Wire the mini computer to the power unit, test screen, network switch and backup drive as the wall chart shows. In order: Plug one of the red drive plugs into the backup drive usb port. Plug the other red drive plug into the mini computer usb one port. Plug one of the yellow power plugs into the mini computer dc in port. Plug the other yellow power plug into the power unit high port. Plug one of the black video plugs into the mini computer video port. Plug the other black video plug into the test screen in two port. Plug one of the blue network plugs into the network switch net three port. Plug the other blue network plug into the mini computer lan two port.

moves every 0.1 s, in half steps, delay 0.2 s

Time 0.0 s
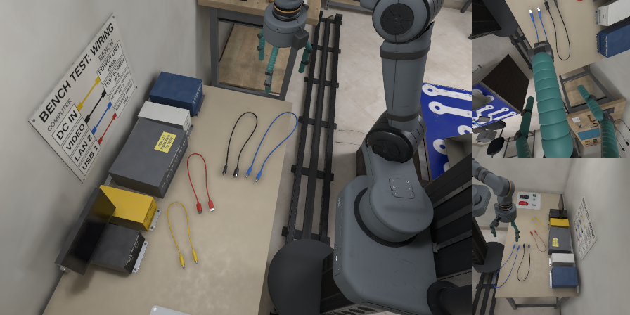C558 R538650413507600507401507490128e578571370

hold
B500496500
B500484500
B500469500
B500456500
B500447500
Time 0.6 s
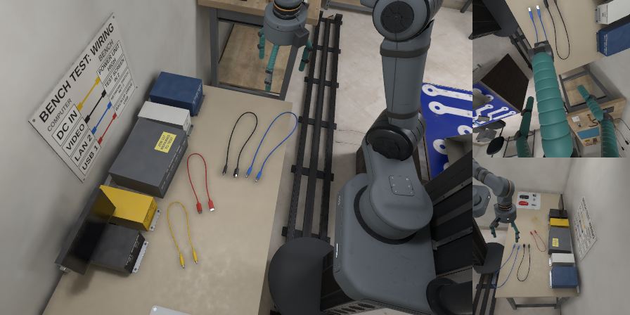C558 R539649416507600507401507491128e579571373

B500443500
B500444500
B500449499
B500458499
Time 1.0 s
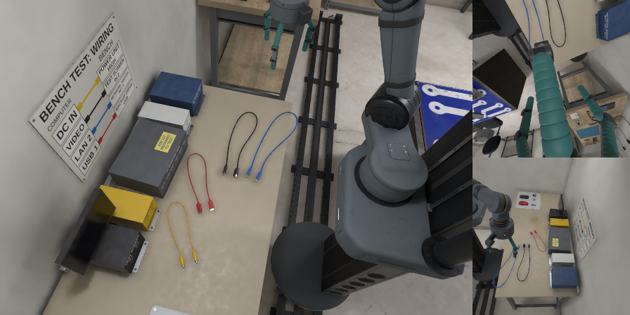C558 R545650441507600507401507490128e584571394

B500471500
B500487500
hold
hold
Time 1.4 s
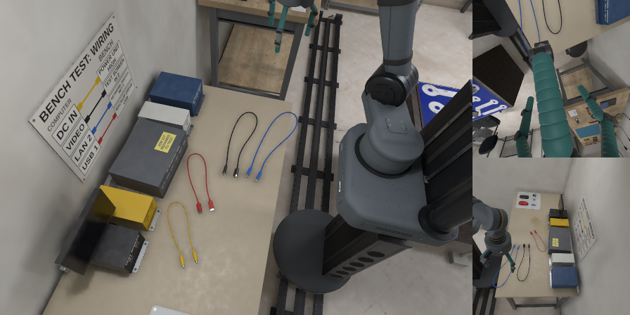C558 R549650458506600506401507491128e588571413

hold
hold
hold
hold
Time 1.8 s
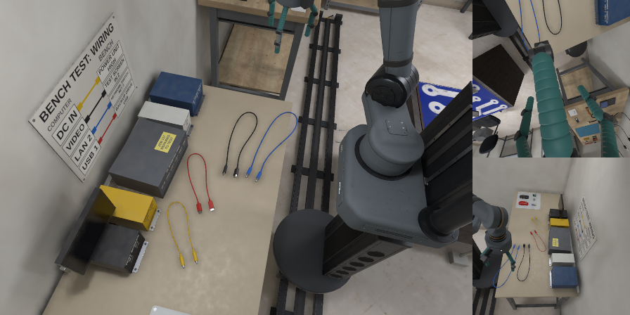C558 R548649456507600507401507491128e588571413

hold
hold
R501504503
R501510505501502498500
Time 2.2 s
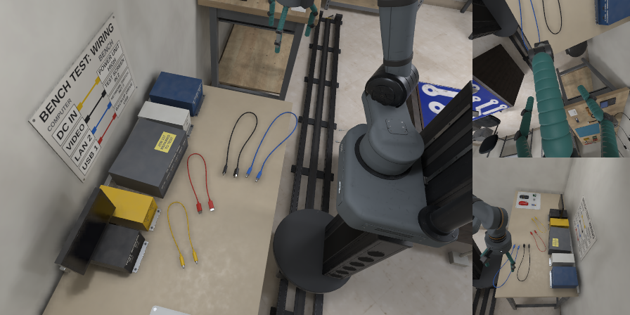C558 R548649456507600507401507491128e588571413

R501516510504504498500
R501524514506506494500
R501532519507508492500
R500540521509510493500
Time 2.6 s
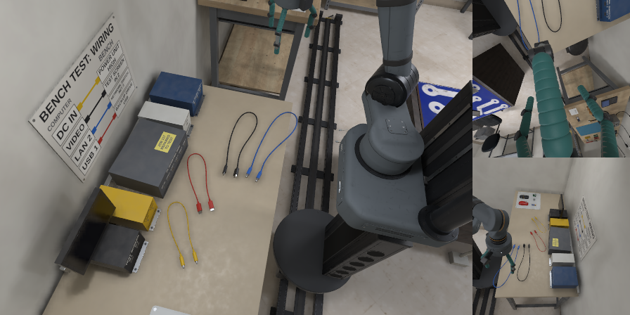C558 R549652458508599508401509493128e587572414

R500548523509510493500
R502554524511510493500
R501560526513510494500e471510511
R499564525515510495500e466512510
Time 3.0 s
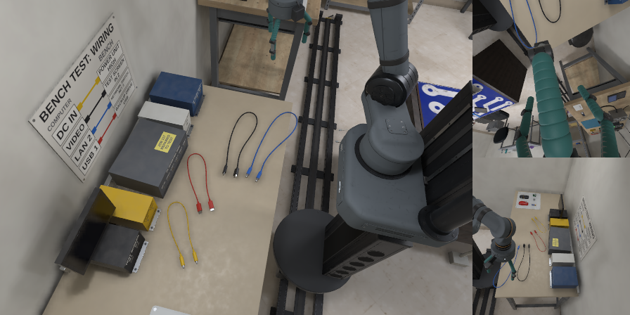C558 R549662463515598513401515501128e583574416

R496570523514512496500e465516512
R495574520514512499500e464520514
R493578517515510502500e467522513
R492582509513508505500e469524514
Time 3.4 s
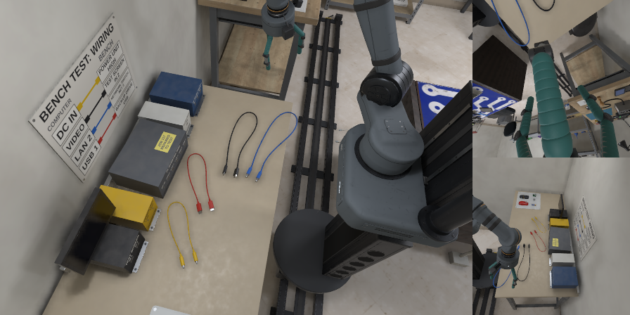C558 R549677468521595521402519512128e575578419

R489582503510508511500e471524513
R485582494507510516500e474522513
R481580484504512521500e479522513
R477574475501514526500e486520512
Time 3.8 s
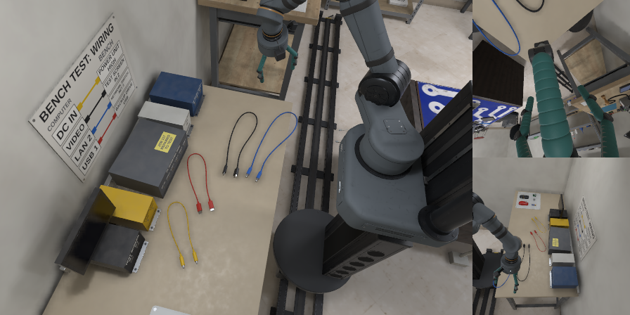C558 R547695470518594528403513520128e567583423

R476568465495516532500e497514512
R475558455488518537500e504512516
R472546444481522540500e511508516
R471534434476526541500
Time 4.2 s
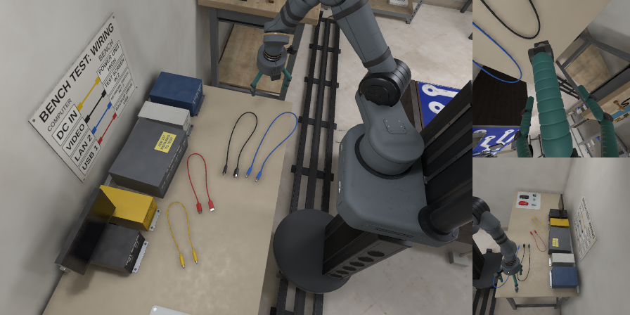C558 R542711464502597526405494532128e563588426

R472522425468528542500e516504521
R471510423462532540500e516502524
R468502423458536536500e515506523
R473496428452538530500e513512529
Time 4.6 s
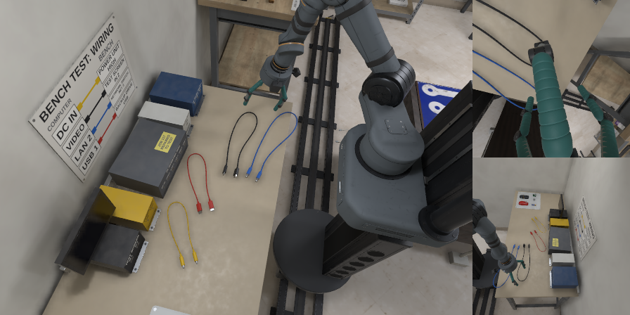C558 R535717449477597510420475554128e566590429

R474490438451540524500e511512529
R473488447451542520500e507514527
R473486459451542516500e502514532
R476484470450542510500e504516533
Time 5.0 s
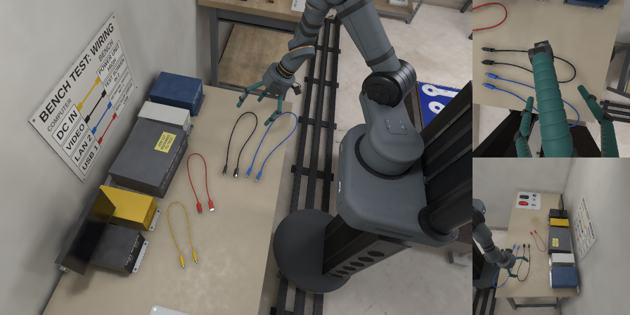C558 R529716435457590489446484583128e569592433

R475486479450540506500e506522529
R479488485452538502500
R482488487454538499500
R483488490455536497500
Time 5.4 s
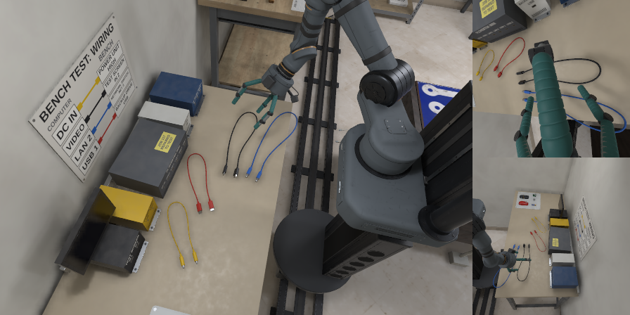C558 R523713428446580474475515596128e569595439

R484488491456534495500
R489488491457530494500
R494490490458528492500
R494490490460526493500
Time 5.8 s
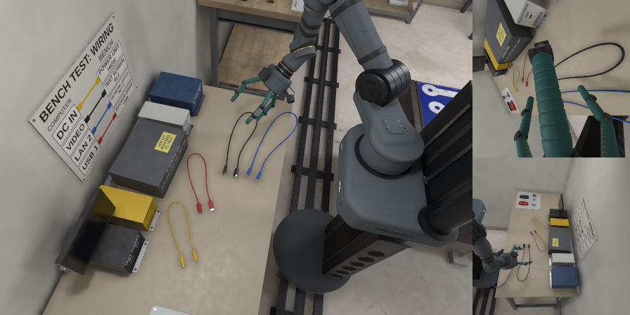C558 R520710425440571464502547588128e569599444

R496490491463524492500
R498490492464520490500
R499490490467518490500
R501492491470516492500
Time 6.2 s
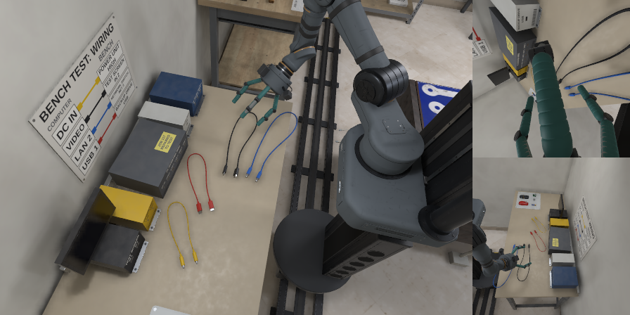C558 R519708423436563456522570568128e570602447

R502492492475514492500
R502492492476510493500
R501494494479508492500
R501496494482508494500
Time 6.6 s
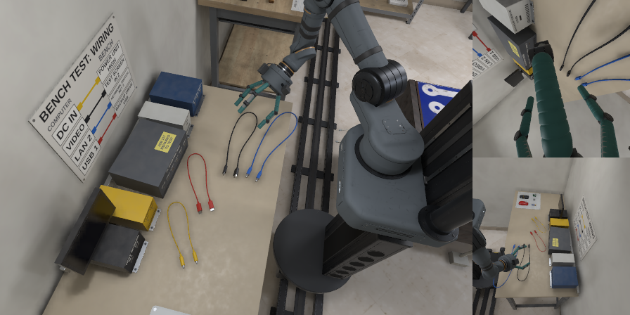C558 R519706421435557450534581548128e570605450

R500496496487506495500
R502496497490504497500
R502498497494502499500
hold
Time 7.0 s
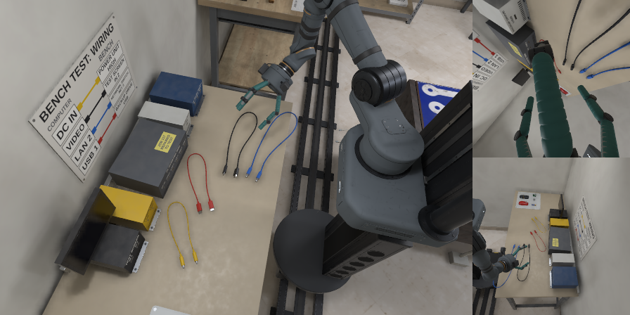C558 R519705420435554446540584536128e571606451

hold
R490500482500492500460
R476502462501484498460
R461506440503476499460
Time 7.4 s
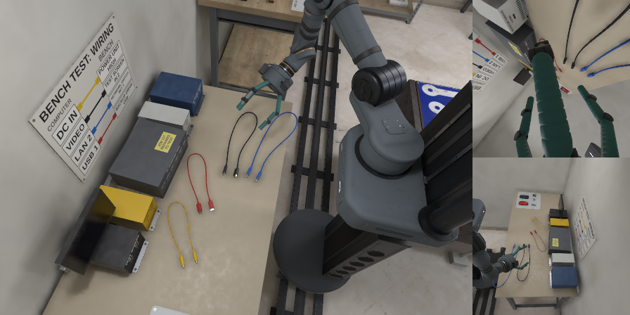C558 R519705420435553445540585534128e571607452

R453508426503468499460
R451512418503466499460
R451514418503466499460
R451516418504466498460
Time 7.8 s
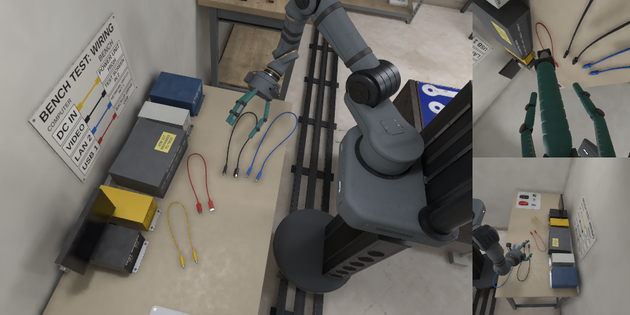C558 R510706406448554434533584543102e558608446

R450516420504466498460
R452520421503466499460
R453524422503466499465
R453526422503466499500
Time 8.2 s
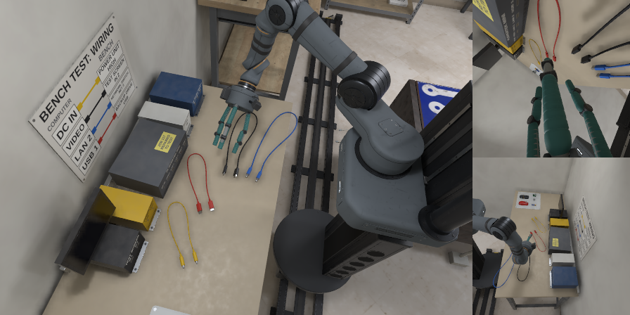C558 R500710388468556424521583552065e539611434

R455530423503468499500
R457536424503468499500
R460542430503470499500
R467546441502478501500
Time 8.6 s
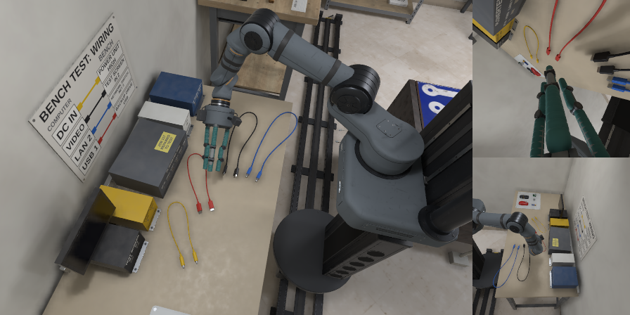C558 R490716371490558419507582557035e523619419

R476546454502488501500
R487540471502496501500
R494530487
R498516496
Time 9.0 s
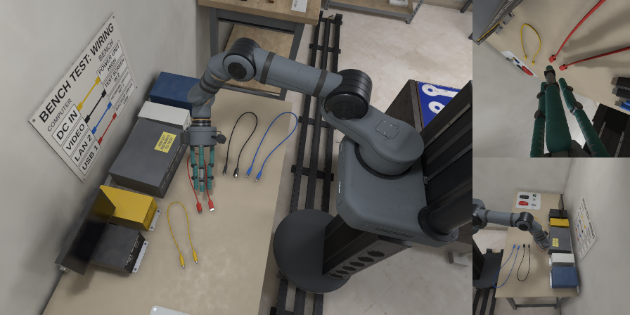C558 R483726358503559419499581559035e512632407

hold
hold
hold
hold
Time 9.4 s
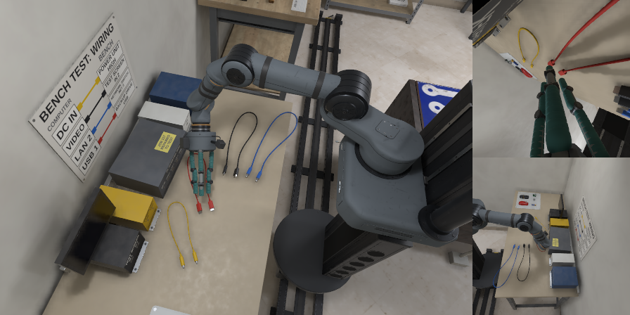C558 R483729357503559419499581559035e511636406

R499500502
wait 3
R491506488502500492486
R483512474504500481500
R479518465507498476500
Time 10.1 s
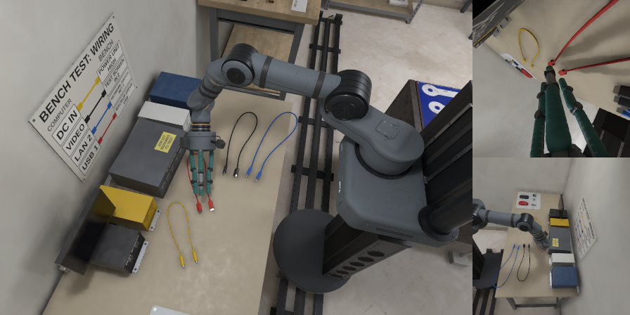C558 R483729358502559419499581559035e511636406

R478522466506500478500
R487522474505500484500
R496518484503500490500
R499518490
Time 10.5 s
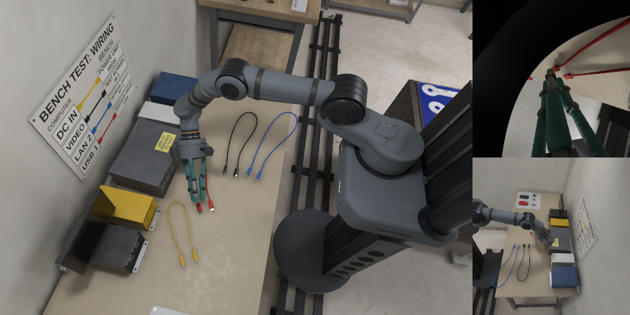C558 R479733351512561422511578562021e506643397

R499520495
R501514498498502508500
R503506502495502516500
R506506501495500520500
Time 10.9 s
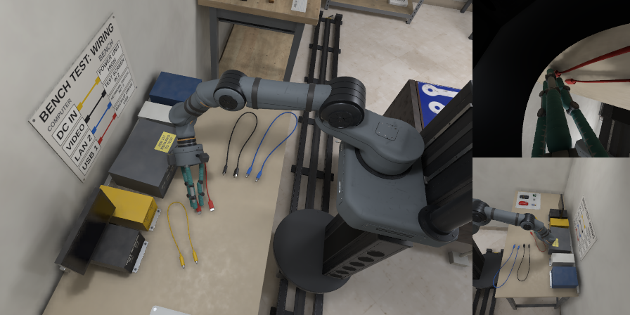C558 R478737349516561422514576563021e505649394

R505506503495500520500
R505508503496500519500
R503510502496498514500
R503510502499498506500
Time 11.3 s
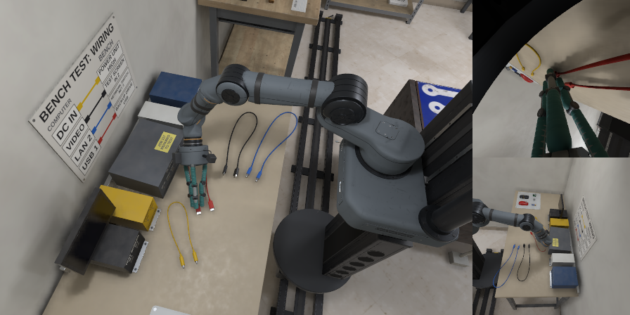C558 R479737349506559420504580559021e507646398

R502510501502500501479
R502508501
hold
R502506501
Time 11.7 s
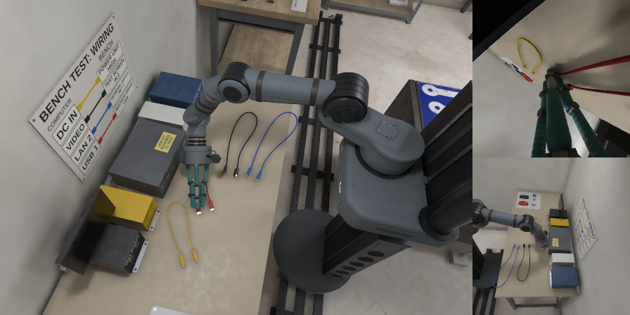C558 R479738349502558418498582558021e508645399

R502504501
R502498501
R501488503
R500468504
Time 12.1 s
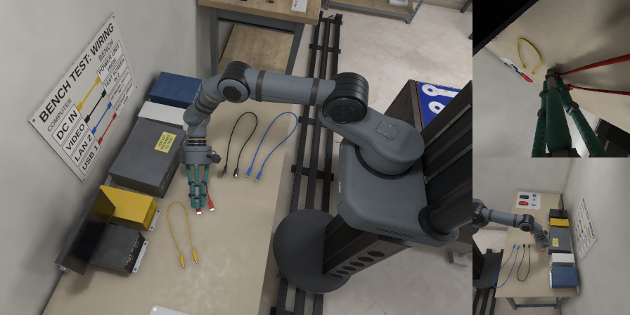C558 R479738349502558419498581558020e508645399

R500458504
R501470503
hold
hold
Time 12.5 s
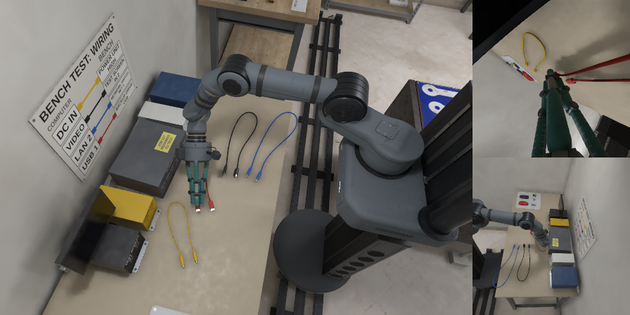C558 R479732350502559419498581559019e508638400

hold
hold
hold
hold
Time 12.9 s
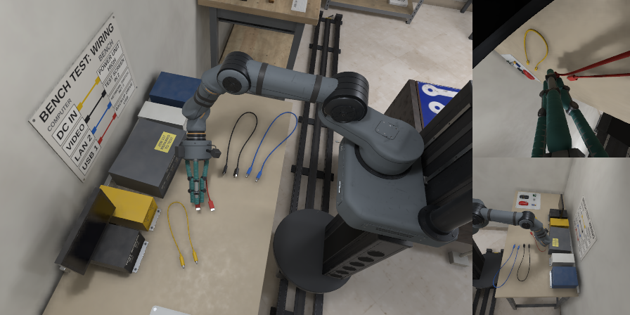C558 R479731350502558419498581558019e508638400

hold
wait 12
R501492505500508500500
R499484513500518500500
R501478526499526502500
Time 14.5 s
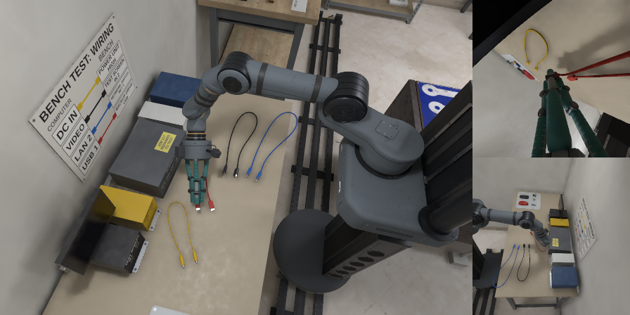C558 R479731350502558419498581558019e508638400

R503476534499532502500
R504480540500536500500e534460536
R506484541500536500500
R506484545500536500500
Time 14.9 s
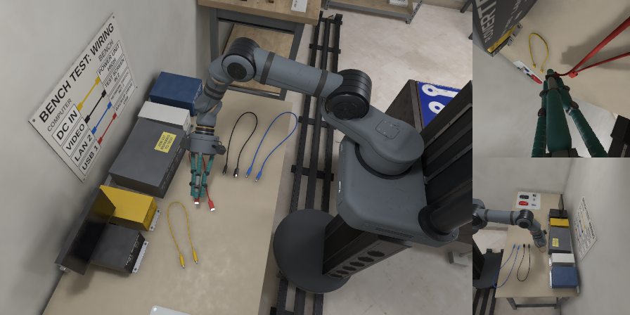C558 R479726355486559420509581558019e512629405

R506486545500538500500
R506492545500538500500
R506492545499536502500
R506492545499536502500
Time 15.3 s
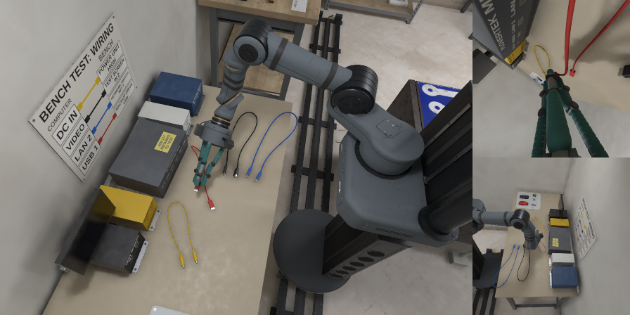C558 R481723364464559428525581554019e519621412

R505494547500536500500
R505496547500536500500
R505496547499538502500
R505496547499538502500
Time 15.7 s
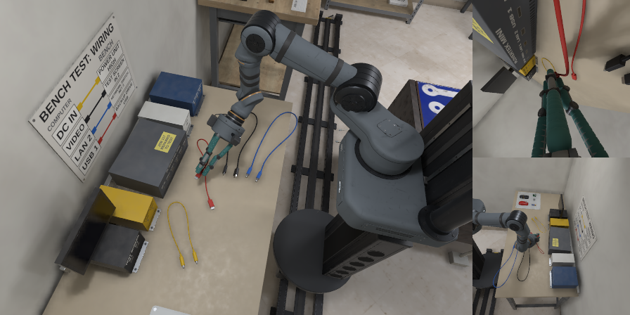C558 R482722375445559441538581545019e523619417

R507498548500538500500
R507500548500538500500
R504500549500538500500
R504502549500538500500e494516490
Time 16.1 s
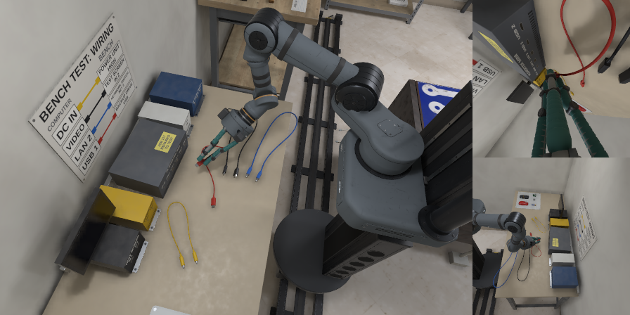C558 R484721385430559459549581532019e525619419

R504502549502538501500e489518484
R504502549501538503500e485522482
R502504548501538503500
R502504548501538503500
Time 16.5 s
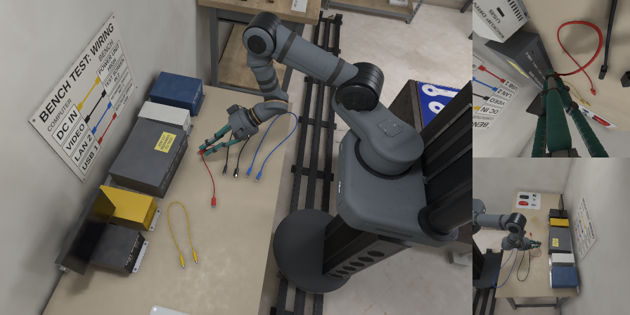C558 R485721396422559481557581517019e524622418

R501504549502538501500
R499506548500538500500
R498508547499540502500
R495510548501540503500
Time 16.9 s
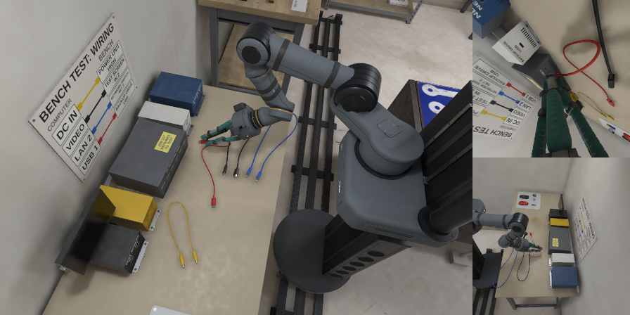C558 R486722407419559504559581501019e520626414

R492510549502536501500
R480516553500524500500
R470520554500512500500
R465518540
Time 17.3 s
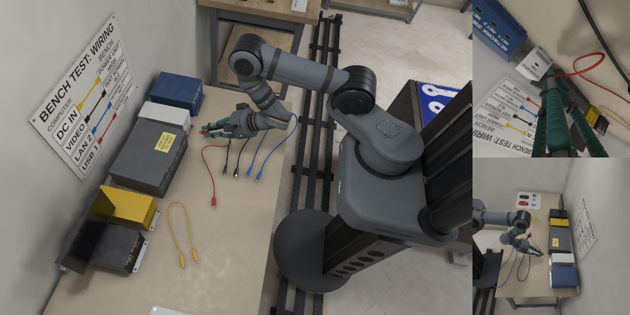C558 R486724418423558527556581486019e515629406

R467510520
R481502505
R494500499
hold
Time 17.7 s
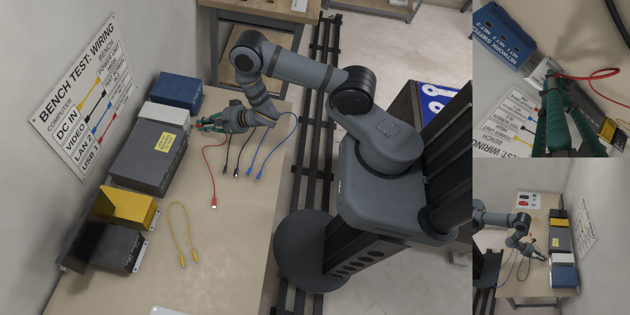C558 R479727427424558531555581483019e516629410

hold
hold
hold
hold
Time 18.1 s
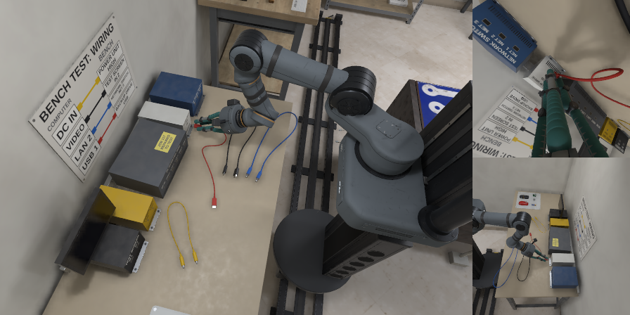C558 R478727427425558531556581483019e516628410

hold
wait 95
R493496500
R487492502502500501500
R485494503
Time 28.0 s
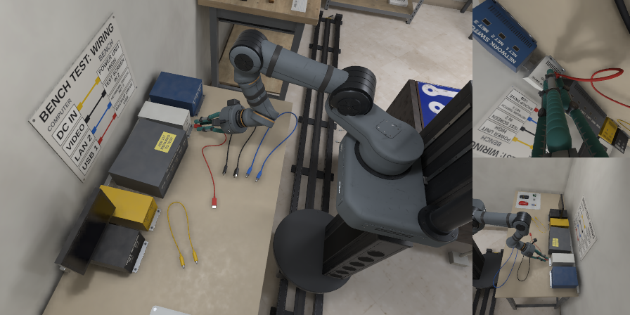C558 R478727427425558531556581483019e516628410

R484498504
R486500504
R488500505
R486500504499500502500
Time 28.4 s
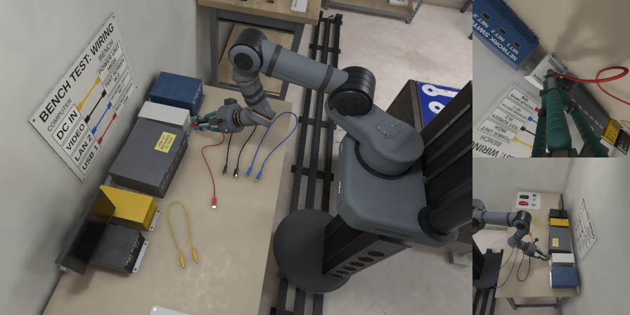C558 R475726427424558531555582483019e515627409

R485498503500500504500
R482498503502500508500
R476496505504500509500
R471496506502500508500
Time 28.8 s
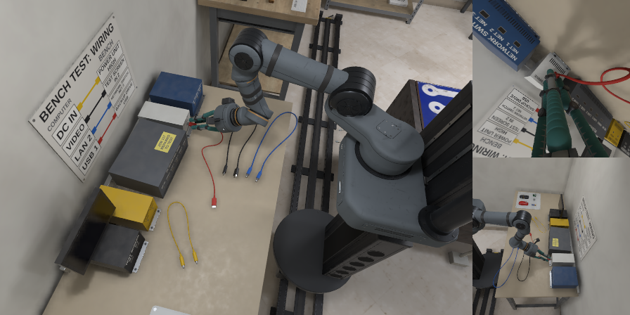C558 R473727428424557531555582483019e515627410

R465496508
hold
hold
R475496504
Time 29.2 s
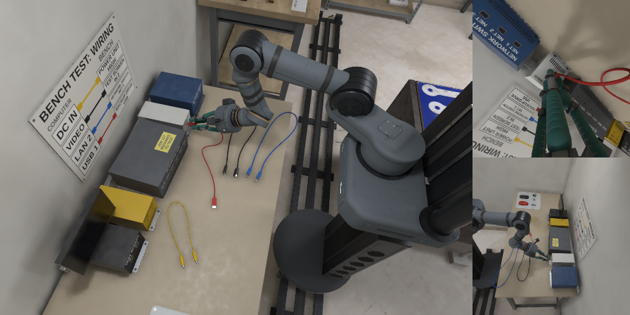C558 R473727428423556531553583482019e515628410

R486496501
R492498498
R503504499
R507500500
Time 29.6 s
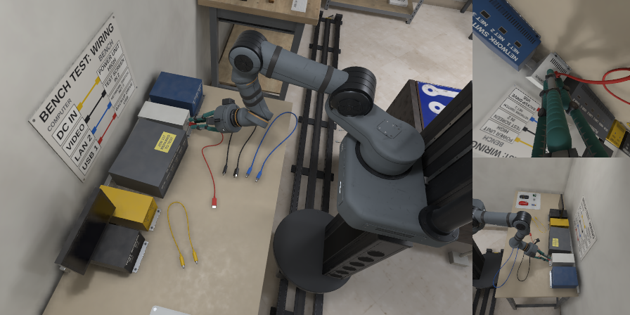C558 R471726428422554532552584483005e515629409

hold
hold
hold
hold
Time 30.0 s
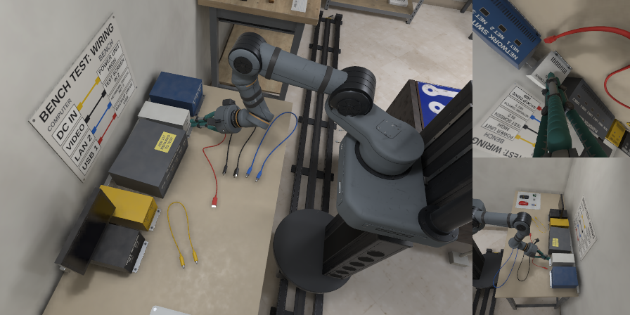C558 R472726428422553532551585484002e515630409

hold
hold
hold
hold
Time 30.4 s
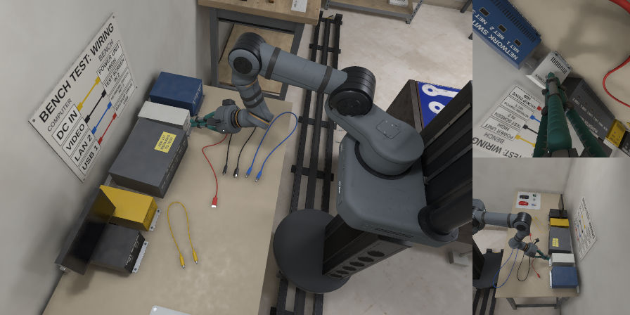C558 R472726428422553532551585484002e515630409

hold
hold
hold
hold
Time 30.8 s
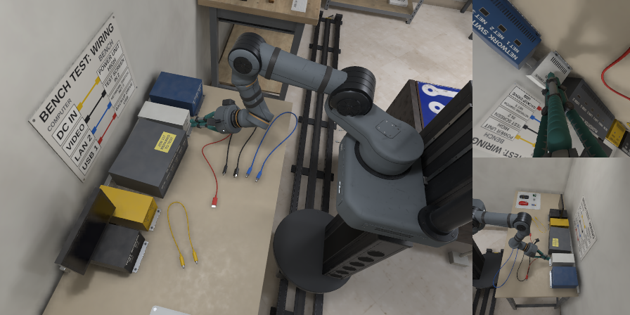C558 R472726428422553532551585484002e515630409

hold
hold
R505498499500508500533
R510496499500516500500
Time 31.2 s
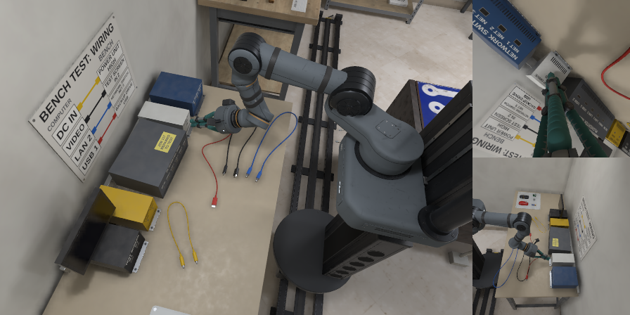C558 R472726428422553532551585484002e515630409

R515494497502524501500
R521492496501532503500
R525492496501534503500
R524492498502536501500
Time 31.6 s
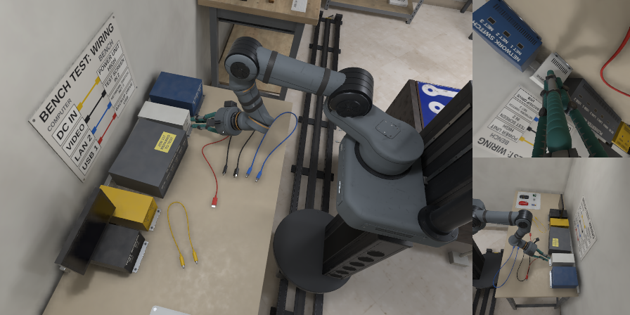C558 R474726428425553540549585478019e512630403

R526492499500536500500
R527492497502536501500
R527492497502536501500
R527494497502536501500
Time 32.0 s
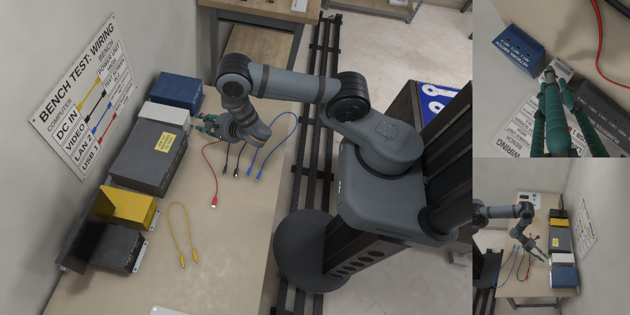C558 R480724428437552558541585467035e506629386

R529494498502536501500
R529494498499536502500
R527494497499536502500
R527496497502536501500
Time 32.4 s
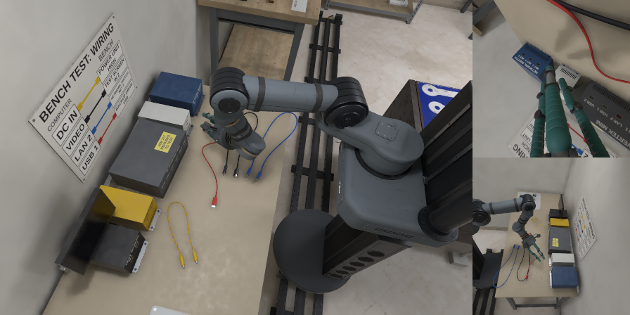C558 R486722427454551573530586458035e502628372

R529496498500536500500
R528496500500534500500
R528498500500534500500
R528498500502534501500
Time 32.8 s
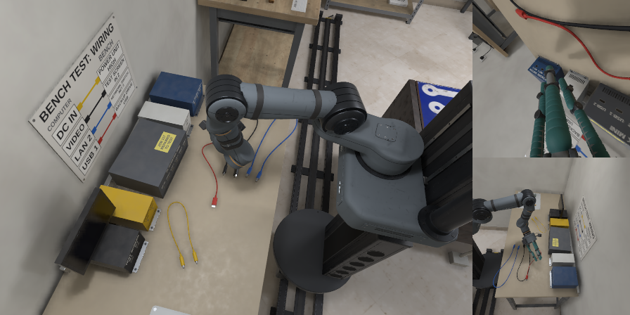C558 R492721427475551582516586452035e500625364

R528500500502534501500
R530502501499534502500
R527502502499530502500
R521504503500524500500
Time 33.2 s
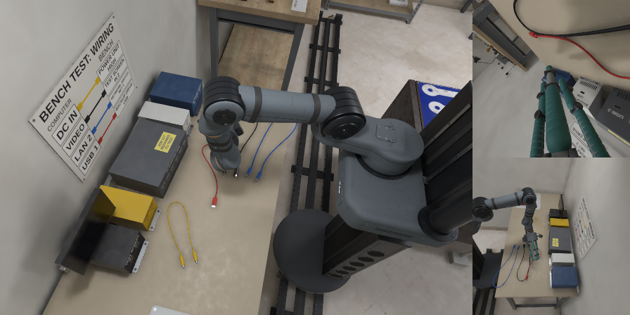C558 R498720427497550587503587450035e499624362

R521508508500514500500
R520510509
R512506507
R503502502500500500500
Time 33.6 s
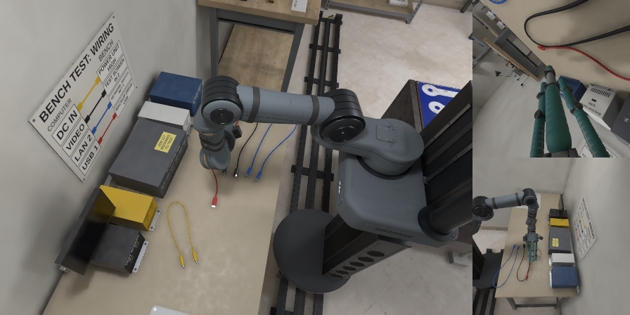C558 R504721427512550586493586450035e498625363

hold
hold
hold
hold
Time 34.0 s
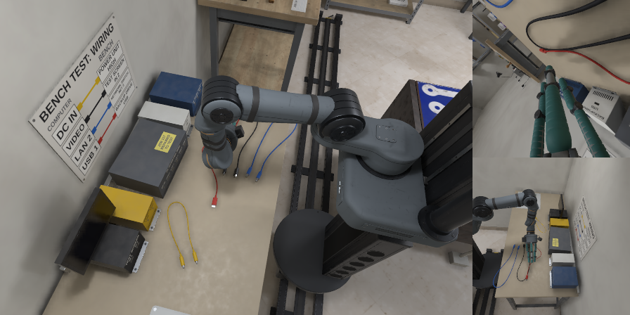C558 R505722428512550586493586450035e498626364

hold
R511504520500506500500
R521510543500514500500
R528520558500520500500
R528528558500522500500
R521528543500516500500
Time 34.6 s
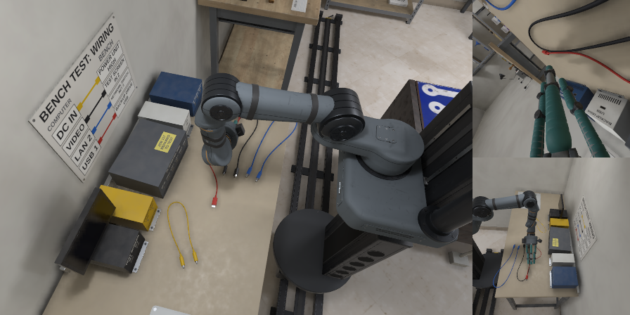C558 R508723433517550585490587451035e499627369

R511522525500506500500
R503512511
hold
R500500500
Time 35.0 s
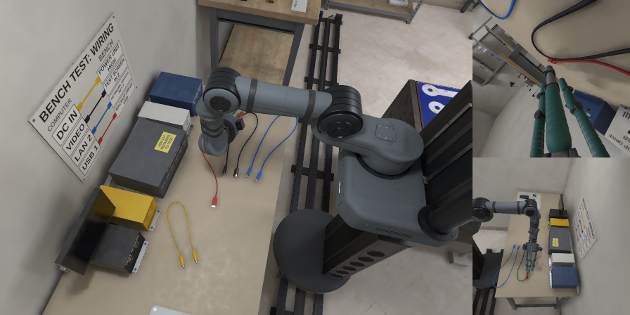C558 R512729442527550582485587452035e499633379

hold
hold
R500500500500502500500
hold
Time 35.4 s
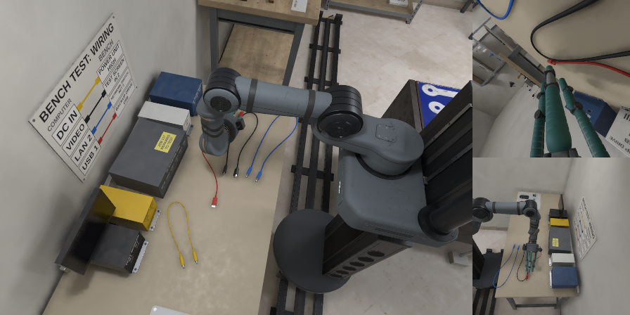C558 R512729443526550582485587452035e499634380

hold
R506502506495500497494
R511506513491500492500
R516510521485500486500
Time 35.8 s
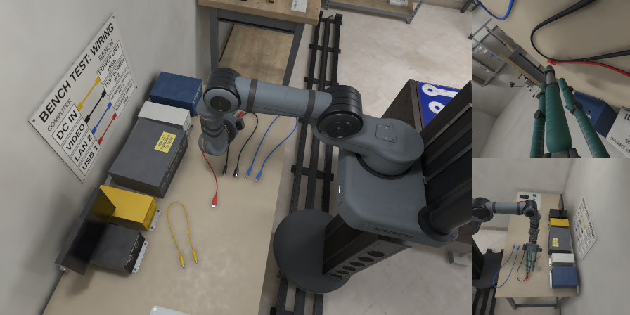C558 R512729443527550582485587452035e499634380

R516514524481500484500
R513514521483500485500
R511512516485500489500
R507512511490500494500
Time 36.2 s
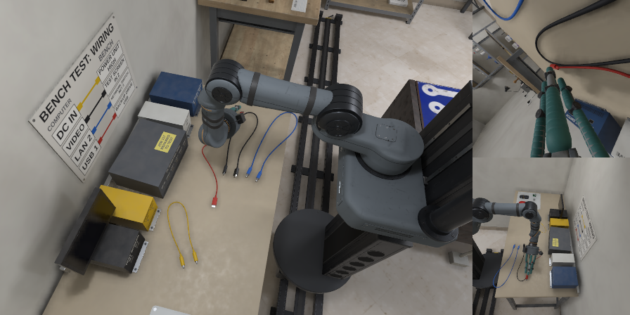C558 R516732446532556577492582443029e501632387

R506512510495500497500
R503516506
R501518503
R500512500500500500500
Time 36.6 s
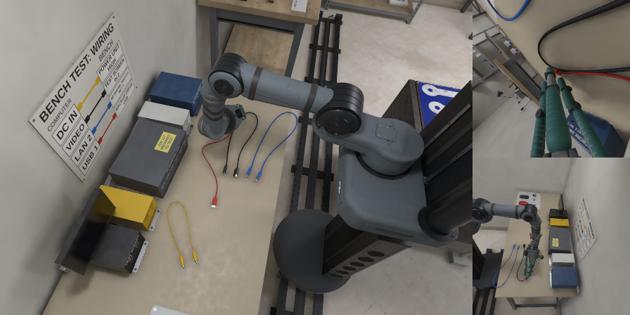C558 R518734449536560572497578437029e503632392

R500504500500500500471
hold
hold
hold
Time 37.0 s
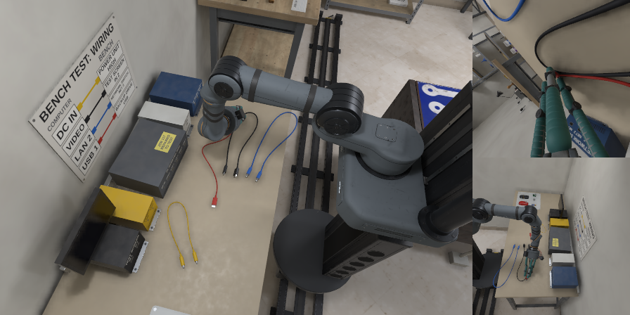C558 R517736450536559572497578437028e503635392

hold
hold
R500496500
R500490500
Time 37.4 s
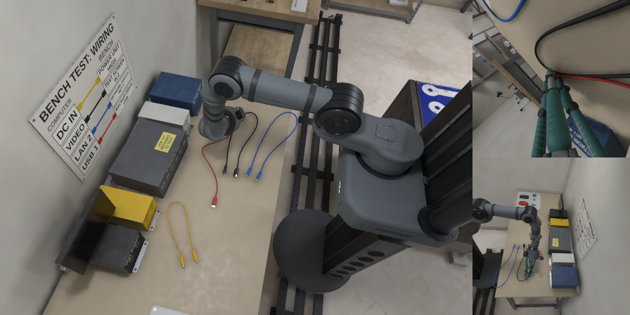C558 R518737450536560572497578437019e503635392

R499480497
R500466496
R500460496
R499472497
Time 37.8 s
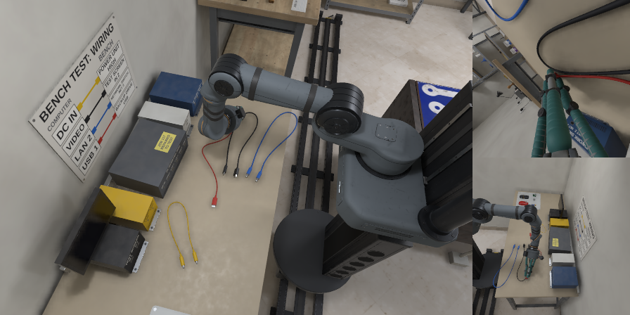C558 R518734450536560572497578437019e503632392

hold
hold
hold
hold
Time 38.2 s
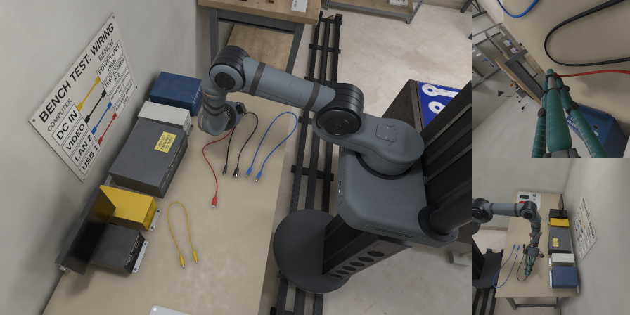C558 R517729449536560572497578437019e503627391

hold
hold
hold
hold
hold
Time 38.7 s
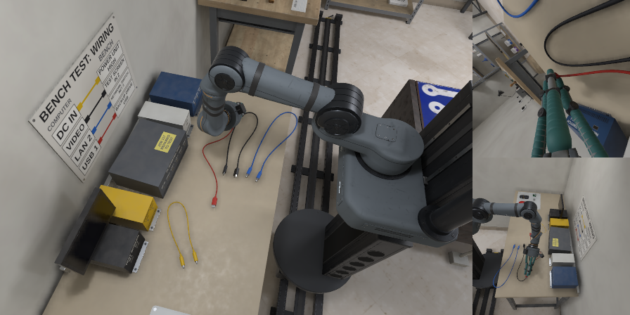C558 R517729449536560572497578437019e503627391

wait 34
R497496498500494500500
R493490496499484502500
R488484493499474506500
R483482490500468507500
R480486486500466507500
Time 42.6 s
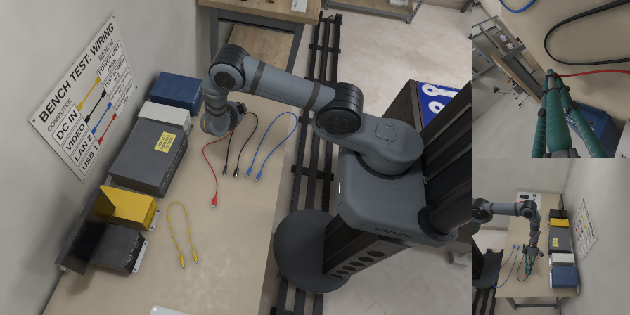C558 R516727448529560574501577437019e503625390

R478490482499464506500
R478490482498464508500
R478492482499466509500
R478494482499466509500
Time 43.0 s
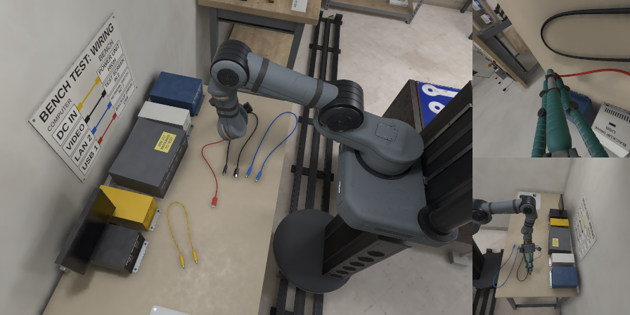C558 R511724445504562579514578438019e504620387

R476496481499464506500
R477496480499464506500
R477498480499464509500
R476498481499464509500
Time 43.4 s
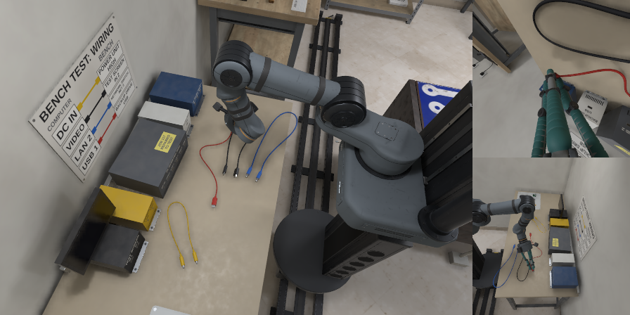C558 R506723441479562576525578443019e505620387

R476500481499466509500
R476500481499464509500
R476502481499464509500
R474502480499464509500
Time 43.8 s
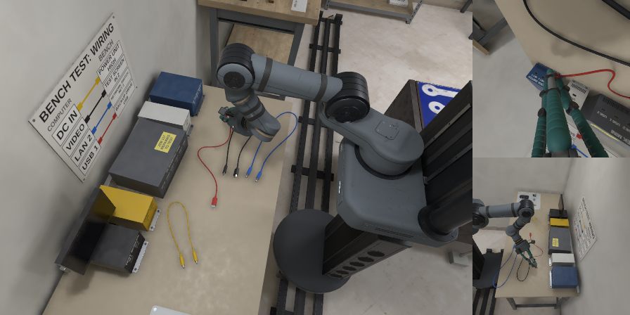C558 R501723436456561566534580450019e507624390

R475502483500464507500
R475502483500464507500
R474504485499464509500
R474506485498462508500
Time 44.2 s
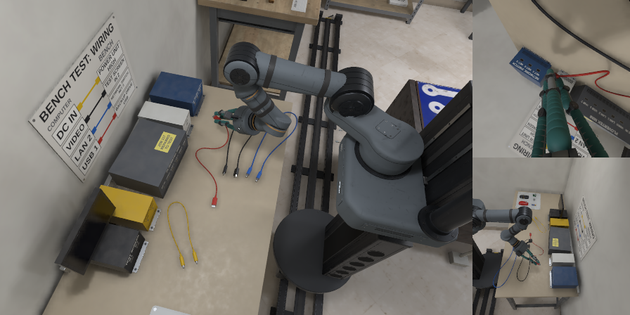C558 R496723432437558552542582460019e511630399

R475506488498462508500
R474506489498464508500
R475508492500464507500
R474510494501470505500
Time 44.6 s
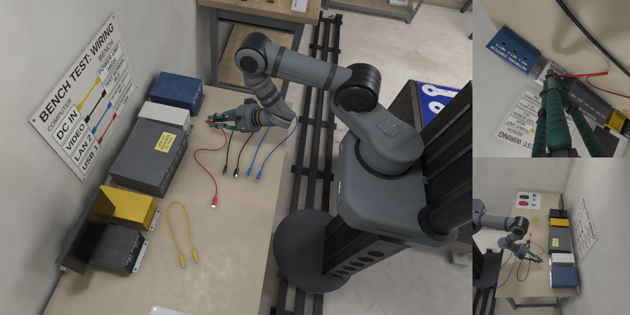C558 R490725429422553531546584471019e520633414

R469510498500478504500
R465508500499488502500
R467506504
R479504504
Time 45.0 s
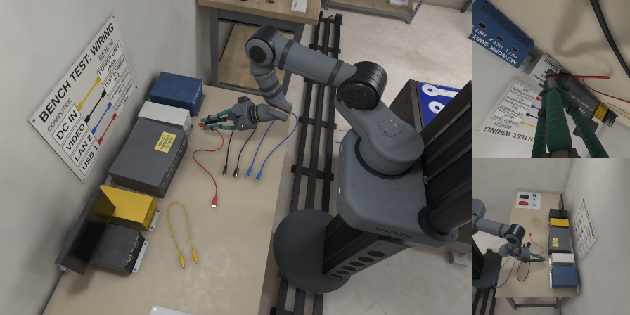C558 R483727427414549515546586480019e527635426

hold
R501498503500500500500
hold
hold
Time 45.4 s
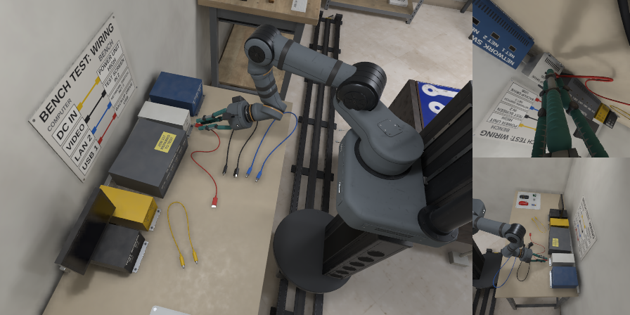C558 R479727428414550514547586480019e527634425

hold
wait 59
R488500500
R478498498
R478500498
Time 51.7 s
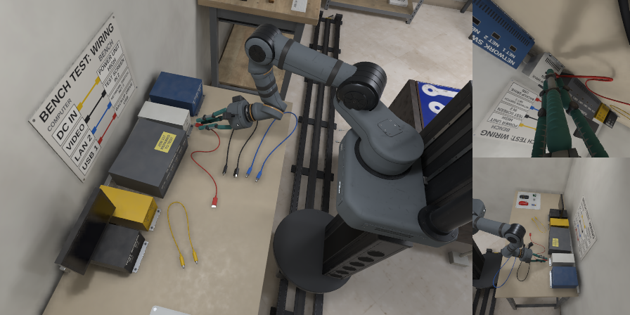C558 R479727428414550514547586480019e527634426

R481500501
R486500504
R489500503
R492500502
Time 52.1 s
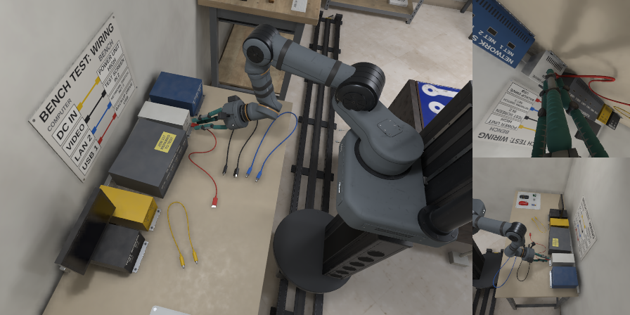C558 R475727428414550514547586481019e525633424

R493498500
hold
R497500501
R497500501499498502500
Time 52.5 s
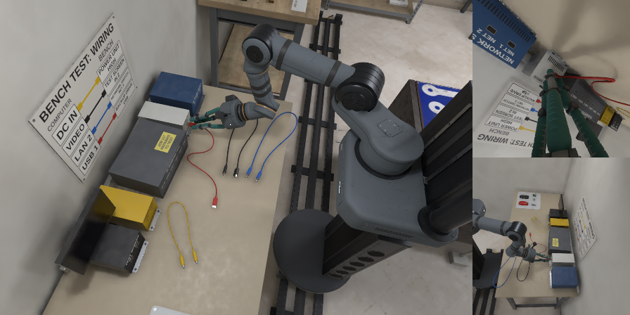C558 R473727428415550514547586480019e525632423

hold
hold
hold
hold
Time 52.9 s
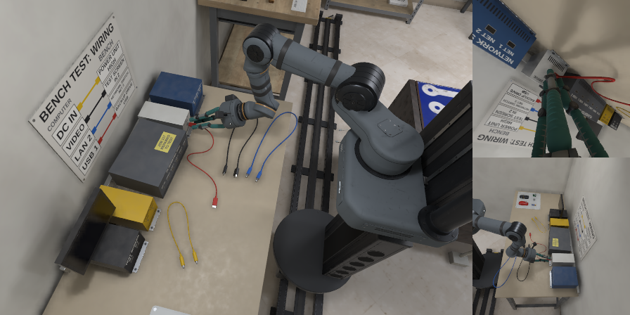C558 R473727428414550513547586480019e525632424

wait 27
R495498501
R490498501
R485498503
R479498504
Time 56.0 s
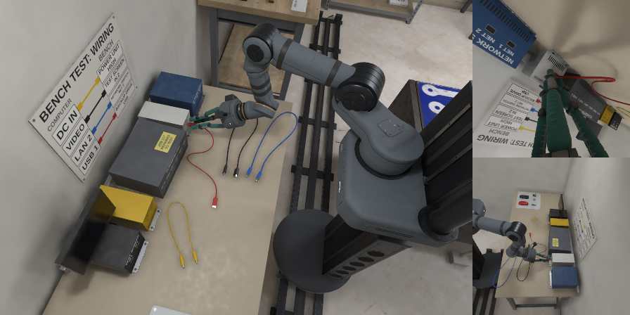C558 R473727428414550513547586480019e525632424

R476498505
R474498505
R474498505
R480500502
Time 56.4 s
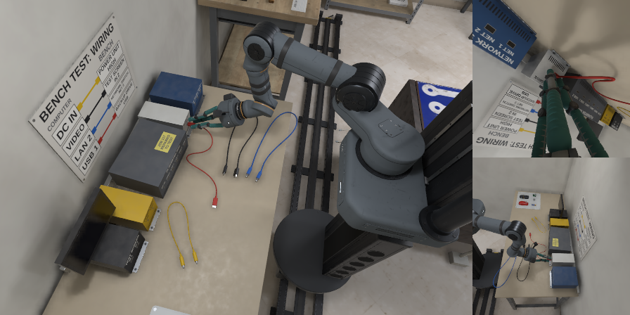C558 R472727429415551513548585480019e525631423

R490500501
R498500499
R504500498
R508502498
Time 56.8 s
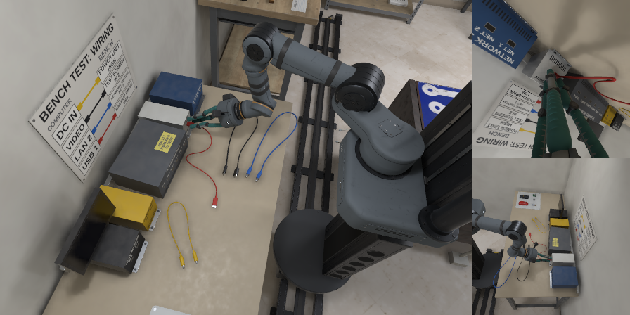C558 R471727429415550514547586480019e525631423

R509500496500500500500
hold
hold
hold
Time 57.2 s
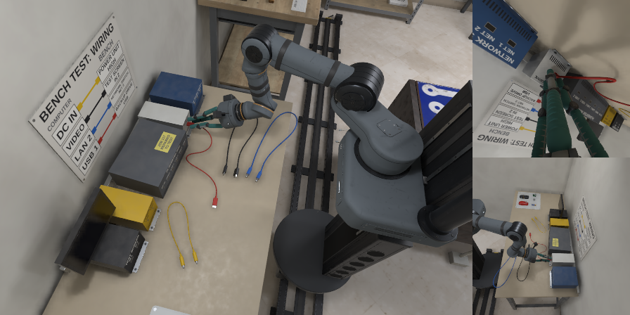C558 R471727429414549514546587481019e525633423

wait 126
R506500497
R505502499498500499510
R505502499498500499508
hold
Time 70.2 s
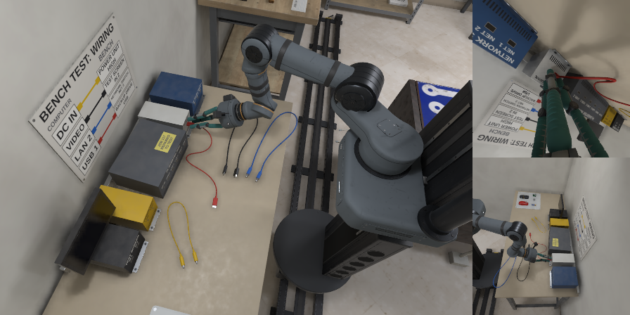C558 R471727429414549514546587481019e525633423

hold
R500500500
R505492499
R511486497
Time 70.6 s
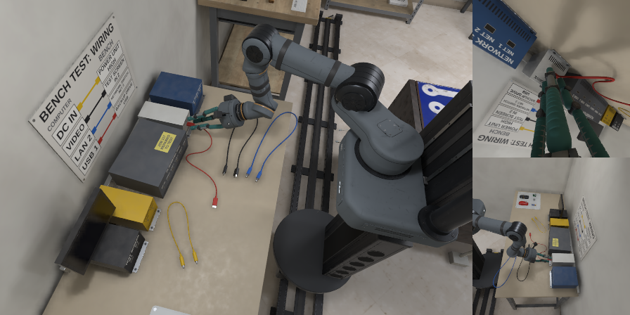C558 R472727429414549514546586480027e525633423

R521476496
R529470494500498500508
R529470489502488501500
R526476483502476501500
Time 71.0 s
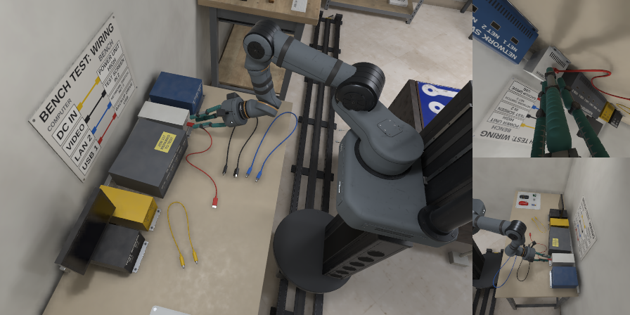C558 R475723428414550514547586480027e526630424

R526478476502468501500
R529480466502464501500
R527482458502462501500
R525488454502462501500
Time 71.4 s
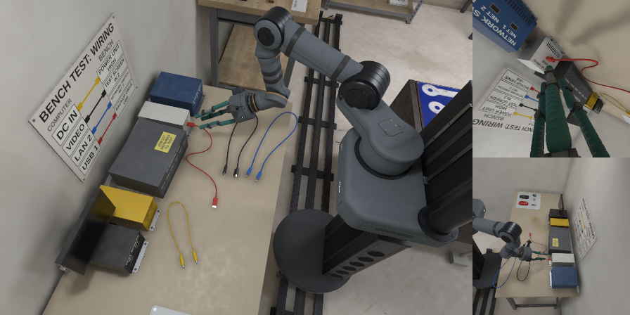C558 R481717423413549499549587490035e533624430

R520492454502462501500
R519494451502464501500
R519496451502464501500
R518498450502462501500
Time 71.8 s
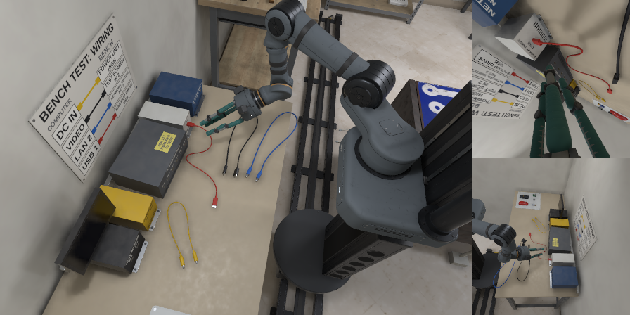C558 R486715413416548476548587505035e540621436

R518500450503462499500
R516502449503464499500
R515504451502464501500
R513506450502464501500
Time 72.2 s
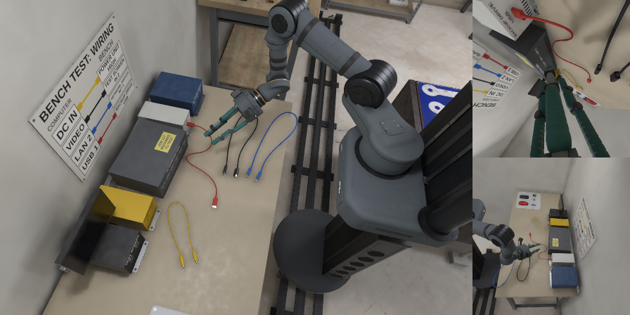C558 R490714402425548455544587520035e543620437

R515508451502464501500
R513508450502464501500
R512508452503466502500
R512510452504466500500
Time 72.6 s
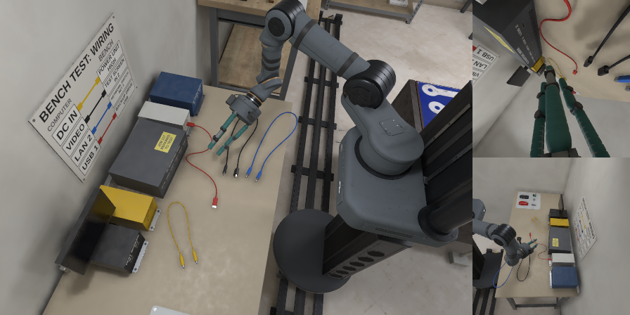C558 R493716391440548436536588532035e540621436

R512512452503464499500
R512514452502464501500
R511516453502464501500
R511518453502466501500
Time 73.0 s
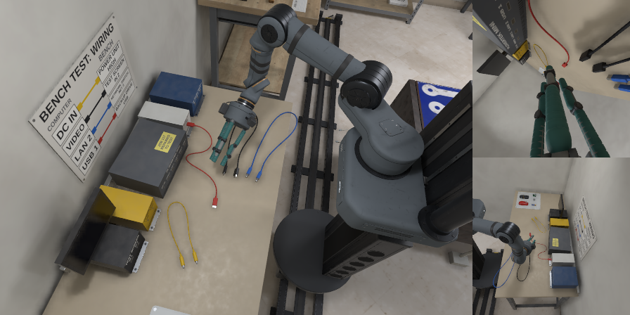C558 R496718380458549423525587542035e535623432

R509522457503466502500
R509524457504466500500
R505528459503474499500
R503534463500484500500
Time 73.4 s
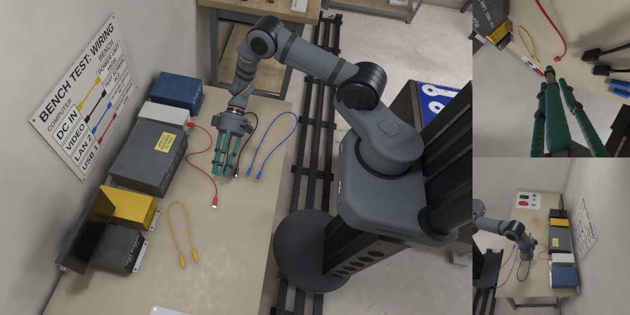C558 R498722371480550416512587549035e528628425

R502534473
R503528483
R501514491502500501500e504512493
R499504497
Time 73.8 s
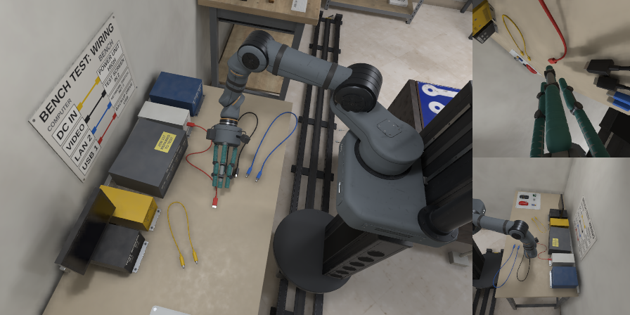C558 R499729363489550414507587550035e522635419

hold
hold
hold
hold
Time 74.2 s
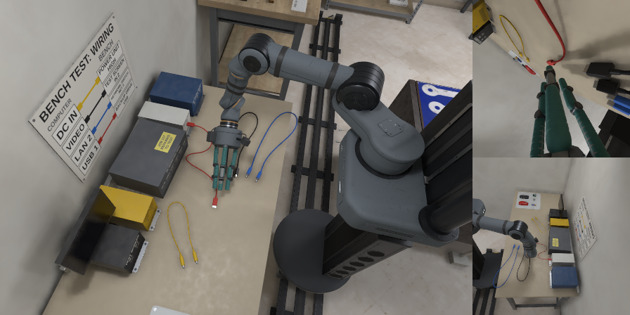C558 R499731363489551415506586550035e522637418

hold
R487510479500500500495
R473522459
R476526458
R486522473
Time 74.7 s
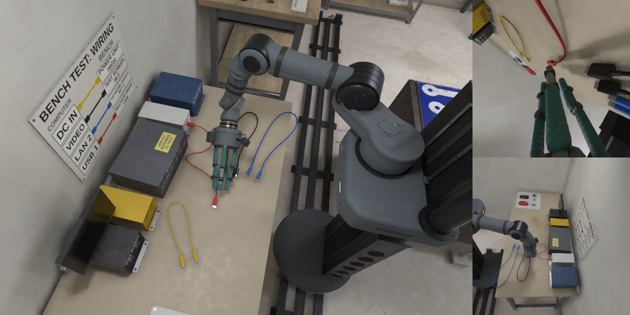C558 R498731361489551415506586550035e521637417

R495520488
R500518496
R498512499
R498508499501502498470
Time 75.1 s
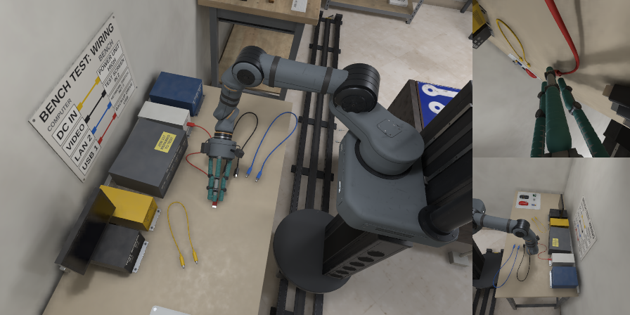C558 R494736355489551414506586550030e518642411

hold
R497506498
R497502498
hold
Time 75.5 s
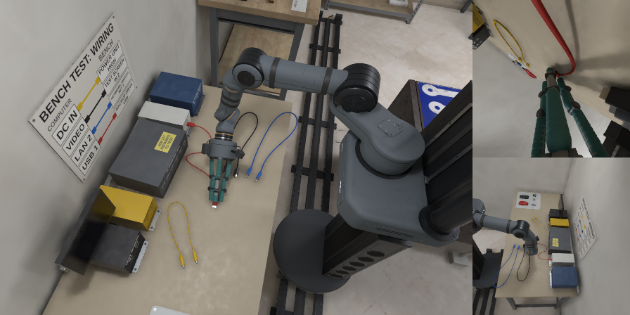C558 R495737355489550414507586550022e518643412

hold
R500498500
R500492500
R501482503
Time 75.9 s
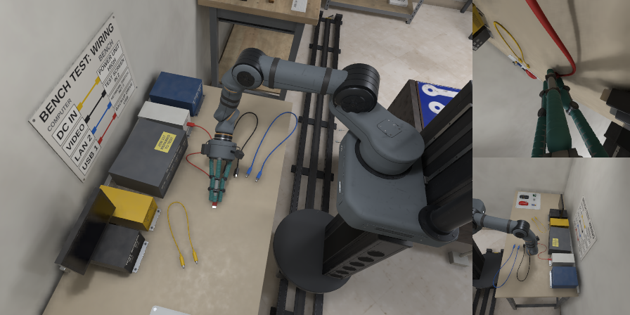C558 R494738354489551414507586550019e518643411

R500468504
R502460504
R502472501
R500490500
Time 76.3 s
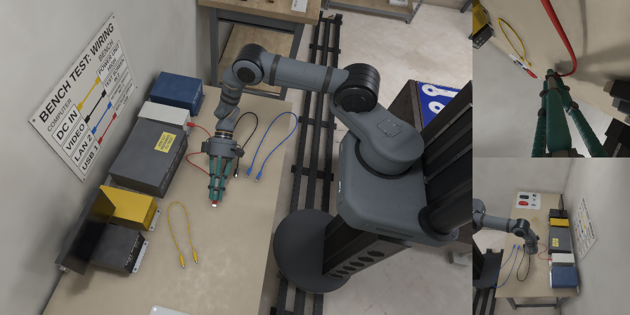C558 R494734355488551415507586550019e518639412

hold
hold
hold
hold
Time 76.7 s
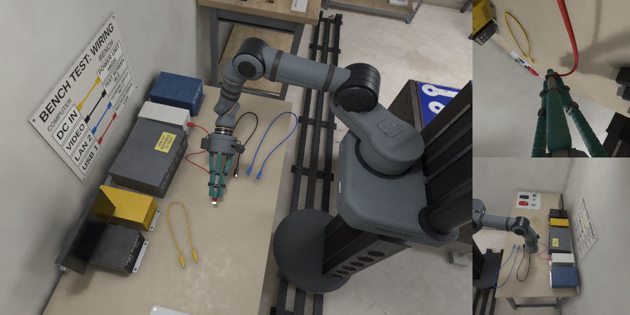C558 R494730355489551415507586550019e518636412

hold
hold
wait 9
R499494502499506502500
R497490505499516502500
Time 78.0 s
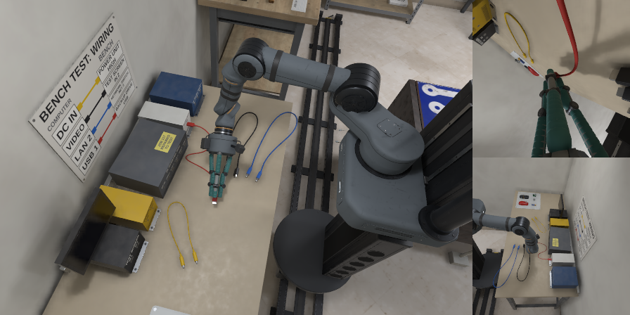C558 R494730355489551415507586550019e518636412

R494484510500526500500
R494482515498532499500
R493482519498534499500
R492484521497534501500
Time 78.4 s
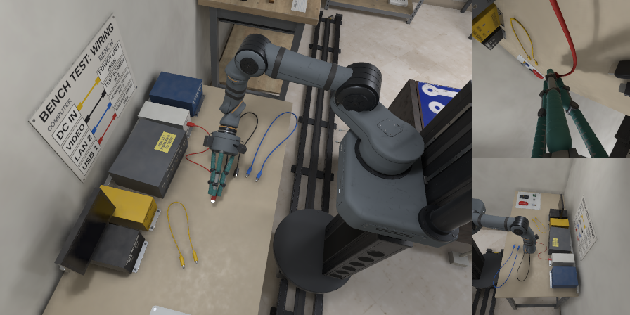C558 R494728356479551416512586549019e520632413

R493488524499534502500
R493490524499534502500e520490502
R493490524498534499500
R495490525497534501500
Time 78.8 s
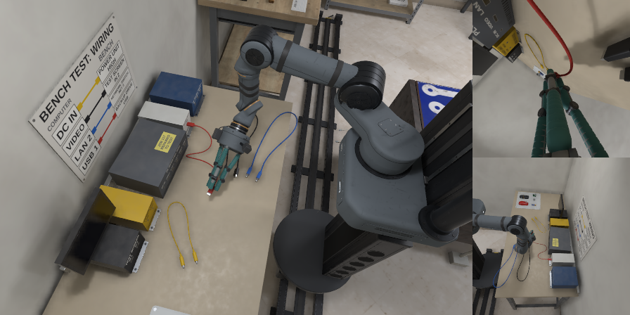C558 R492725361457550425525586544019e523628416

R492494525497536501500
R491496527498536499500
R493496528500536500500
R493498528499536502500
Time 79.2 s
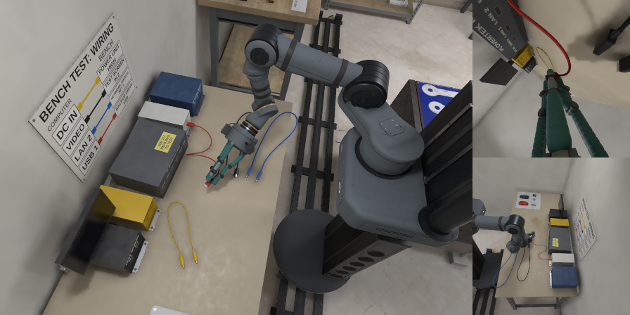C558 R491723367439550438536587535019e526628415

R491500527499536502500
R489500526499534502500
R489502526500536500500
R491502527498536499500
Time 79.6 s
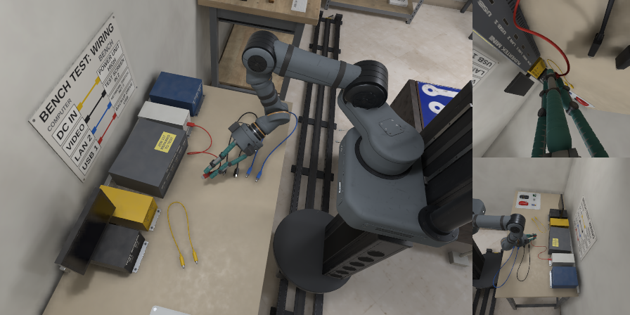C558 R489722373425550457544587524019e523630411

R491502527499536502500
R488504528499536502500
R487504527499538502500
R488506525499538502500
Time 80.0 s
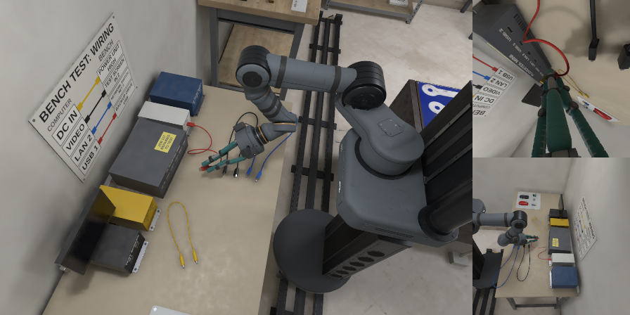C558 R488722379417550478549586512019e519635400

R486506524499538502500
R486506524499538502500
R484508523500538500500
R483510520500536500500
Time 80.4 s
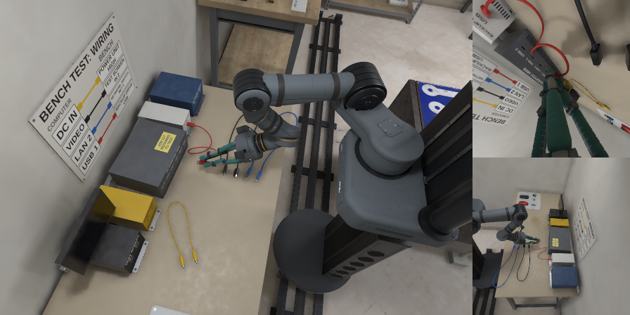C558 R485724385413550500550587498019e517637381

R480510518499530502500
R474510517497522501500
R469510517498512499500
R470508512
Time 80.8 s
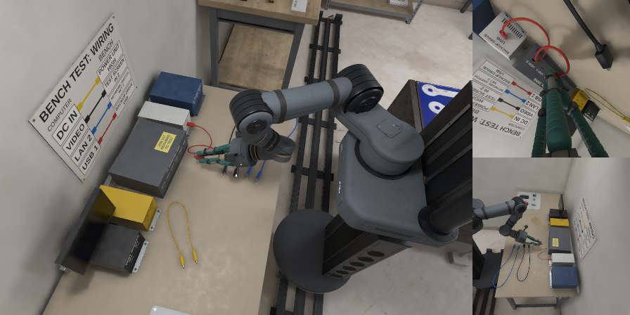C558 R482725390416549522547587486019e516638365

R480504507
hold
hold
hold
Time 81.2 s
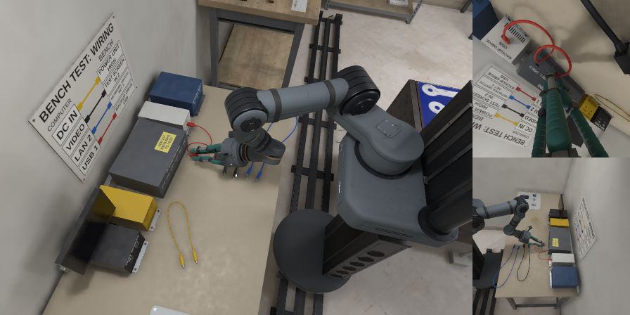C558 R476727393417550526547587483019e513637367

hold
hold
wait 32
R489498503
R478498506
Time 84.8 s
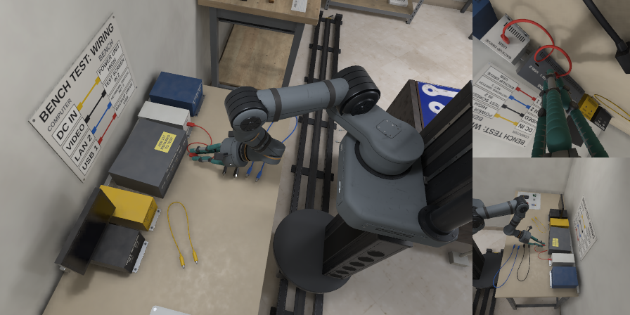C558 R476727393417550526547587483019e513636367

R478498506
R484500504
R488500505
R489500503
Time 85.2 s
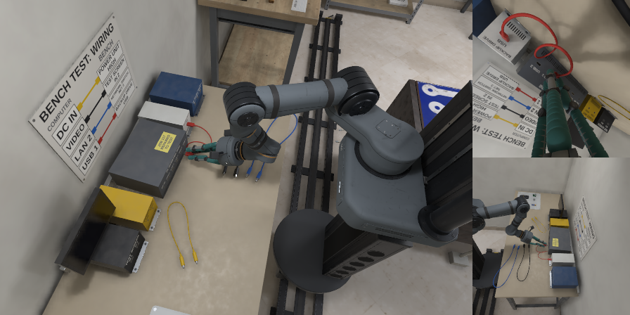C558 R472727394417550526547587483019e512635370

R486500504
R483498506
R483496506
R480496507
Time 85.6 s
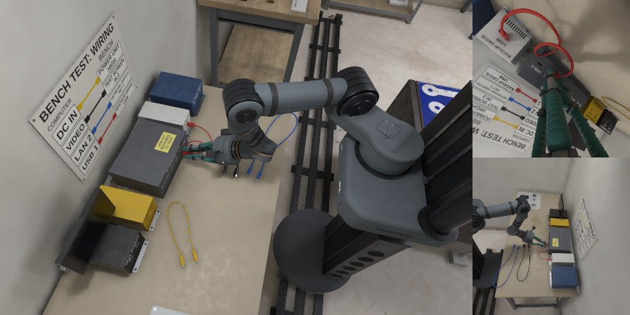C558 R469727395417550526547587483019e511634371

R475498506
R473498507
R473498507501500505500
R481498505
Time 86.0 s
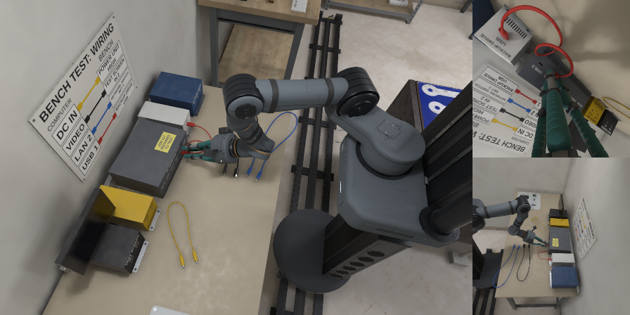C558 R468727396418552526549586483019e510632373

R489498503
R497500501
R504500498
R506500497
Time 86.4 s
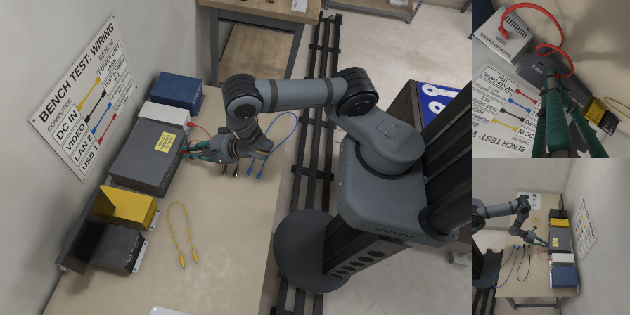C558 R468727396418551526548586483019e510632373

R508500498
hold
hold
hold
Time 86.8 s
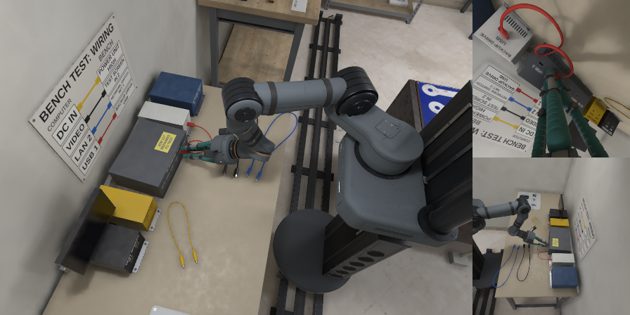C558 R468727396417549526546587483019e511634372

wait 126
R505500499
R504500498501500498510
R504500498501500498509
hold
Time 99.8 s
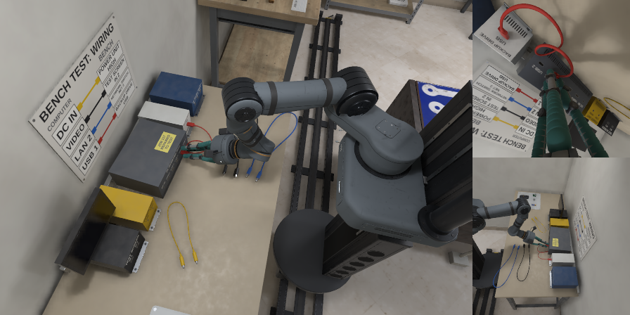C558 R468727396417549526546587483019e511634373

hold
R502500501
R504492500
R511484497
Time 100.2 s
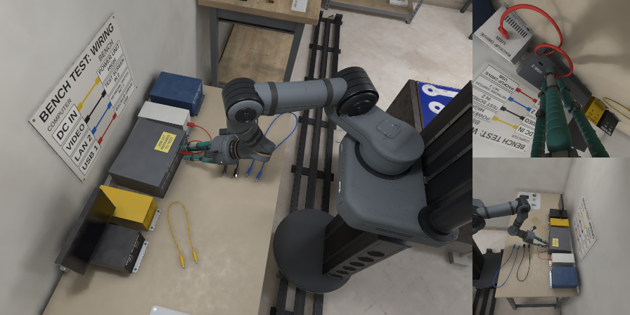C558 R468727395417549526547587484028e511634372

R520476493
R528472491500498500503
R526472487500488500500
R522474483500476500500
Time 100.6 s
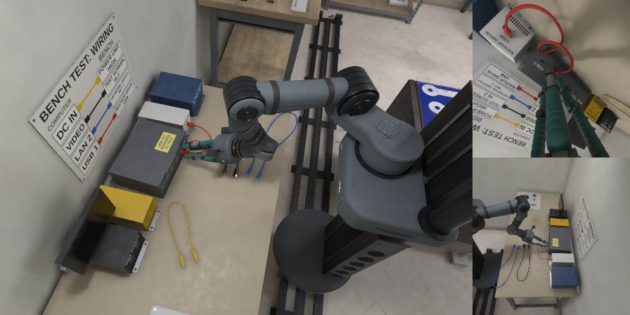C558 R471724395417550526547587484028e512631371

R516476472503468499500
R513480461503464499500
R508482454501464498500
R505484452501464498500e518476545
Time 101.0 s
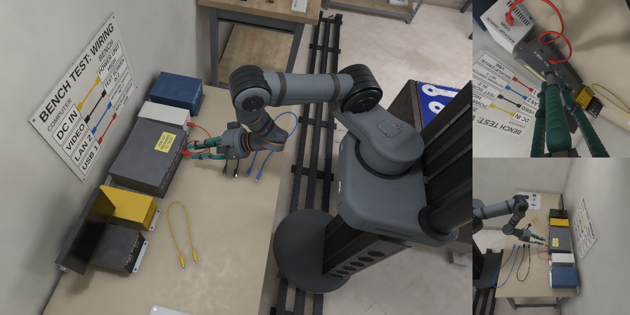C558 R476718390415550514549586492031e515627376

R502488450503462499500e519478543
R502490450503462499500
R499492451501462498500
R496494447501462498500
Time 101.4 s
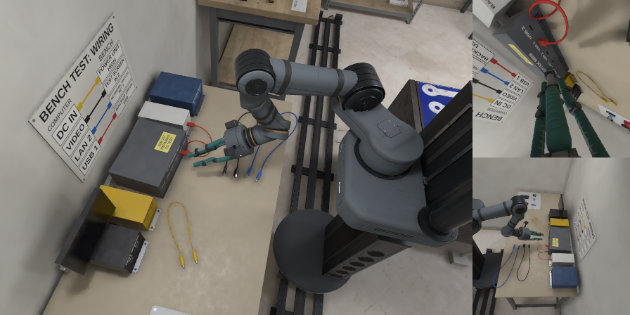C558 R477714380414551491551586507031e518622384

R497494450501462498500
R499496451501462498500
R497498450501462498500
R497500450502462497500
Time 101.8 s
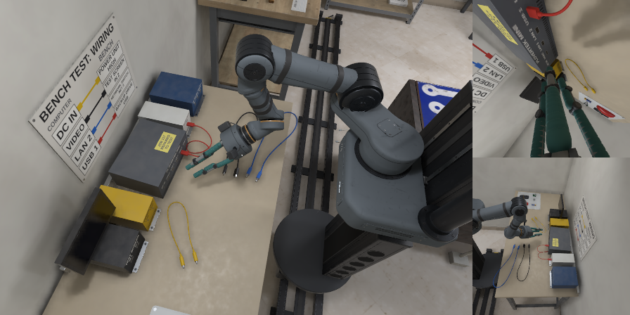C558 R477713369420552469547585521031e518618392

R495500449502462497500
R496500451502464497500
R496502451503464499500
R496502451503464499500
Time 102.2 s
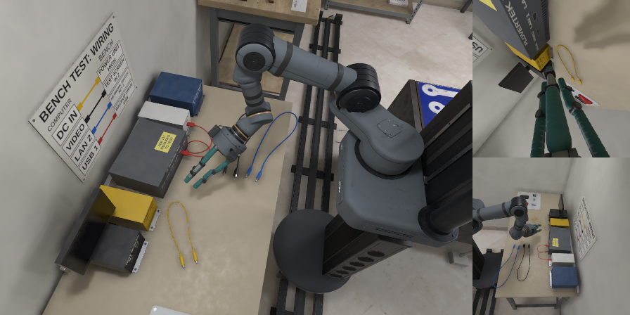C558 R476712357433553449541585534031e518614396

R496504451502464497500
R493504452502464497500
R495506453503464499500
R495506453503464499500
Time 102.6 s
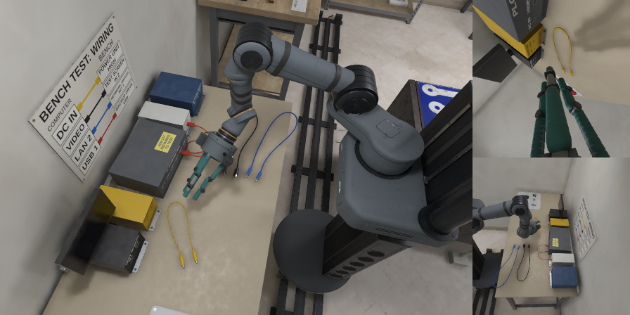C558 R475713347450555433531584546031e516613395

R495508453503464499500
R495510453503464499500
R494510455501464498500
R496512456502464497500
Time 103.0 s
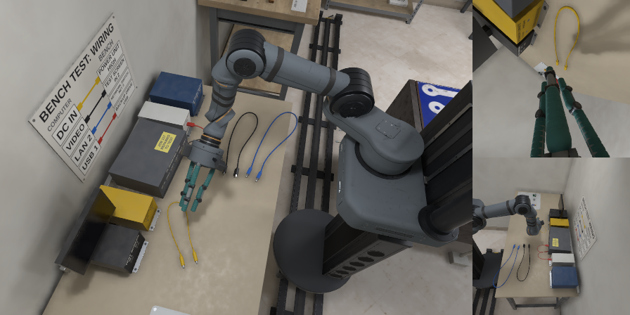C558 R473714336470556423517583554031e512616391

R496514456503464499500
R496514456503466499500
R496518456503466499500
R497522459503468499500
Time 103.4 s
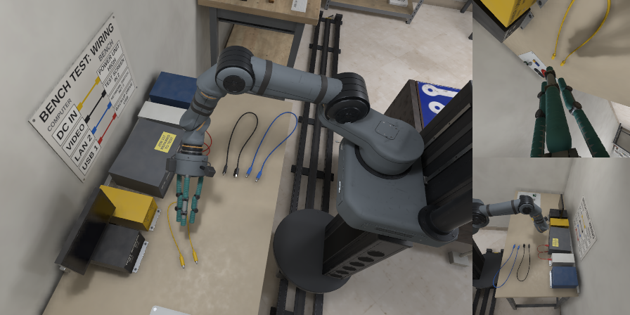C558 R472717326494557418503582557031e505623384

R494530459503476499500
R493536461502488501500
R497536470499496502500
R498528483499500502500
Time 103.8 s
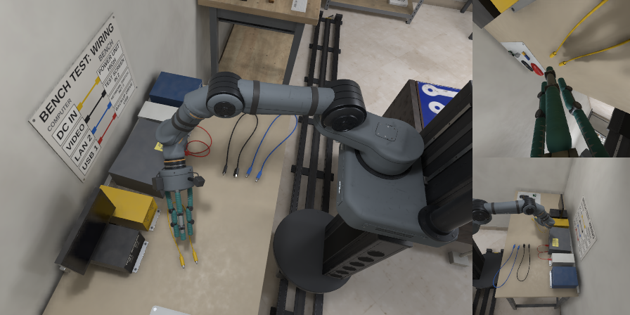C558 R471722317514559420490581558031e500634374

R497516494
hold
hold
hold
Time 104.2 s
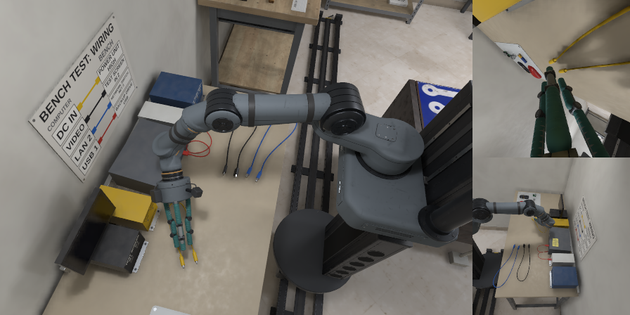C558 R471728313516559420488581557031e499641370

hold
hold
hold
R498510487500500500494
R494522475
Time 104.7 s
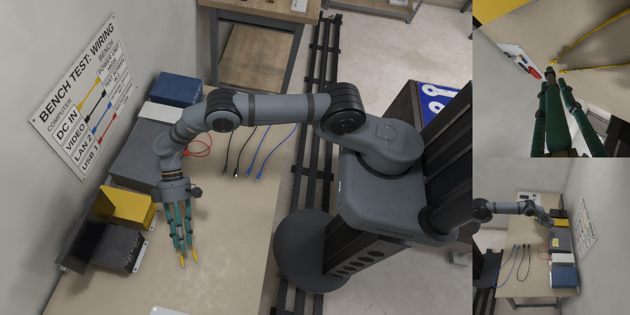C558 R471728313515559420488581558031e499641370

R492530465
R493530468
R497524477
R499518486
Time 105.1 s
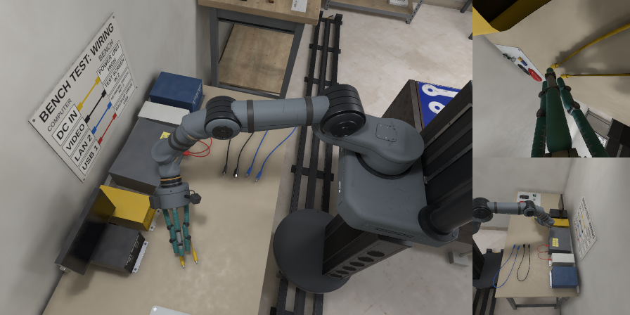C558 R470732308516559420488581557025e499646367

R500518493
R500518496
R501512498
R498508499501502498476
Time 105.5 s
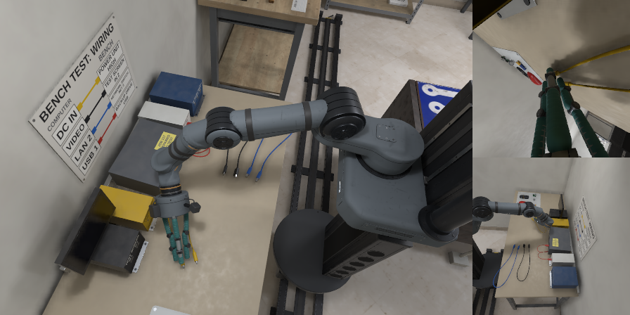C558 R469737304515559420488581557025e499652364

R498506499
R499506497502500501500
hold
hold
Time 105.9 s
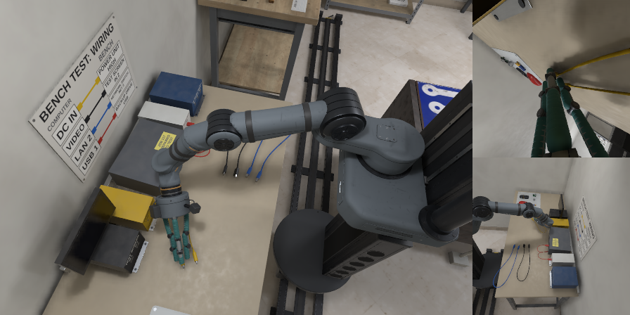C558 R470738305516558420490581558021e499653364

R498502499
R498500499
R497492501
R499482502
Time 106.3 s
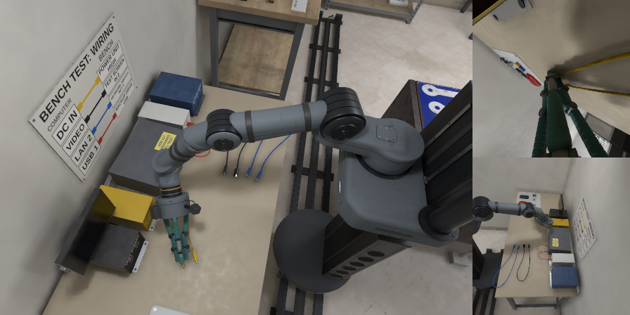C558 R469738304516559421489581558015e499653363

R500466504
R501458503
R501470503
hold
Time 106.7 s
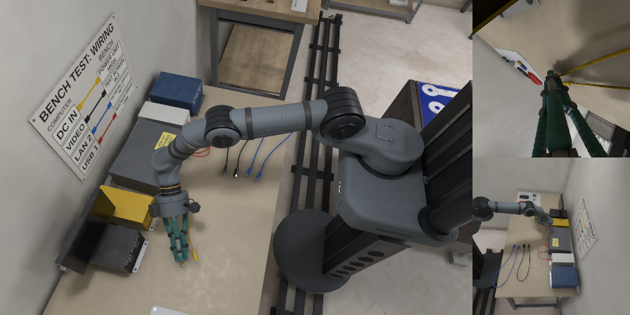C558 R469734305515559421489581558014e499648364

hold
hold
hold
hold
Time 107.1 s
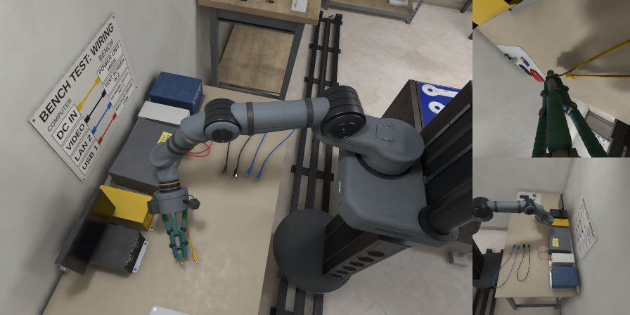C558 R469730305515559421489581558014e499644364

hold
hold
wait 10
R499494502498508499500
R497488505498518499500
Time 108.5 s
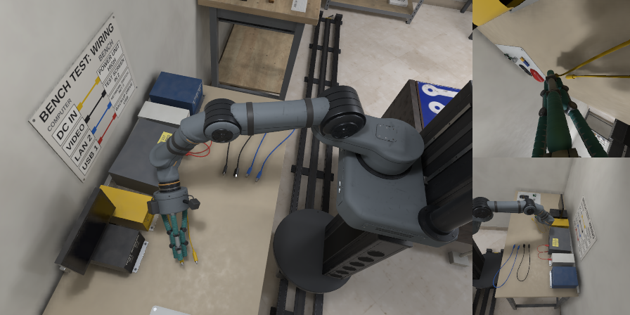C558 R469731305515559421489581558014e499644364

R499482513500526500500e514450524
R501480519500532500500
R503480523500536500500
R503484523498538499500
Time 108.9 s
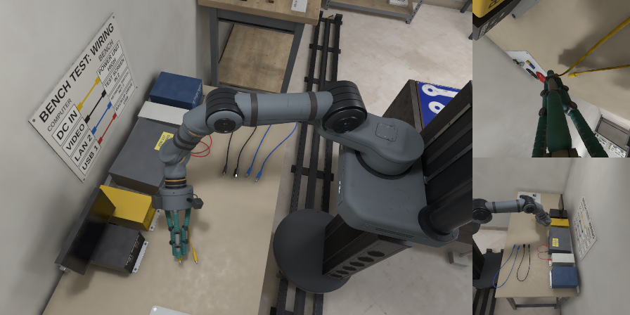C558 R469728307503559419498581559014e500637367

R502486524498536499500
R504488525498536499500
R504490528500536500500
R504492528500536500500
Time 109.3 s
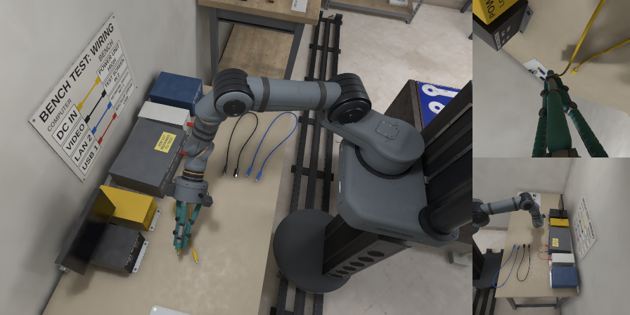C558 R469724312479559422515581557014e505627371

R503492527498536499500
R503494527498538499500
R502496529500538500500
R502496529500538500500
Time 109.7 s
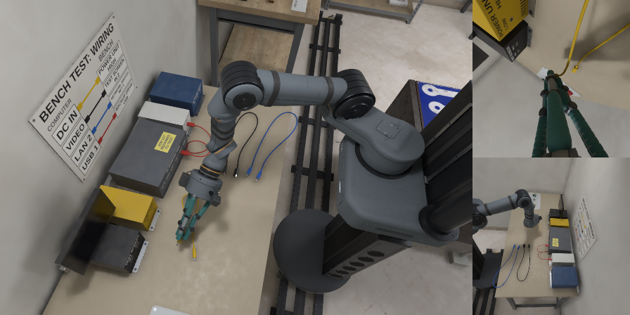C558 R470722318459559430530581550014e509621371

R501496531498538499500
R502498532500538500500
R502500532500538500500
R502500532500538500500
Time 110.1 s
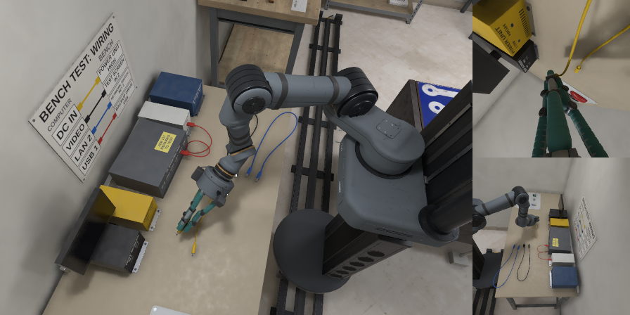C558 R471722325441559445544581540014e513619366

R502500532499538502500
R501500531499540502500
R502502529500540500500
R502502529500540500500
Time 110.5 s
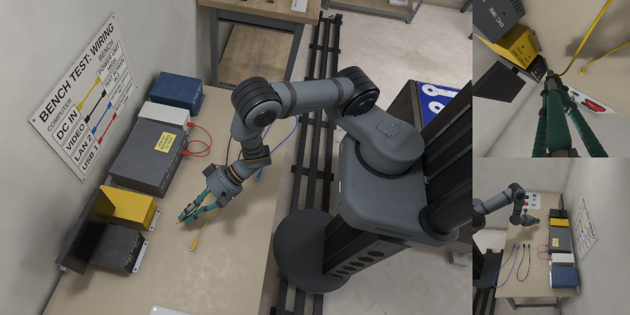C558 R472721333428559464553581526014e517619357

R501504531500538500500
R501506531500538500500
R501506531500540500500
R499506530500540500500
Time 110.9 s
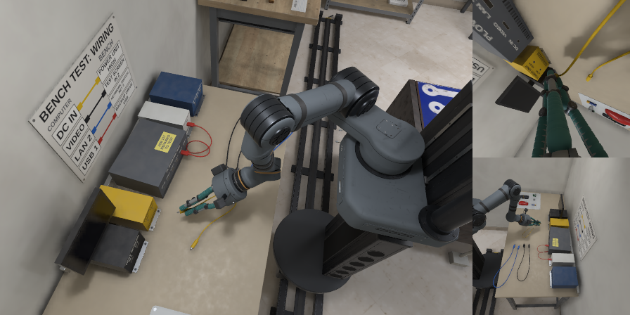C558 R472722340420559486558581510014e522620345

R497508528500540500500
R497508528500540500500
R494510529498538499500
R491512527498536499500
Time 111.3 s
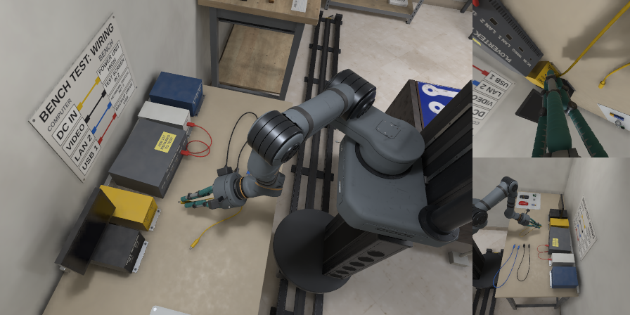C558 R472723347420559510558581493014e526621335

R481516528500528500500
R474518529499520502500
R467514525
R469508517500502500500
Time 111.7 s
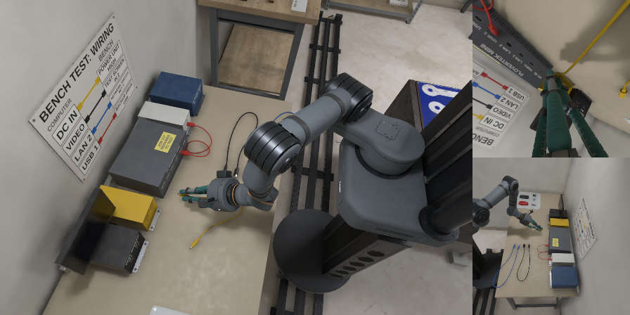C558 R469726354424559529555581480014e524623330

R482502508
R493500500
hold
hold
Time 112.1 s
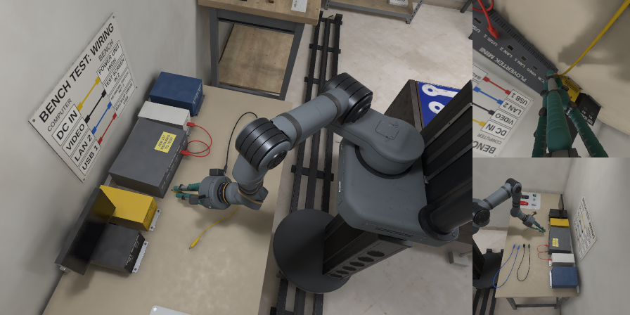C558 R464728357425559530555581478014e520625334

hold
hold
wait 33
R489498503
R479496508
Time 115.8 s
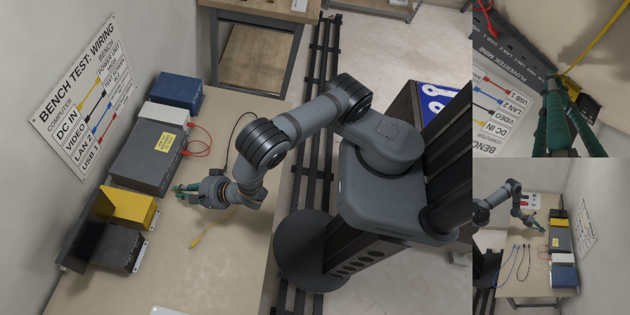C558 R464728357425559530555581478014e520625334

R479498508
R483500506499498502500
R486500504
R487500502
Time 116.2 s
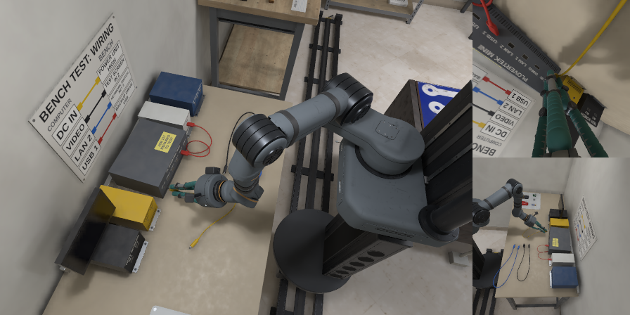C558 R461727358425559530555581478014e518624336

R486498504502500501500
R484498504501500503500
R484498504501500505500
R478498506502500508500
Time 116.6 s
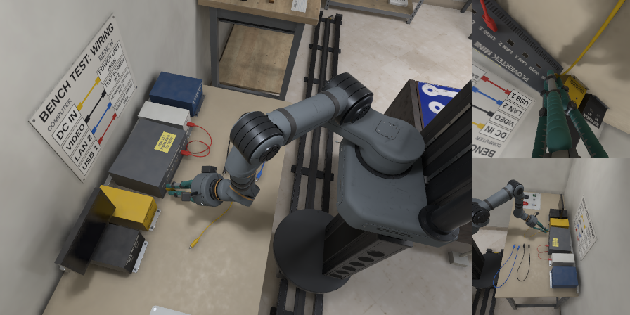C558 R458727359424558530554581478014e517625338

R475498506
R474498508
R473498510
R474498508
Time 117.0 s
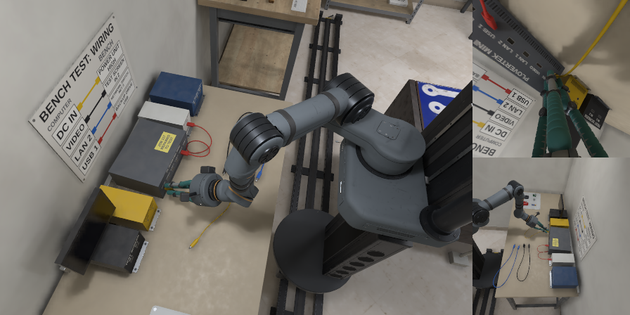C558 R457727359424557530553582479014e516626338

R483498506
R491500504
R496500502
R501502503
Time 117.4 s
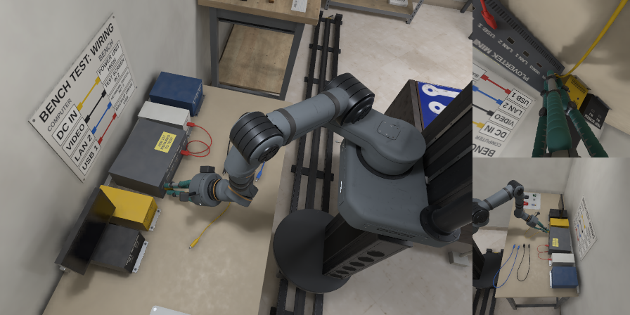C558 R457727359424557530553582479013e516626338

R502500501
hold
hold
hold
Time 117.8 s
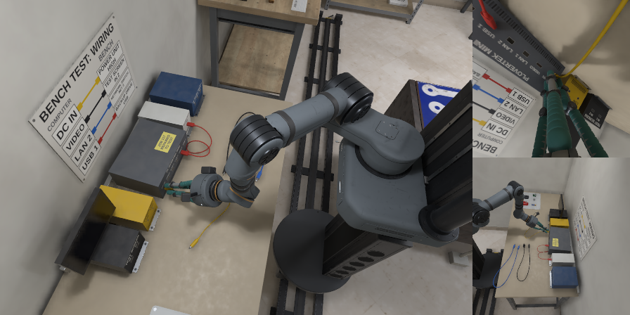C558 R457727359422555530551583479013e517627338

hold
R502500501
hold
hold
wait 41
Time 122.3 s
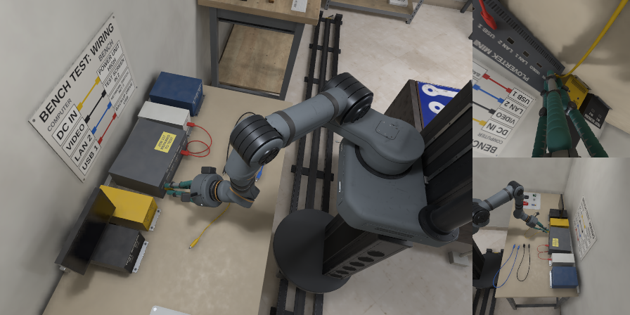C558 R457727359422555530551583479013e517627338

hold
hold
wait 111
R500500500502500508500
R499498502504498516500
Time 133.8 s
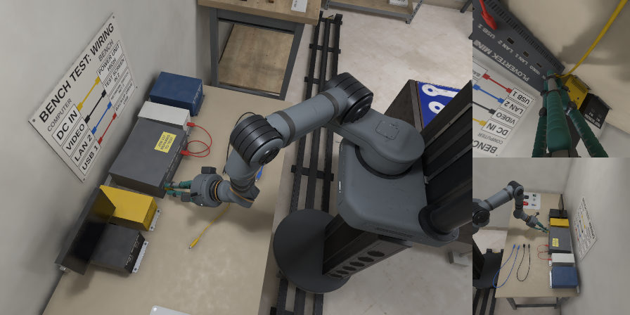C558 R457727359422555530551583479013e517627338

R492496502505498519500
R485496505505500519500
R477496507504502514500
R470496508
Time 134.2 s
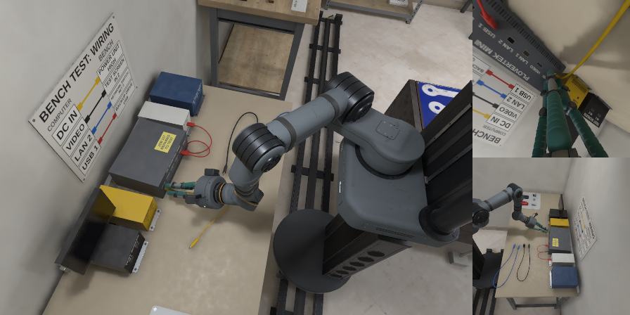C558 R457727359417547531544588482014e519633336

R469498510
R474500508
R484500504
R494502503
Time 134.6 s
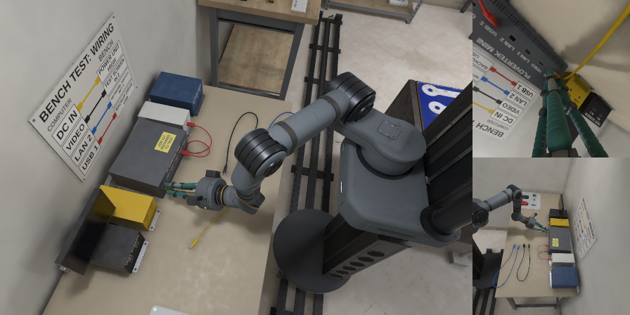C558 R457727359416543532540590483014e519636336

R499502502
R503502499
R504502500
hold
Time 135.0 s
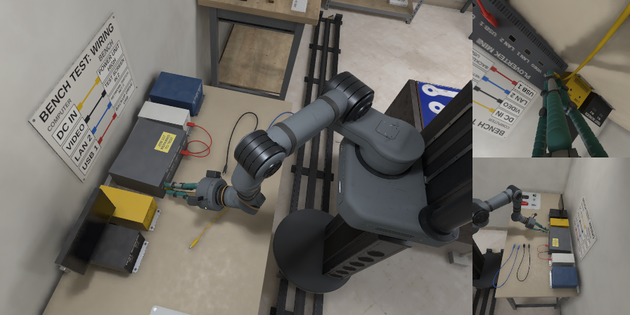C558 R457727359415542532538591483013e520637335

hold
hold
hold
hold
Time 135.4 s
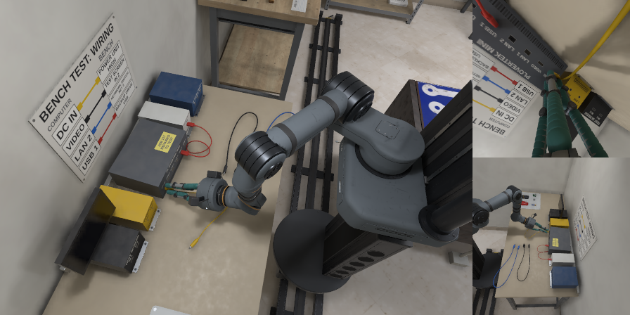C558 R457727359415541532538591483013e520637335

hold
hold
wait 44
R498500499
hold
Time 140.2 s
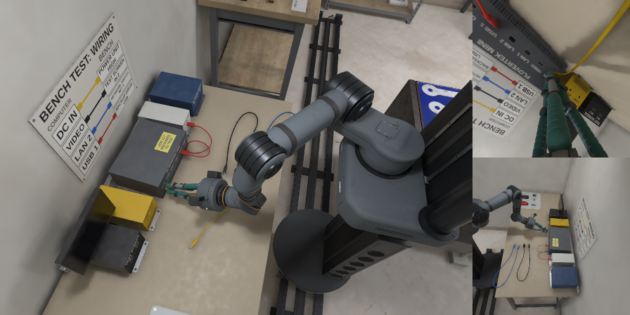C558 R457727359415542532538591483002e520637335

hold
R498500499502498501500
R498500499504498509500
R496498500505500515500
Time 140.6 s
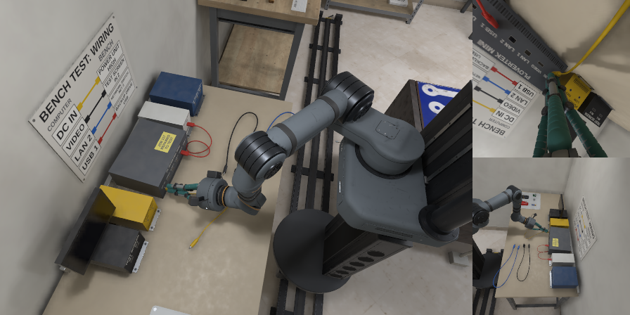C558 R457727359415542532538591483002e520637335

R489498503505500515500
R486500504504500509500
R485500505
R488498505
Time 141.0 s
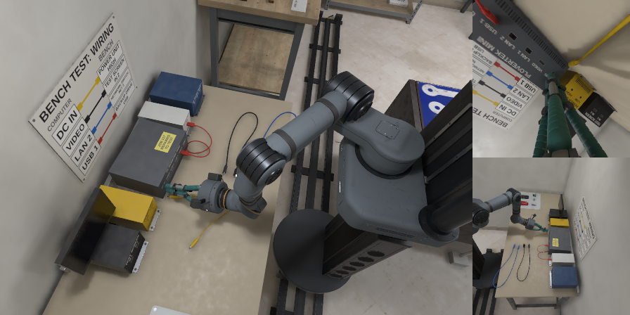C558 R456727360411532533530595487002e521643334

R493498500
hold
R505500499
R511502497
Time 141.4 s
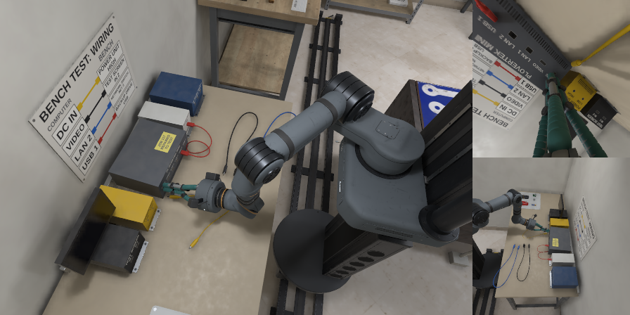C558 R454727360411532533529595487002e520644335

hold
hold
hold
hold
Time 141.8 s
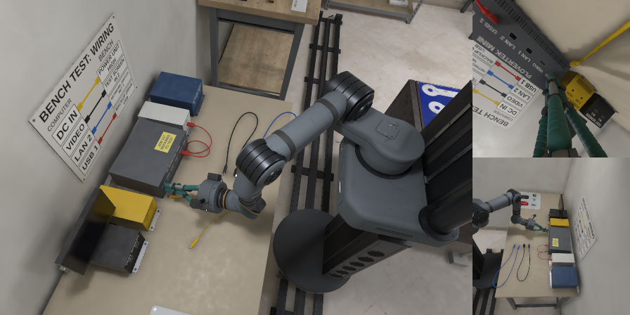C558 R455727360411532533529595487002e521644335

hold
R506500497499496497500
R512502495499490495523
R522504494498484487500
R530510492498476480500
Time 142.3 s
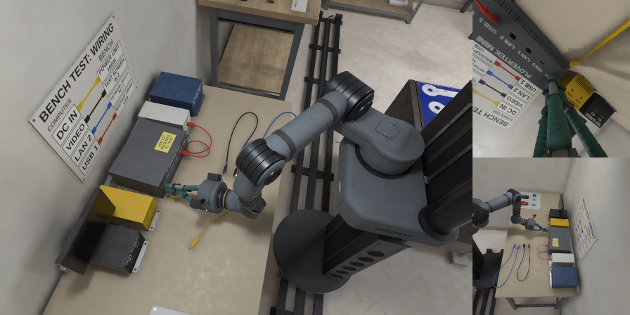C558 R456727359411533532530595488002e521644335

R528520491497472477500
R519528495496474479500
R506530497497476482500
R497528498498480483500
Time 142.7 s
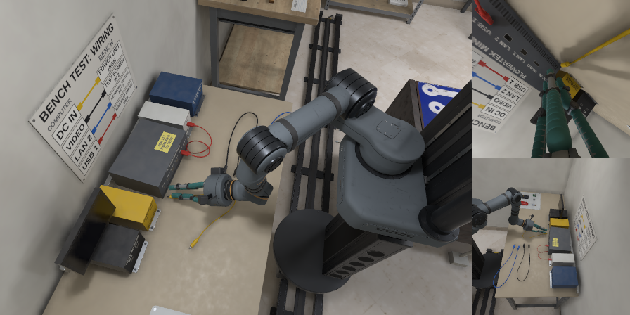C558 R461729358412544517544590492025e521638341

R493522500500486488500
R491518499499492495500
R493520500499496497500
R497520501
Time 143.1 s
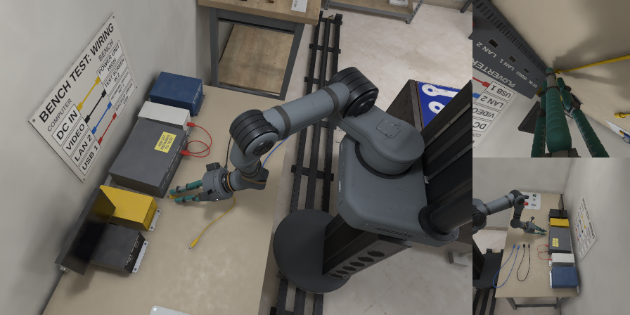C558 R462735357416554504554584498025e517636350

hold
R497510501499500497475
hold
R497508501
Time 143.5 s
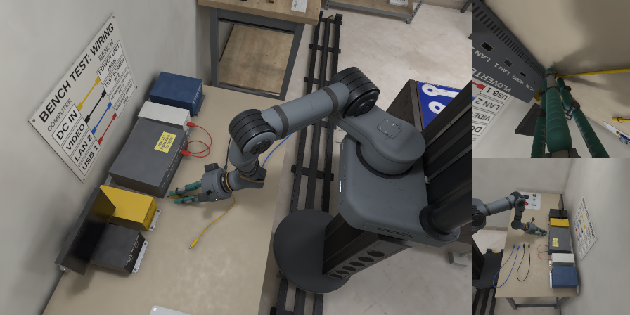C558 R461738357416555502555584498025e516639351

R498506496
hold
hold
R498502496
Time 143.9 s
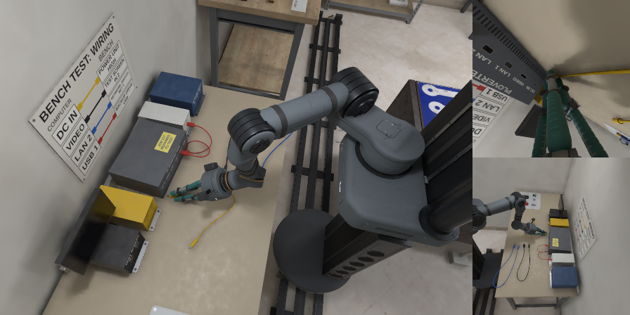C558 R461738358417555503555583498015e516639352

R500494496
R502486497
R504482500499506502500
R506484501499512502500
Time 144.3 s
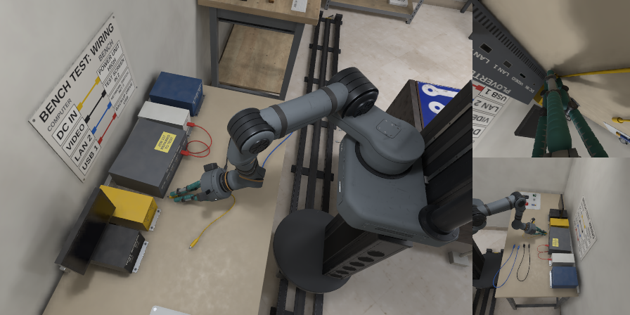C558 R461738357417556502556583498014e516638352

R507480500500520500500
R510474499501526498500
R513472498500526500500
R513476498500522500500
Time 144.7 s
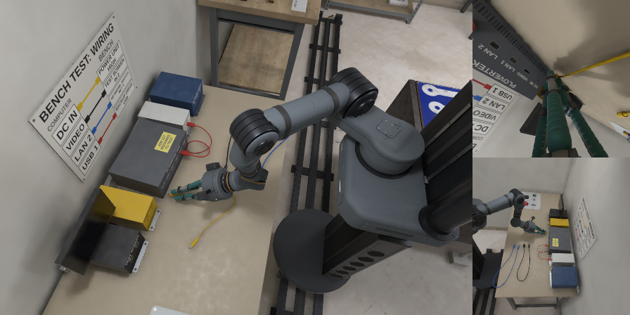C558 R462734357417556509555583493014e517634347

R510480499502516501500
R505486499502510501500
R503492499
hold
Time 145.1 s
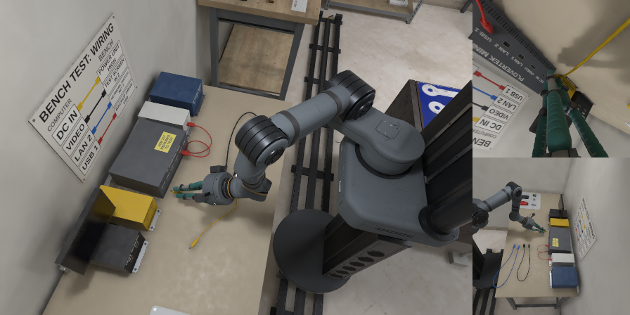C558 R464728357420556522554583485014e520628338

hold
hold
hold
hold
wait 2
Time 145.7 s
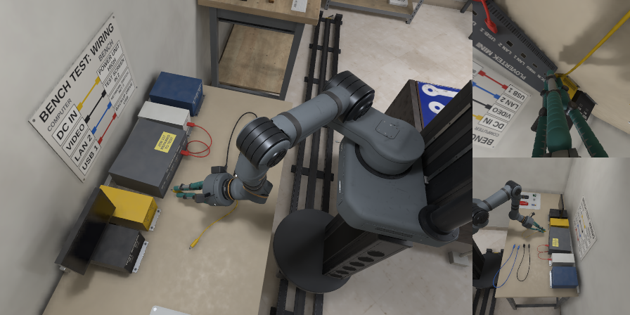C558 R465727357420555524553583484014e521627336

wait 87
R489500503
R480498507500502500500
R479498508
R483500506
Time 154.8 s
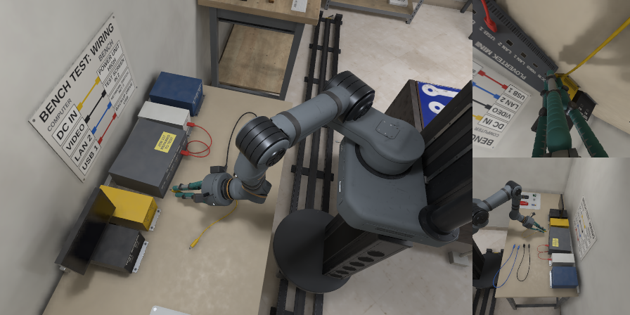C558 R463727357420555524553583484014e520627337

R486500504
R489500503
R486498504
R483498506
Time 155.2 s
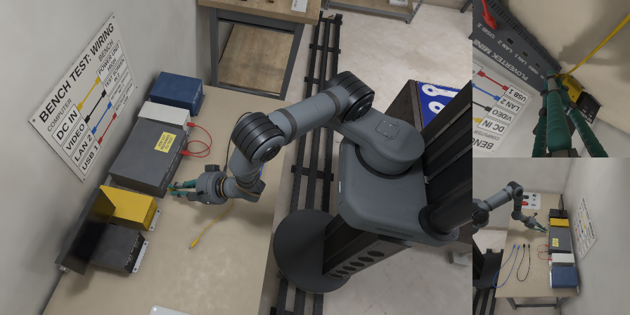C558 R460727359420555524553583483014e518627339

R481498505
R478496506501500503500
R475496506
R473498507
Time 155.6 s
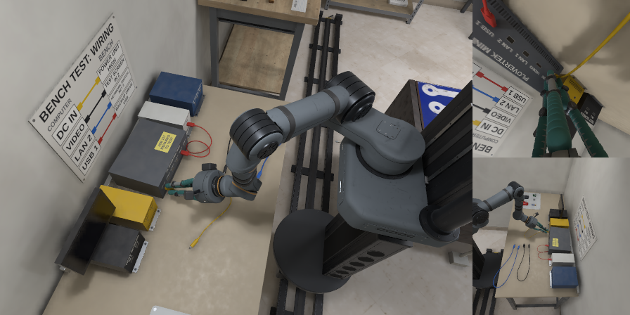C558 R458727359421557524554582483014e517626341

R473498507
R479498504
R487498502
R493498500
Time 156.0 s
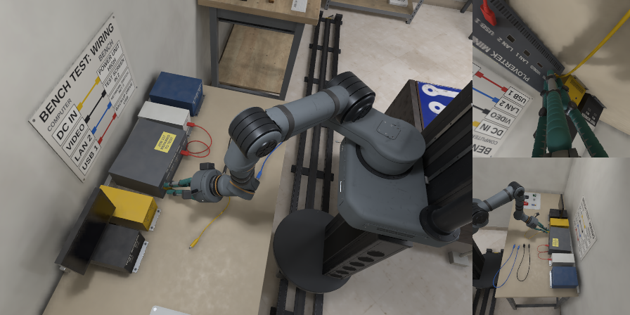C558 R456727360422557524555582483014e516626342

R496498500
hold
hold
hold
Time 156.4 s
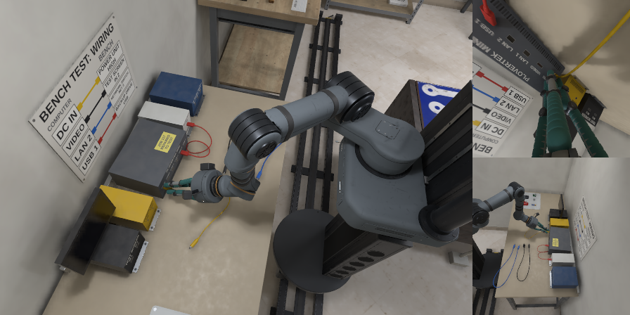C558 R457727360421556525554583484014e516627341

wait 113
R498498499
hold
R501500498
R504500498
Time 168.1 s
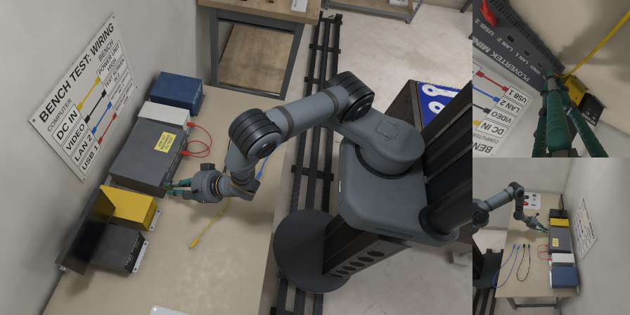C558 R456727360421556525553583483014e516627341

hold
hold
hold
hold
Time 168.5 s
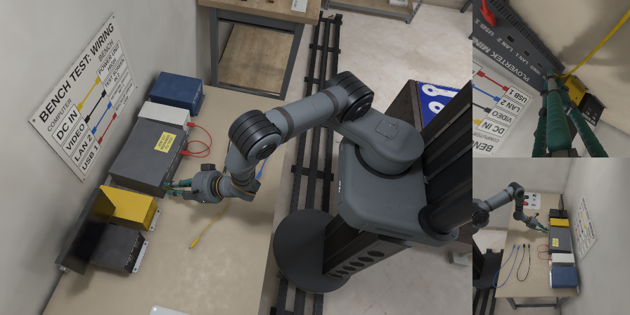C558 R457727360420555525553583483014e516627341

hold
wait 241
R501500498500500500510
R501500498500500500508
hold
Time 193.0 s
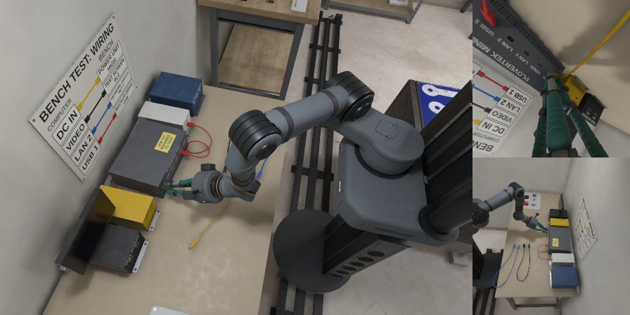C558 R457727360420555525552583483014e516627341

hold
R502498501
R504492500
R511486497
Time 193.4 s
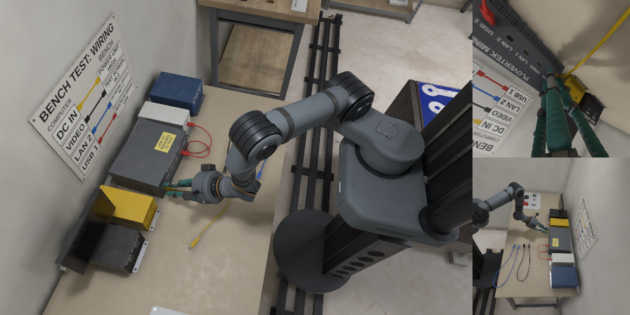C558 R457727359420555525552584483022e517628341

R520478493
R528470491500498500508
R529470489500488500500
R527476486500476500500
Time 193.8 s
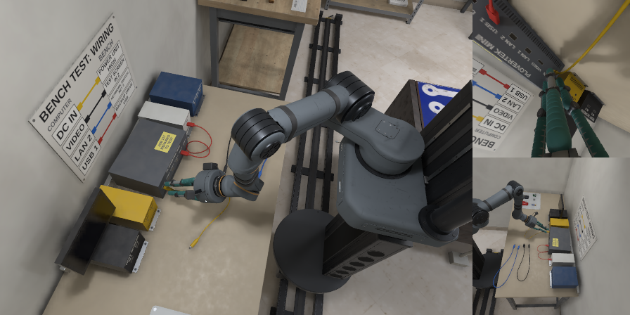C558 R459724359420555524553583484022e518624340

R528482479500468500500
R531484472500464500500
R534488466500462500500
R533490464500462500500
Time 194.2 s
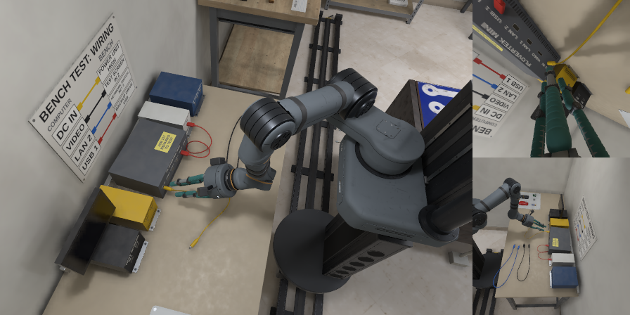C558 R466719355417555512555583492030e523619343

R531494463500462500500e492502530
R529498462500462500500
R530502460500462500500
R530502460500460500500
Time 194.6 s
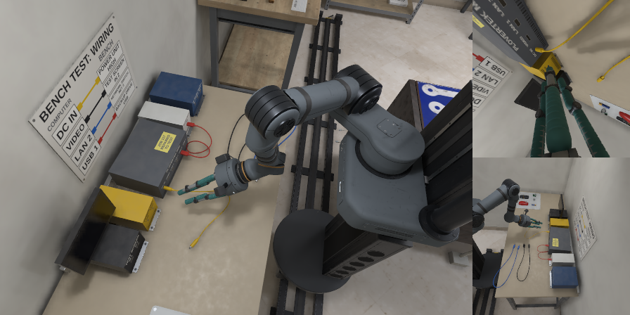C558 R473716347417555488555583508030e524617349

R530506460500460500500
R528510461500462500500
R526514460500462500500
R526514460500460500500
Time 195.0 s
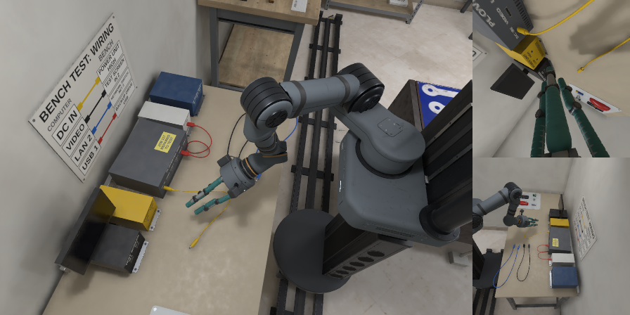C558 R480717338424555466550583523030e522619357

R525518461500460500500
R522524462500462500500
R515528467501468498500
R511532474501474498500
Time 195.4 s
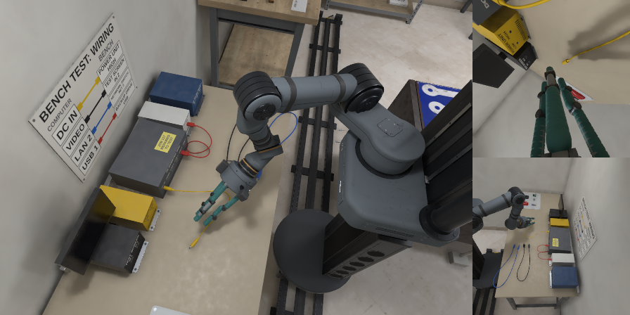C558 R485720330437555446542583536030e517622364

R505530480
R501528487
R500518493500498500500
hold
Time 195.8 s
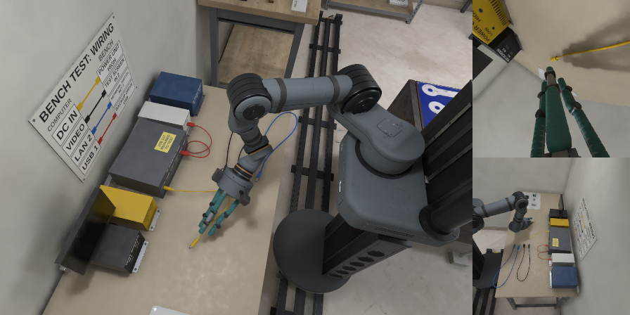C558 R488726323448555435535583543030e514627367

hold
hold
hold
hold
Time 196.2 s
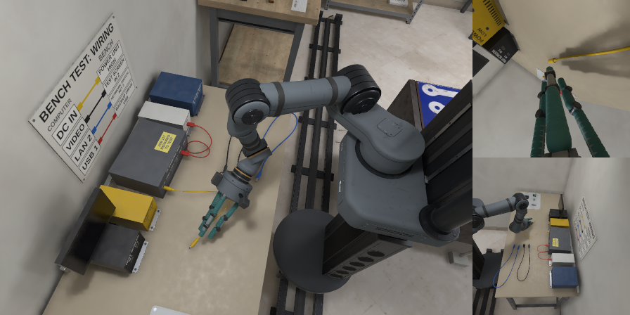C558 R488729323448555435534583544030e513630367

hold
R487510495500500500495
R476522490
R470528487
R471528486
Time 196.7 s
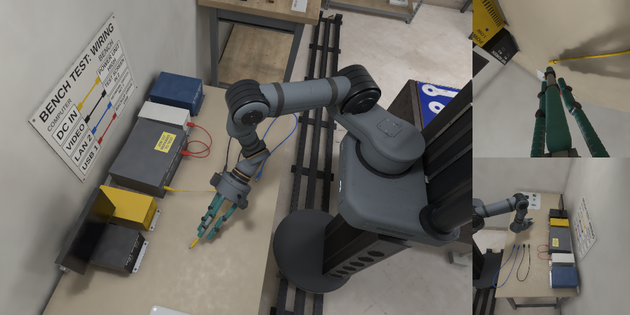C558 R486730322448555435534583544029e513630367

R479524488
R488520493
R493518496
R497518498
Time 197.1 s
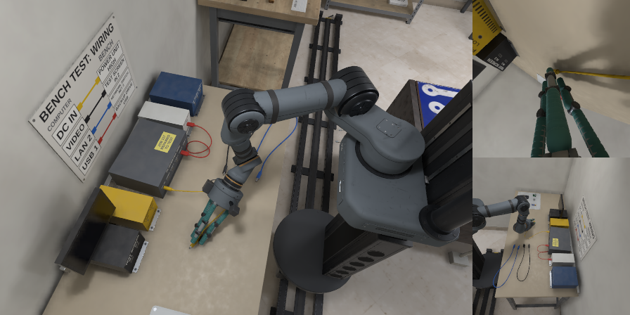C558 R481736319449555434534583544025e511636365

R498510499
R498510499501502498475
R498508499
hold
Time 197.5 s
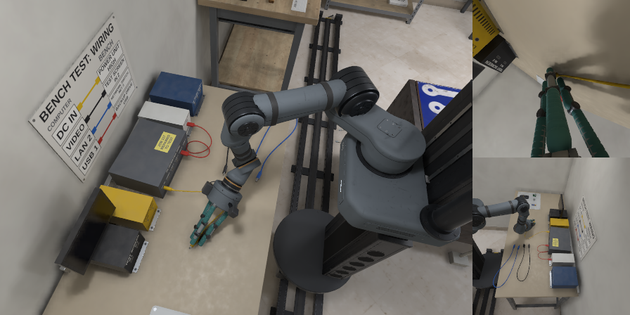C558 R480738319448555434534584543025e511639365

hold
hold
hold
R501500498
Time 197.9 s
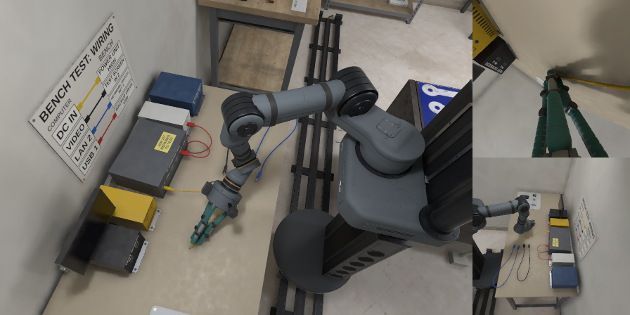C558 R480738319448555435535583543015e511639364

R501494498
R502484501
R502466504
R502458504
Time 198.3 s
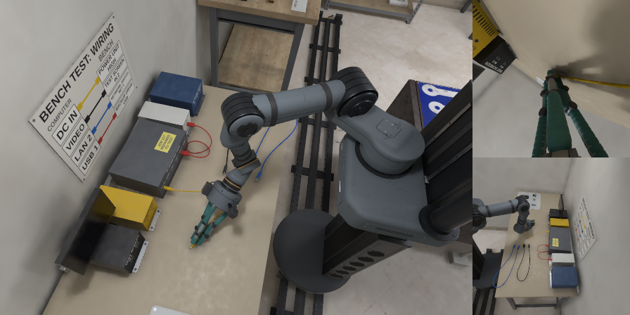C558 R480737319448556435535583543014e511638364

R502472501
hold
hold
hold
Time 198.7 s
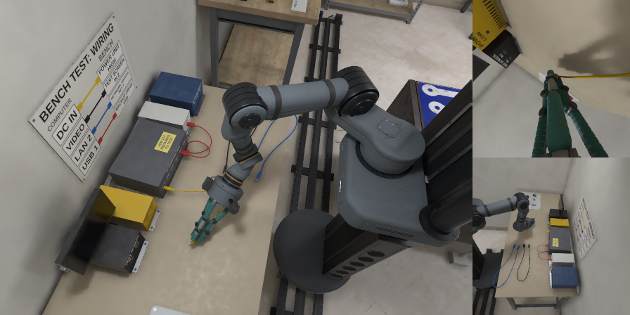C558 R481731319448556435535583544014e511631365

hold
hold
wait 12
R496494502500508500500
R494486506500516500500
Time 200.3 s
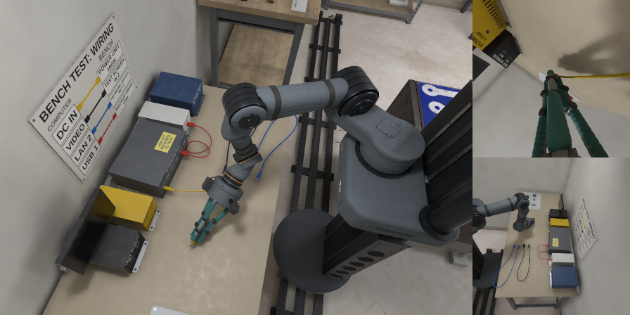C558 R481731319448556435535583543014e511631365

R490482508500526500500
R486480512499534502500
R484482516499538502500
R482486519499538502500
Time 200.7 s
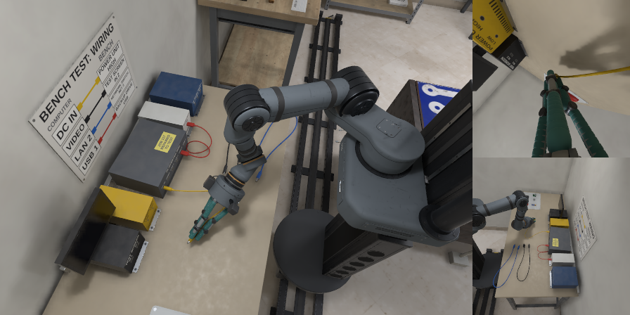C558 R479728320442556441540583539014e513629360

R481490521500538500500
R478492522500538500500
R478494522500538500500
R478496522499538502500
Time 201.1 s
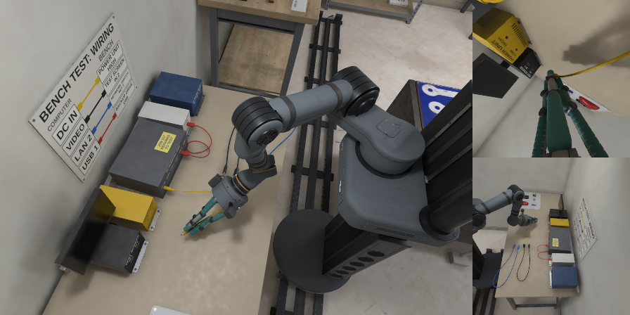C558 R475725325427555459549583526014e519626348

R480500523501538503500
R480502523502538501500
R479504520500538500500
R477506519500538500500
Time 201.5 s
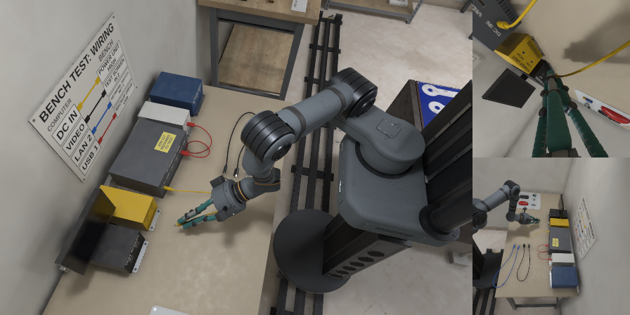C558 R471724330419555481553584512014e523625337

R476508521500540500500
R477508519500538500500
R480508514500532500500
R481510512500528500500
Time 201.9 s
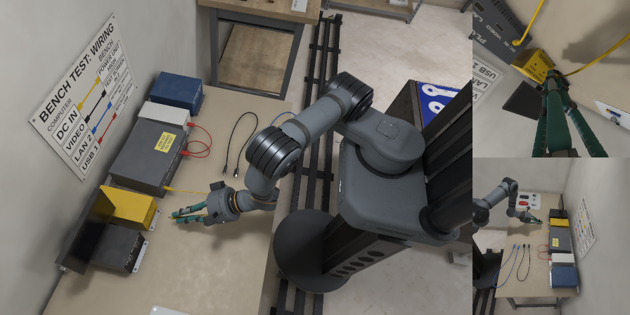C558 R466725334416554504554584497014e525626328

R475508511500516500500
R472508509
R480504507500500500500
hold
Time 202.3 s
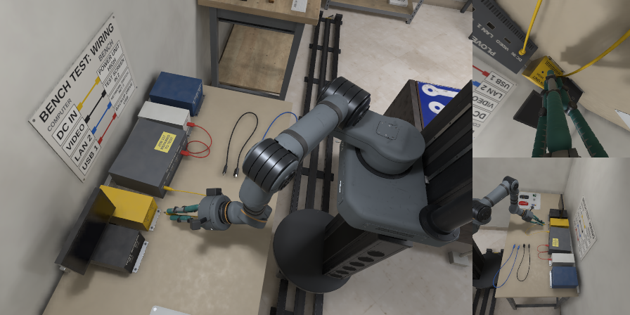C558 R461727337419554521552584486014e523627323

hold
hold
hold
hold
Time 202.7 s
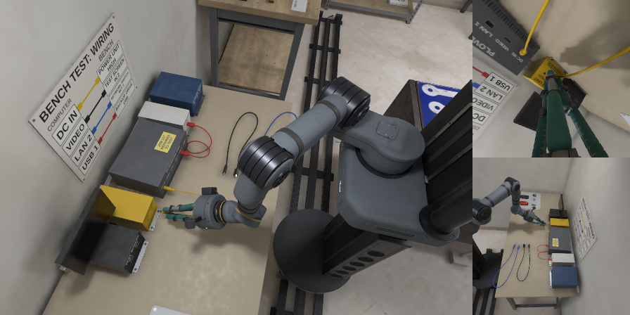C558 R458727338419554521552584486014e521628325

hold
hold
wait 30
R489502507
R477502512
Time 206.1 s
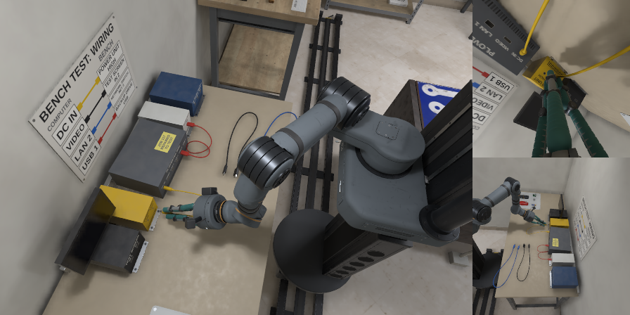C558 R458727338419554521552584486014e521628325

R477502512500498500500
R483500506
R486498504
R487498502
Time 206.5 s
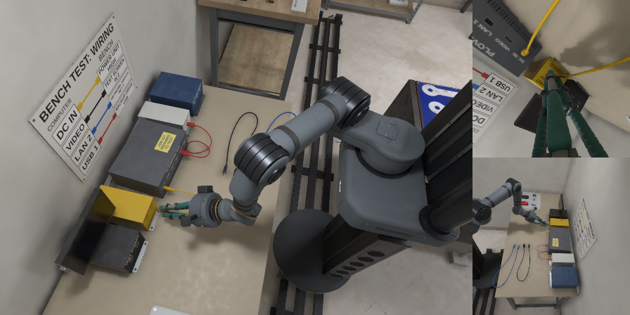C558 R455728340419554521553584487014e519629327

R485500503
R484500504
R482498503
R476498505
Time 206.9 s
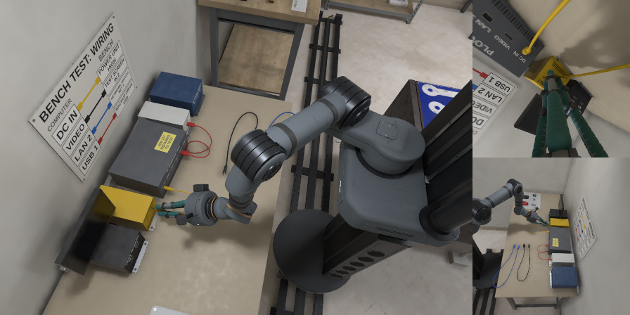C558 R452728341418554520553584487014e517629329

R474498505
R471498506
R475500506
R481498505
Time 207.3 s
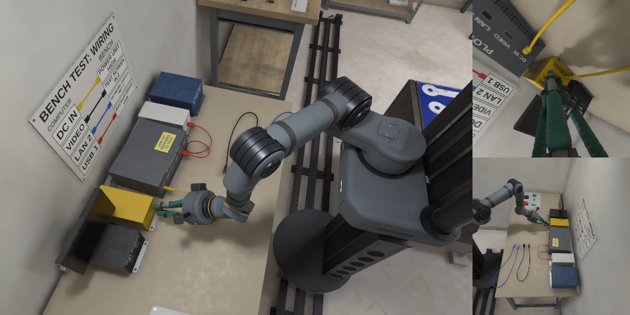C558 R450727341419555520554583487014e516628331

R487498502
R496500502
R500500500
R504500500
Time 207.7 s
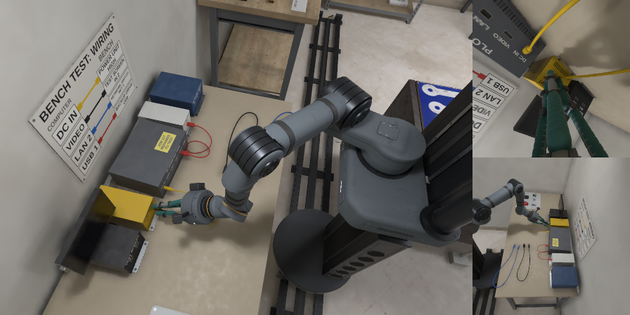C558 R450728341419556520554583487014e516628331

hold
hold
hold
hold
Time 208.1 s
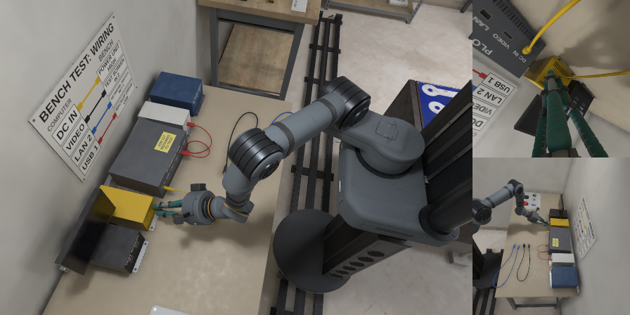C558 R450728341418554520552584487014e517629330

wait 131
R503500499
R502500501500500500510
R502500501500500500509
hold
hold
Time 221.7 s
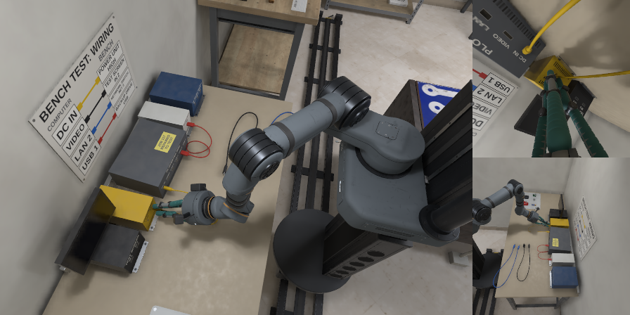C558 R450728341418554520552584487016e517629330

R501498498
R505492499
R511486497
R519478495
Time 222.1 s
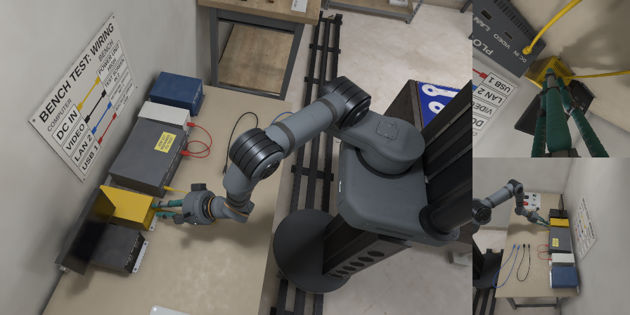C558 R450727341418554520552584487023e517629330

R529470494500498500516
R535466500500488500500
R537468508500476500500
R541474522499468502500
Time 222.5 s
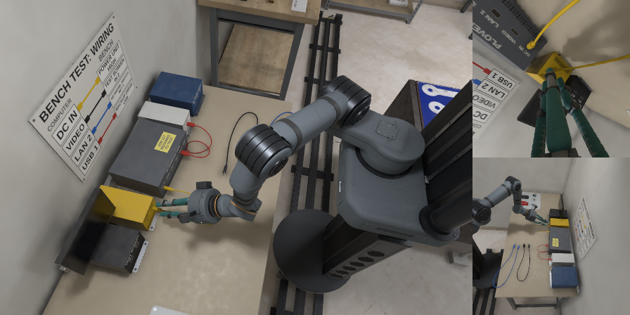C558 R455722340418554518553584488028e520624329

R545478531499464502500
R543482537499462502500
R543486541499462502500
R542490543499462502500e481502616
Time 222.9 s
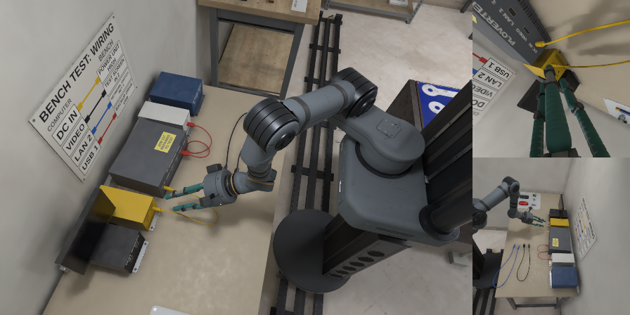C558 R465716345416553498553584500039e524618341

R541494545499460502500
R540498547499460502500
R540496551499460502500
R541498552499460502500
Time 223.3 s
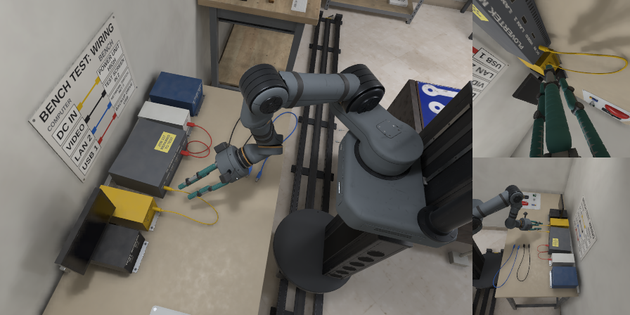C558 R474714354419553474550585515039e521617365

R541500552497460501500
R540502551497460501500
R540504554499460502500
R542506555499460502500
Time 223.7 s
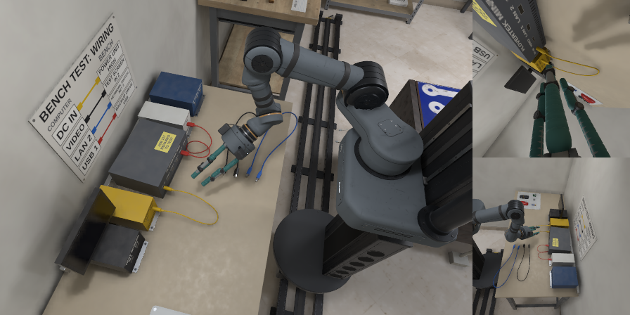C558 R483713364429551451543586527039e523618398

R541508557499460502500
R539510556502460501500
R539514556502462501500
R538518555500462500500
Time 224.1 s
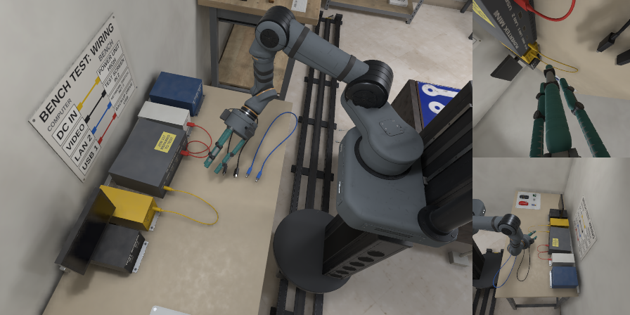C558 R492714375445548432531587537039e532619422

R538520555500462500500
R536524554502462501500
R535530551502464501500
R530540543503474499500
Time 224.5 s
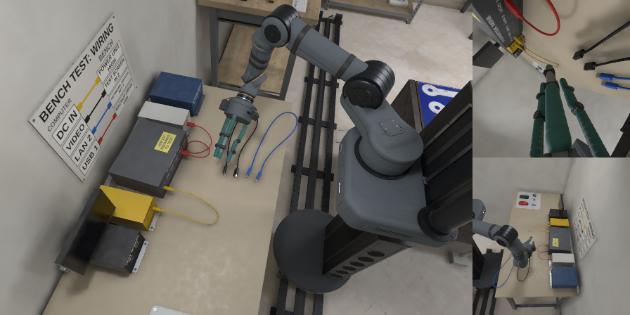C558 R500718387466547419519588544039e538625434

R525546536503486499500
R516542521500494500500
R505534508500498500500
R500520500
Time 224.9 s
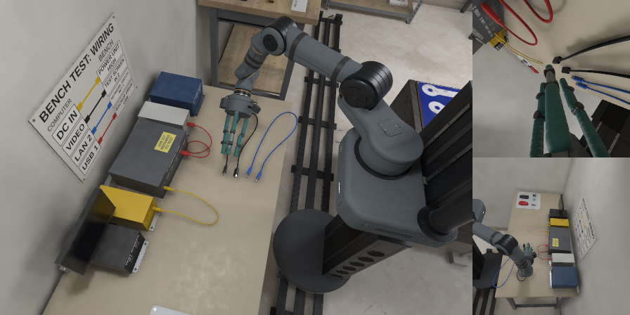C558 R507726395480548414511588546039e540637440

hold
hold
hold
hold
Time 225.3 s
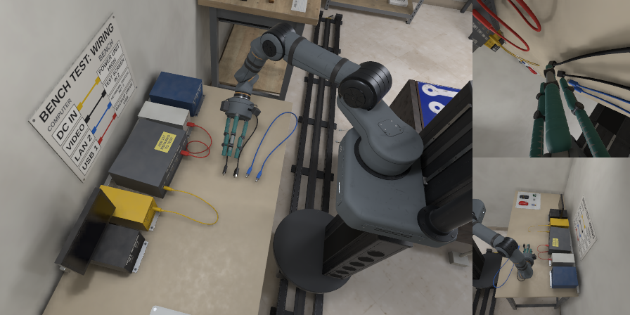C558 R507730396481548414510588546039e540642440

hold
hold
R500502496504500509484
R502504489505500519500
R505504484504500528500
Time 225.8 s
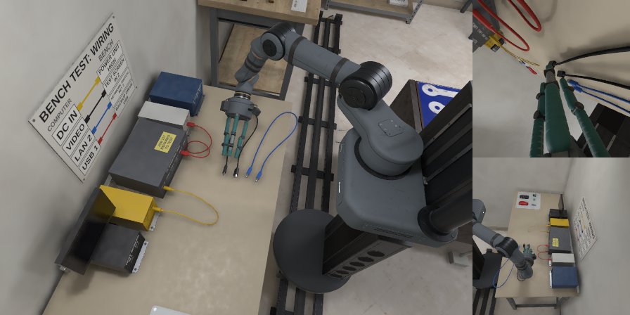C558 R507730396480548414510588547039e540641440

R506504482508500535500
R504506481508500537500e521500500
R504506481508500537500e524508498
R503508483508500537500
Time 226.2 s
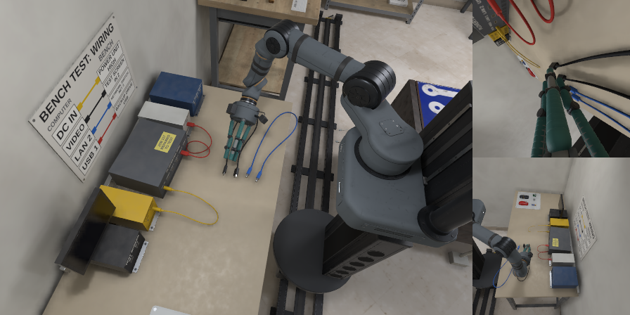C558 R508731392469547417490585552023e542640441

R503508483507500536500
R502508485507500532500
R500508488505500526500
R500508488503500518500
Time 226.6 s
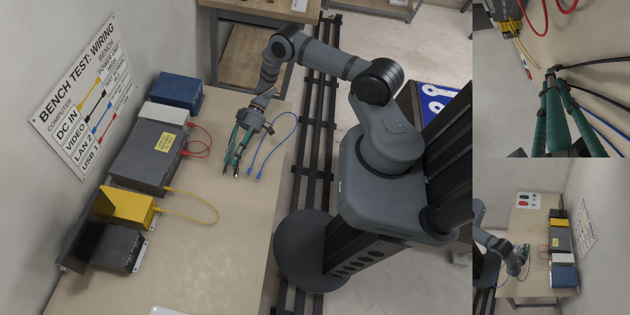C558 R508732388457541420468576557023e546643440

R501510491501502510500
R500516493
R498518496502500501500
R496512500
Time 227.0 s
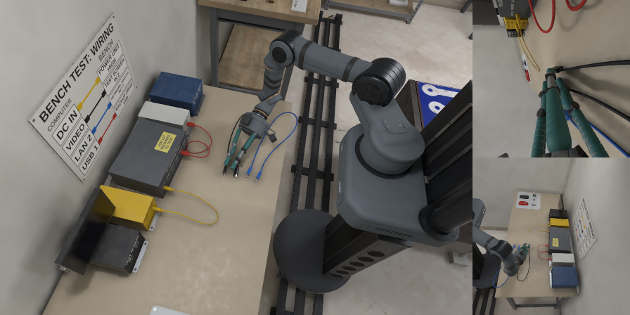C558 R508735386452538421460570559023e548647440

R493510500499500497500
R487510502498500487500
R485508503497500477500
R483508502496500472500
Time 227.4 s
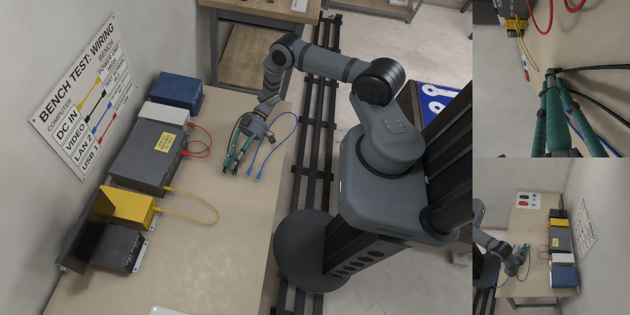C558 R507736386452537421459570558023e547650440

R483510502495502469500
R485510503496500467500
R487508502495500465500
R488510500493500464500
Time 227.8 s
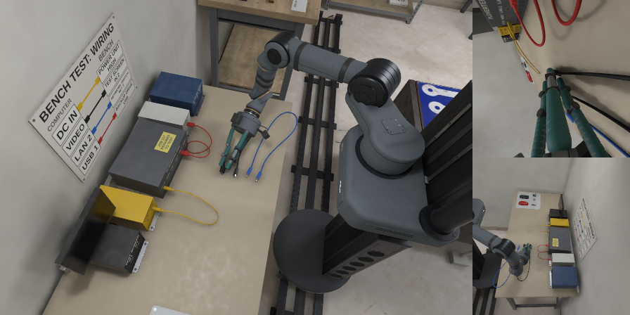C558 R503736387459542419473579555024e543647438

R488510500496500467503
R493508500498502480500
R496508500499502490500
R494508499499502486500
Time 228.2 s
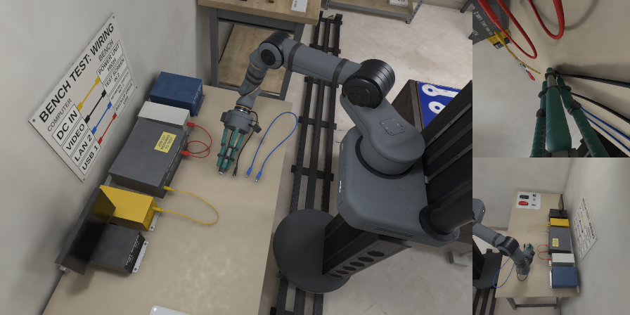C558 R501736387470547417491586551027e538646436

R493510500496500475500
R493512500495500474500
R493514500497502477500
hold
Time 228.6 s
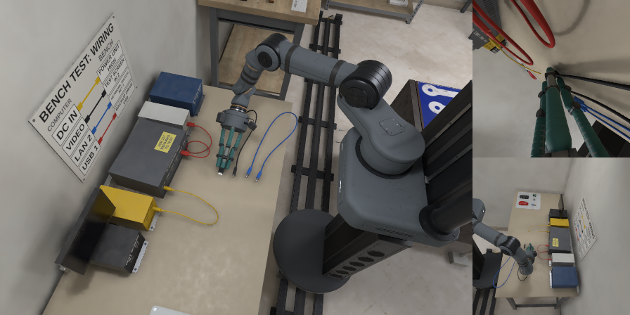C558 R501737388477547415503588548027e536648435

R497510498502502497473
hold
R497508498
hold
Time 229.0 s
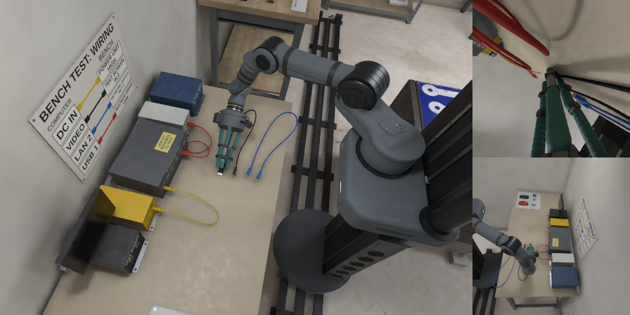C558 R500737388480547414510588546026e534650434

R498506499
R497498501
R497488501
R499470502
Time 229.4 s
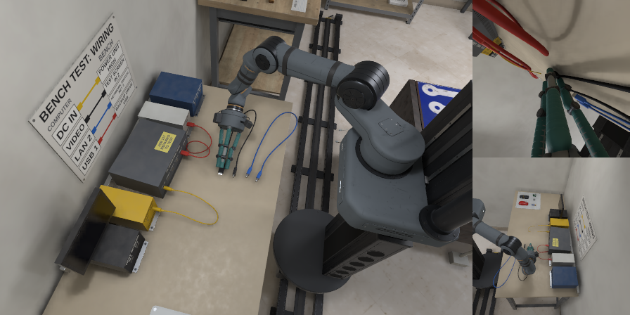C558 R500737388480547414510588546024e534649434

R502458504
R503470502
hold
hold
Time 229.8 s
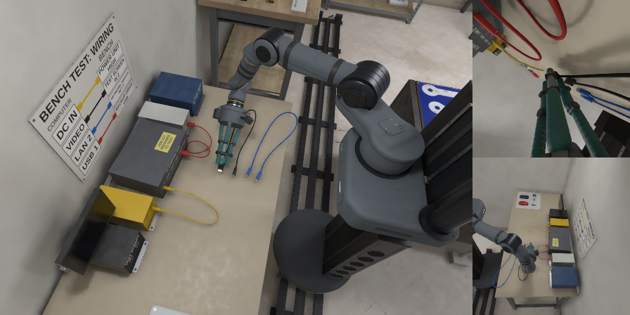C558 R500731388479549415511587548024e534642435

hold
hold
hold
hold
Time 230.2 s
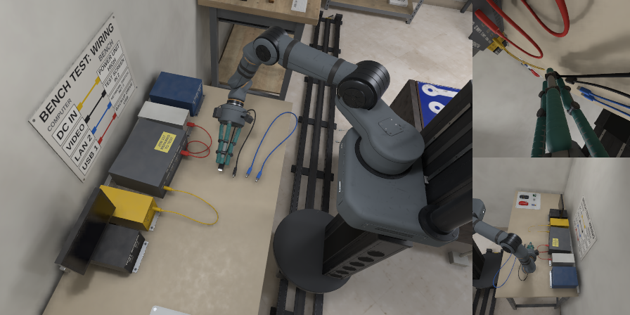C558 R500730388480548415511588547024e534641435

hold
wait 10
R496494500500508500500
R493488496498516499500
R491482492498524499500
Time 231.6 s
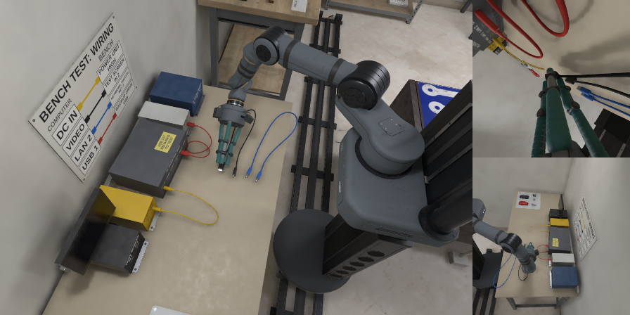C558 R500730388479548415511588547024e534642435

R488478486500530500500
R484480484499534502500e514466492
R483482481497534501500
R483484481497534501500
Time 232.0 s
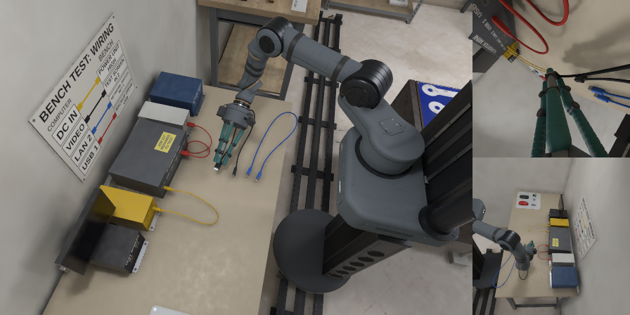C558 R497726386462548421520588544024e536634435

R482488480497534501500
R481490477497534501500
R481490477499536502500
R481494477500536500500
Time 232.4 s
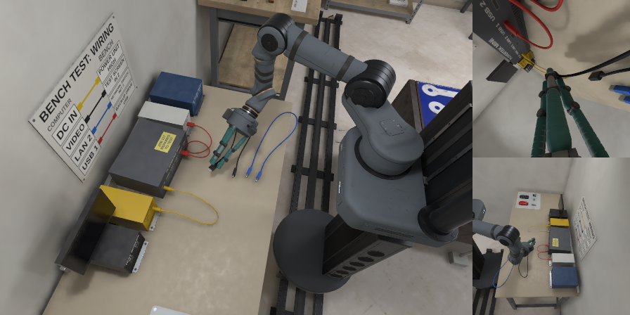C558 R493723382443547433531588536024e536629431

R480496479498534499500
R480498479497534501500
R480498479499536502500
R479500481499538502500
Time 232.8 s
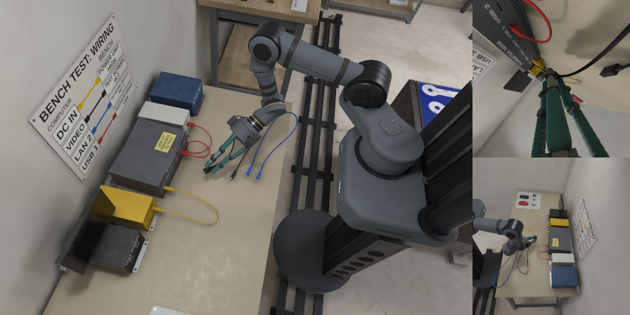C558 R489722377428548450540588526024e529629421

R479502481499536502500e450534385
R479502481499536502500e458532362
R479502481499536502500e478520341
R477504480499536502500e501510329
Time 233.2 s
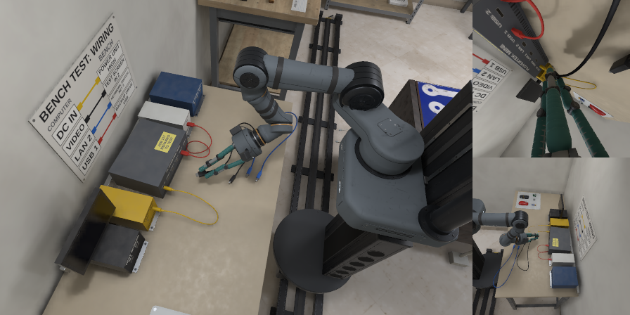C558 R485722373417548471546588515024e518635401

R474502480499538502500e513504331
R475504483499538502500e517502341
R474506485499538502500e516500354
R473508487499538502500
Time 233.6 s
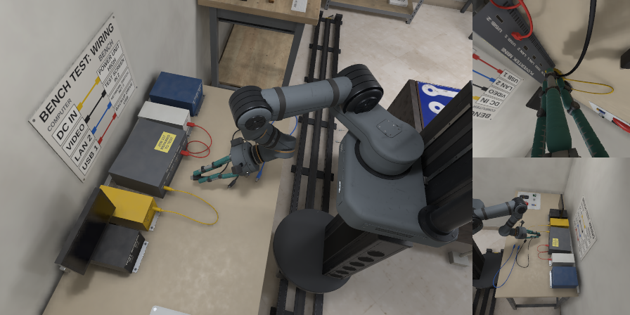C558 R481723369413548493548587503024e516637368

R472508488499538502500
R471512490497530501500
R467514492498520499500
R463510499498510499500
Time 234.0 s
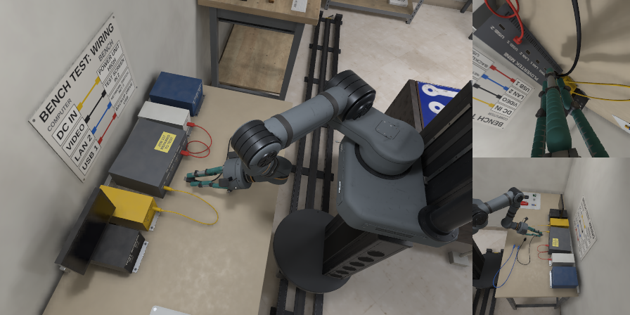C558 R475725367413547516546588491024e518637342

R465506505
R479504504
hold
hold
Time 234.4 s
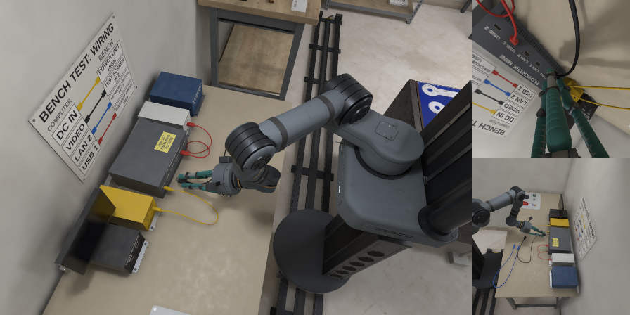C558 R468727367415547522546588488024e515636339

hold
hold
hold
hold
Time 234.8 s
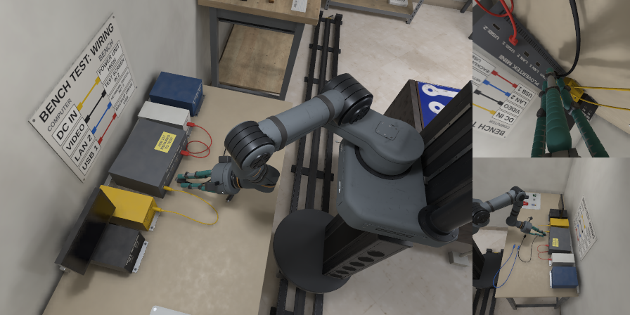C558 R468727367415548522546588487024e514636340

hold
hold
hold
hold
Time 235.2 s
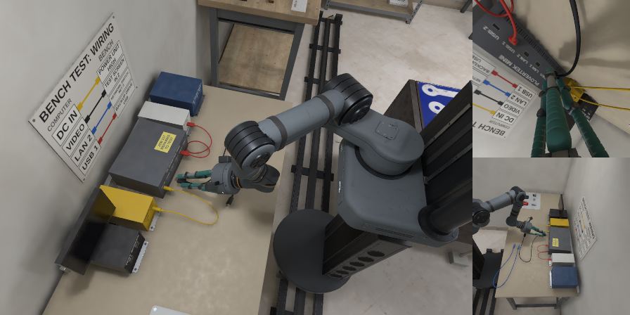C558 R468727367415548522546588487024e514636340

hold
hold
hold
hold
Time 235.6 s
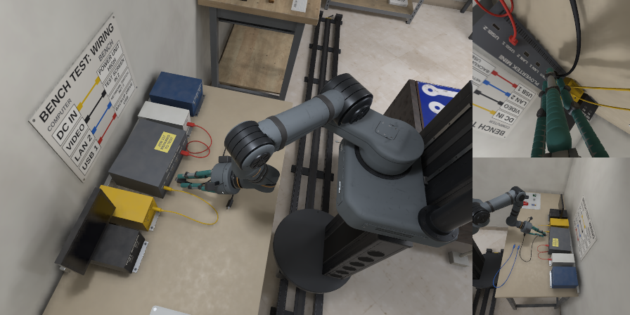C558 R468727367415548522546588487024e514636340

hold
hold
hold
hold
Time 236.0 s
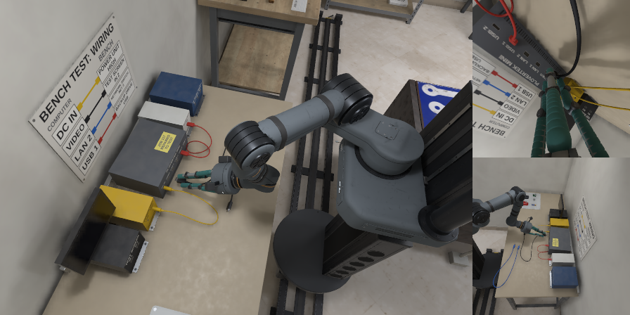C558 R468727367415548522546588487024e514636340

hold
hold
hold
hold
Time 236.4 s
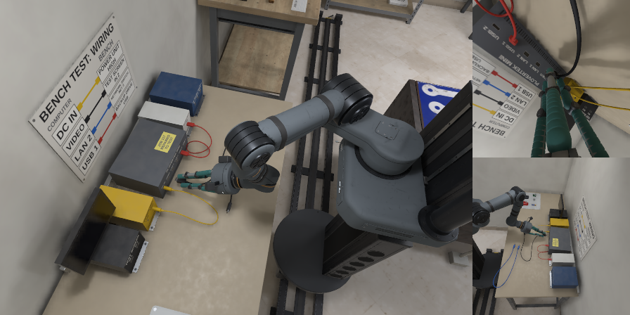C558 R468727367415548522546588487024e514636340

hold
hold
hold
hold
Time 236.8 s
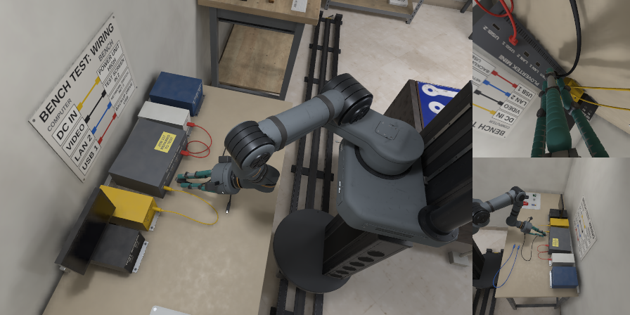C558 R468727367415548522546588487024e514636340

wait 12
R489498498499502502500
R479496497
R478498498500502500500
R483498502
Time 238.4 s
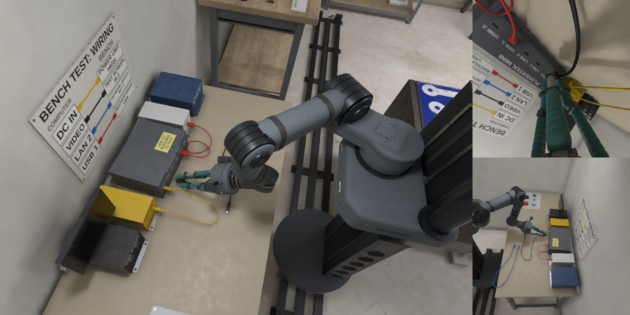C558 R466727367415547522545588487024e514636341

R488498505
R488500505
R485500505
R484498504
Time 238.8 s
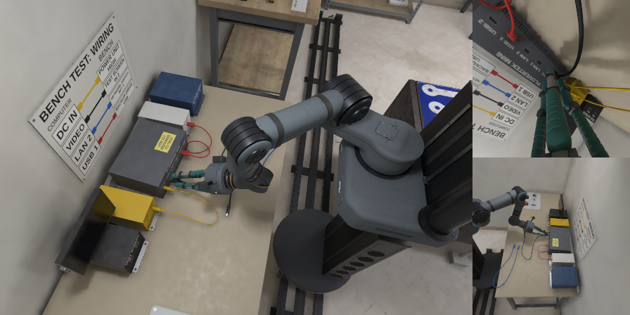C558 R463726367415547523545588487024e512634342

R481496505501500503500
R478498506
R475498506
R470498508
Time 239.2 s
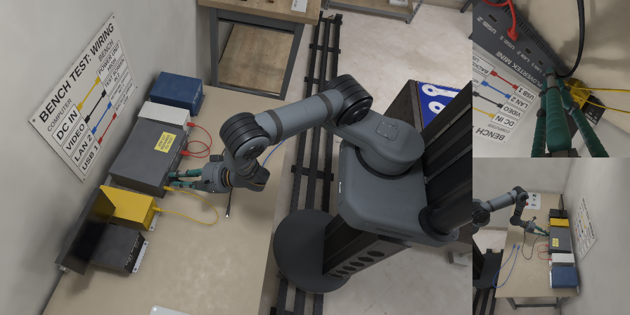C558 R461726368415548523546588487024e511633344

hold
hold
R482502503
R490502501
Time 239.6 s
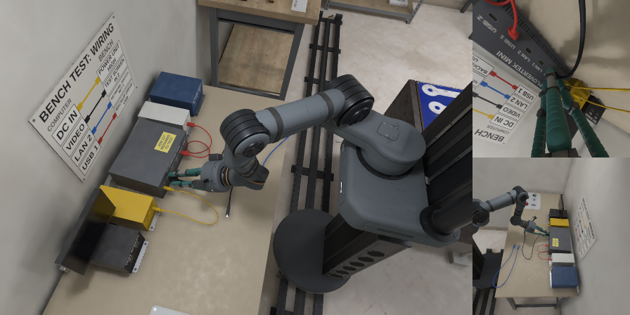C558 R460726368416549522547587487024e510632346

R496502500
R498502499
R498502499
hold
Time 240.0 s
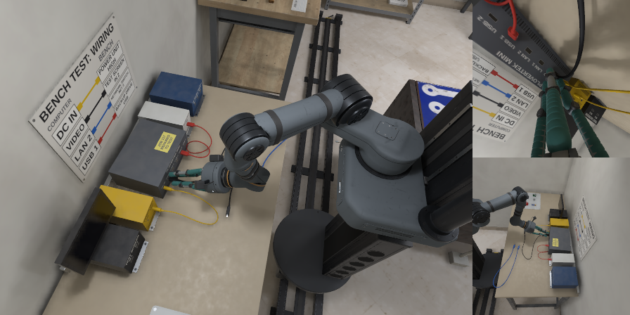C558 R460726368415547523545588487024e511634344

hold
hold
hold
hold
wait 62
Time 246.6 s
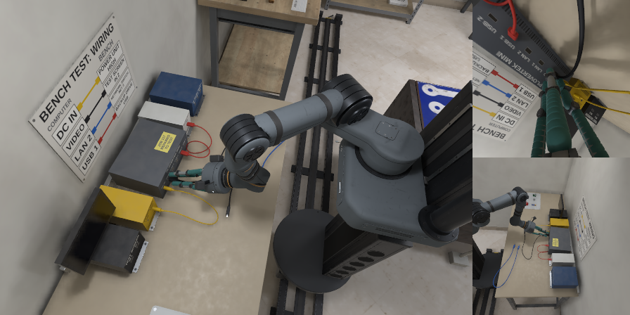C558 R461726368415546523545589487024e511634344

hold
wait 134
R498504499504502509500
R499506497508504518500
R493504500507504516500
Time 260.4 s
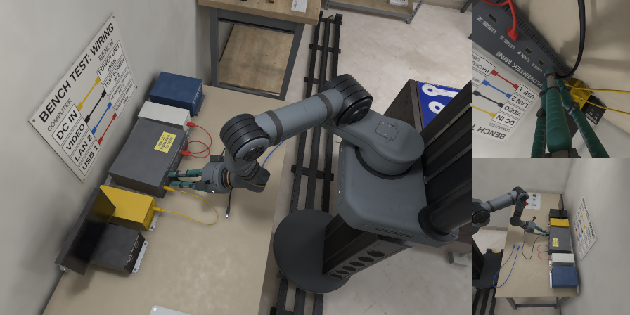C558 R461726368415547523545589487024e511634344

R485500505
R477498507
R472498509
hold
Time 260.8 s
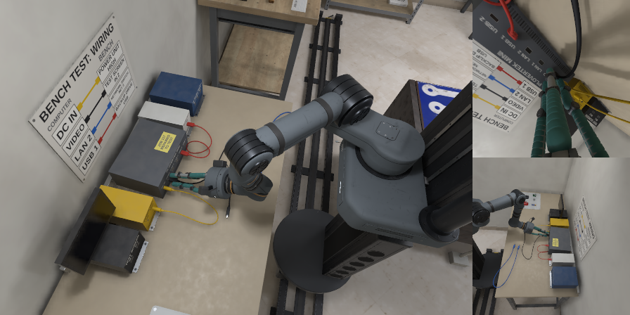C558 R461727368411538527536593490024e514642340

hold
R489498503
R497498501
R503498499
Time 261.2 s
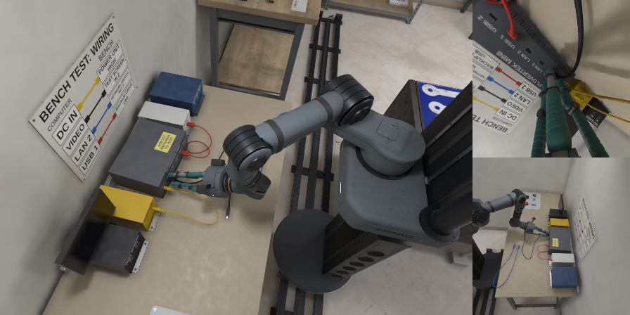C558 R460727368412539527538592490024e513641342

R505500499
R507500500
Re495500492
hold
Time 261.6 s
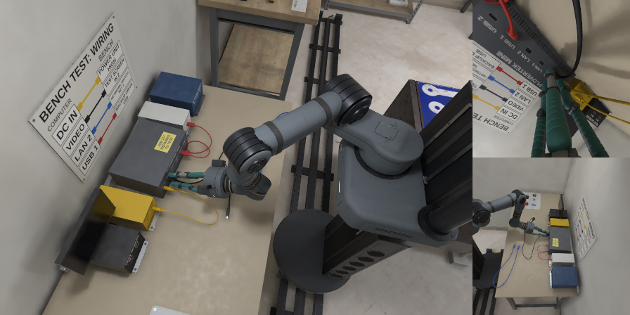C558 R460727368411537527536593490024e514642341

hold
hold
hold
hold
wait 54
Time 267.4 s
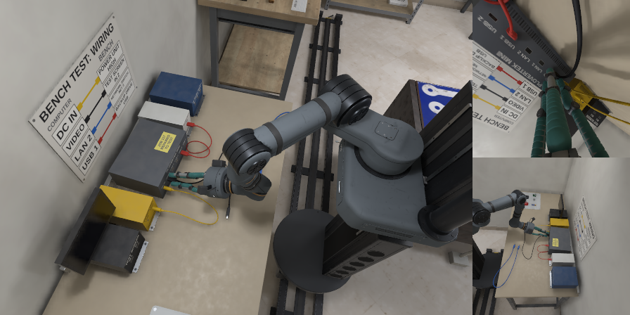C558 R460727368411537527535593490024e513643340

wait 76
R503498499
R500498500501500498510
R500498500501500498509
hold
hold
hold
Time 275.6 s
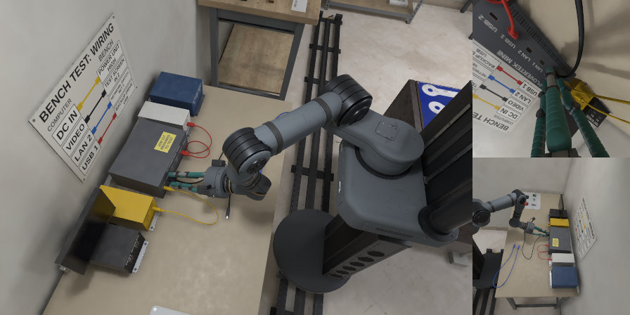C558 R460727368411537527536593490030e513642341

R505494499
R511486497
R520476493
R527470493499498502507
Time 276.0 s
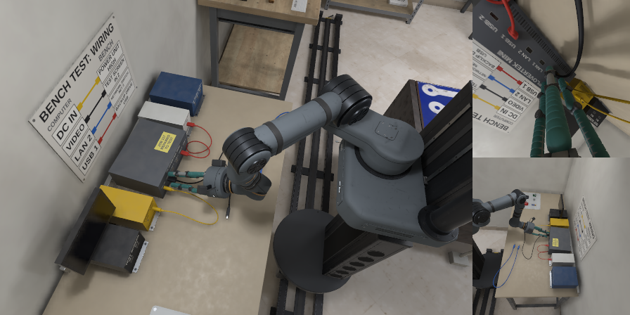C558 R460726368411537527536593490033e513641340

R526472492500488500500
R522476494501478498500
R524478495501470498500
R529478494501466498500
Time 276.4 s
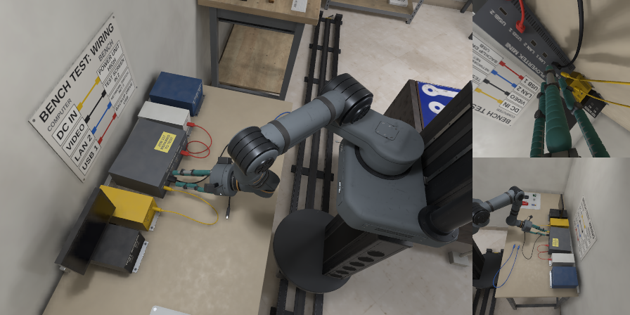C558 R465721366410538523537593492037e516636339

R534480494501464498500
R535484492503462499500e493494591
R536488493503462499500e491498599
R535490495501464498500e497492607
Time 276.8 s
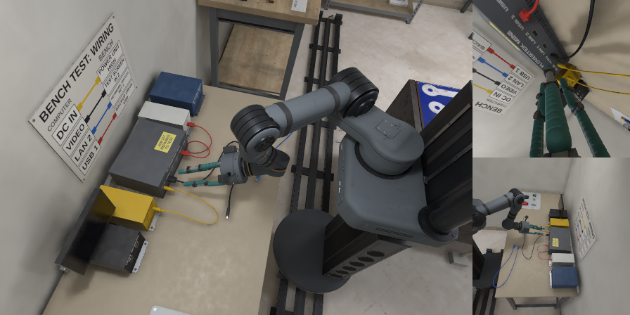C558 R472716365408540502540592501040e517633352

R537490496501464498500e500488618
R540490498501462498500e501488626
R540492498501462498500e500490630
R540496498501462498500e507486627
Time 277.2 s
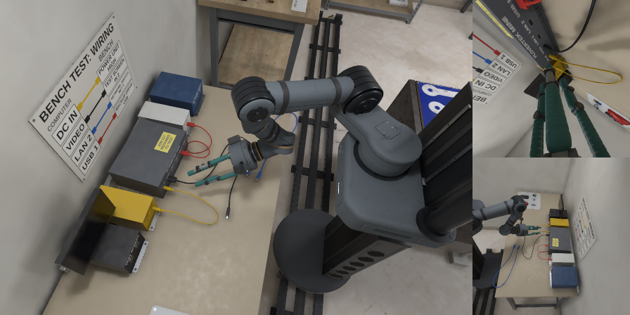C558 R480714364412542478539591513040e517631373

R543500498500462496500
R544498496500462496500
R544500496502462497500
R544504496502460497500
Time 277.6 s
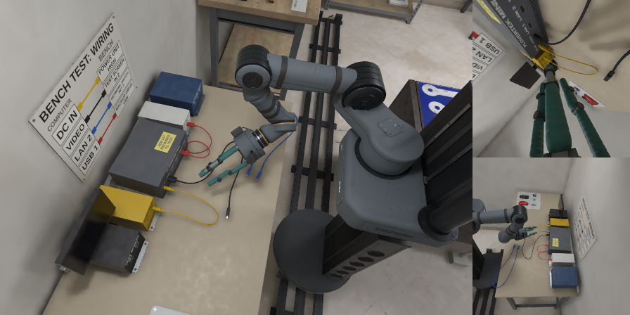C558 R489712363421543456536590524040e519628399

R543506498502460497500
R542508499502462497500
R543512498503462495500
R542516499505462496500
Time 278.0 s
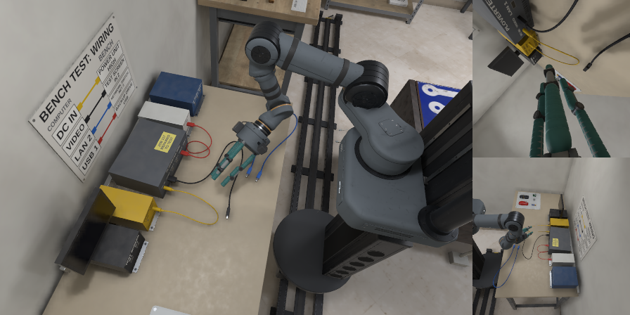C558 R498712362437544436529590533040e526623414

R539518497504464498500
R536522498502466497500
R533528496502470497500
R524532495502478497500
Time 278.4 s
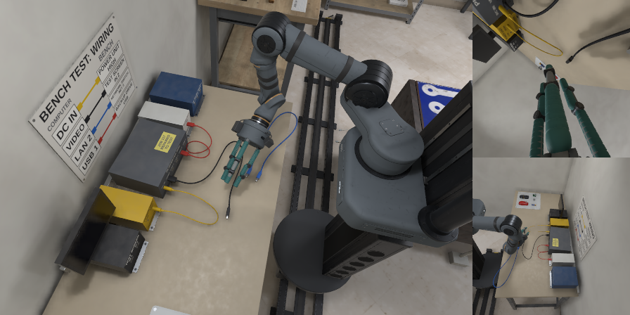C558 R507715361457546422521589542040e531622421

R514532492501488498500
R507528492
R503516495
hold
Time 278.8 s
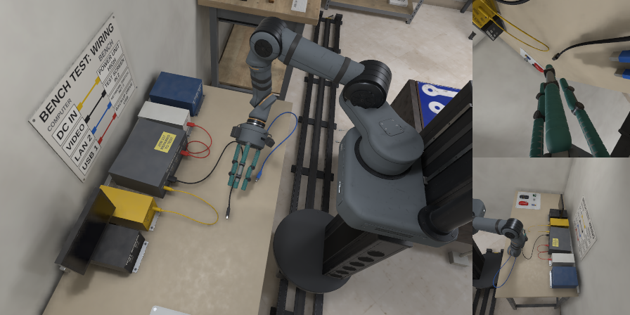C558 R513722359472547416515588545040e529628422

hold
hold
hold
hold
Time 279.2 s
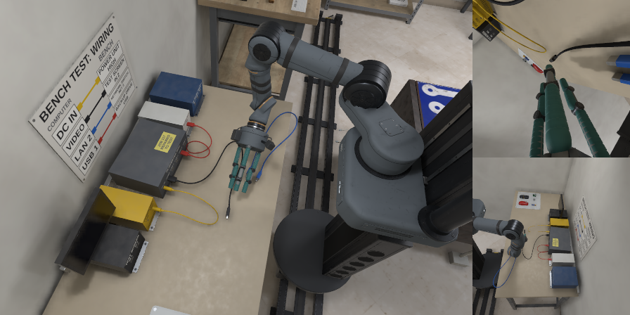C558 R513724359472547417515588545040e529630422

hold
R499504495503498506483
R497510489504496516500
R497512482505494524500
R496514479507494527500
R497514477508494530500
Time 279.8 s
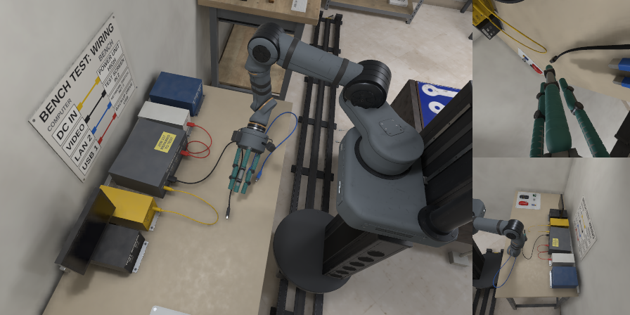C558 R513725357470547417509588547034e528631421

R499516478508492530500
R496516479508492530500
R496514479508492530500e504530477
R497514477508492530500
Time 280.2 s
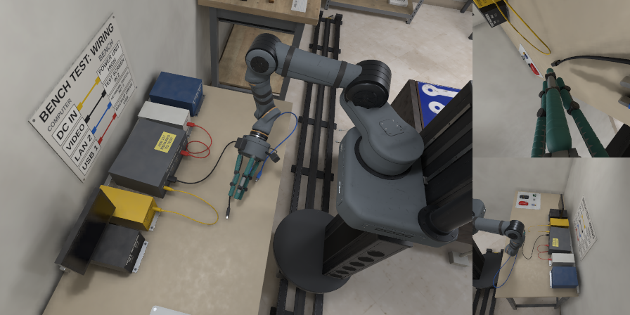C558 R512728353465545418487585552023e527637417

R499514478506494529500
R498514480505494526500
R497514485506496522500
R496514486504498514500
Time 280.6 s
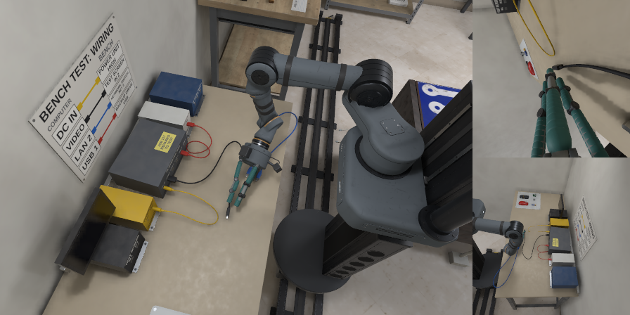C558 R511731348460541418465576555023e527644412

R498514487501498505500
R501516491
R499518497
R493512500499500490500
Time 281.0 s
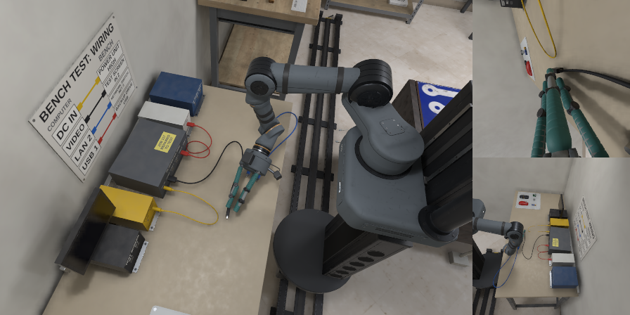C558 R511734345457539418456570556023e526649408

R486510504499502478500
R482510503498502471500
R482510503498502468500
R487510502497500466500
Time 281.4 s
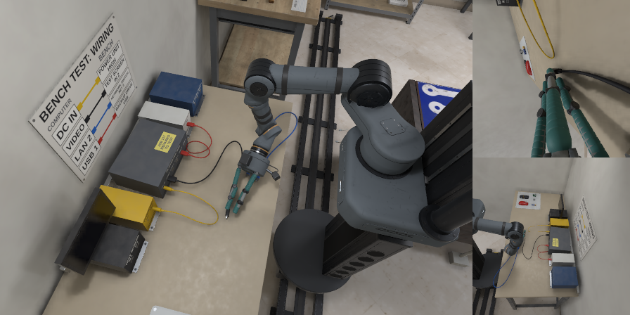C558 R509736344460539417459573555023e525649408

R490508501498500464500
R490508501498502464500
R489510503498502468503
R492510502499502481500
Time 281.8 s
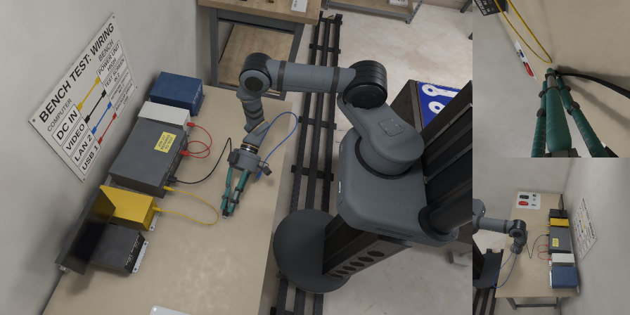C558 R506736345470545416476582552023e522644408

R496508500501502491500
R495508501500502484500
R493510500497502473500
R493512500497502473500
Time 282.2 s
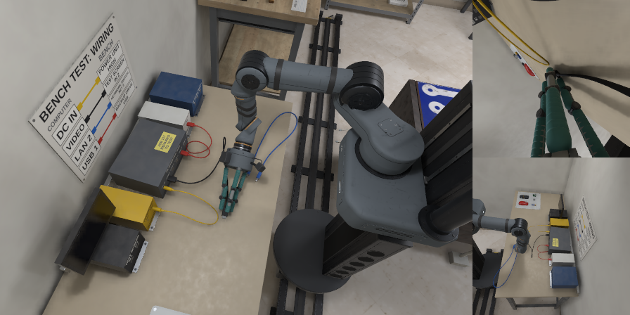C558 R505736345477547415489586550027e520643408

R493514500499502478500
R496514500501502487500
R497512501503502495473
R498510499
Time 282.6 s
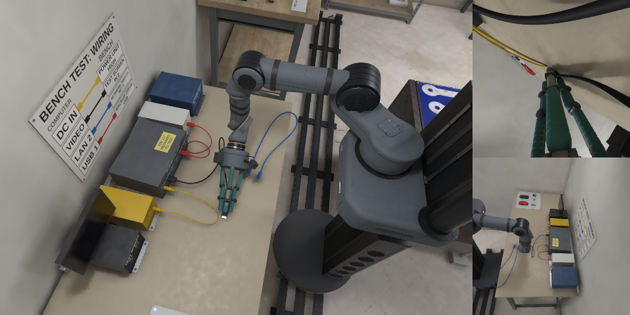C558 R504737345486547413505588547027e518643408

hold
R498508499
R497506501
R497500501
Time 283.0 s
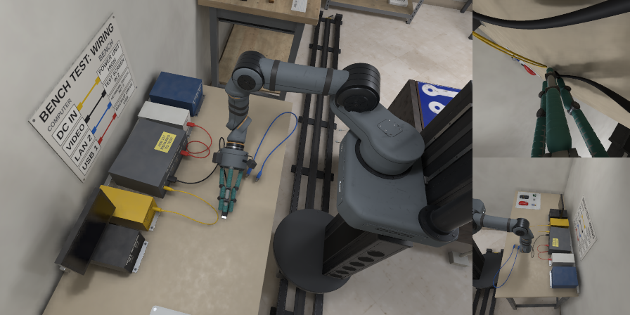C558 R503737345486548413507588547024e517643408

R499488502
R500470504
R502460504
R501472503
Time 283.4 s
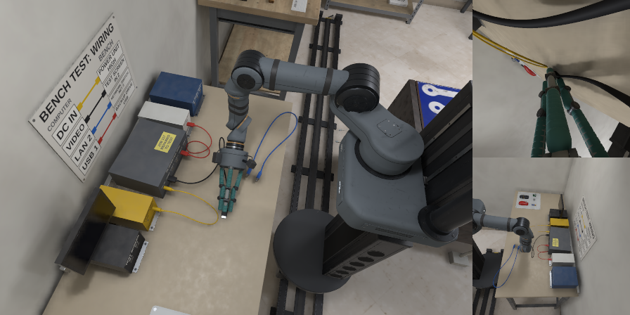C558 R503736346486549414508587548024e517641407

R500490500
hold
hold
hold
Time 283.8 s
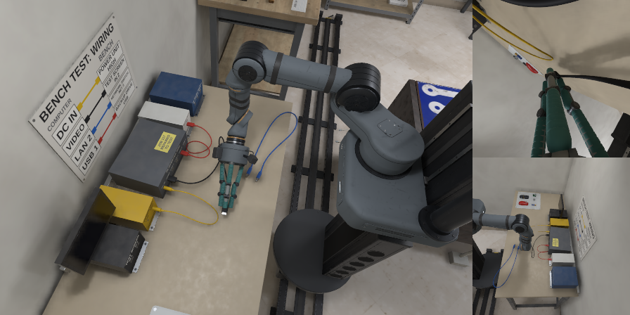C558 R503730346486549414508587548024e518635408

hold
hold
hold
hold
hold
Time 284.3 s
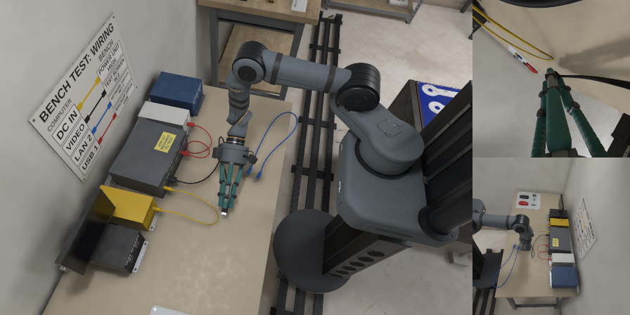C558 R503730346486549414508587548024e517635408

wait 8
R497492498500508500500
R491482492498516499500
R482472483497526501500
R476468474497534501500e505476468
R473472470498536499500
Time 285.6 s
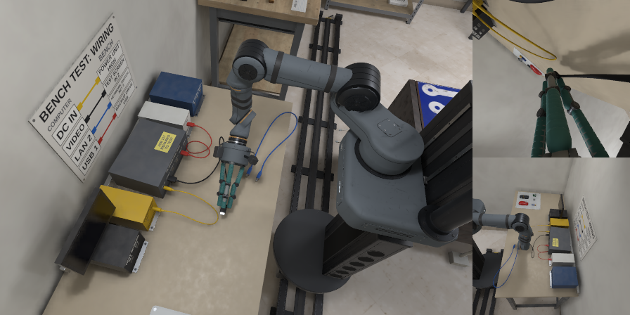C558 R502728345479548415512587547024e518633407

R472476469497536501500
R468482467499536502500
R466486466499538502500
R467488465497538501500
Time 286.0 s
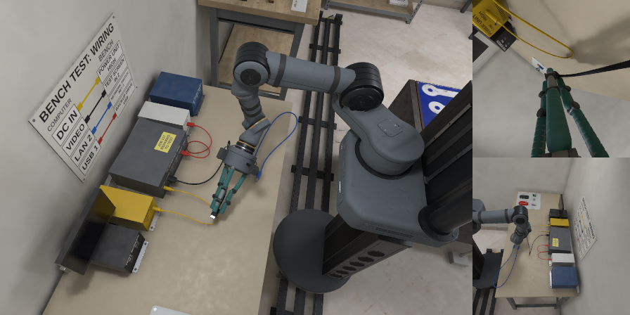C558 R496722339457548424524588542024e517628397

R469490466497538501500
R466492466499538502500
R467494465499538502500
R467496465499538502500
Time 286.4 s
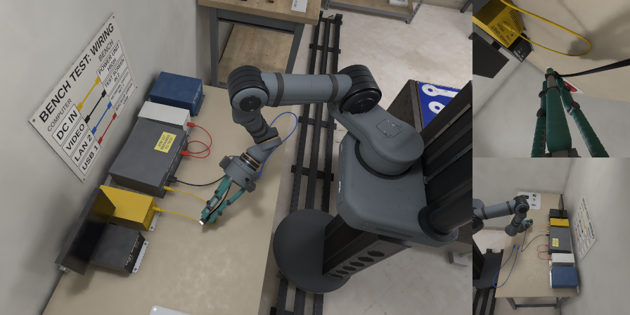C558 R489720332438549439535587533024e513629376

R466496464498538503500
R465498465496538502500
R465500465497540501500
R465502465498540499500
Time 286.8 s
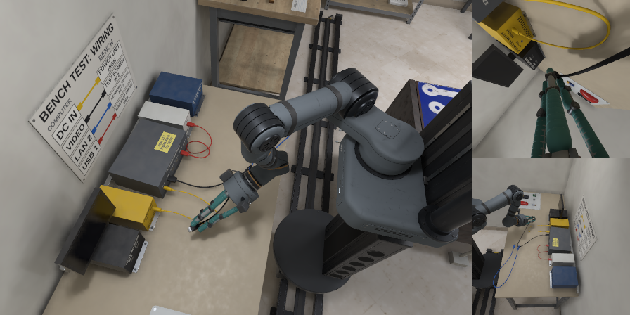C558 R481719325423548458542588523024e519629347

R466502466500538500500
R466504466500538500500
R467508469497540501500
R466510471497538501500
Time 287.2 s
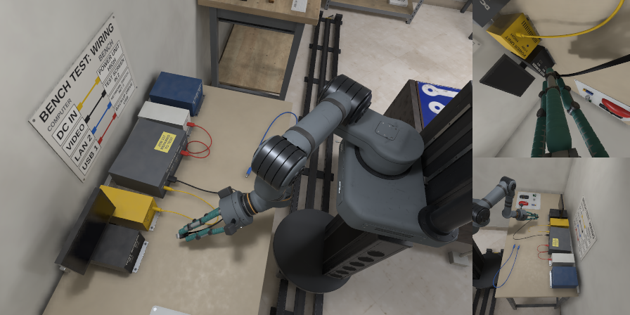C558 R473719318414547481546588510024e528627324

R465512473498538499500
R462514473498538499500
R461516475498534499500
R452520479498524499500
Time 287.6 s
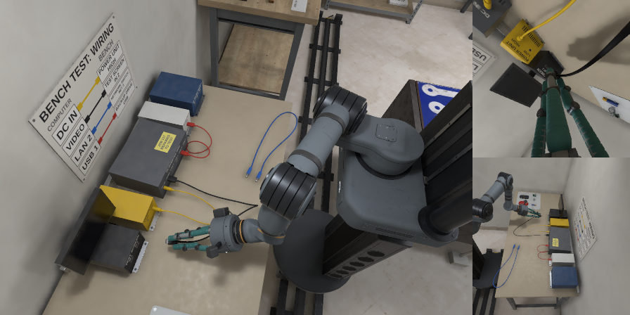C558 R466721313412547506546589496024e531627309

R446524485498512499500
R450520494
R462512498
R477504500497498501500
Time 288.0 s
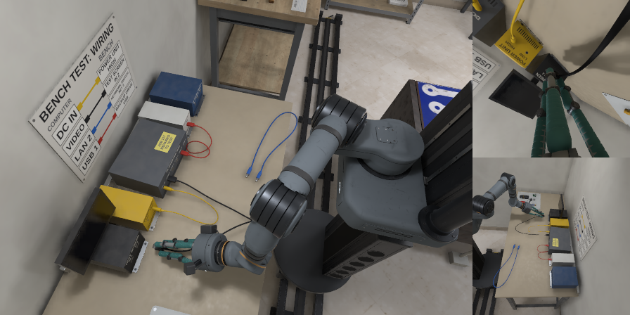C558 R455726309414547520545588489024e527632302

hold
hold
hold
hold
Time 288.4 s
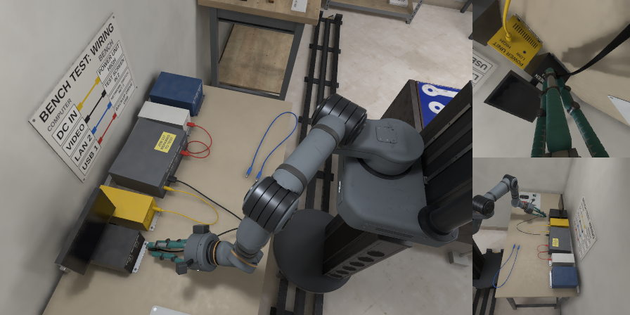C558 R451727310414547519545588488024e523634305

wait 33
R487502502
R476502502500498500500
R476502502
R482500503
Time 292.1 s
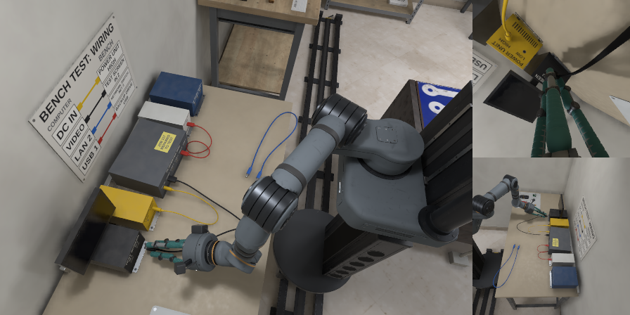C558 R449727310414547519545588488024e523635305

R486500504
R489500503
R486500504
R484500504
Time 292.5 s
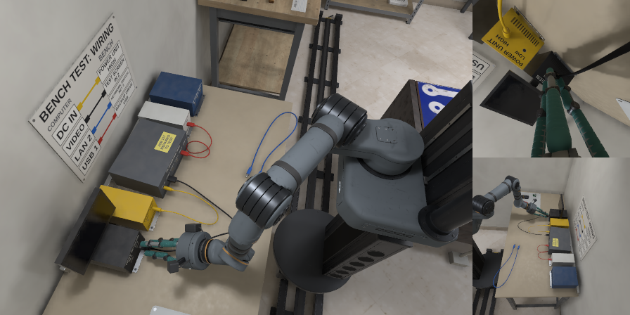C558 R445727310414547518545588489024e520635307

R484500504
R479500504
R472500504
R469500505
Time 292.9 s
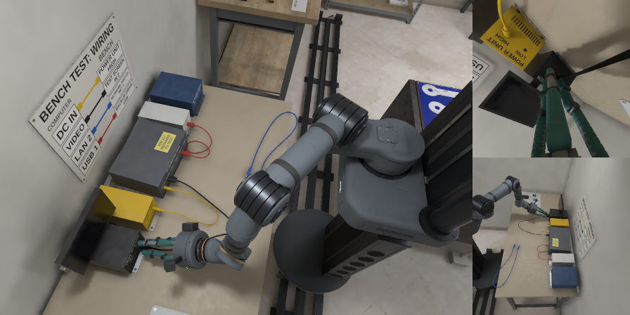C558 R444727311414548518546588489024e519635309

R474500505
R477498503
R487498502
R497498501
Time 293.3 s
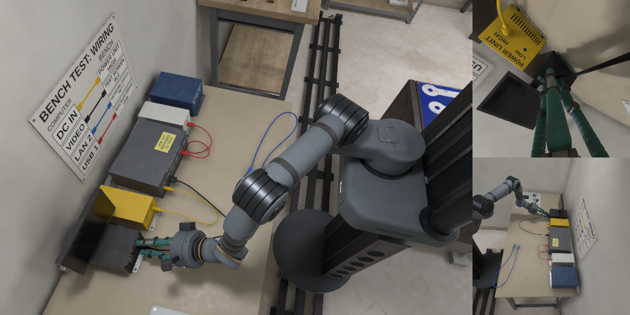C558 R442727311415549518547587489024e518635310

R503500499
R505500499
hold
hold
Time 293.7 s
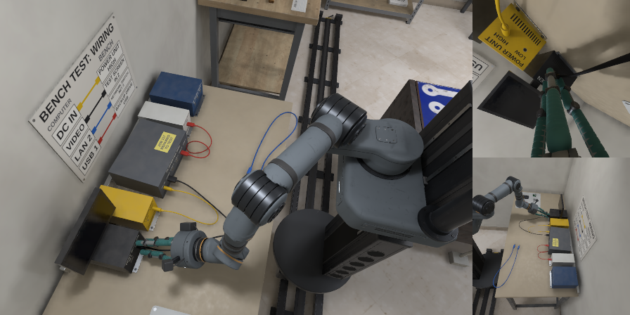C558 R442727311414547518546588489024e519635309

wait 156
R503500499
R500500500500500500510
R500500500500500500509
hold
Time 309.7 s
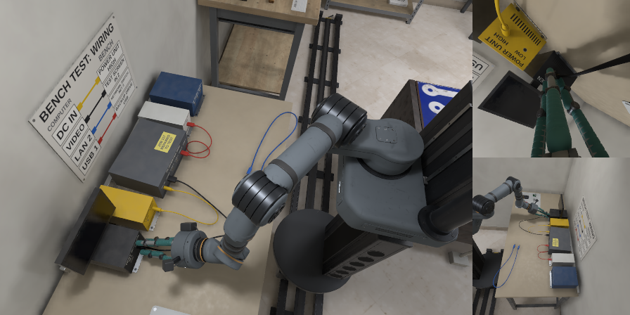C558 R442727311413547518545588489024e519636309

hold
R500498500
R504492498
R509484496
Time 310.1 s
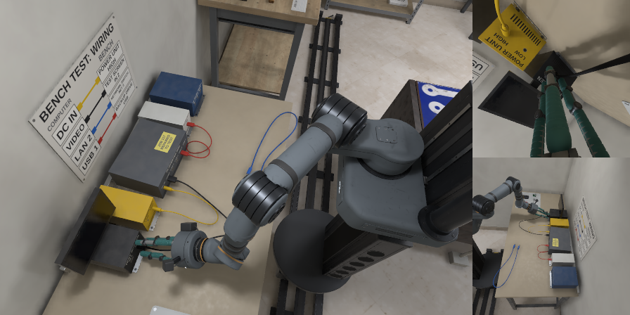C558 R442727311413547518545588489033e519636309

R521476496
R533470496500498500500
R547466507501490498500
R557462522501480498500
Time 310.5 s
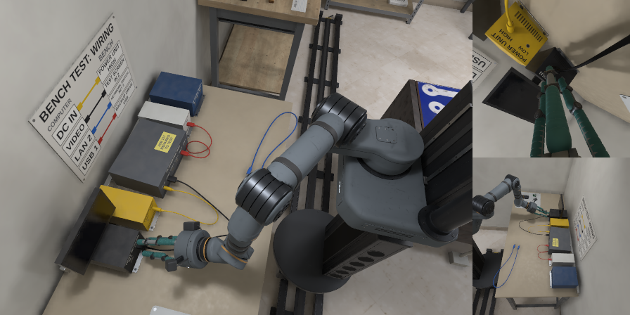C558 R446723310413547518545588489033e520632308

R565464540503472499500
R570472555503468499500
R570480562501468498500
R571484565500468500500
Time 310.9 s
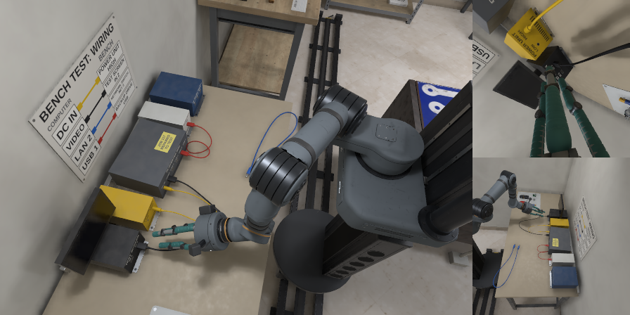C558 R459715316412547503547588498033e526622314

R569486568502466501500
R568490570503466499500
R570494571501466498500
R570496571501466498500
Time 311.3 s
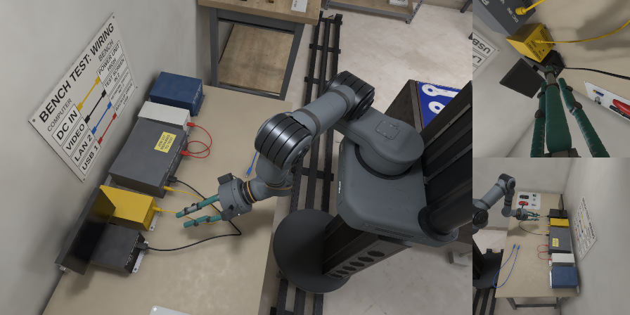C558 R475711330414548482547588511033e529618331

R569496573501466498500
R568498574501466498500
R567502576501466498500
R568502577501466498500
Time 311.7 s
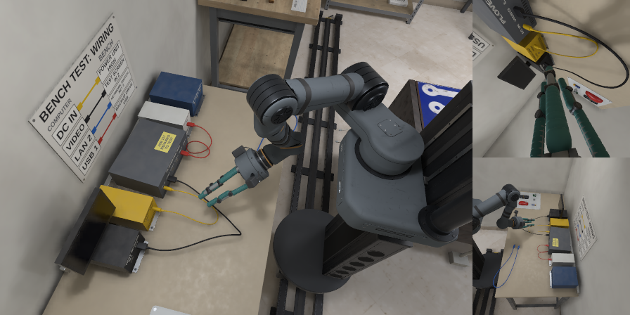C558 R490710345422550462544587523033e526619359

R569502575499464497500e586468701
R572506575499462497500
R579510579503462499500e614474650
R569518580504464498500e597488627
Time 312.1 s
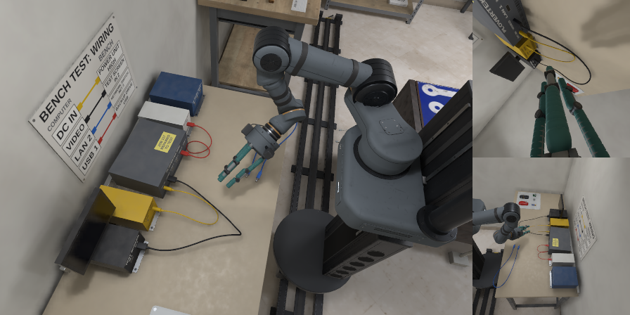C558 R504711361434550445538587532033e530619401

R566524578505464496500e569500612
R566528578503464495500e553508599
R564538577502468497500e548524579
R561550570504472498500e547540562
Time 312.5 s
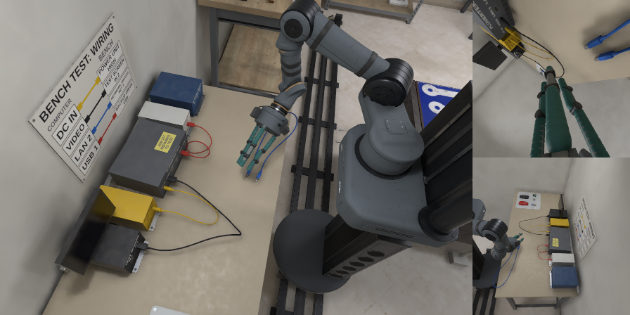C558 R520714377451551430529586542033e549617430

R547556553504484498500
R530558536504494498500
R515550518
R505536508
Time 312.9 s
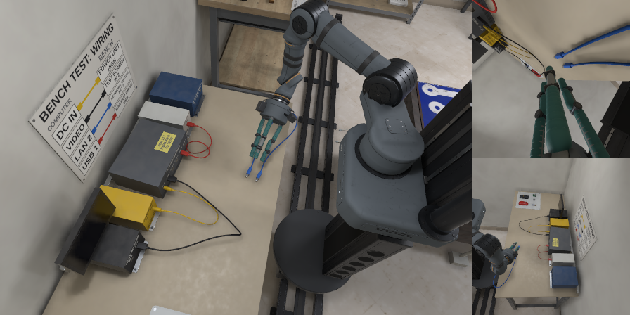C558 R532724390463552423522586547033e559625444

R501520503
hold
hold
hold
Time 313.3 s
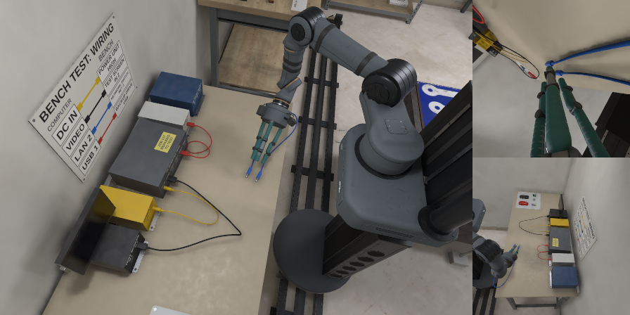C558 R533730392463552423522585547033e561633447

hold
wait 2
R496502495504500509486
R494504490508500518500
R496506484513500526500
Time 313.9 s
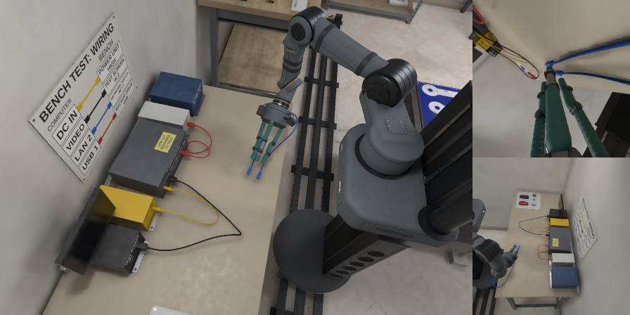C558 R533730392464553423522585548033e560632447

R493508480514500531500
R492510482515500534500
R491510483516500532500
R492508486515500530500
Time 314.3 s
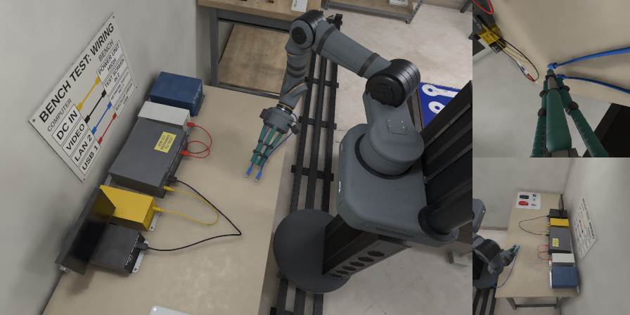C558 R532732388454552428507583555019e561635445

R494508487511500525500
R497510489506500517500
R498512492503500511500
R499514495501500505500e506518490
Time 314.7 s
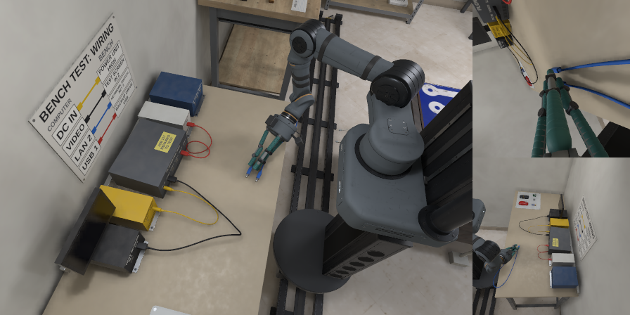C558 R530734385443548433489576564019e562641443

R497516498500500500500
R492512502495500488500
R485510505491502476500
R483510506489502471500
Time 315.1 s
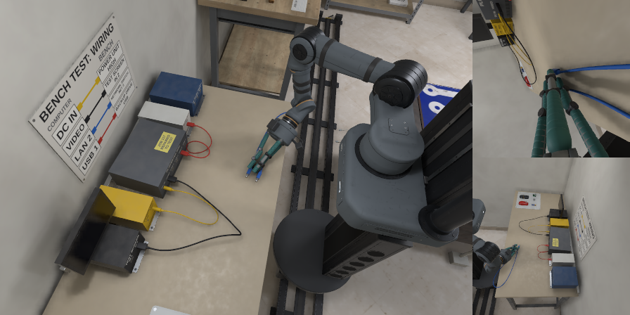C558 R529736384441545434484575565019e563645441

R488510505489500471500
R489510503489500468500
R489510503487500467500
R489508503488500470500
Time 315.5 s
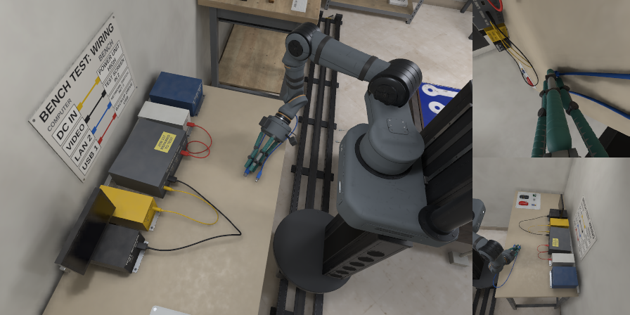C558 R526736385448549430497581559019e559641442

R491510504490502473500
R492510502492502479500
R493512500496502484500
R495512501499502490500
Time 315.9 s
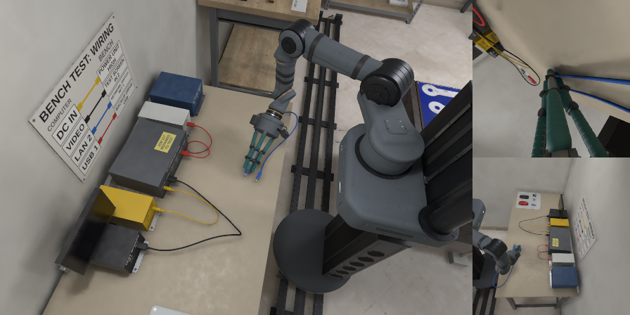C558 R525737386460552424516585550019e553640442

R496510500500502496481
hold
R496508500
hold
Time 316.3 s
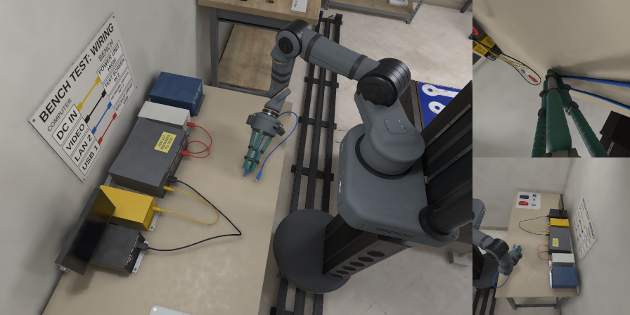C558 R524737386464552422522586547019e551640442

R497504501
R496498502
R498488503
R502470501
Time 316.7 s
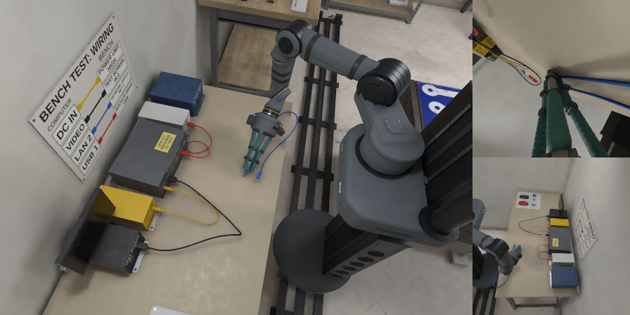C558 R524738386464552423523585547017e551640442

R502458504
R502472501
R500490500
hold
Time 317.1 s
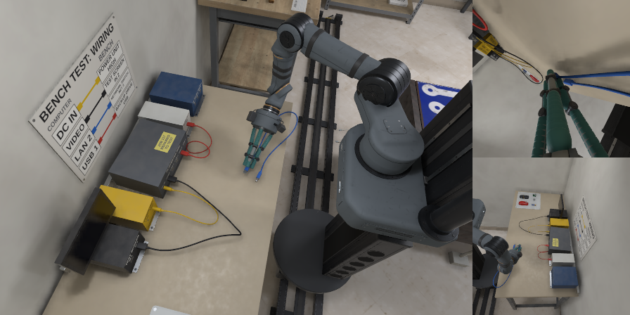C558 R524732387464553423523585548017e552633442

hold
hold
hold
hold
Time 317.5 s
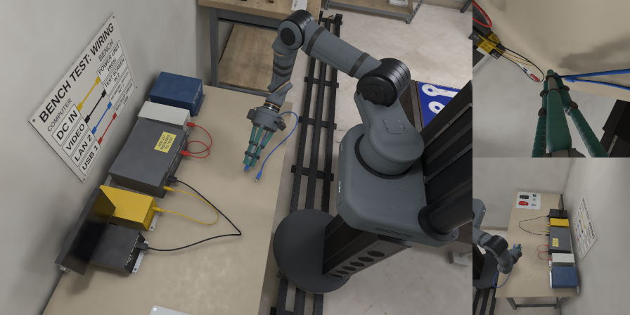C558 R524731387464553423523585547017e552633442

hold
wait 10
R492488509500508500500
R482476519500516500500
R466468534500526500500
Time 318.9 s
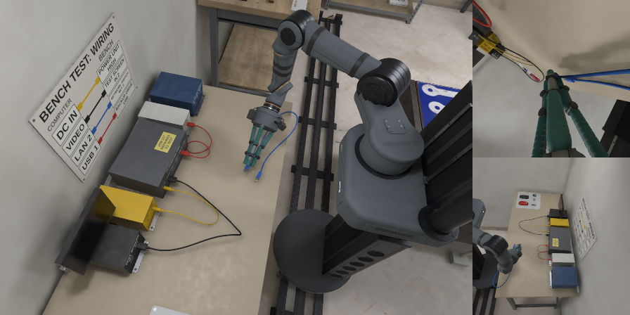C558 R524730387463553423523585547017e552633442

R453464544497534501500e521468503
R448470553497538501500
R449478558499538502500
R453484565499538502500
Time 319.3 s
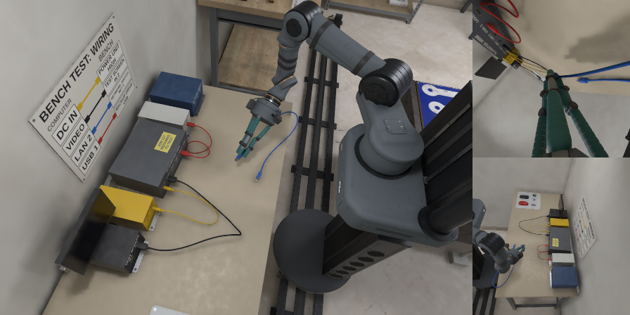C558 R516723395448553433533585541017e555626443

R457488570497538501500
R464492574497538501500
R471494578499538502500
R477498579500538500500
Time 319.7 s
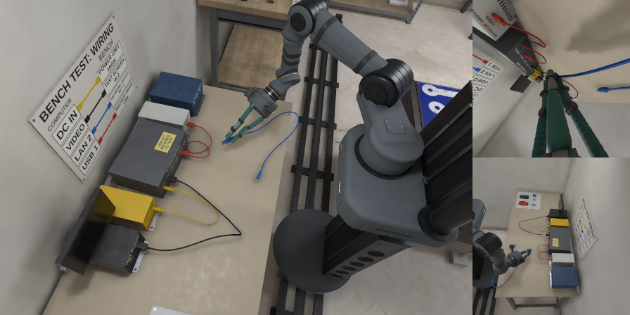C558 R506720410431552449543585529017e558623444

R478500580500538500500
R483500580500538500500
R486502580499538502500
R489504582499538502500
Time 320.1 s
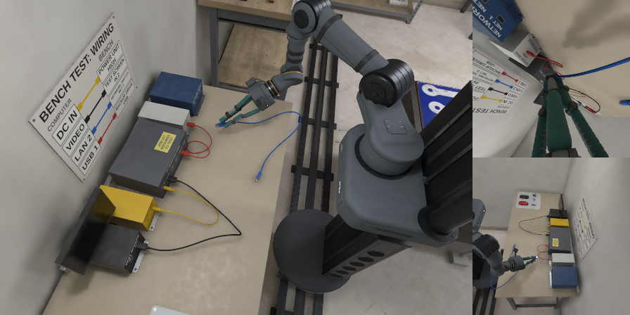C558 R501720427420552470550586515017e561622447

R491506583500538500500e507506500
R494508582500538500500e505506496
R495508580500538500500
R492512581498536499500
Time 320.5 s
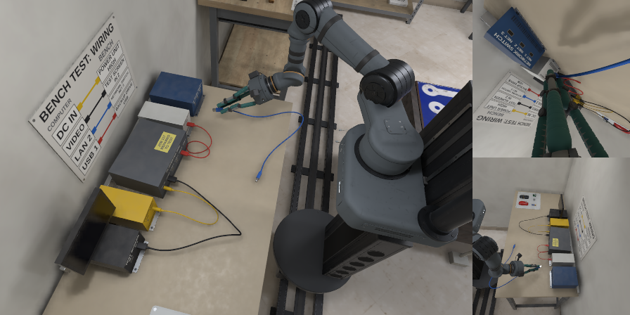C558 R499721445414551494552586500017e562624448

R487516581498532499500
R482520575500520500500
R473522565
R467518544
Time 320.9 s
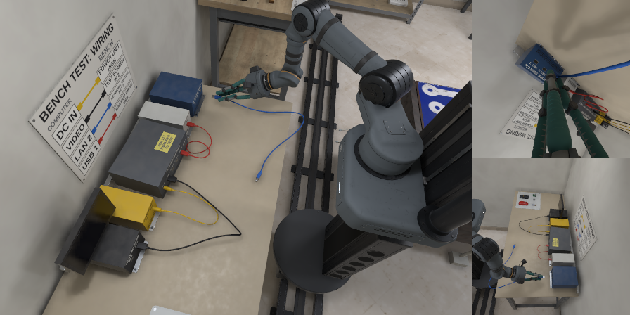C558 R497724463416552514550586486017e562626449

R469510521
R480502507
R493500500
hold
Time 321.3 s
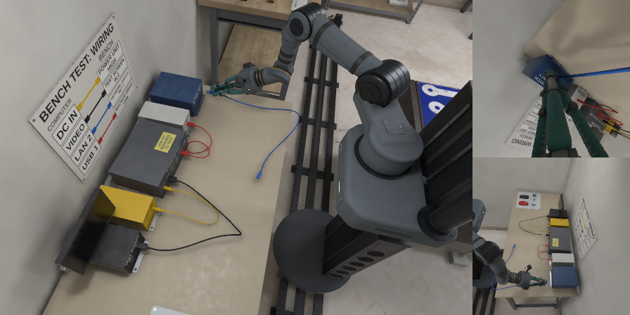C558 R490727472416552515550586486017e560631450

hold
hold
hold
hold
hold
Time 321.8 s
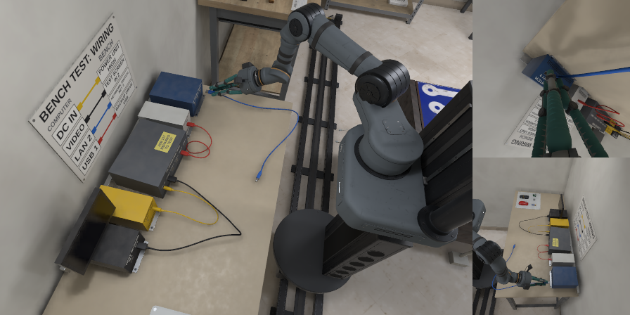C558 R490727472416552516550586486017e560631450

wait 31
R491502499500502500500
R482506499
R479504500
R482500503
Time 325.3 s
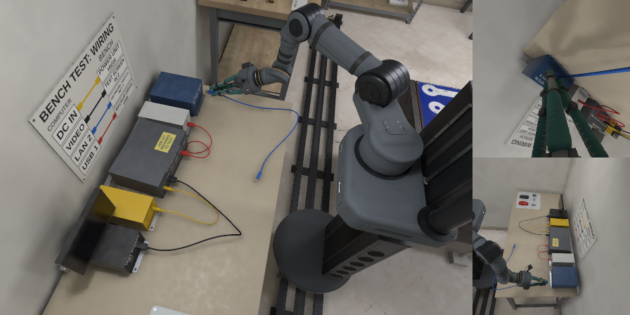C558 R490727472416552516550586485017e559631449

R488498505
R489500503
R484500504
R479500504
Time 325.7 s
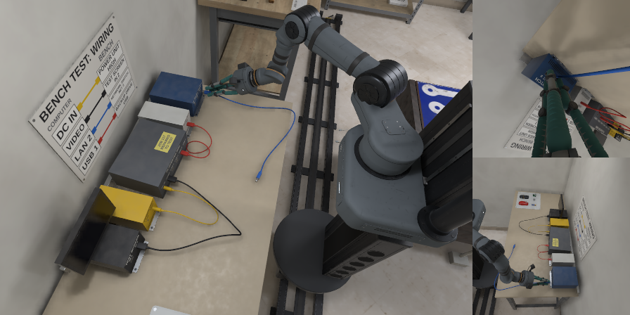C558 R486728472416552516550585485017e557632448

R477500503
R476498505
R476498505
R471500506
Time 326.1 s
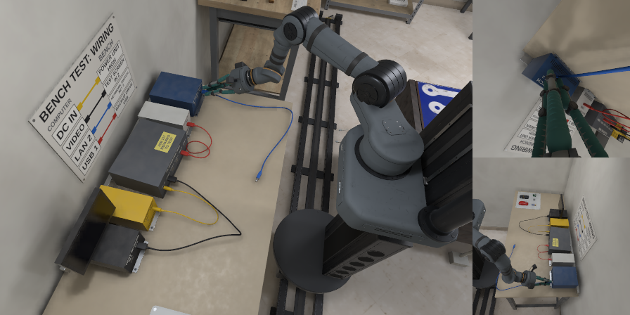C558 R483728473416552516550585485017e555633448

hold
R482498503
R490498501
R497500501
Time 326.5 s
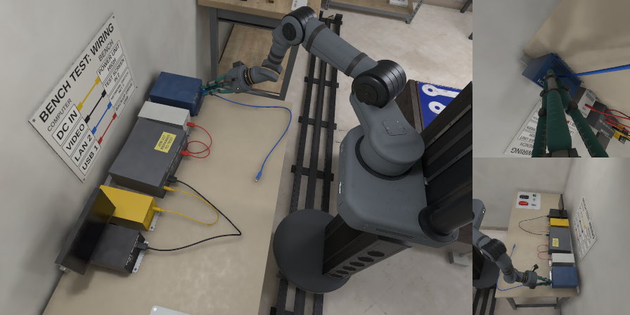C558 R481728473417553516551585485017e554633447

R501500498
R504500498
R504500498
hold
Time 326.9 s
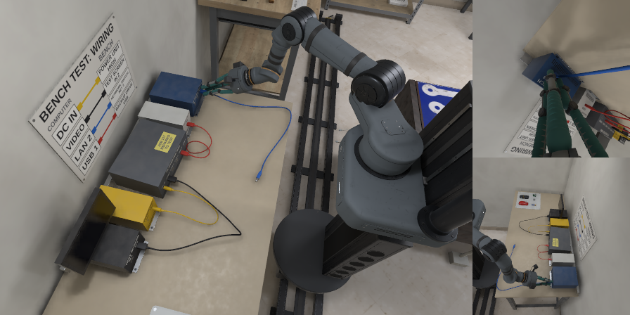C558 R481728473416552517550585485017e554633447

hold
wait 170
R503500499
R501500498498500499510
R500500500498500499508
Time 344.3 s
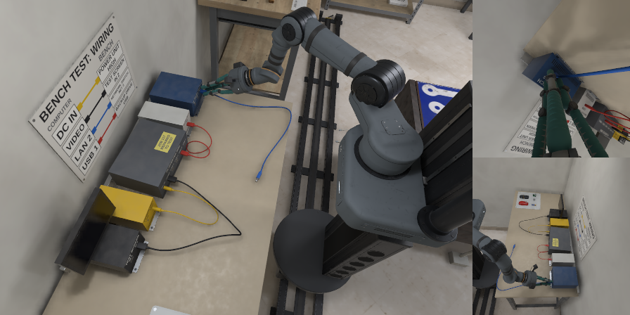C558 R481728473416551517550586485017e554633447

R500500500500500500500
hold
hold
R505494499
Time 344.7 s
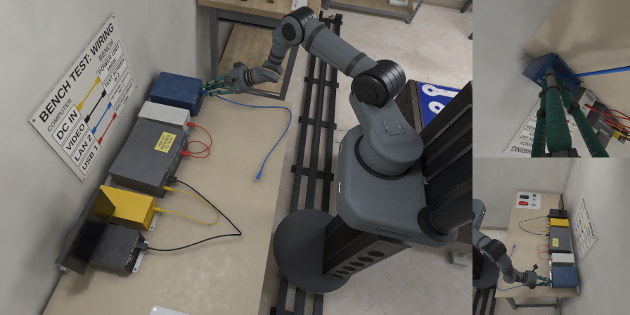C558 R481728473416552516550585485025e554633447

R511486497
R521476496
R530468492500498500508
R540464479500488500500
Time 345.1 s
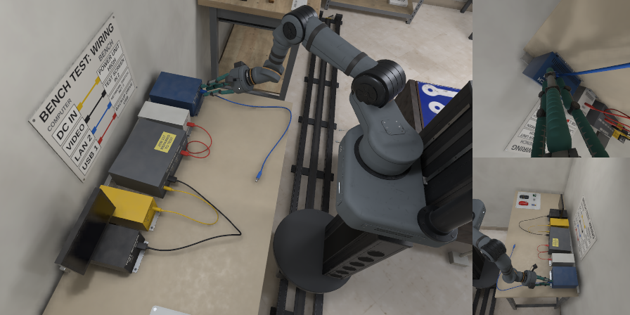C558 R483727473416552517550585485025e555631448

R545464466500476500500
R552468454502468501500
R556474440502464501500
R557480431500462500500
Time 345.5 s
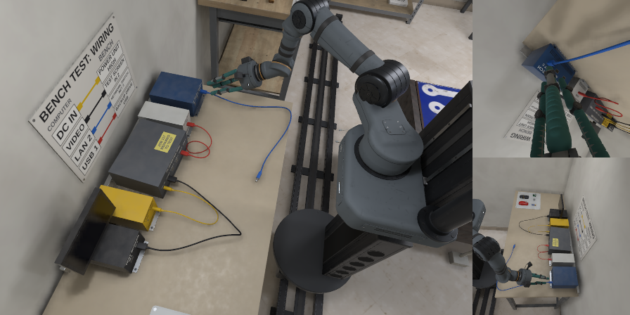C558 R491719468415552510551585490033e561623449

R554484427500462500500
R555490426500462500500
R554492423500462500500
R552494424500462500500
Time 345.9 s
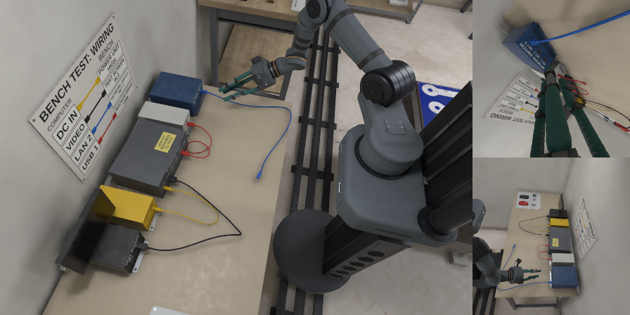C558 R503714454415552488551586504033e571618452

R550496423500462500500
R551500421501462498500
R550502418501462498500e508500495
R549506420500462500500e507506492
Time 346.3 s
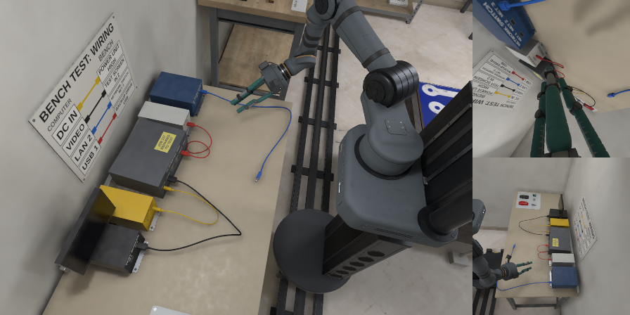C558 R514712437421551466548586519033e576616454

R549508420500462500500
R549512420501462498500
R547514421501464498500
R545518420500464500500
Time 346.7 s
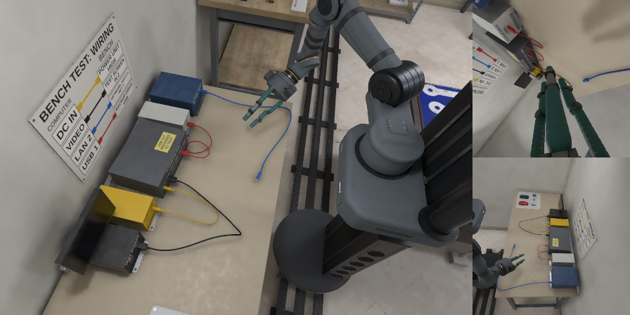C558 R525713420433552446541586532033e577616452

R544522421500462500500
R542530425501462498500
R537538429503466499500
R529544438503478499500
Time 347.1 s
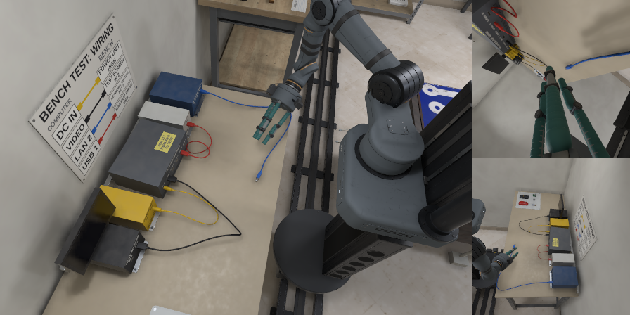C558 R535717402450552431530585542033e573619451

R521548452501490498500
R513542470
R504532486
R500516496500500500500
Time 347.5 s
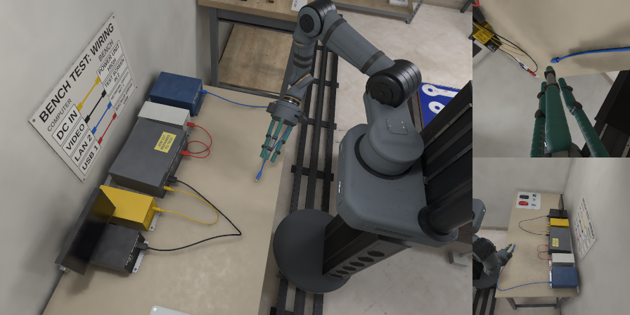C558 R541726389463553424523585548033e565628448

hold
R499500502
hold
hold
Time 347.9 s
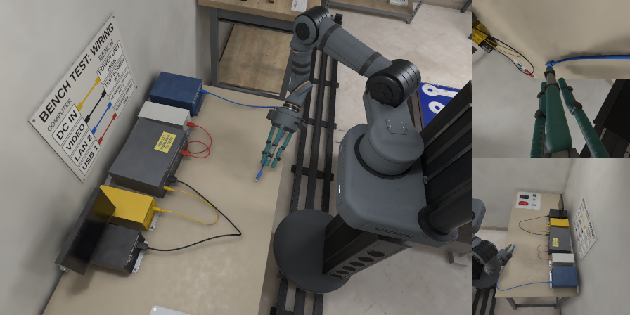C558 R542730387463553423523585548033e564632448

R500500500
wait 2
R499502495504500509486e508504491
R496504491508500518500
R495506485513500526500
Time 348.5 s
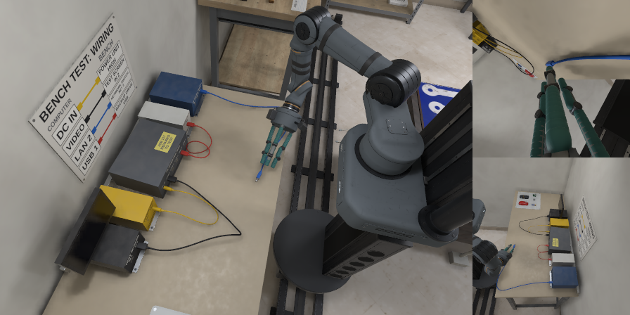C558 R542730387463553424522585548033e564632448

R494510483514500531500
R492510482515500534500
R494510483516500532500
R495510485515500530500
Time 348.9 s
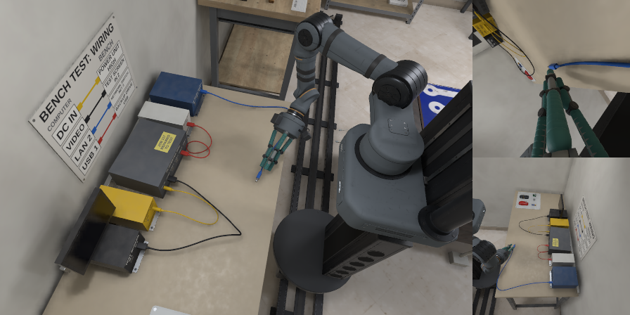C558 R540732383452551429504583556019e566635445

R494510490511500525500
R496510491506500517500
R496510491506500510500
R497514494e502516485
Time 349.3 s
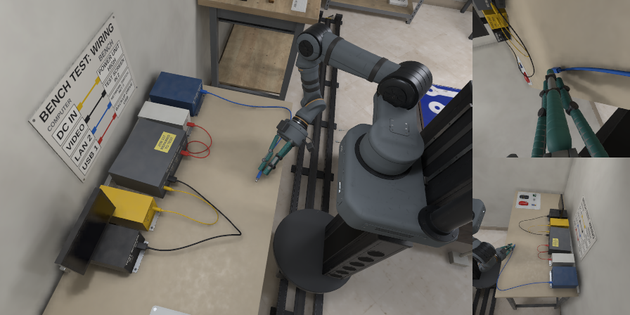C558 R539734380442547434488576564019e568643443

R499516497498500499500e505514491
R494512503494500490500e491504499
R487510506491500476500
R484510507489502471500
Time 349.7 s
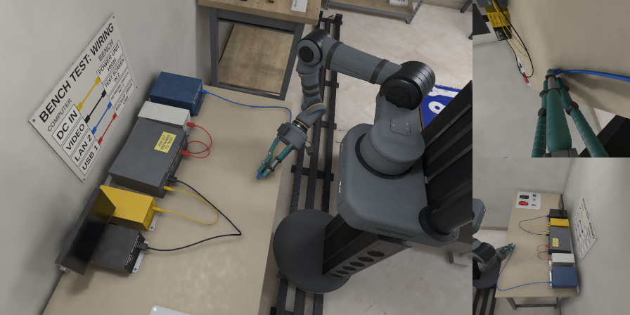C558 R538736379441545433485575564019e569646441

R484510507489502471500
R488510505489500468500
R491510504489500468500
R492510502488500470500
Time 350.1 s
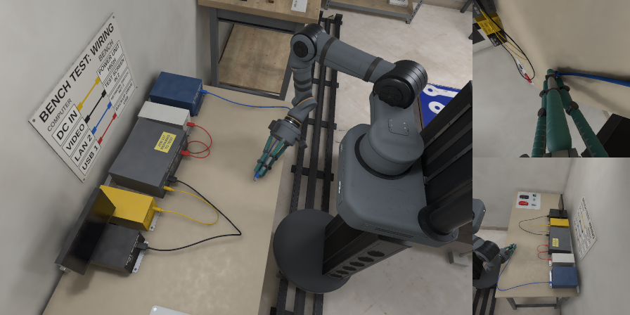C558 R535736381449550429500582558019e563642441

R492510502490502473500
R494512503493502477500
R495512501495502481500
R495512501
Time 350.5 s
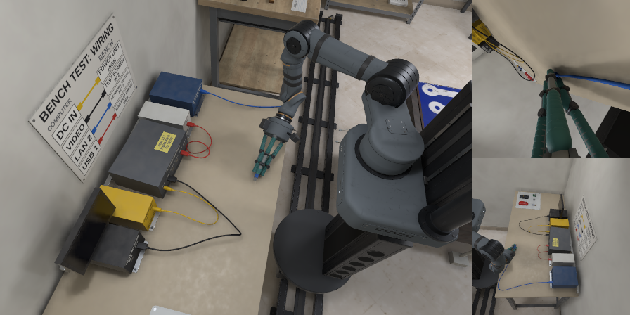C558 R534737382461552424517585550019e558640442

R497512501502502497481
R497510501
R497508501
hold
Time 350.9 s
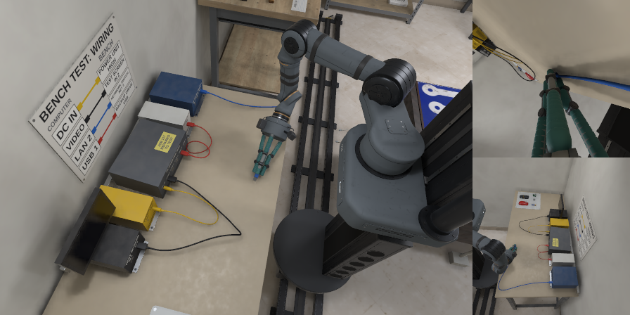C558 R534737382464552423522585547018e556640442

R497504501
R496498502501500498500
R498488503
R501470503
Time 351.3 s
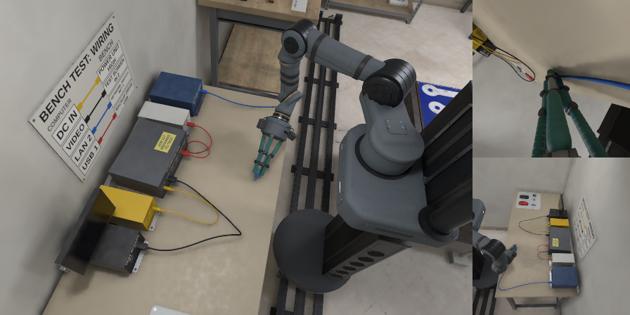C558 R534737382464553423522585548017e556640442

R503458502
R503472499
R500492500
hold
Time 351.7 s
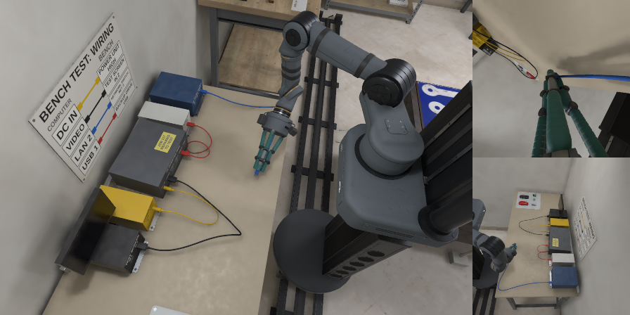C558 R534731382464553424523585548017e556633442

R500500500
hold
hold
hold
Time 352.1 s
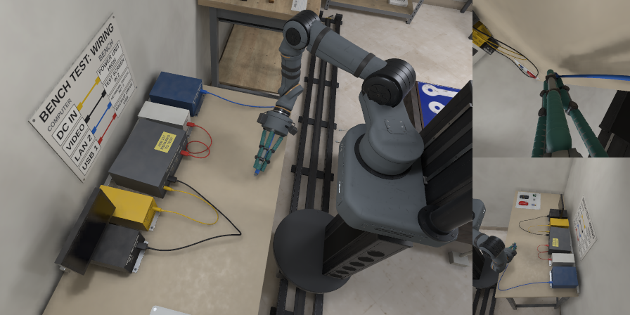C558 R534731382464553423523585548017e556633442

hold
hold
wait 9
R493490500500508500500
R484480500500518500500
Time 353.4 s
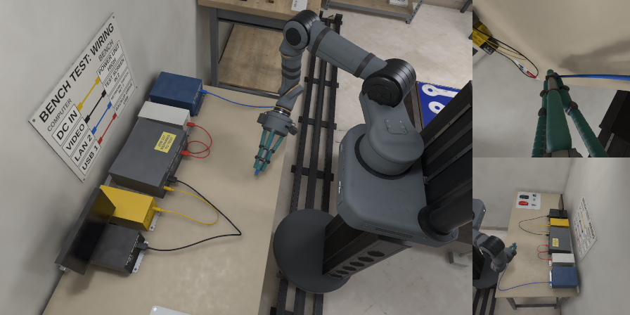C558 R534731382464553423523585548017e556633442

R474474496499526502500e506480485
R465472496499534502500
R458472496497538501500
R454478496497538501500
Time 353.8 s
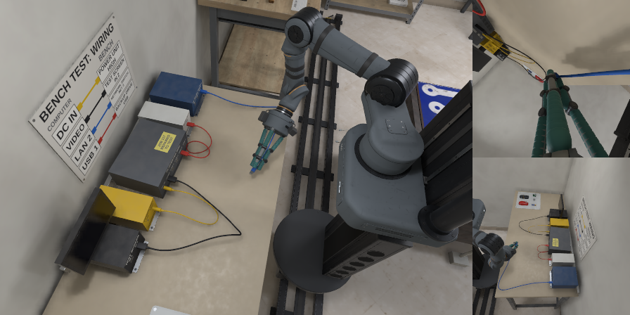C558 R529726382453553429530585544017e556629441

R449484496498538503500
R449488496498538503500
R449490496497538501500e451512437
R448492497497538501500e452510421
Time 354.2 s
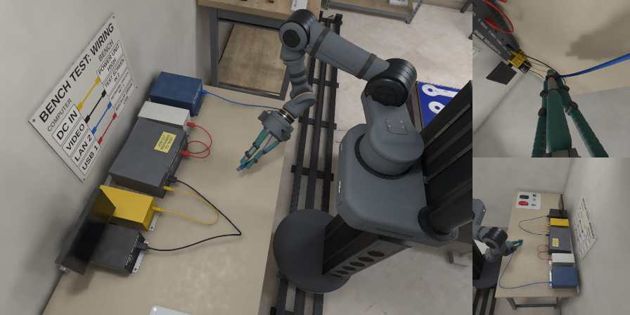C558 R519722381435552446541585533017e551627434

R449496496499538502500e458512399
R449498496499538502500e469506382
R449498496499538502500
R448500497499540502500
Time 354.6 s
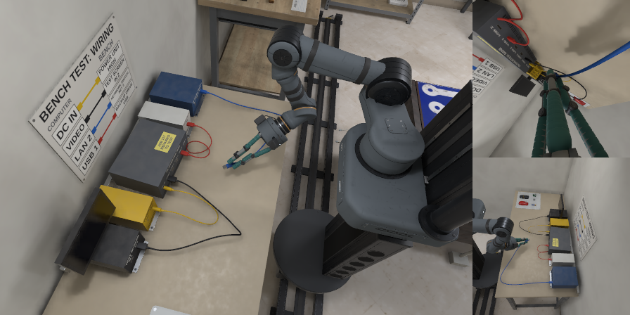C558 R508721381422553465549585520017e541629417

R448504497499540502500
R448504497499540502500
R450506498499540502500
R452508499499540502500
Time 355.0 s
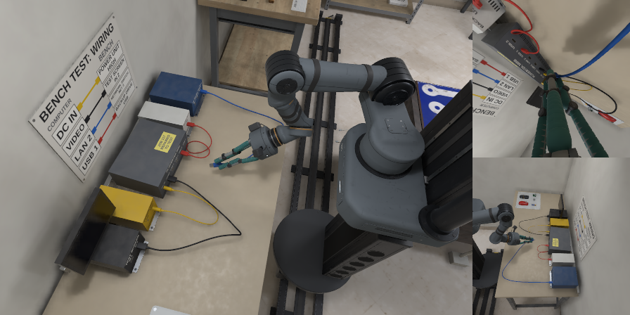C558 R497722381416552488552585505017e537628391

R452510502499540502500
R452514502498538499500
R450516503498528499500
R446518505498516499500
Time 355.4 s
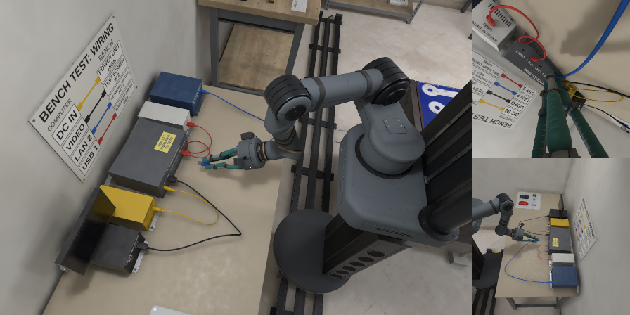C558 R486723382415551513550586490017e537628369

R452514507
R461508507
R479504504499500502500
hold
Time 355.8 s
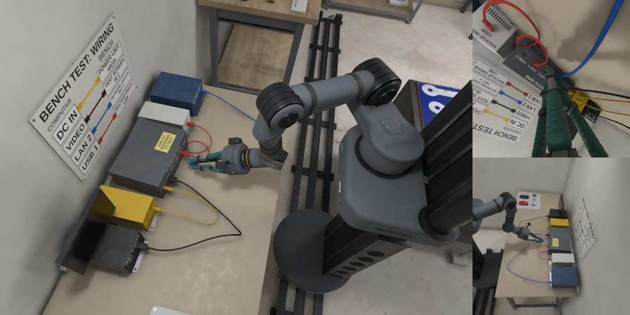C558 R476727384417552522549586485017e532629364

R501500498500500500500
hold
hold
hold
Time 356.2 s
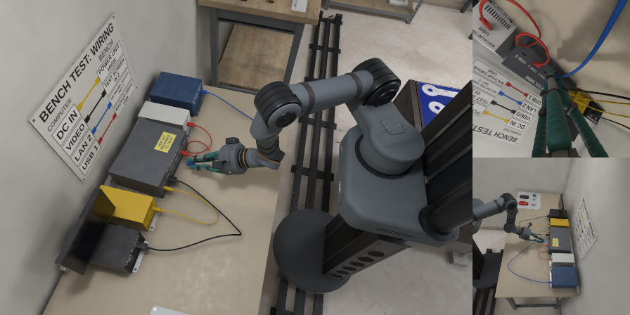C558 R474727384417551522549586484017e531630366

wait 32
R497500501
R487502502
R478504506500502500500
R478504506
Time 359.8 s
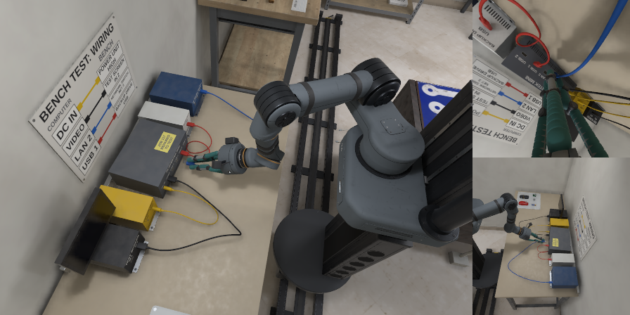C558 R474727384417551522549586484017e531630366

R484502504
R488500505
R488498505
R484498504
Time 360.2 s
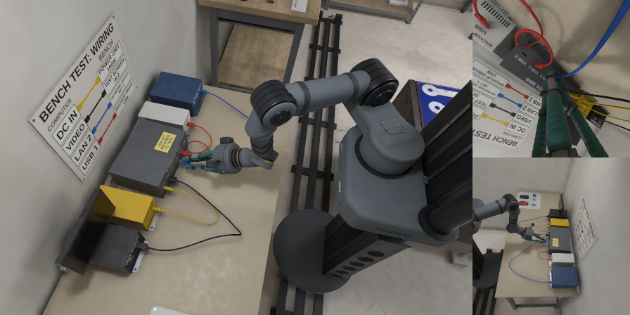C558 R469728385417551522549586484017e529631367

R479498504
R478500506
R475500506
R475500506
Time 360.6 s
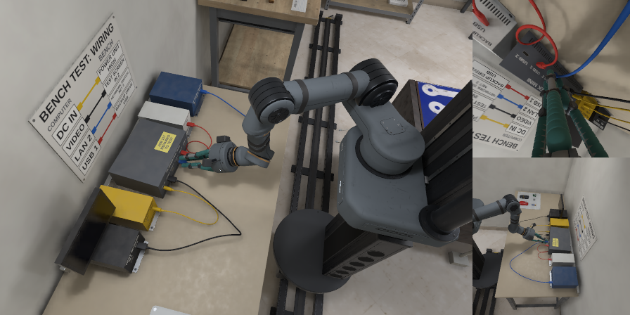C558 R466728386417552523549586484017e527630369

R473500507
R476500505
R481498505
R487498502
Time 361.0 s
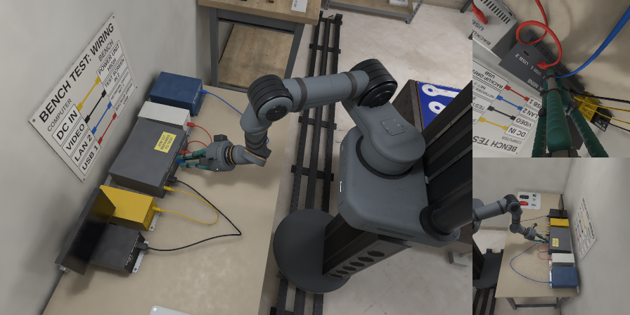C558 R465728387418553522550585484017e526630370

R496498500
R501500498
R504500498
hold
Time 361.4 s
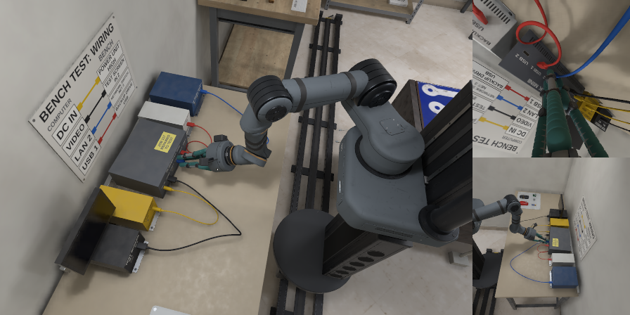C558 R465728387418552522550585484017e526630370

hold
hold
hold
hold
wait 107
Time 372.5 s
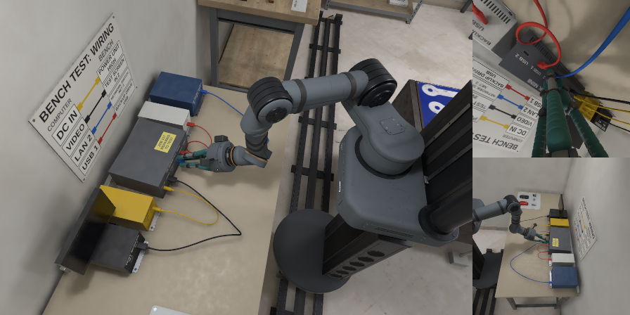C558 R465728387417551523549586484017e527631370

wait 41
R501500498
R498500499500498500510
R498500499500498500509
R497500501500500500500
R499500502
R499498502
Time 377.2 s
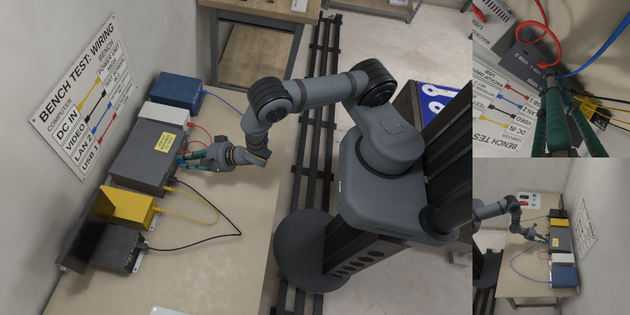C558 R465728386417551522549586484026e527631370

R504494500
R511486497
R522476494
R530470492
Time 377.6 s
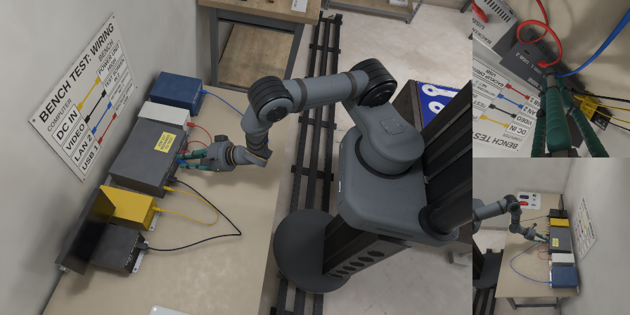C558 R465727386417551522549586484026e527630370

R537464489
R542460488500500500520
R554448483500500500500
R564436482500502500540
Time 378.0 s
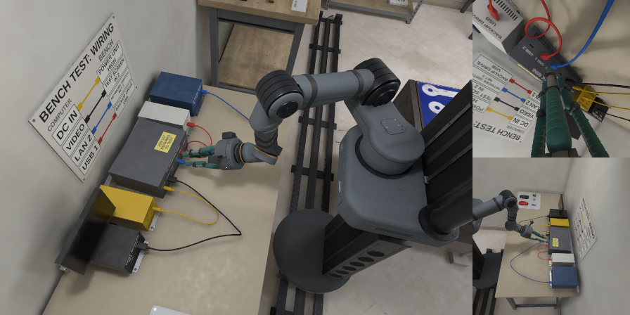C558 R472719384417551522549586484026e531623367

R561432483500500500540
R550438485500500500540e537442473
R534456490500502500533e528456479
R518474492e528474488
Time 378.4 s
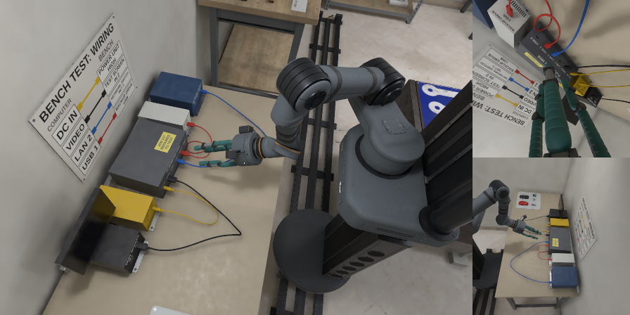C558 R486705381417552521549586484052e541610362

R509486496502500501500
hold
hold
hold
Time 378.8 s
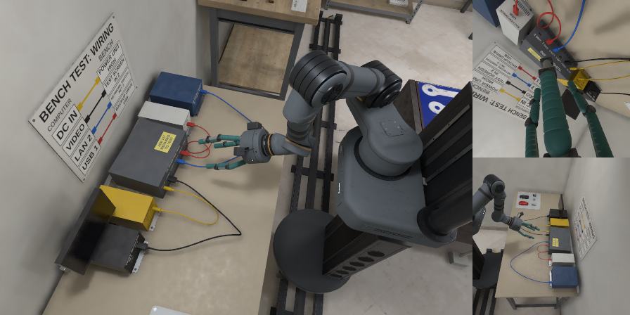C558 R490700379417552522549586484080e546603360

hold
hold
hold
hold
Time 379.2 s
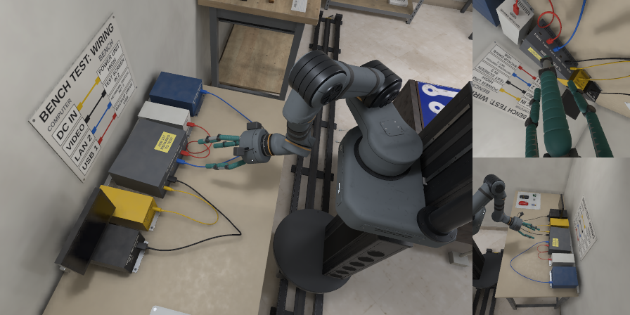C558 R489700379417551522549586484080e546603359

hold
hold
hold
hold
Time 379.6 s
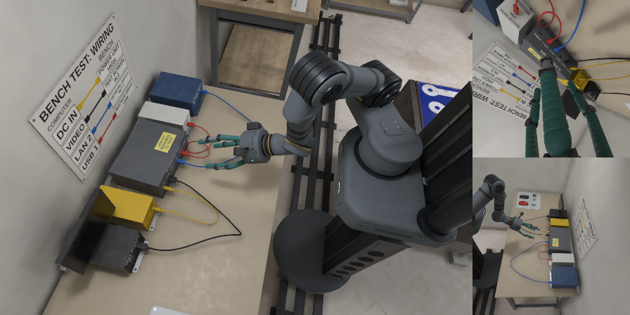C558 R489700379417551522549586484080e546603359

done
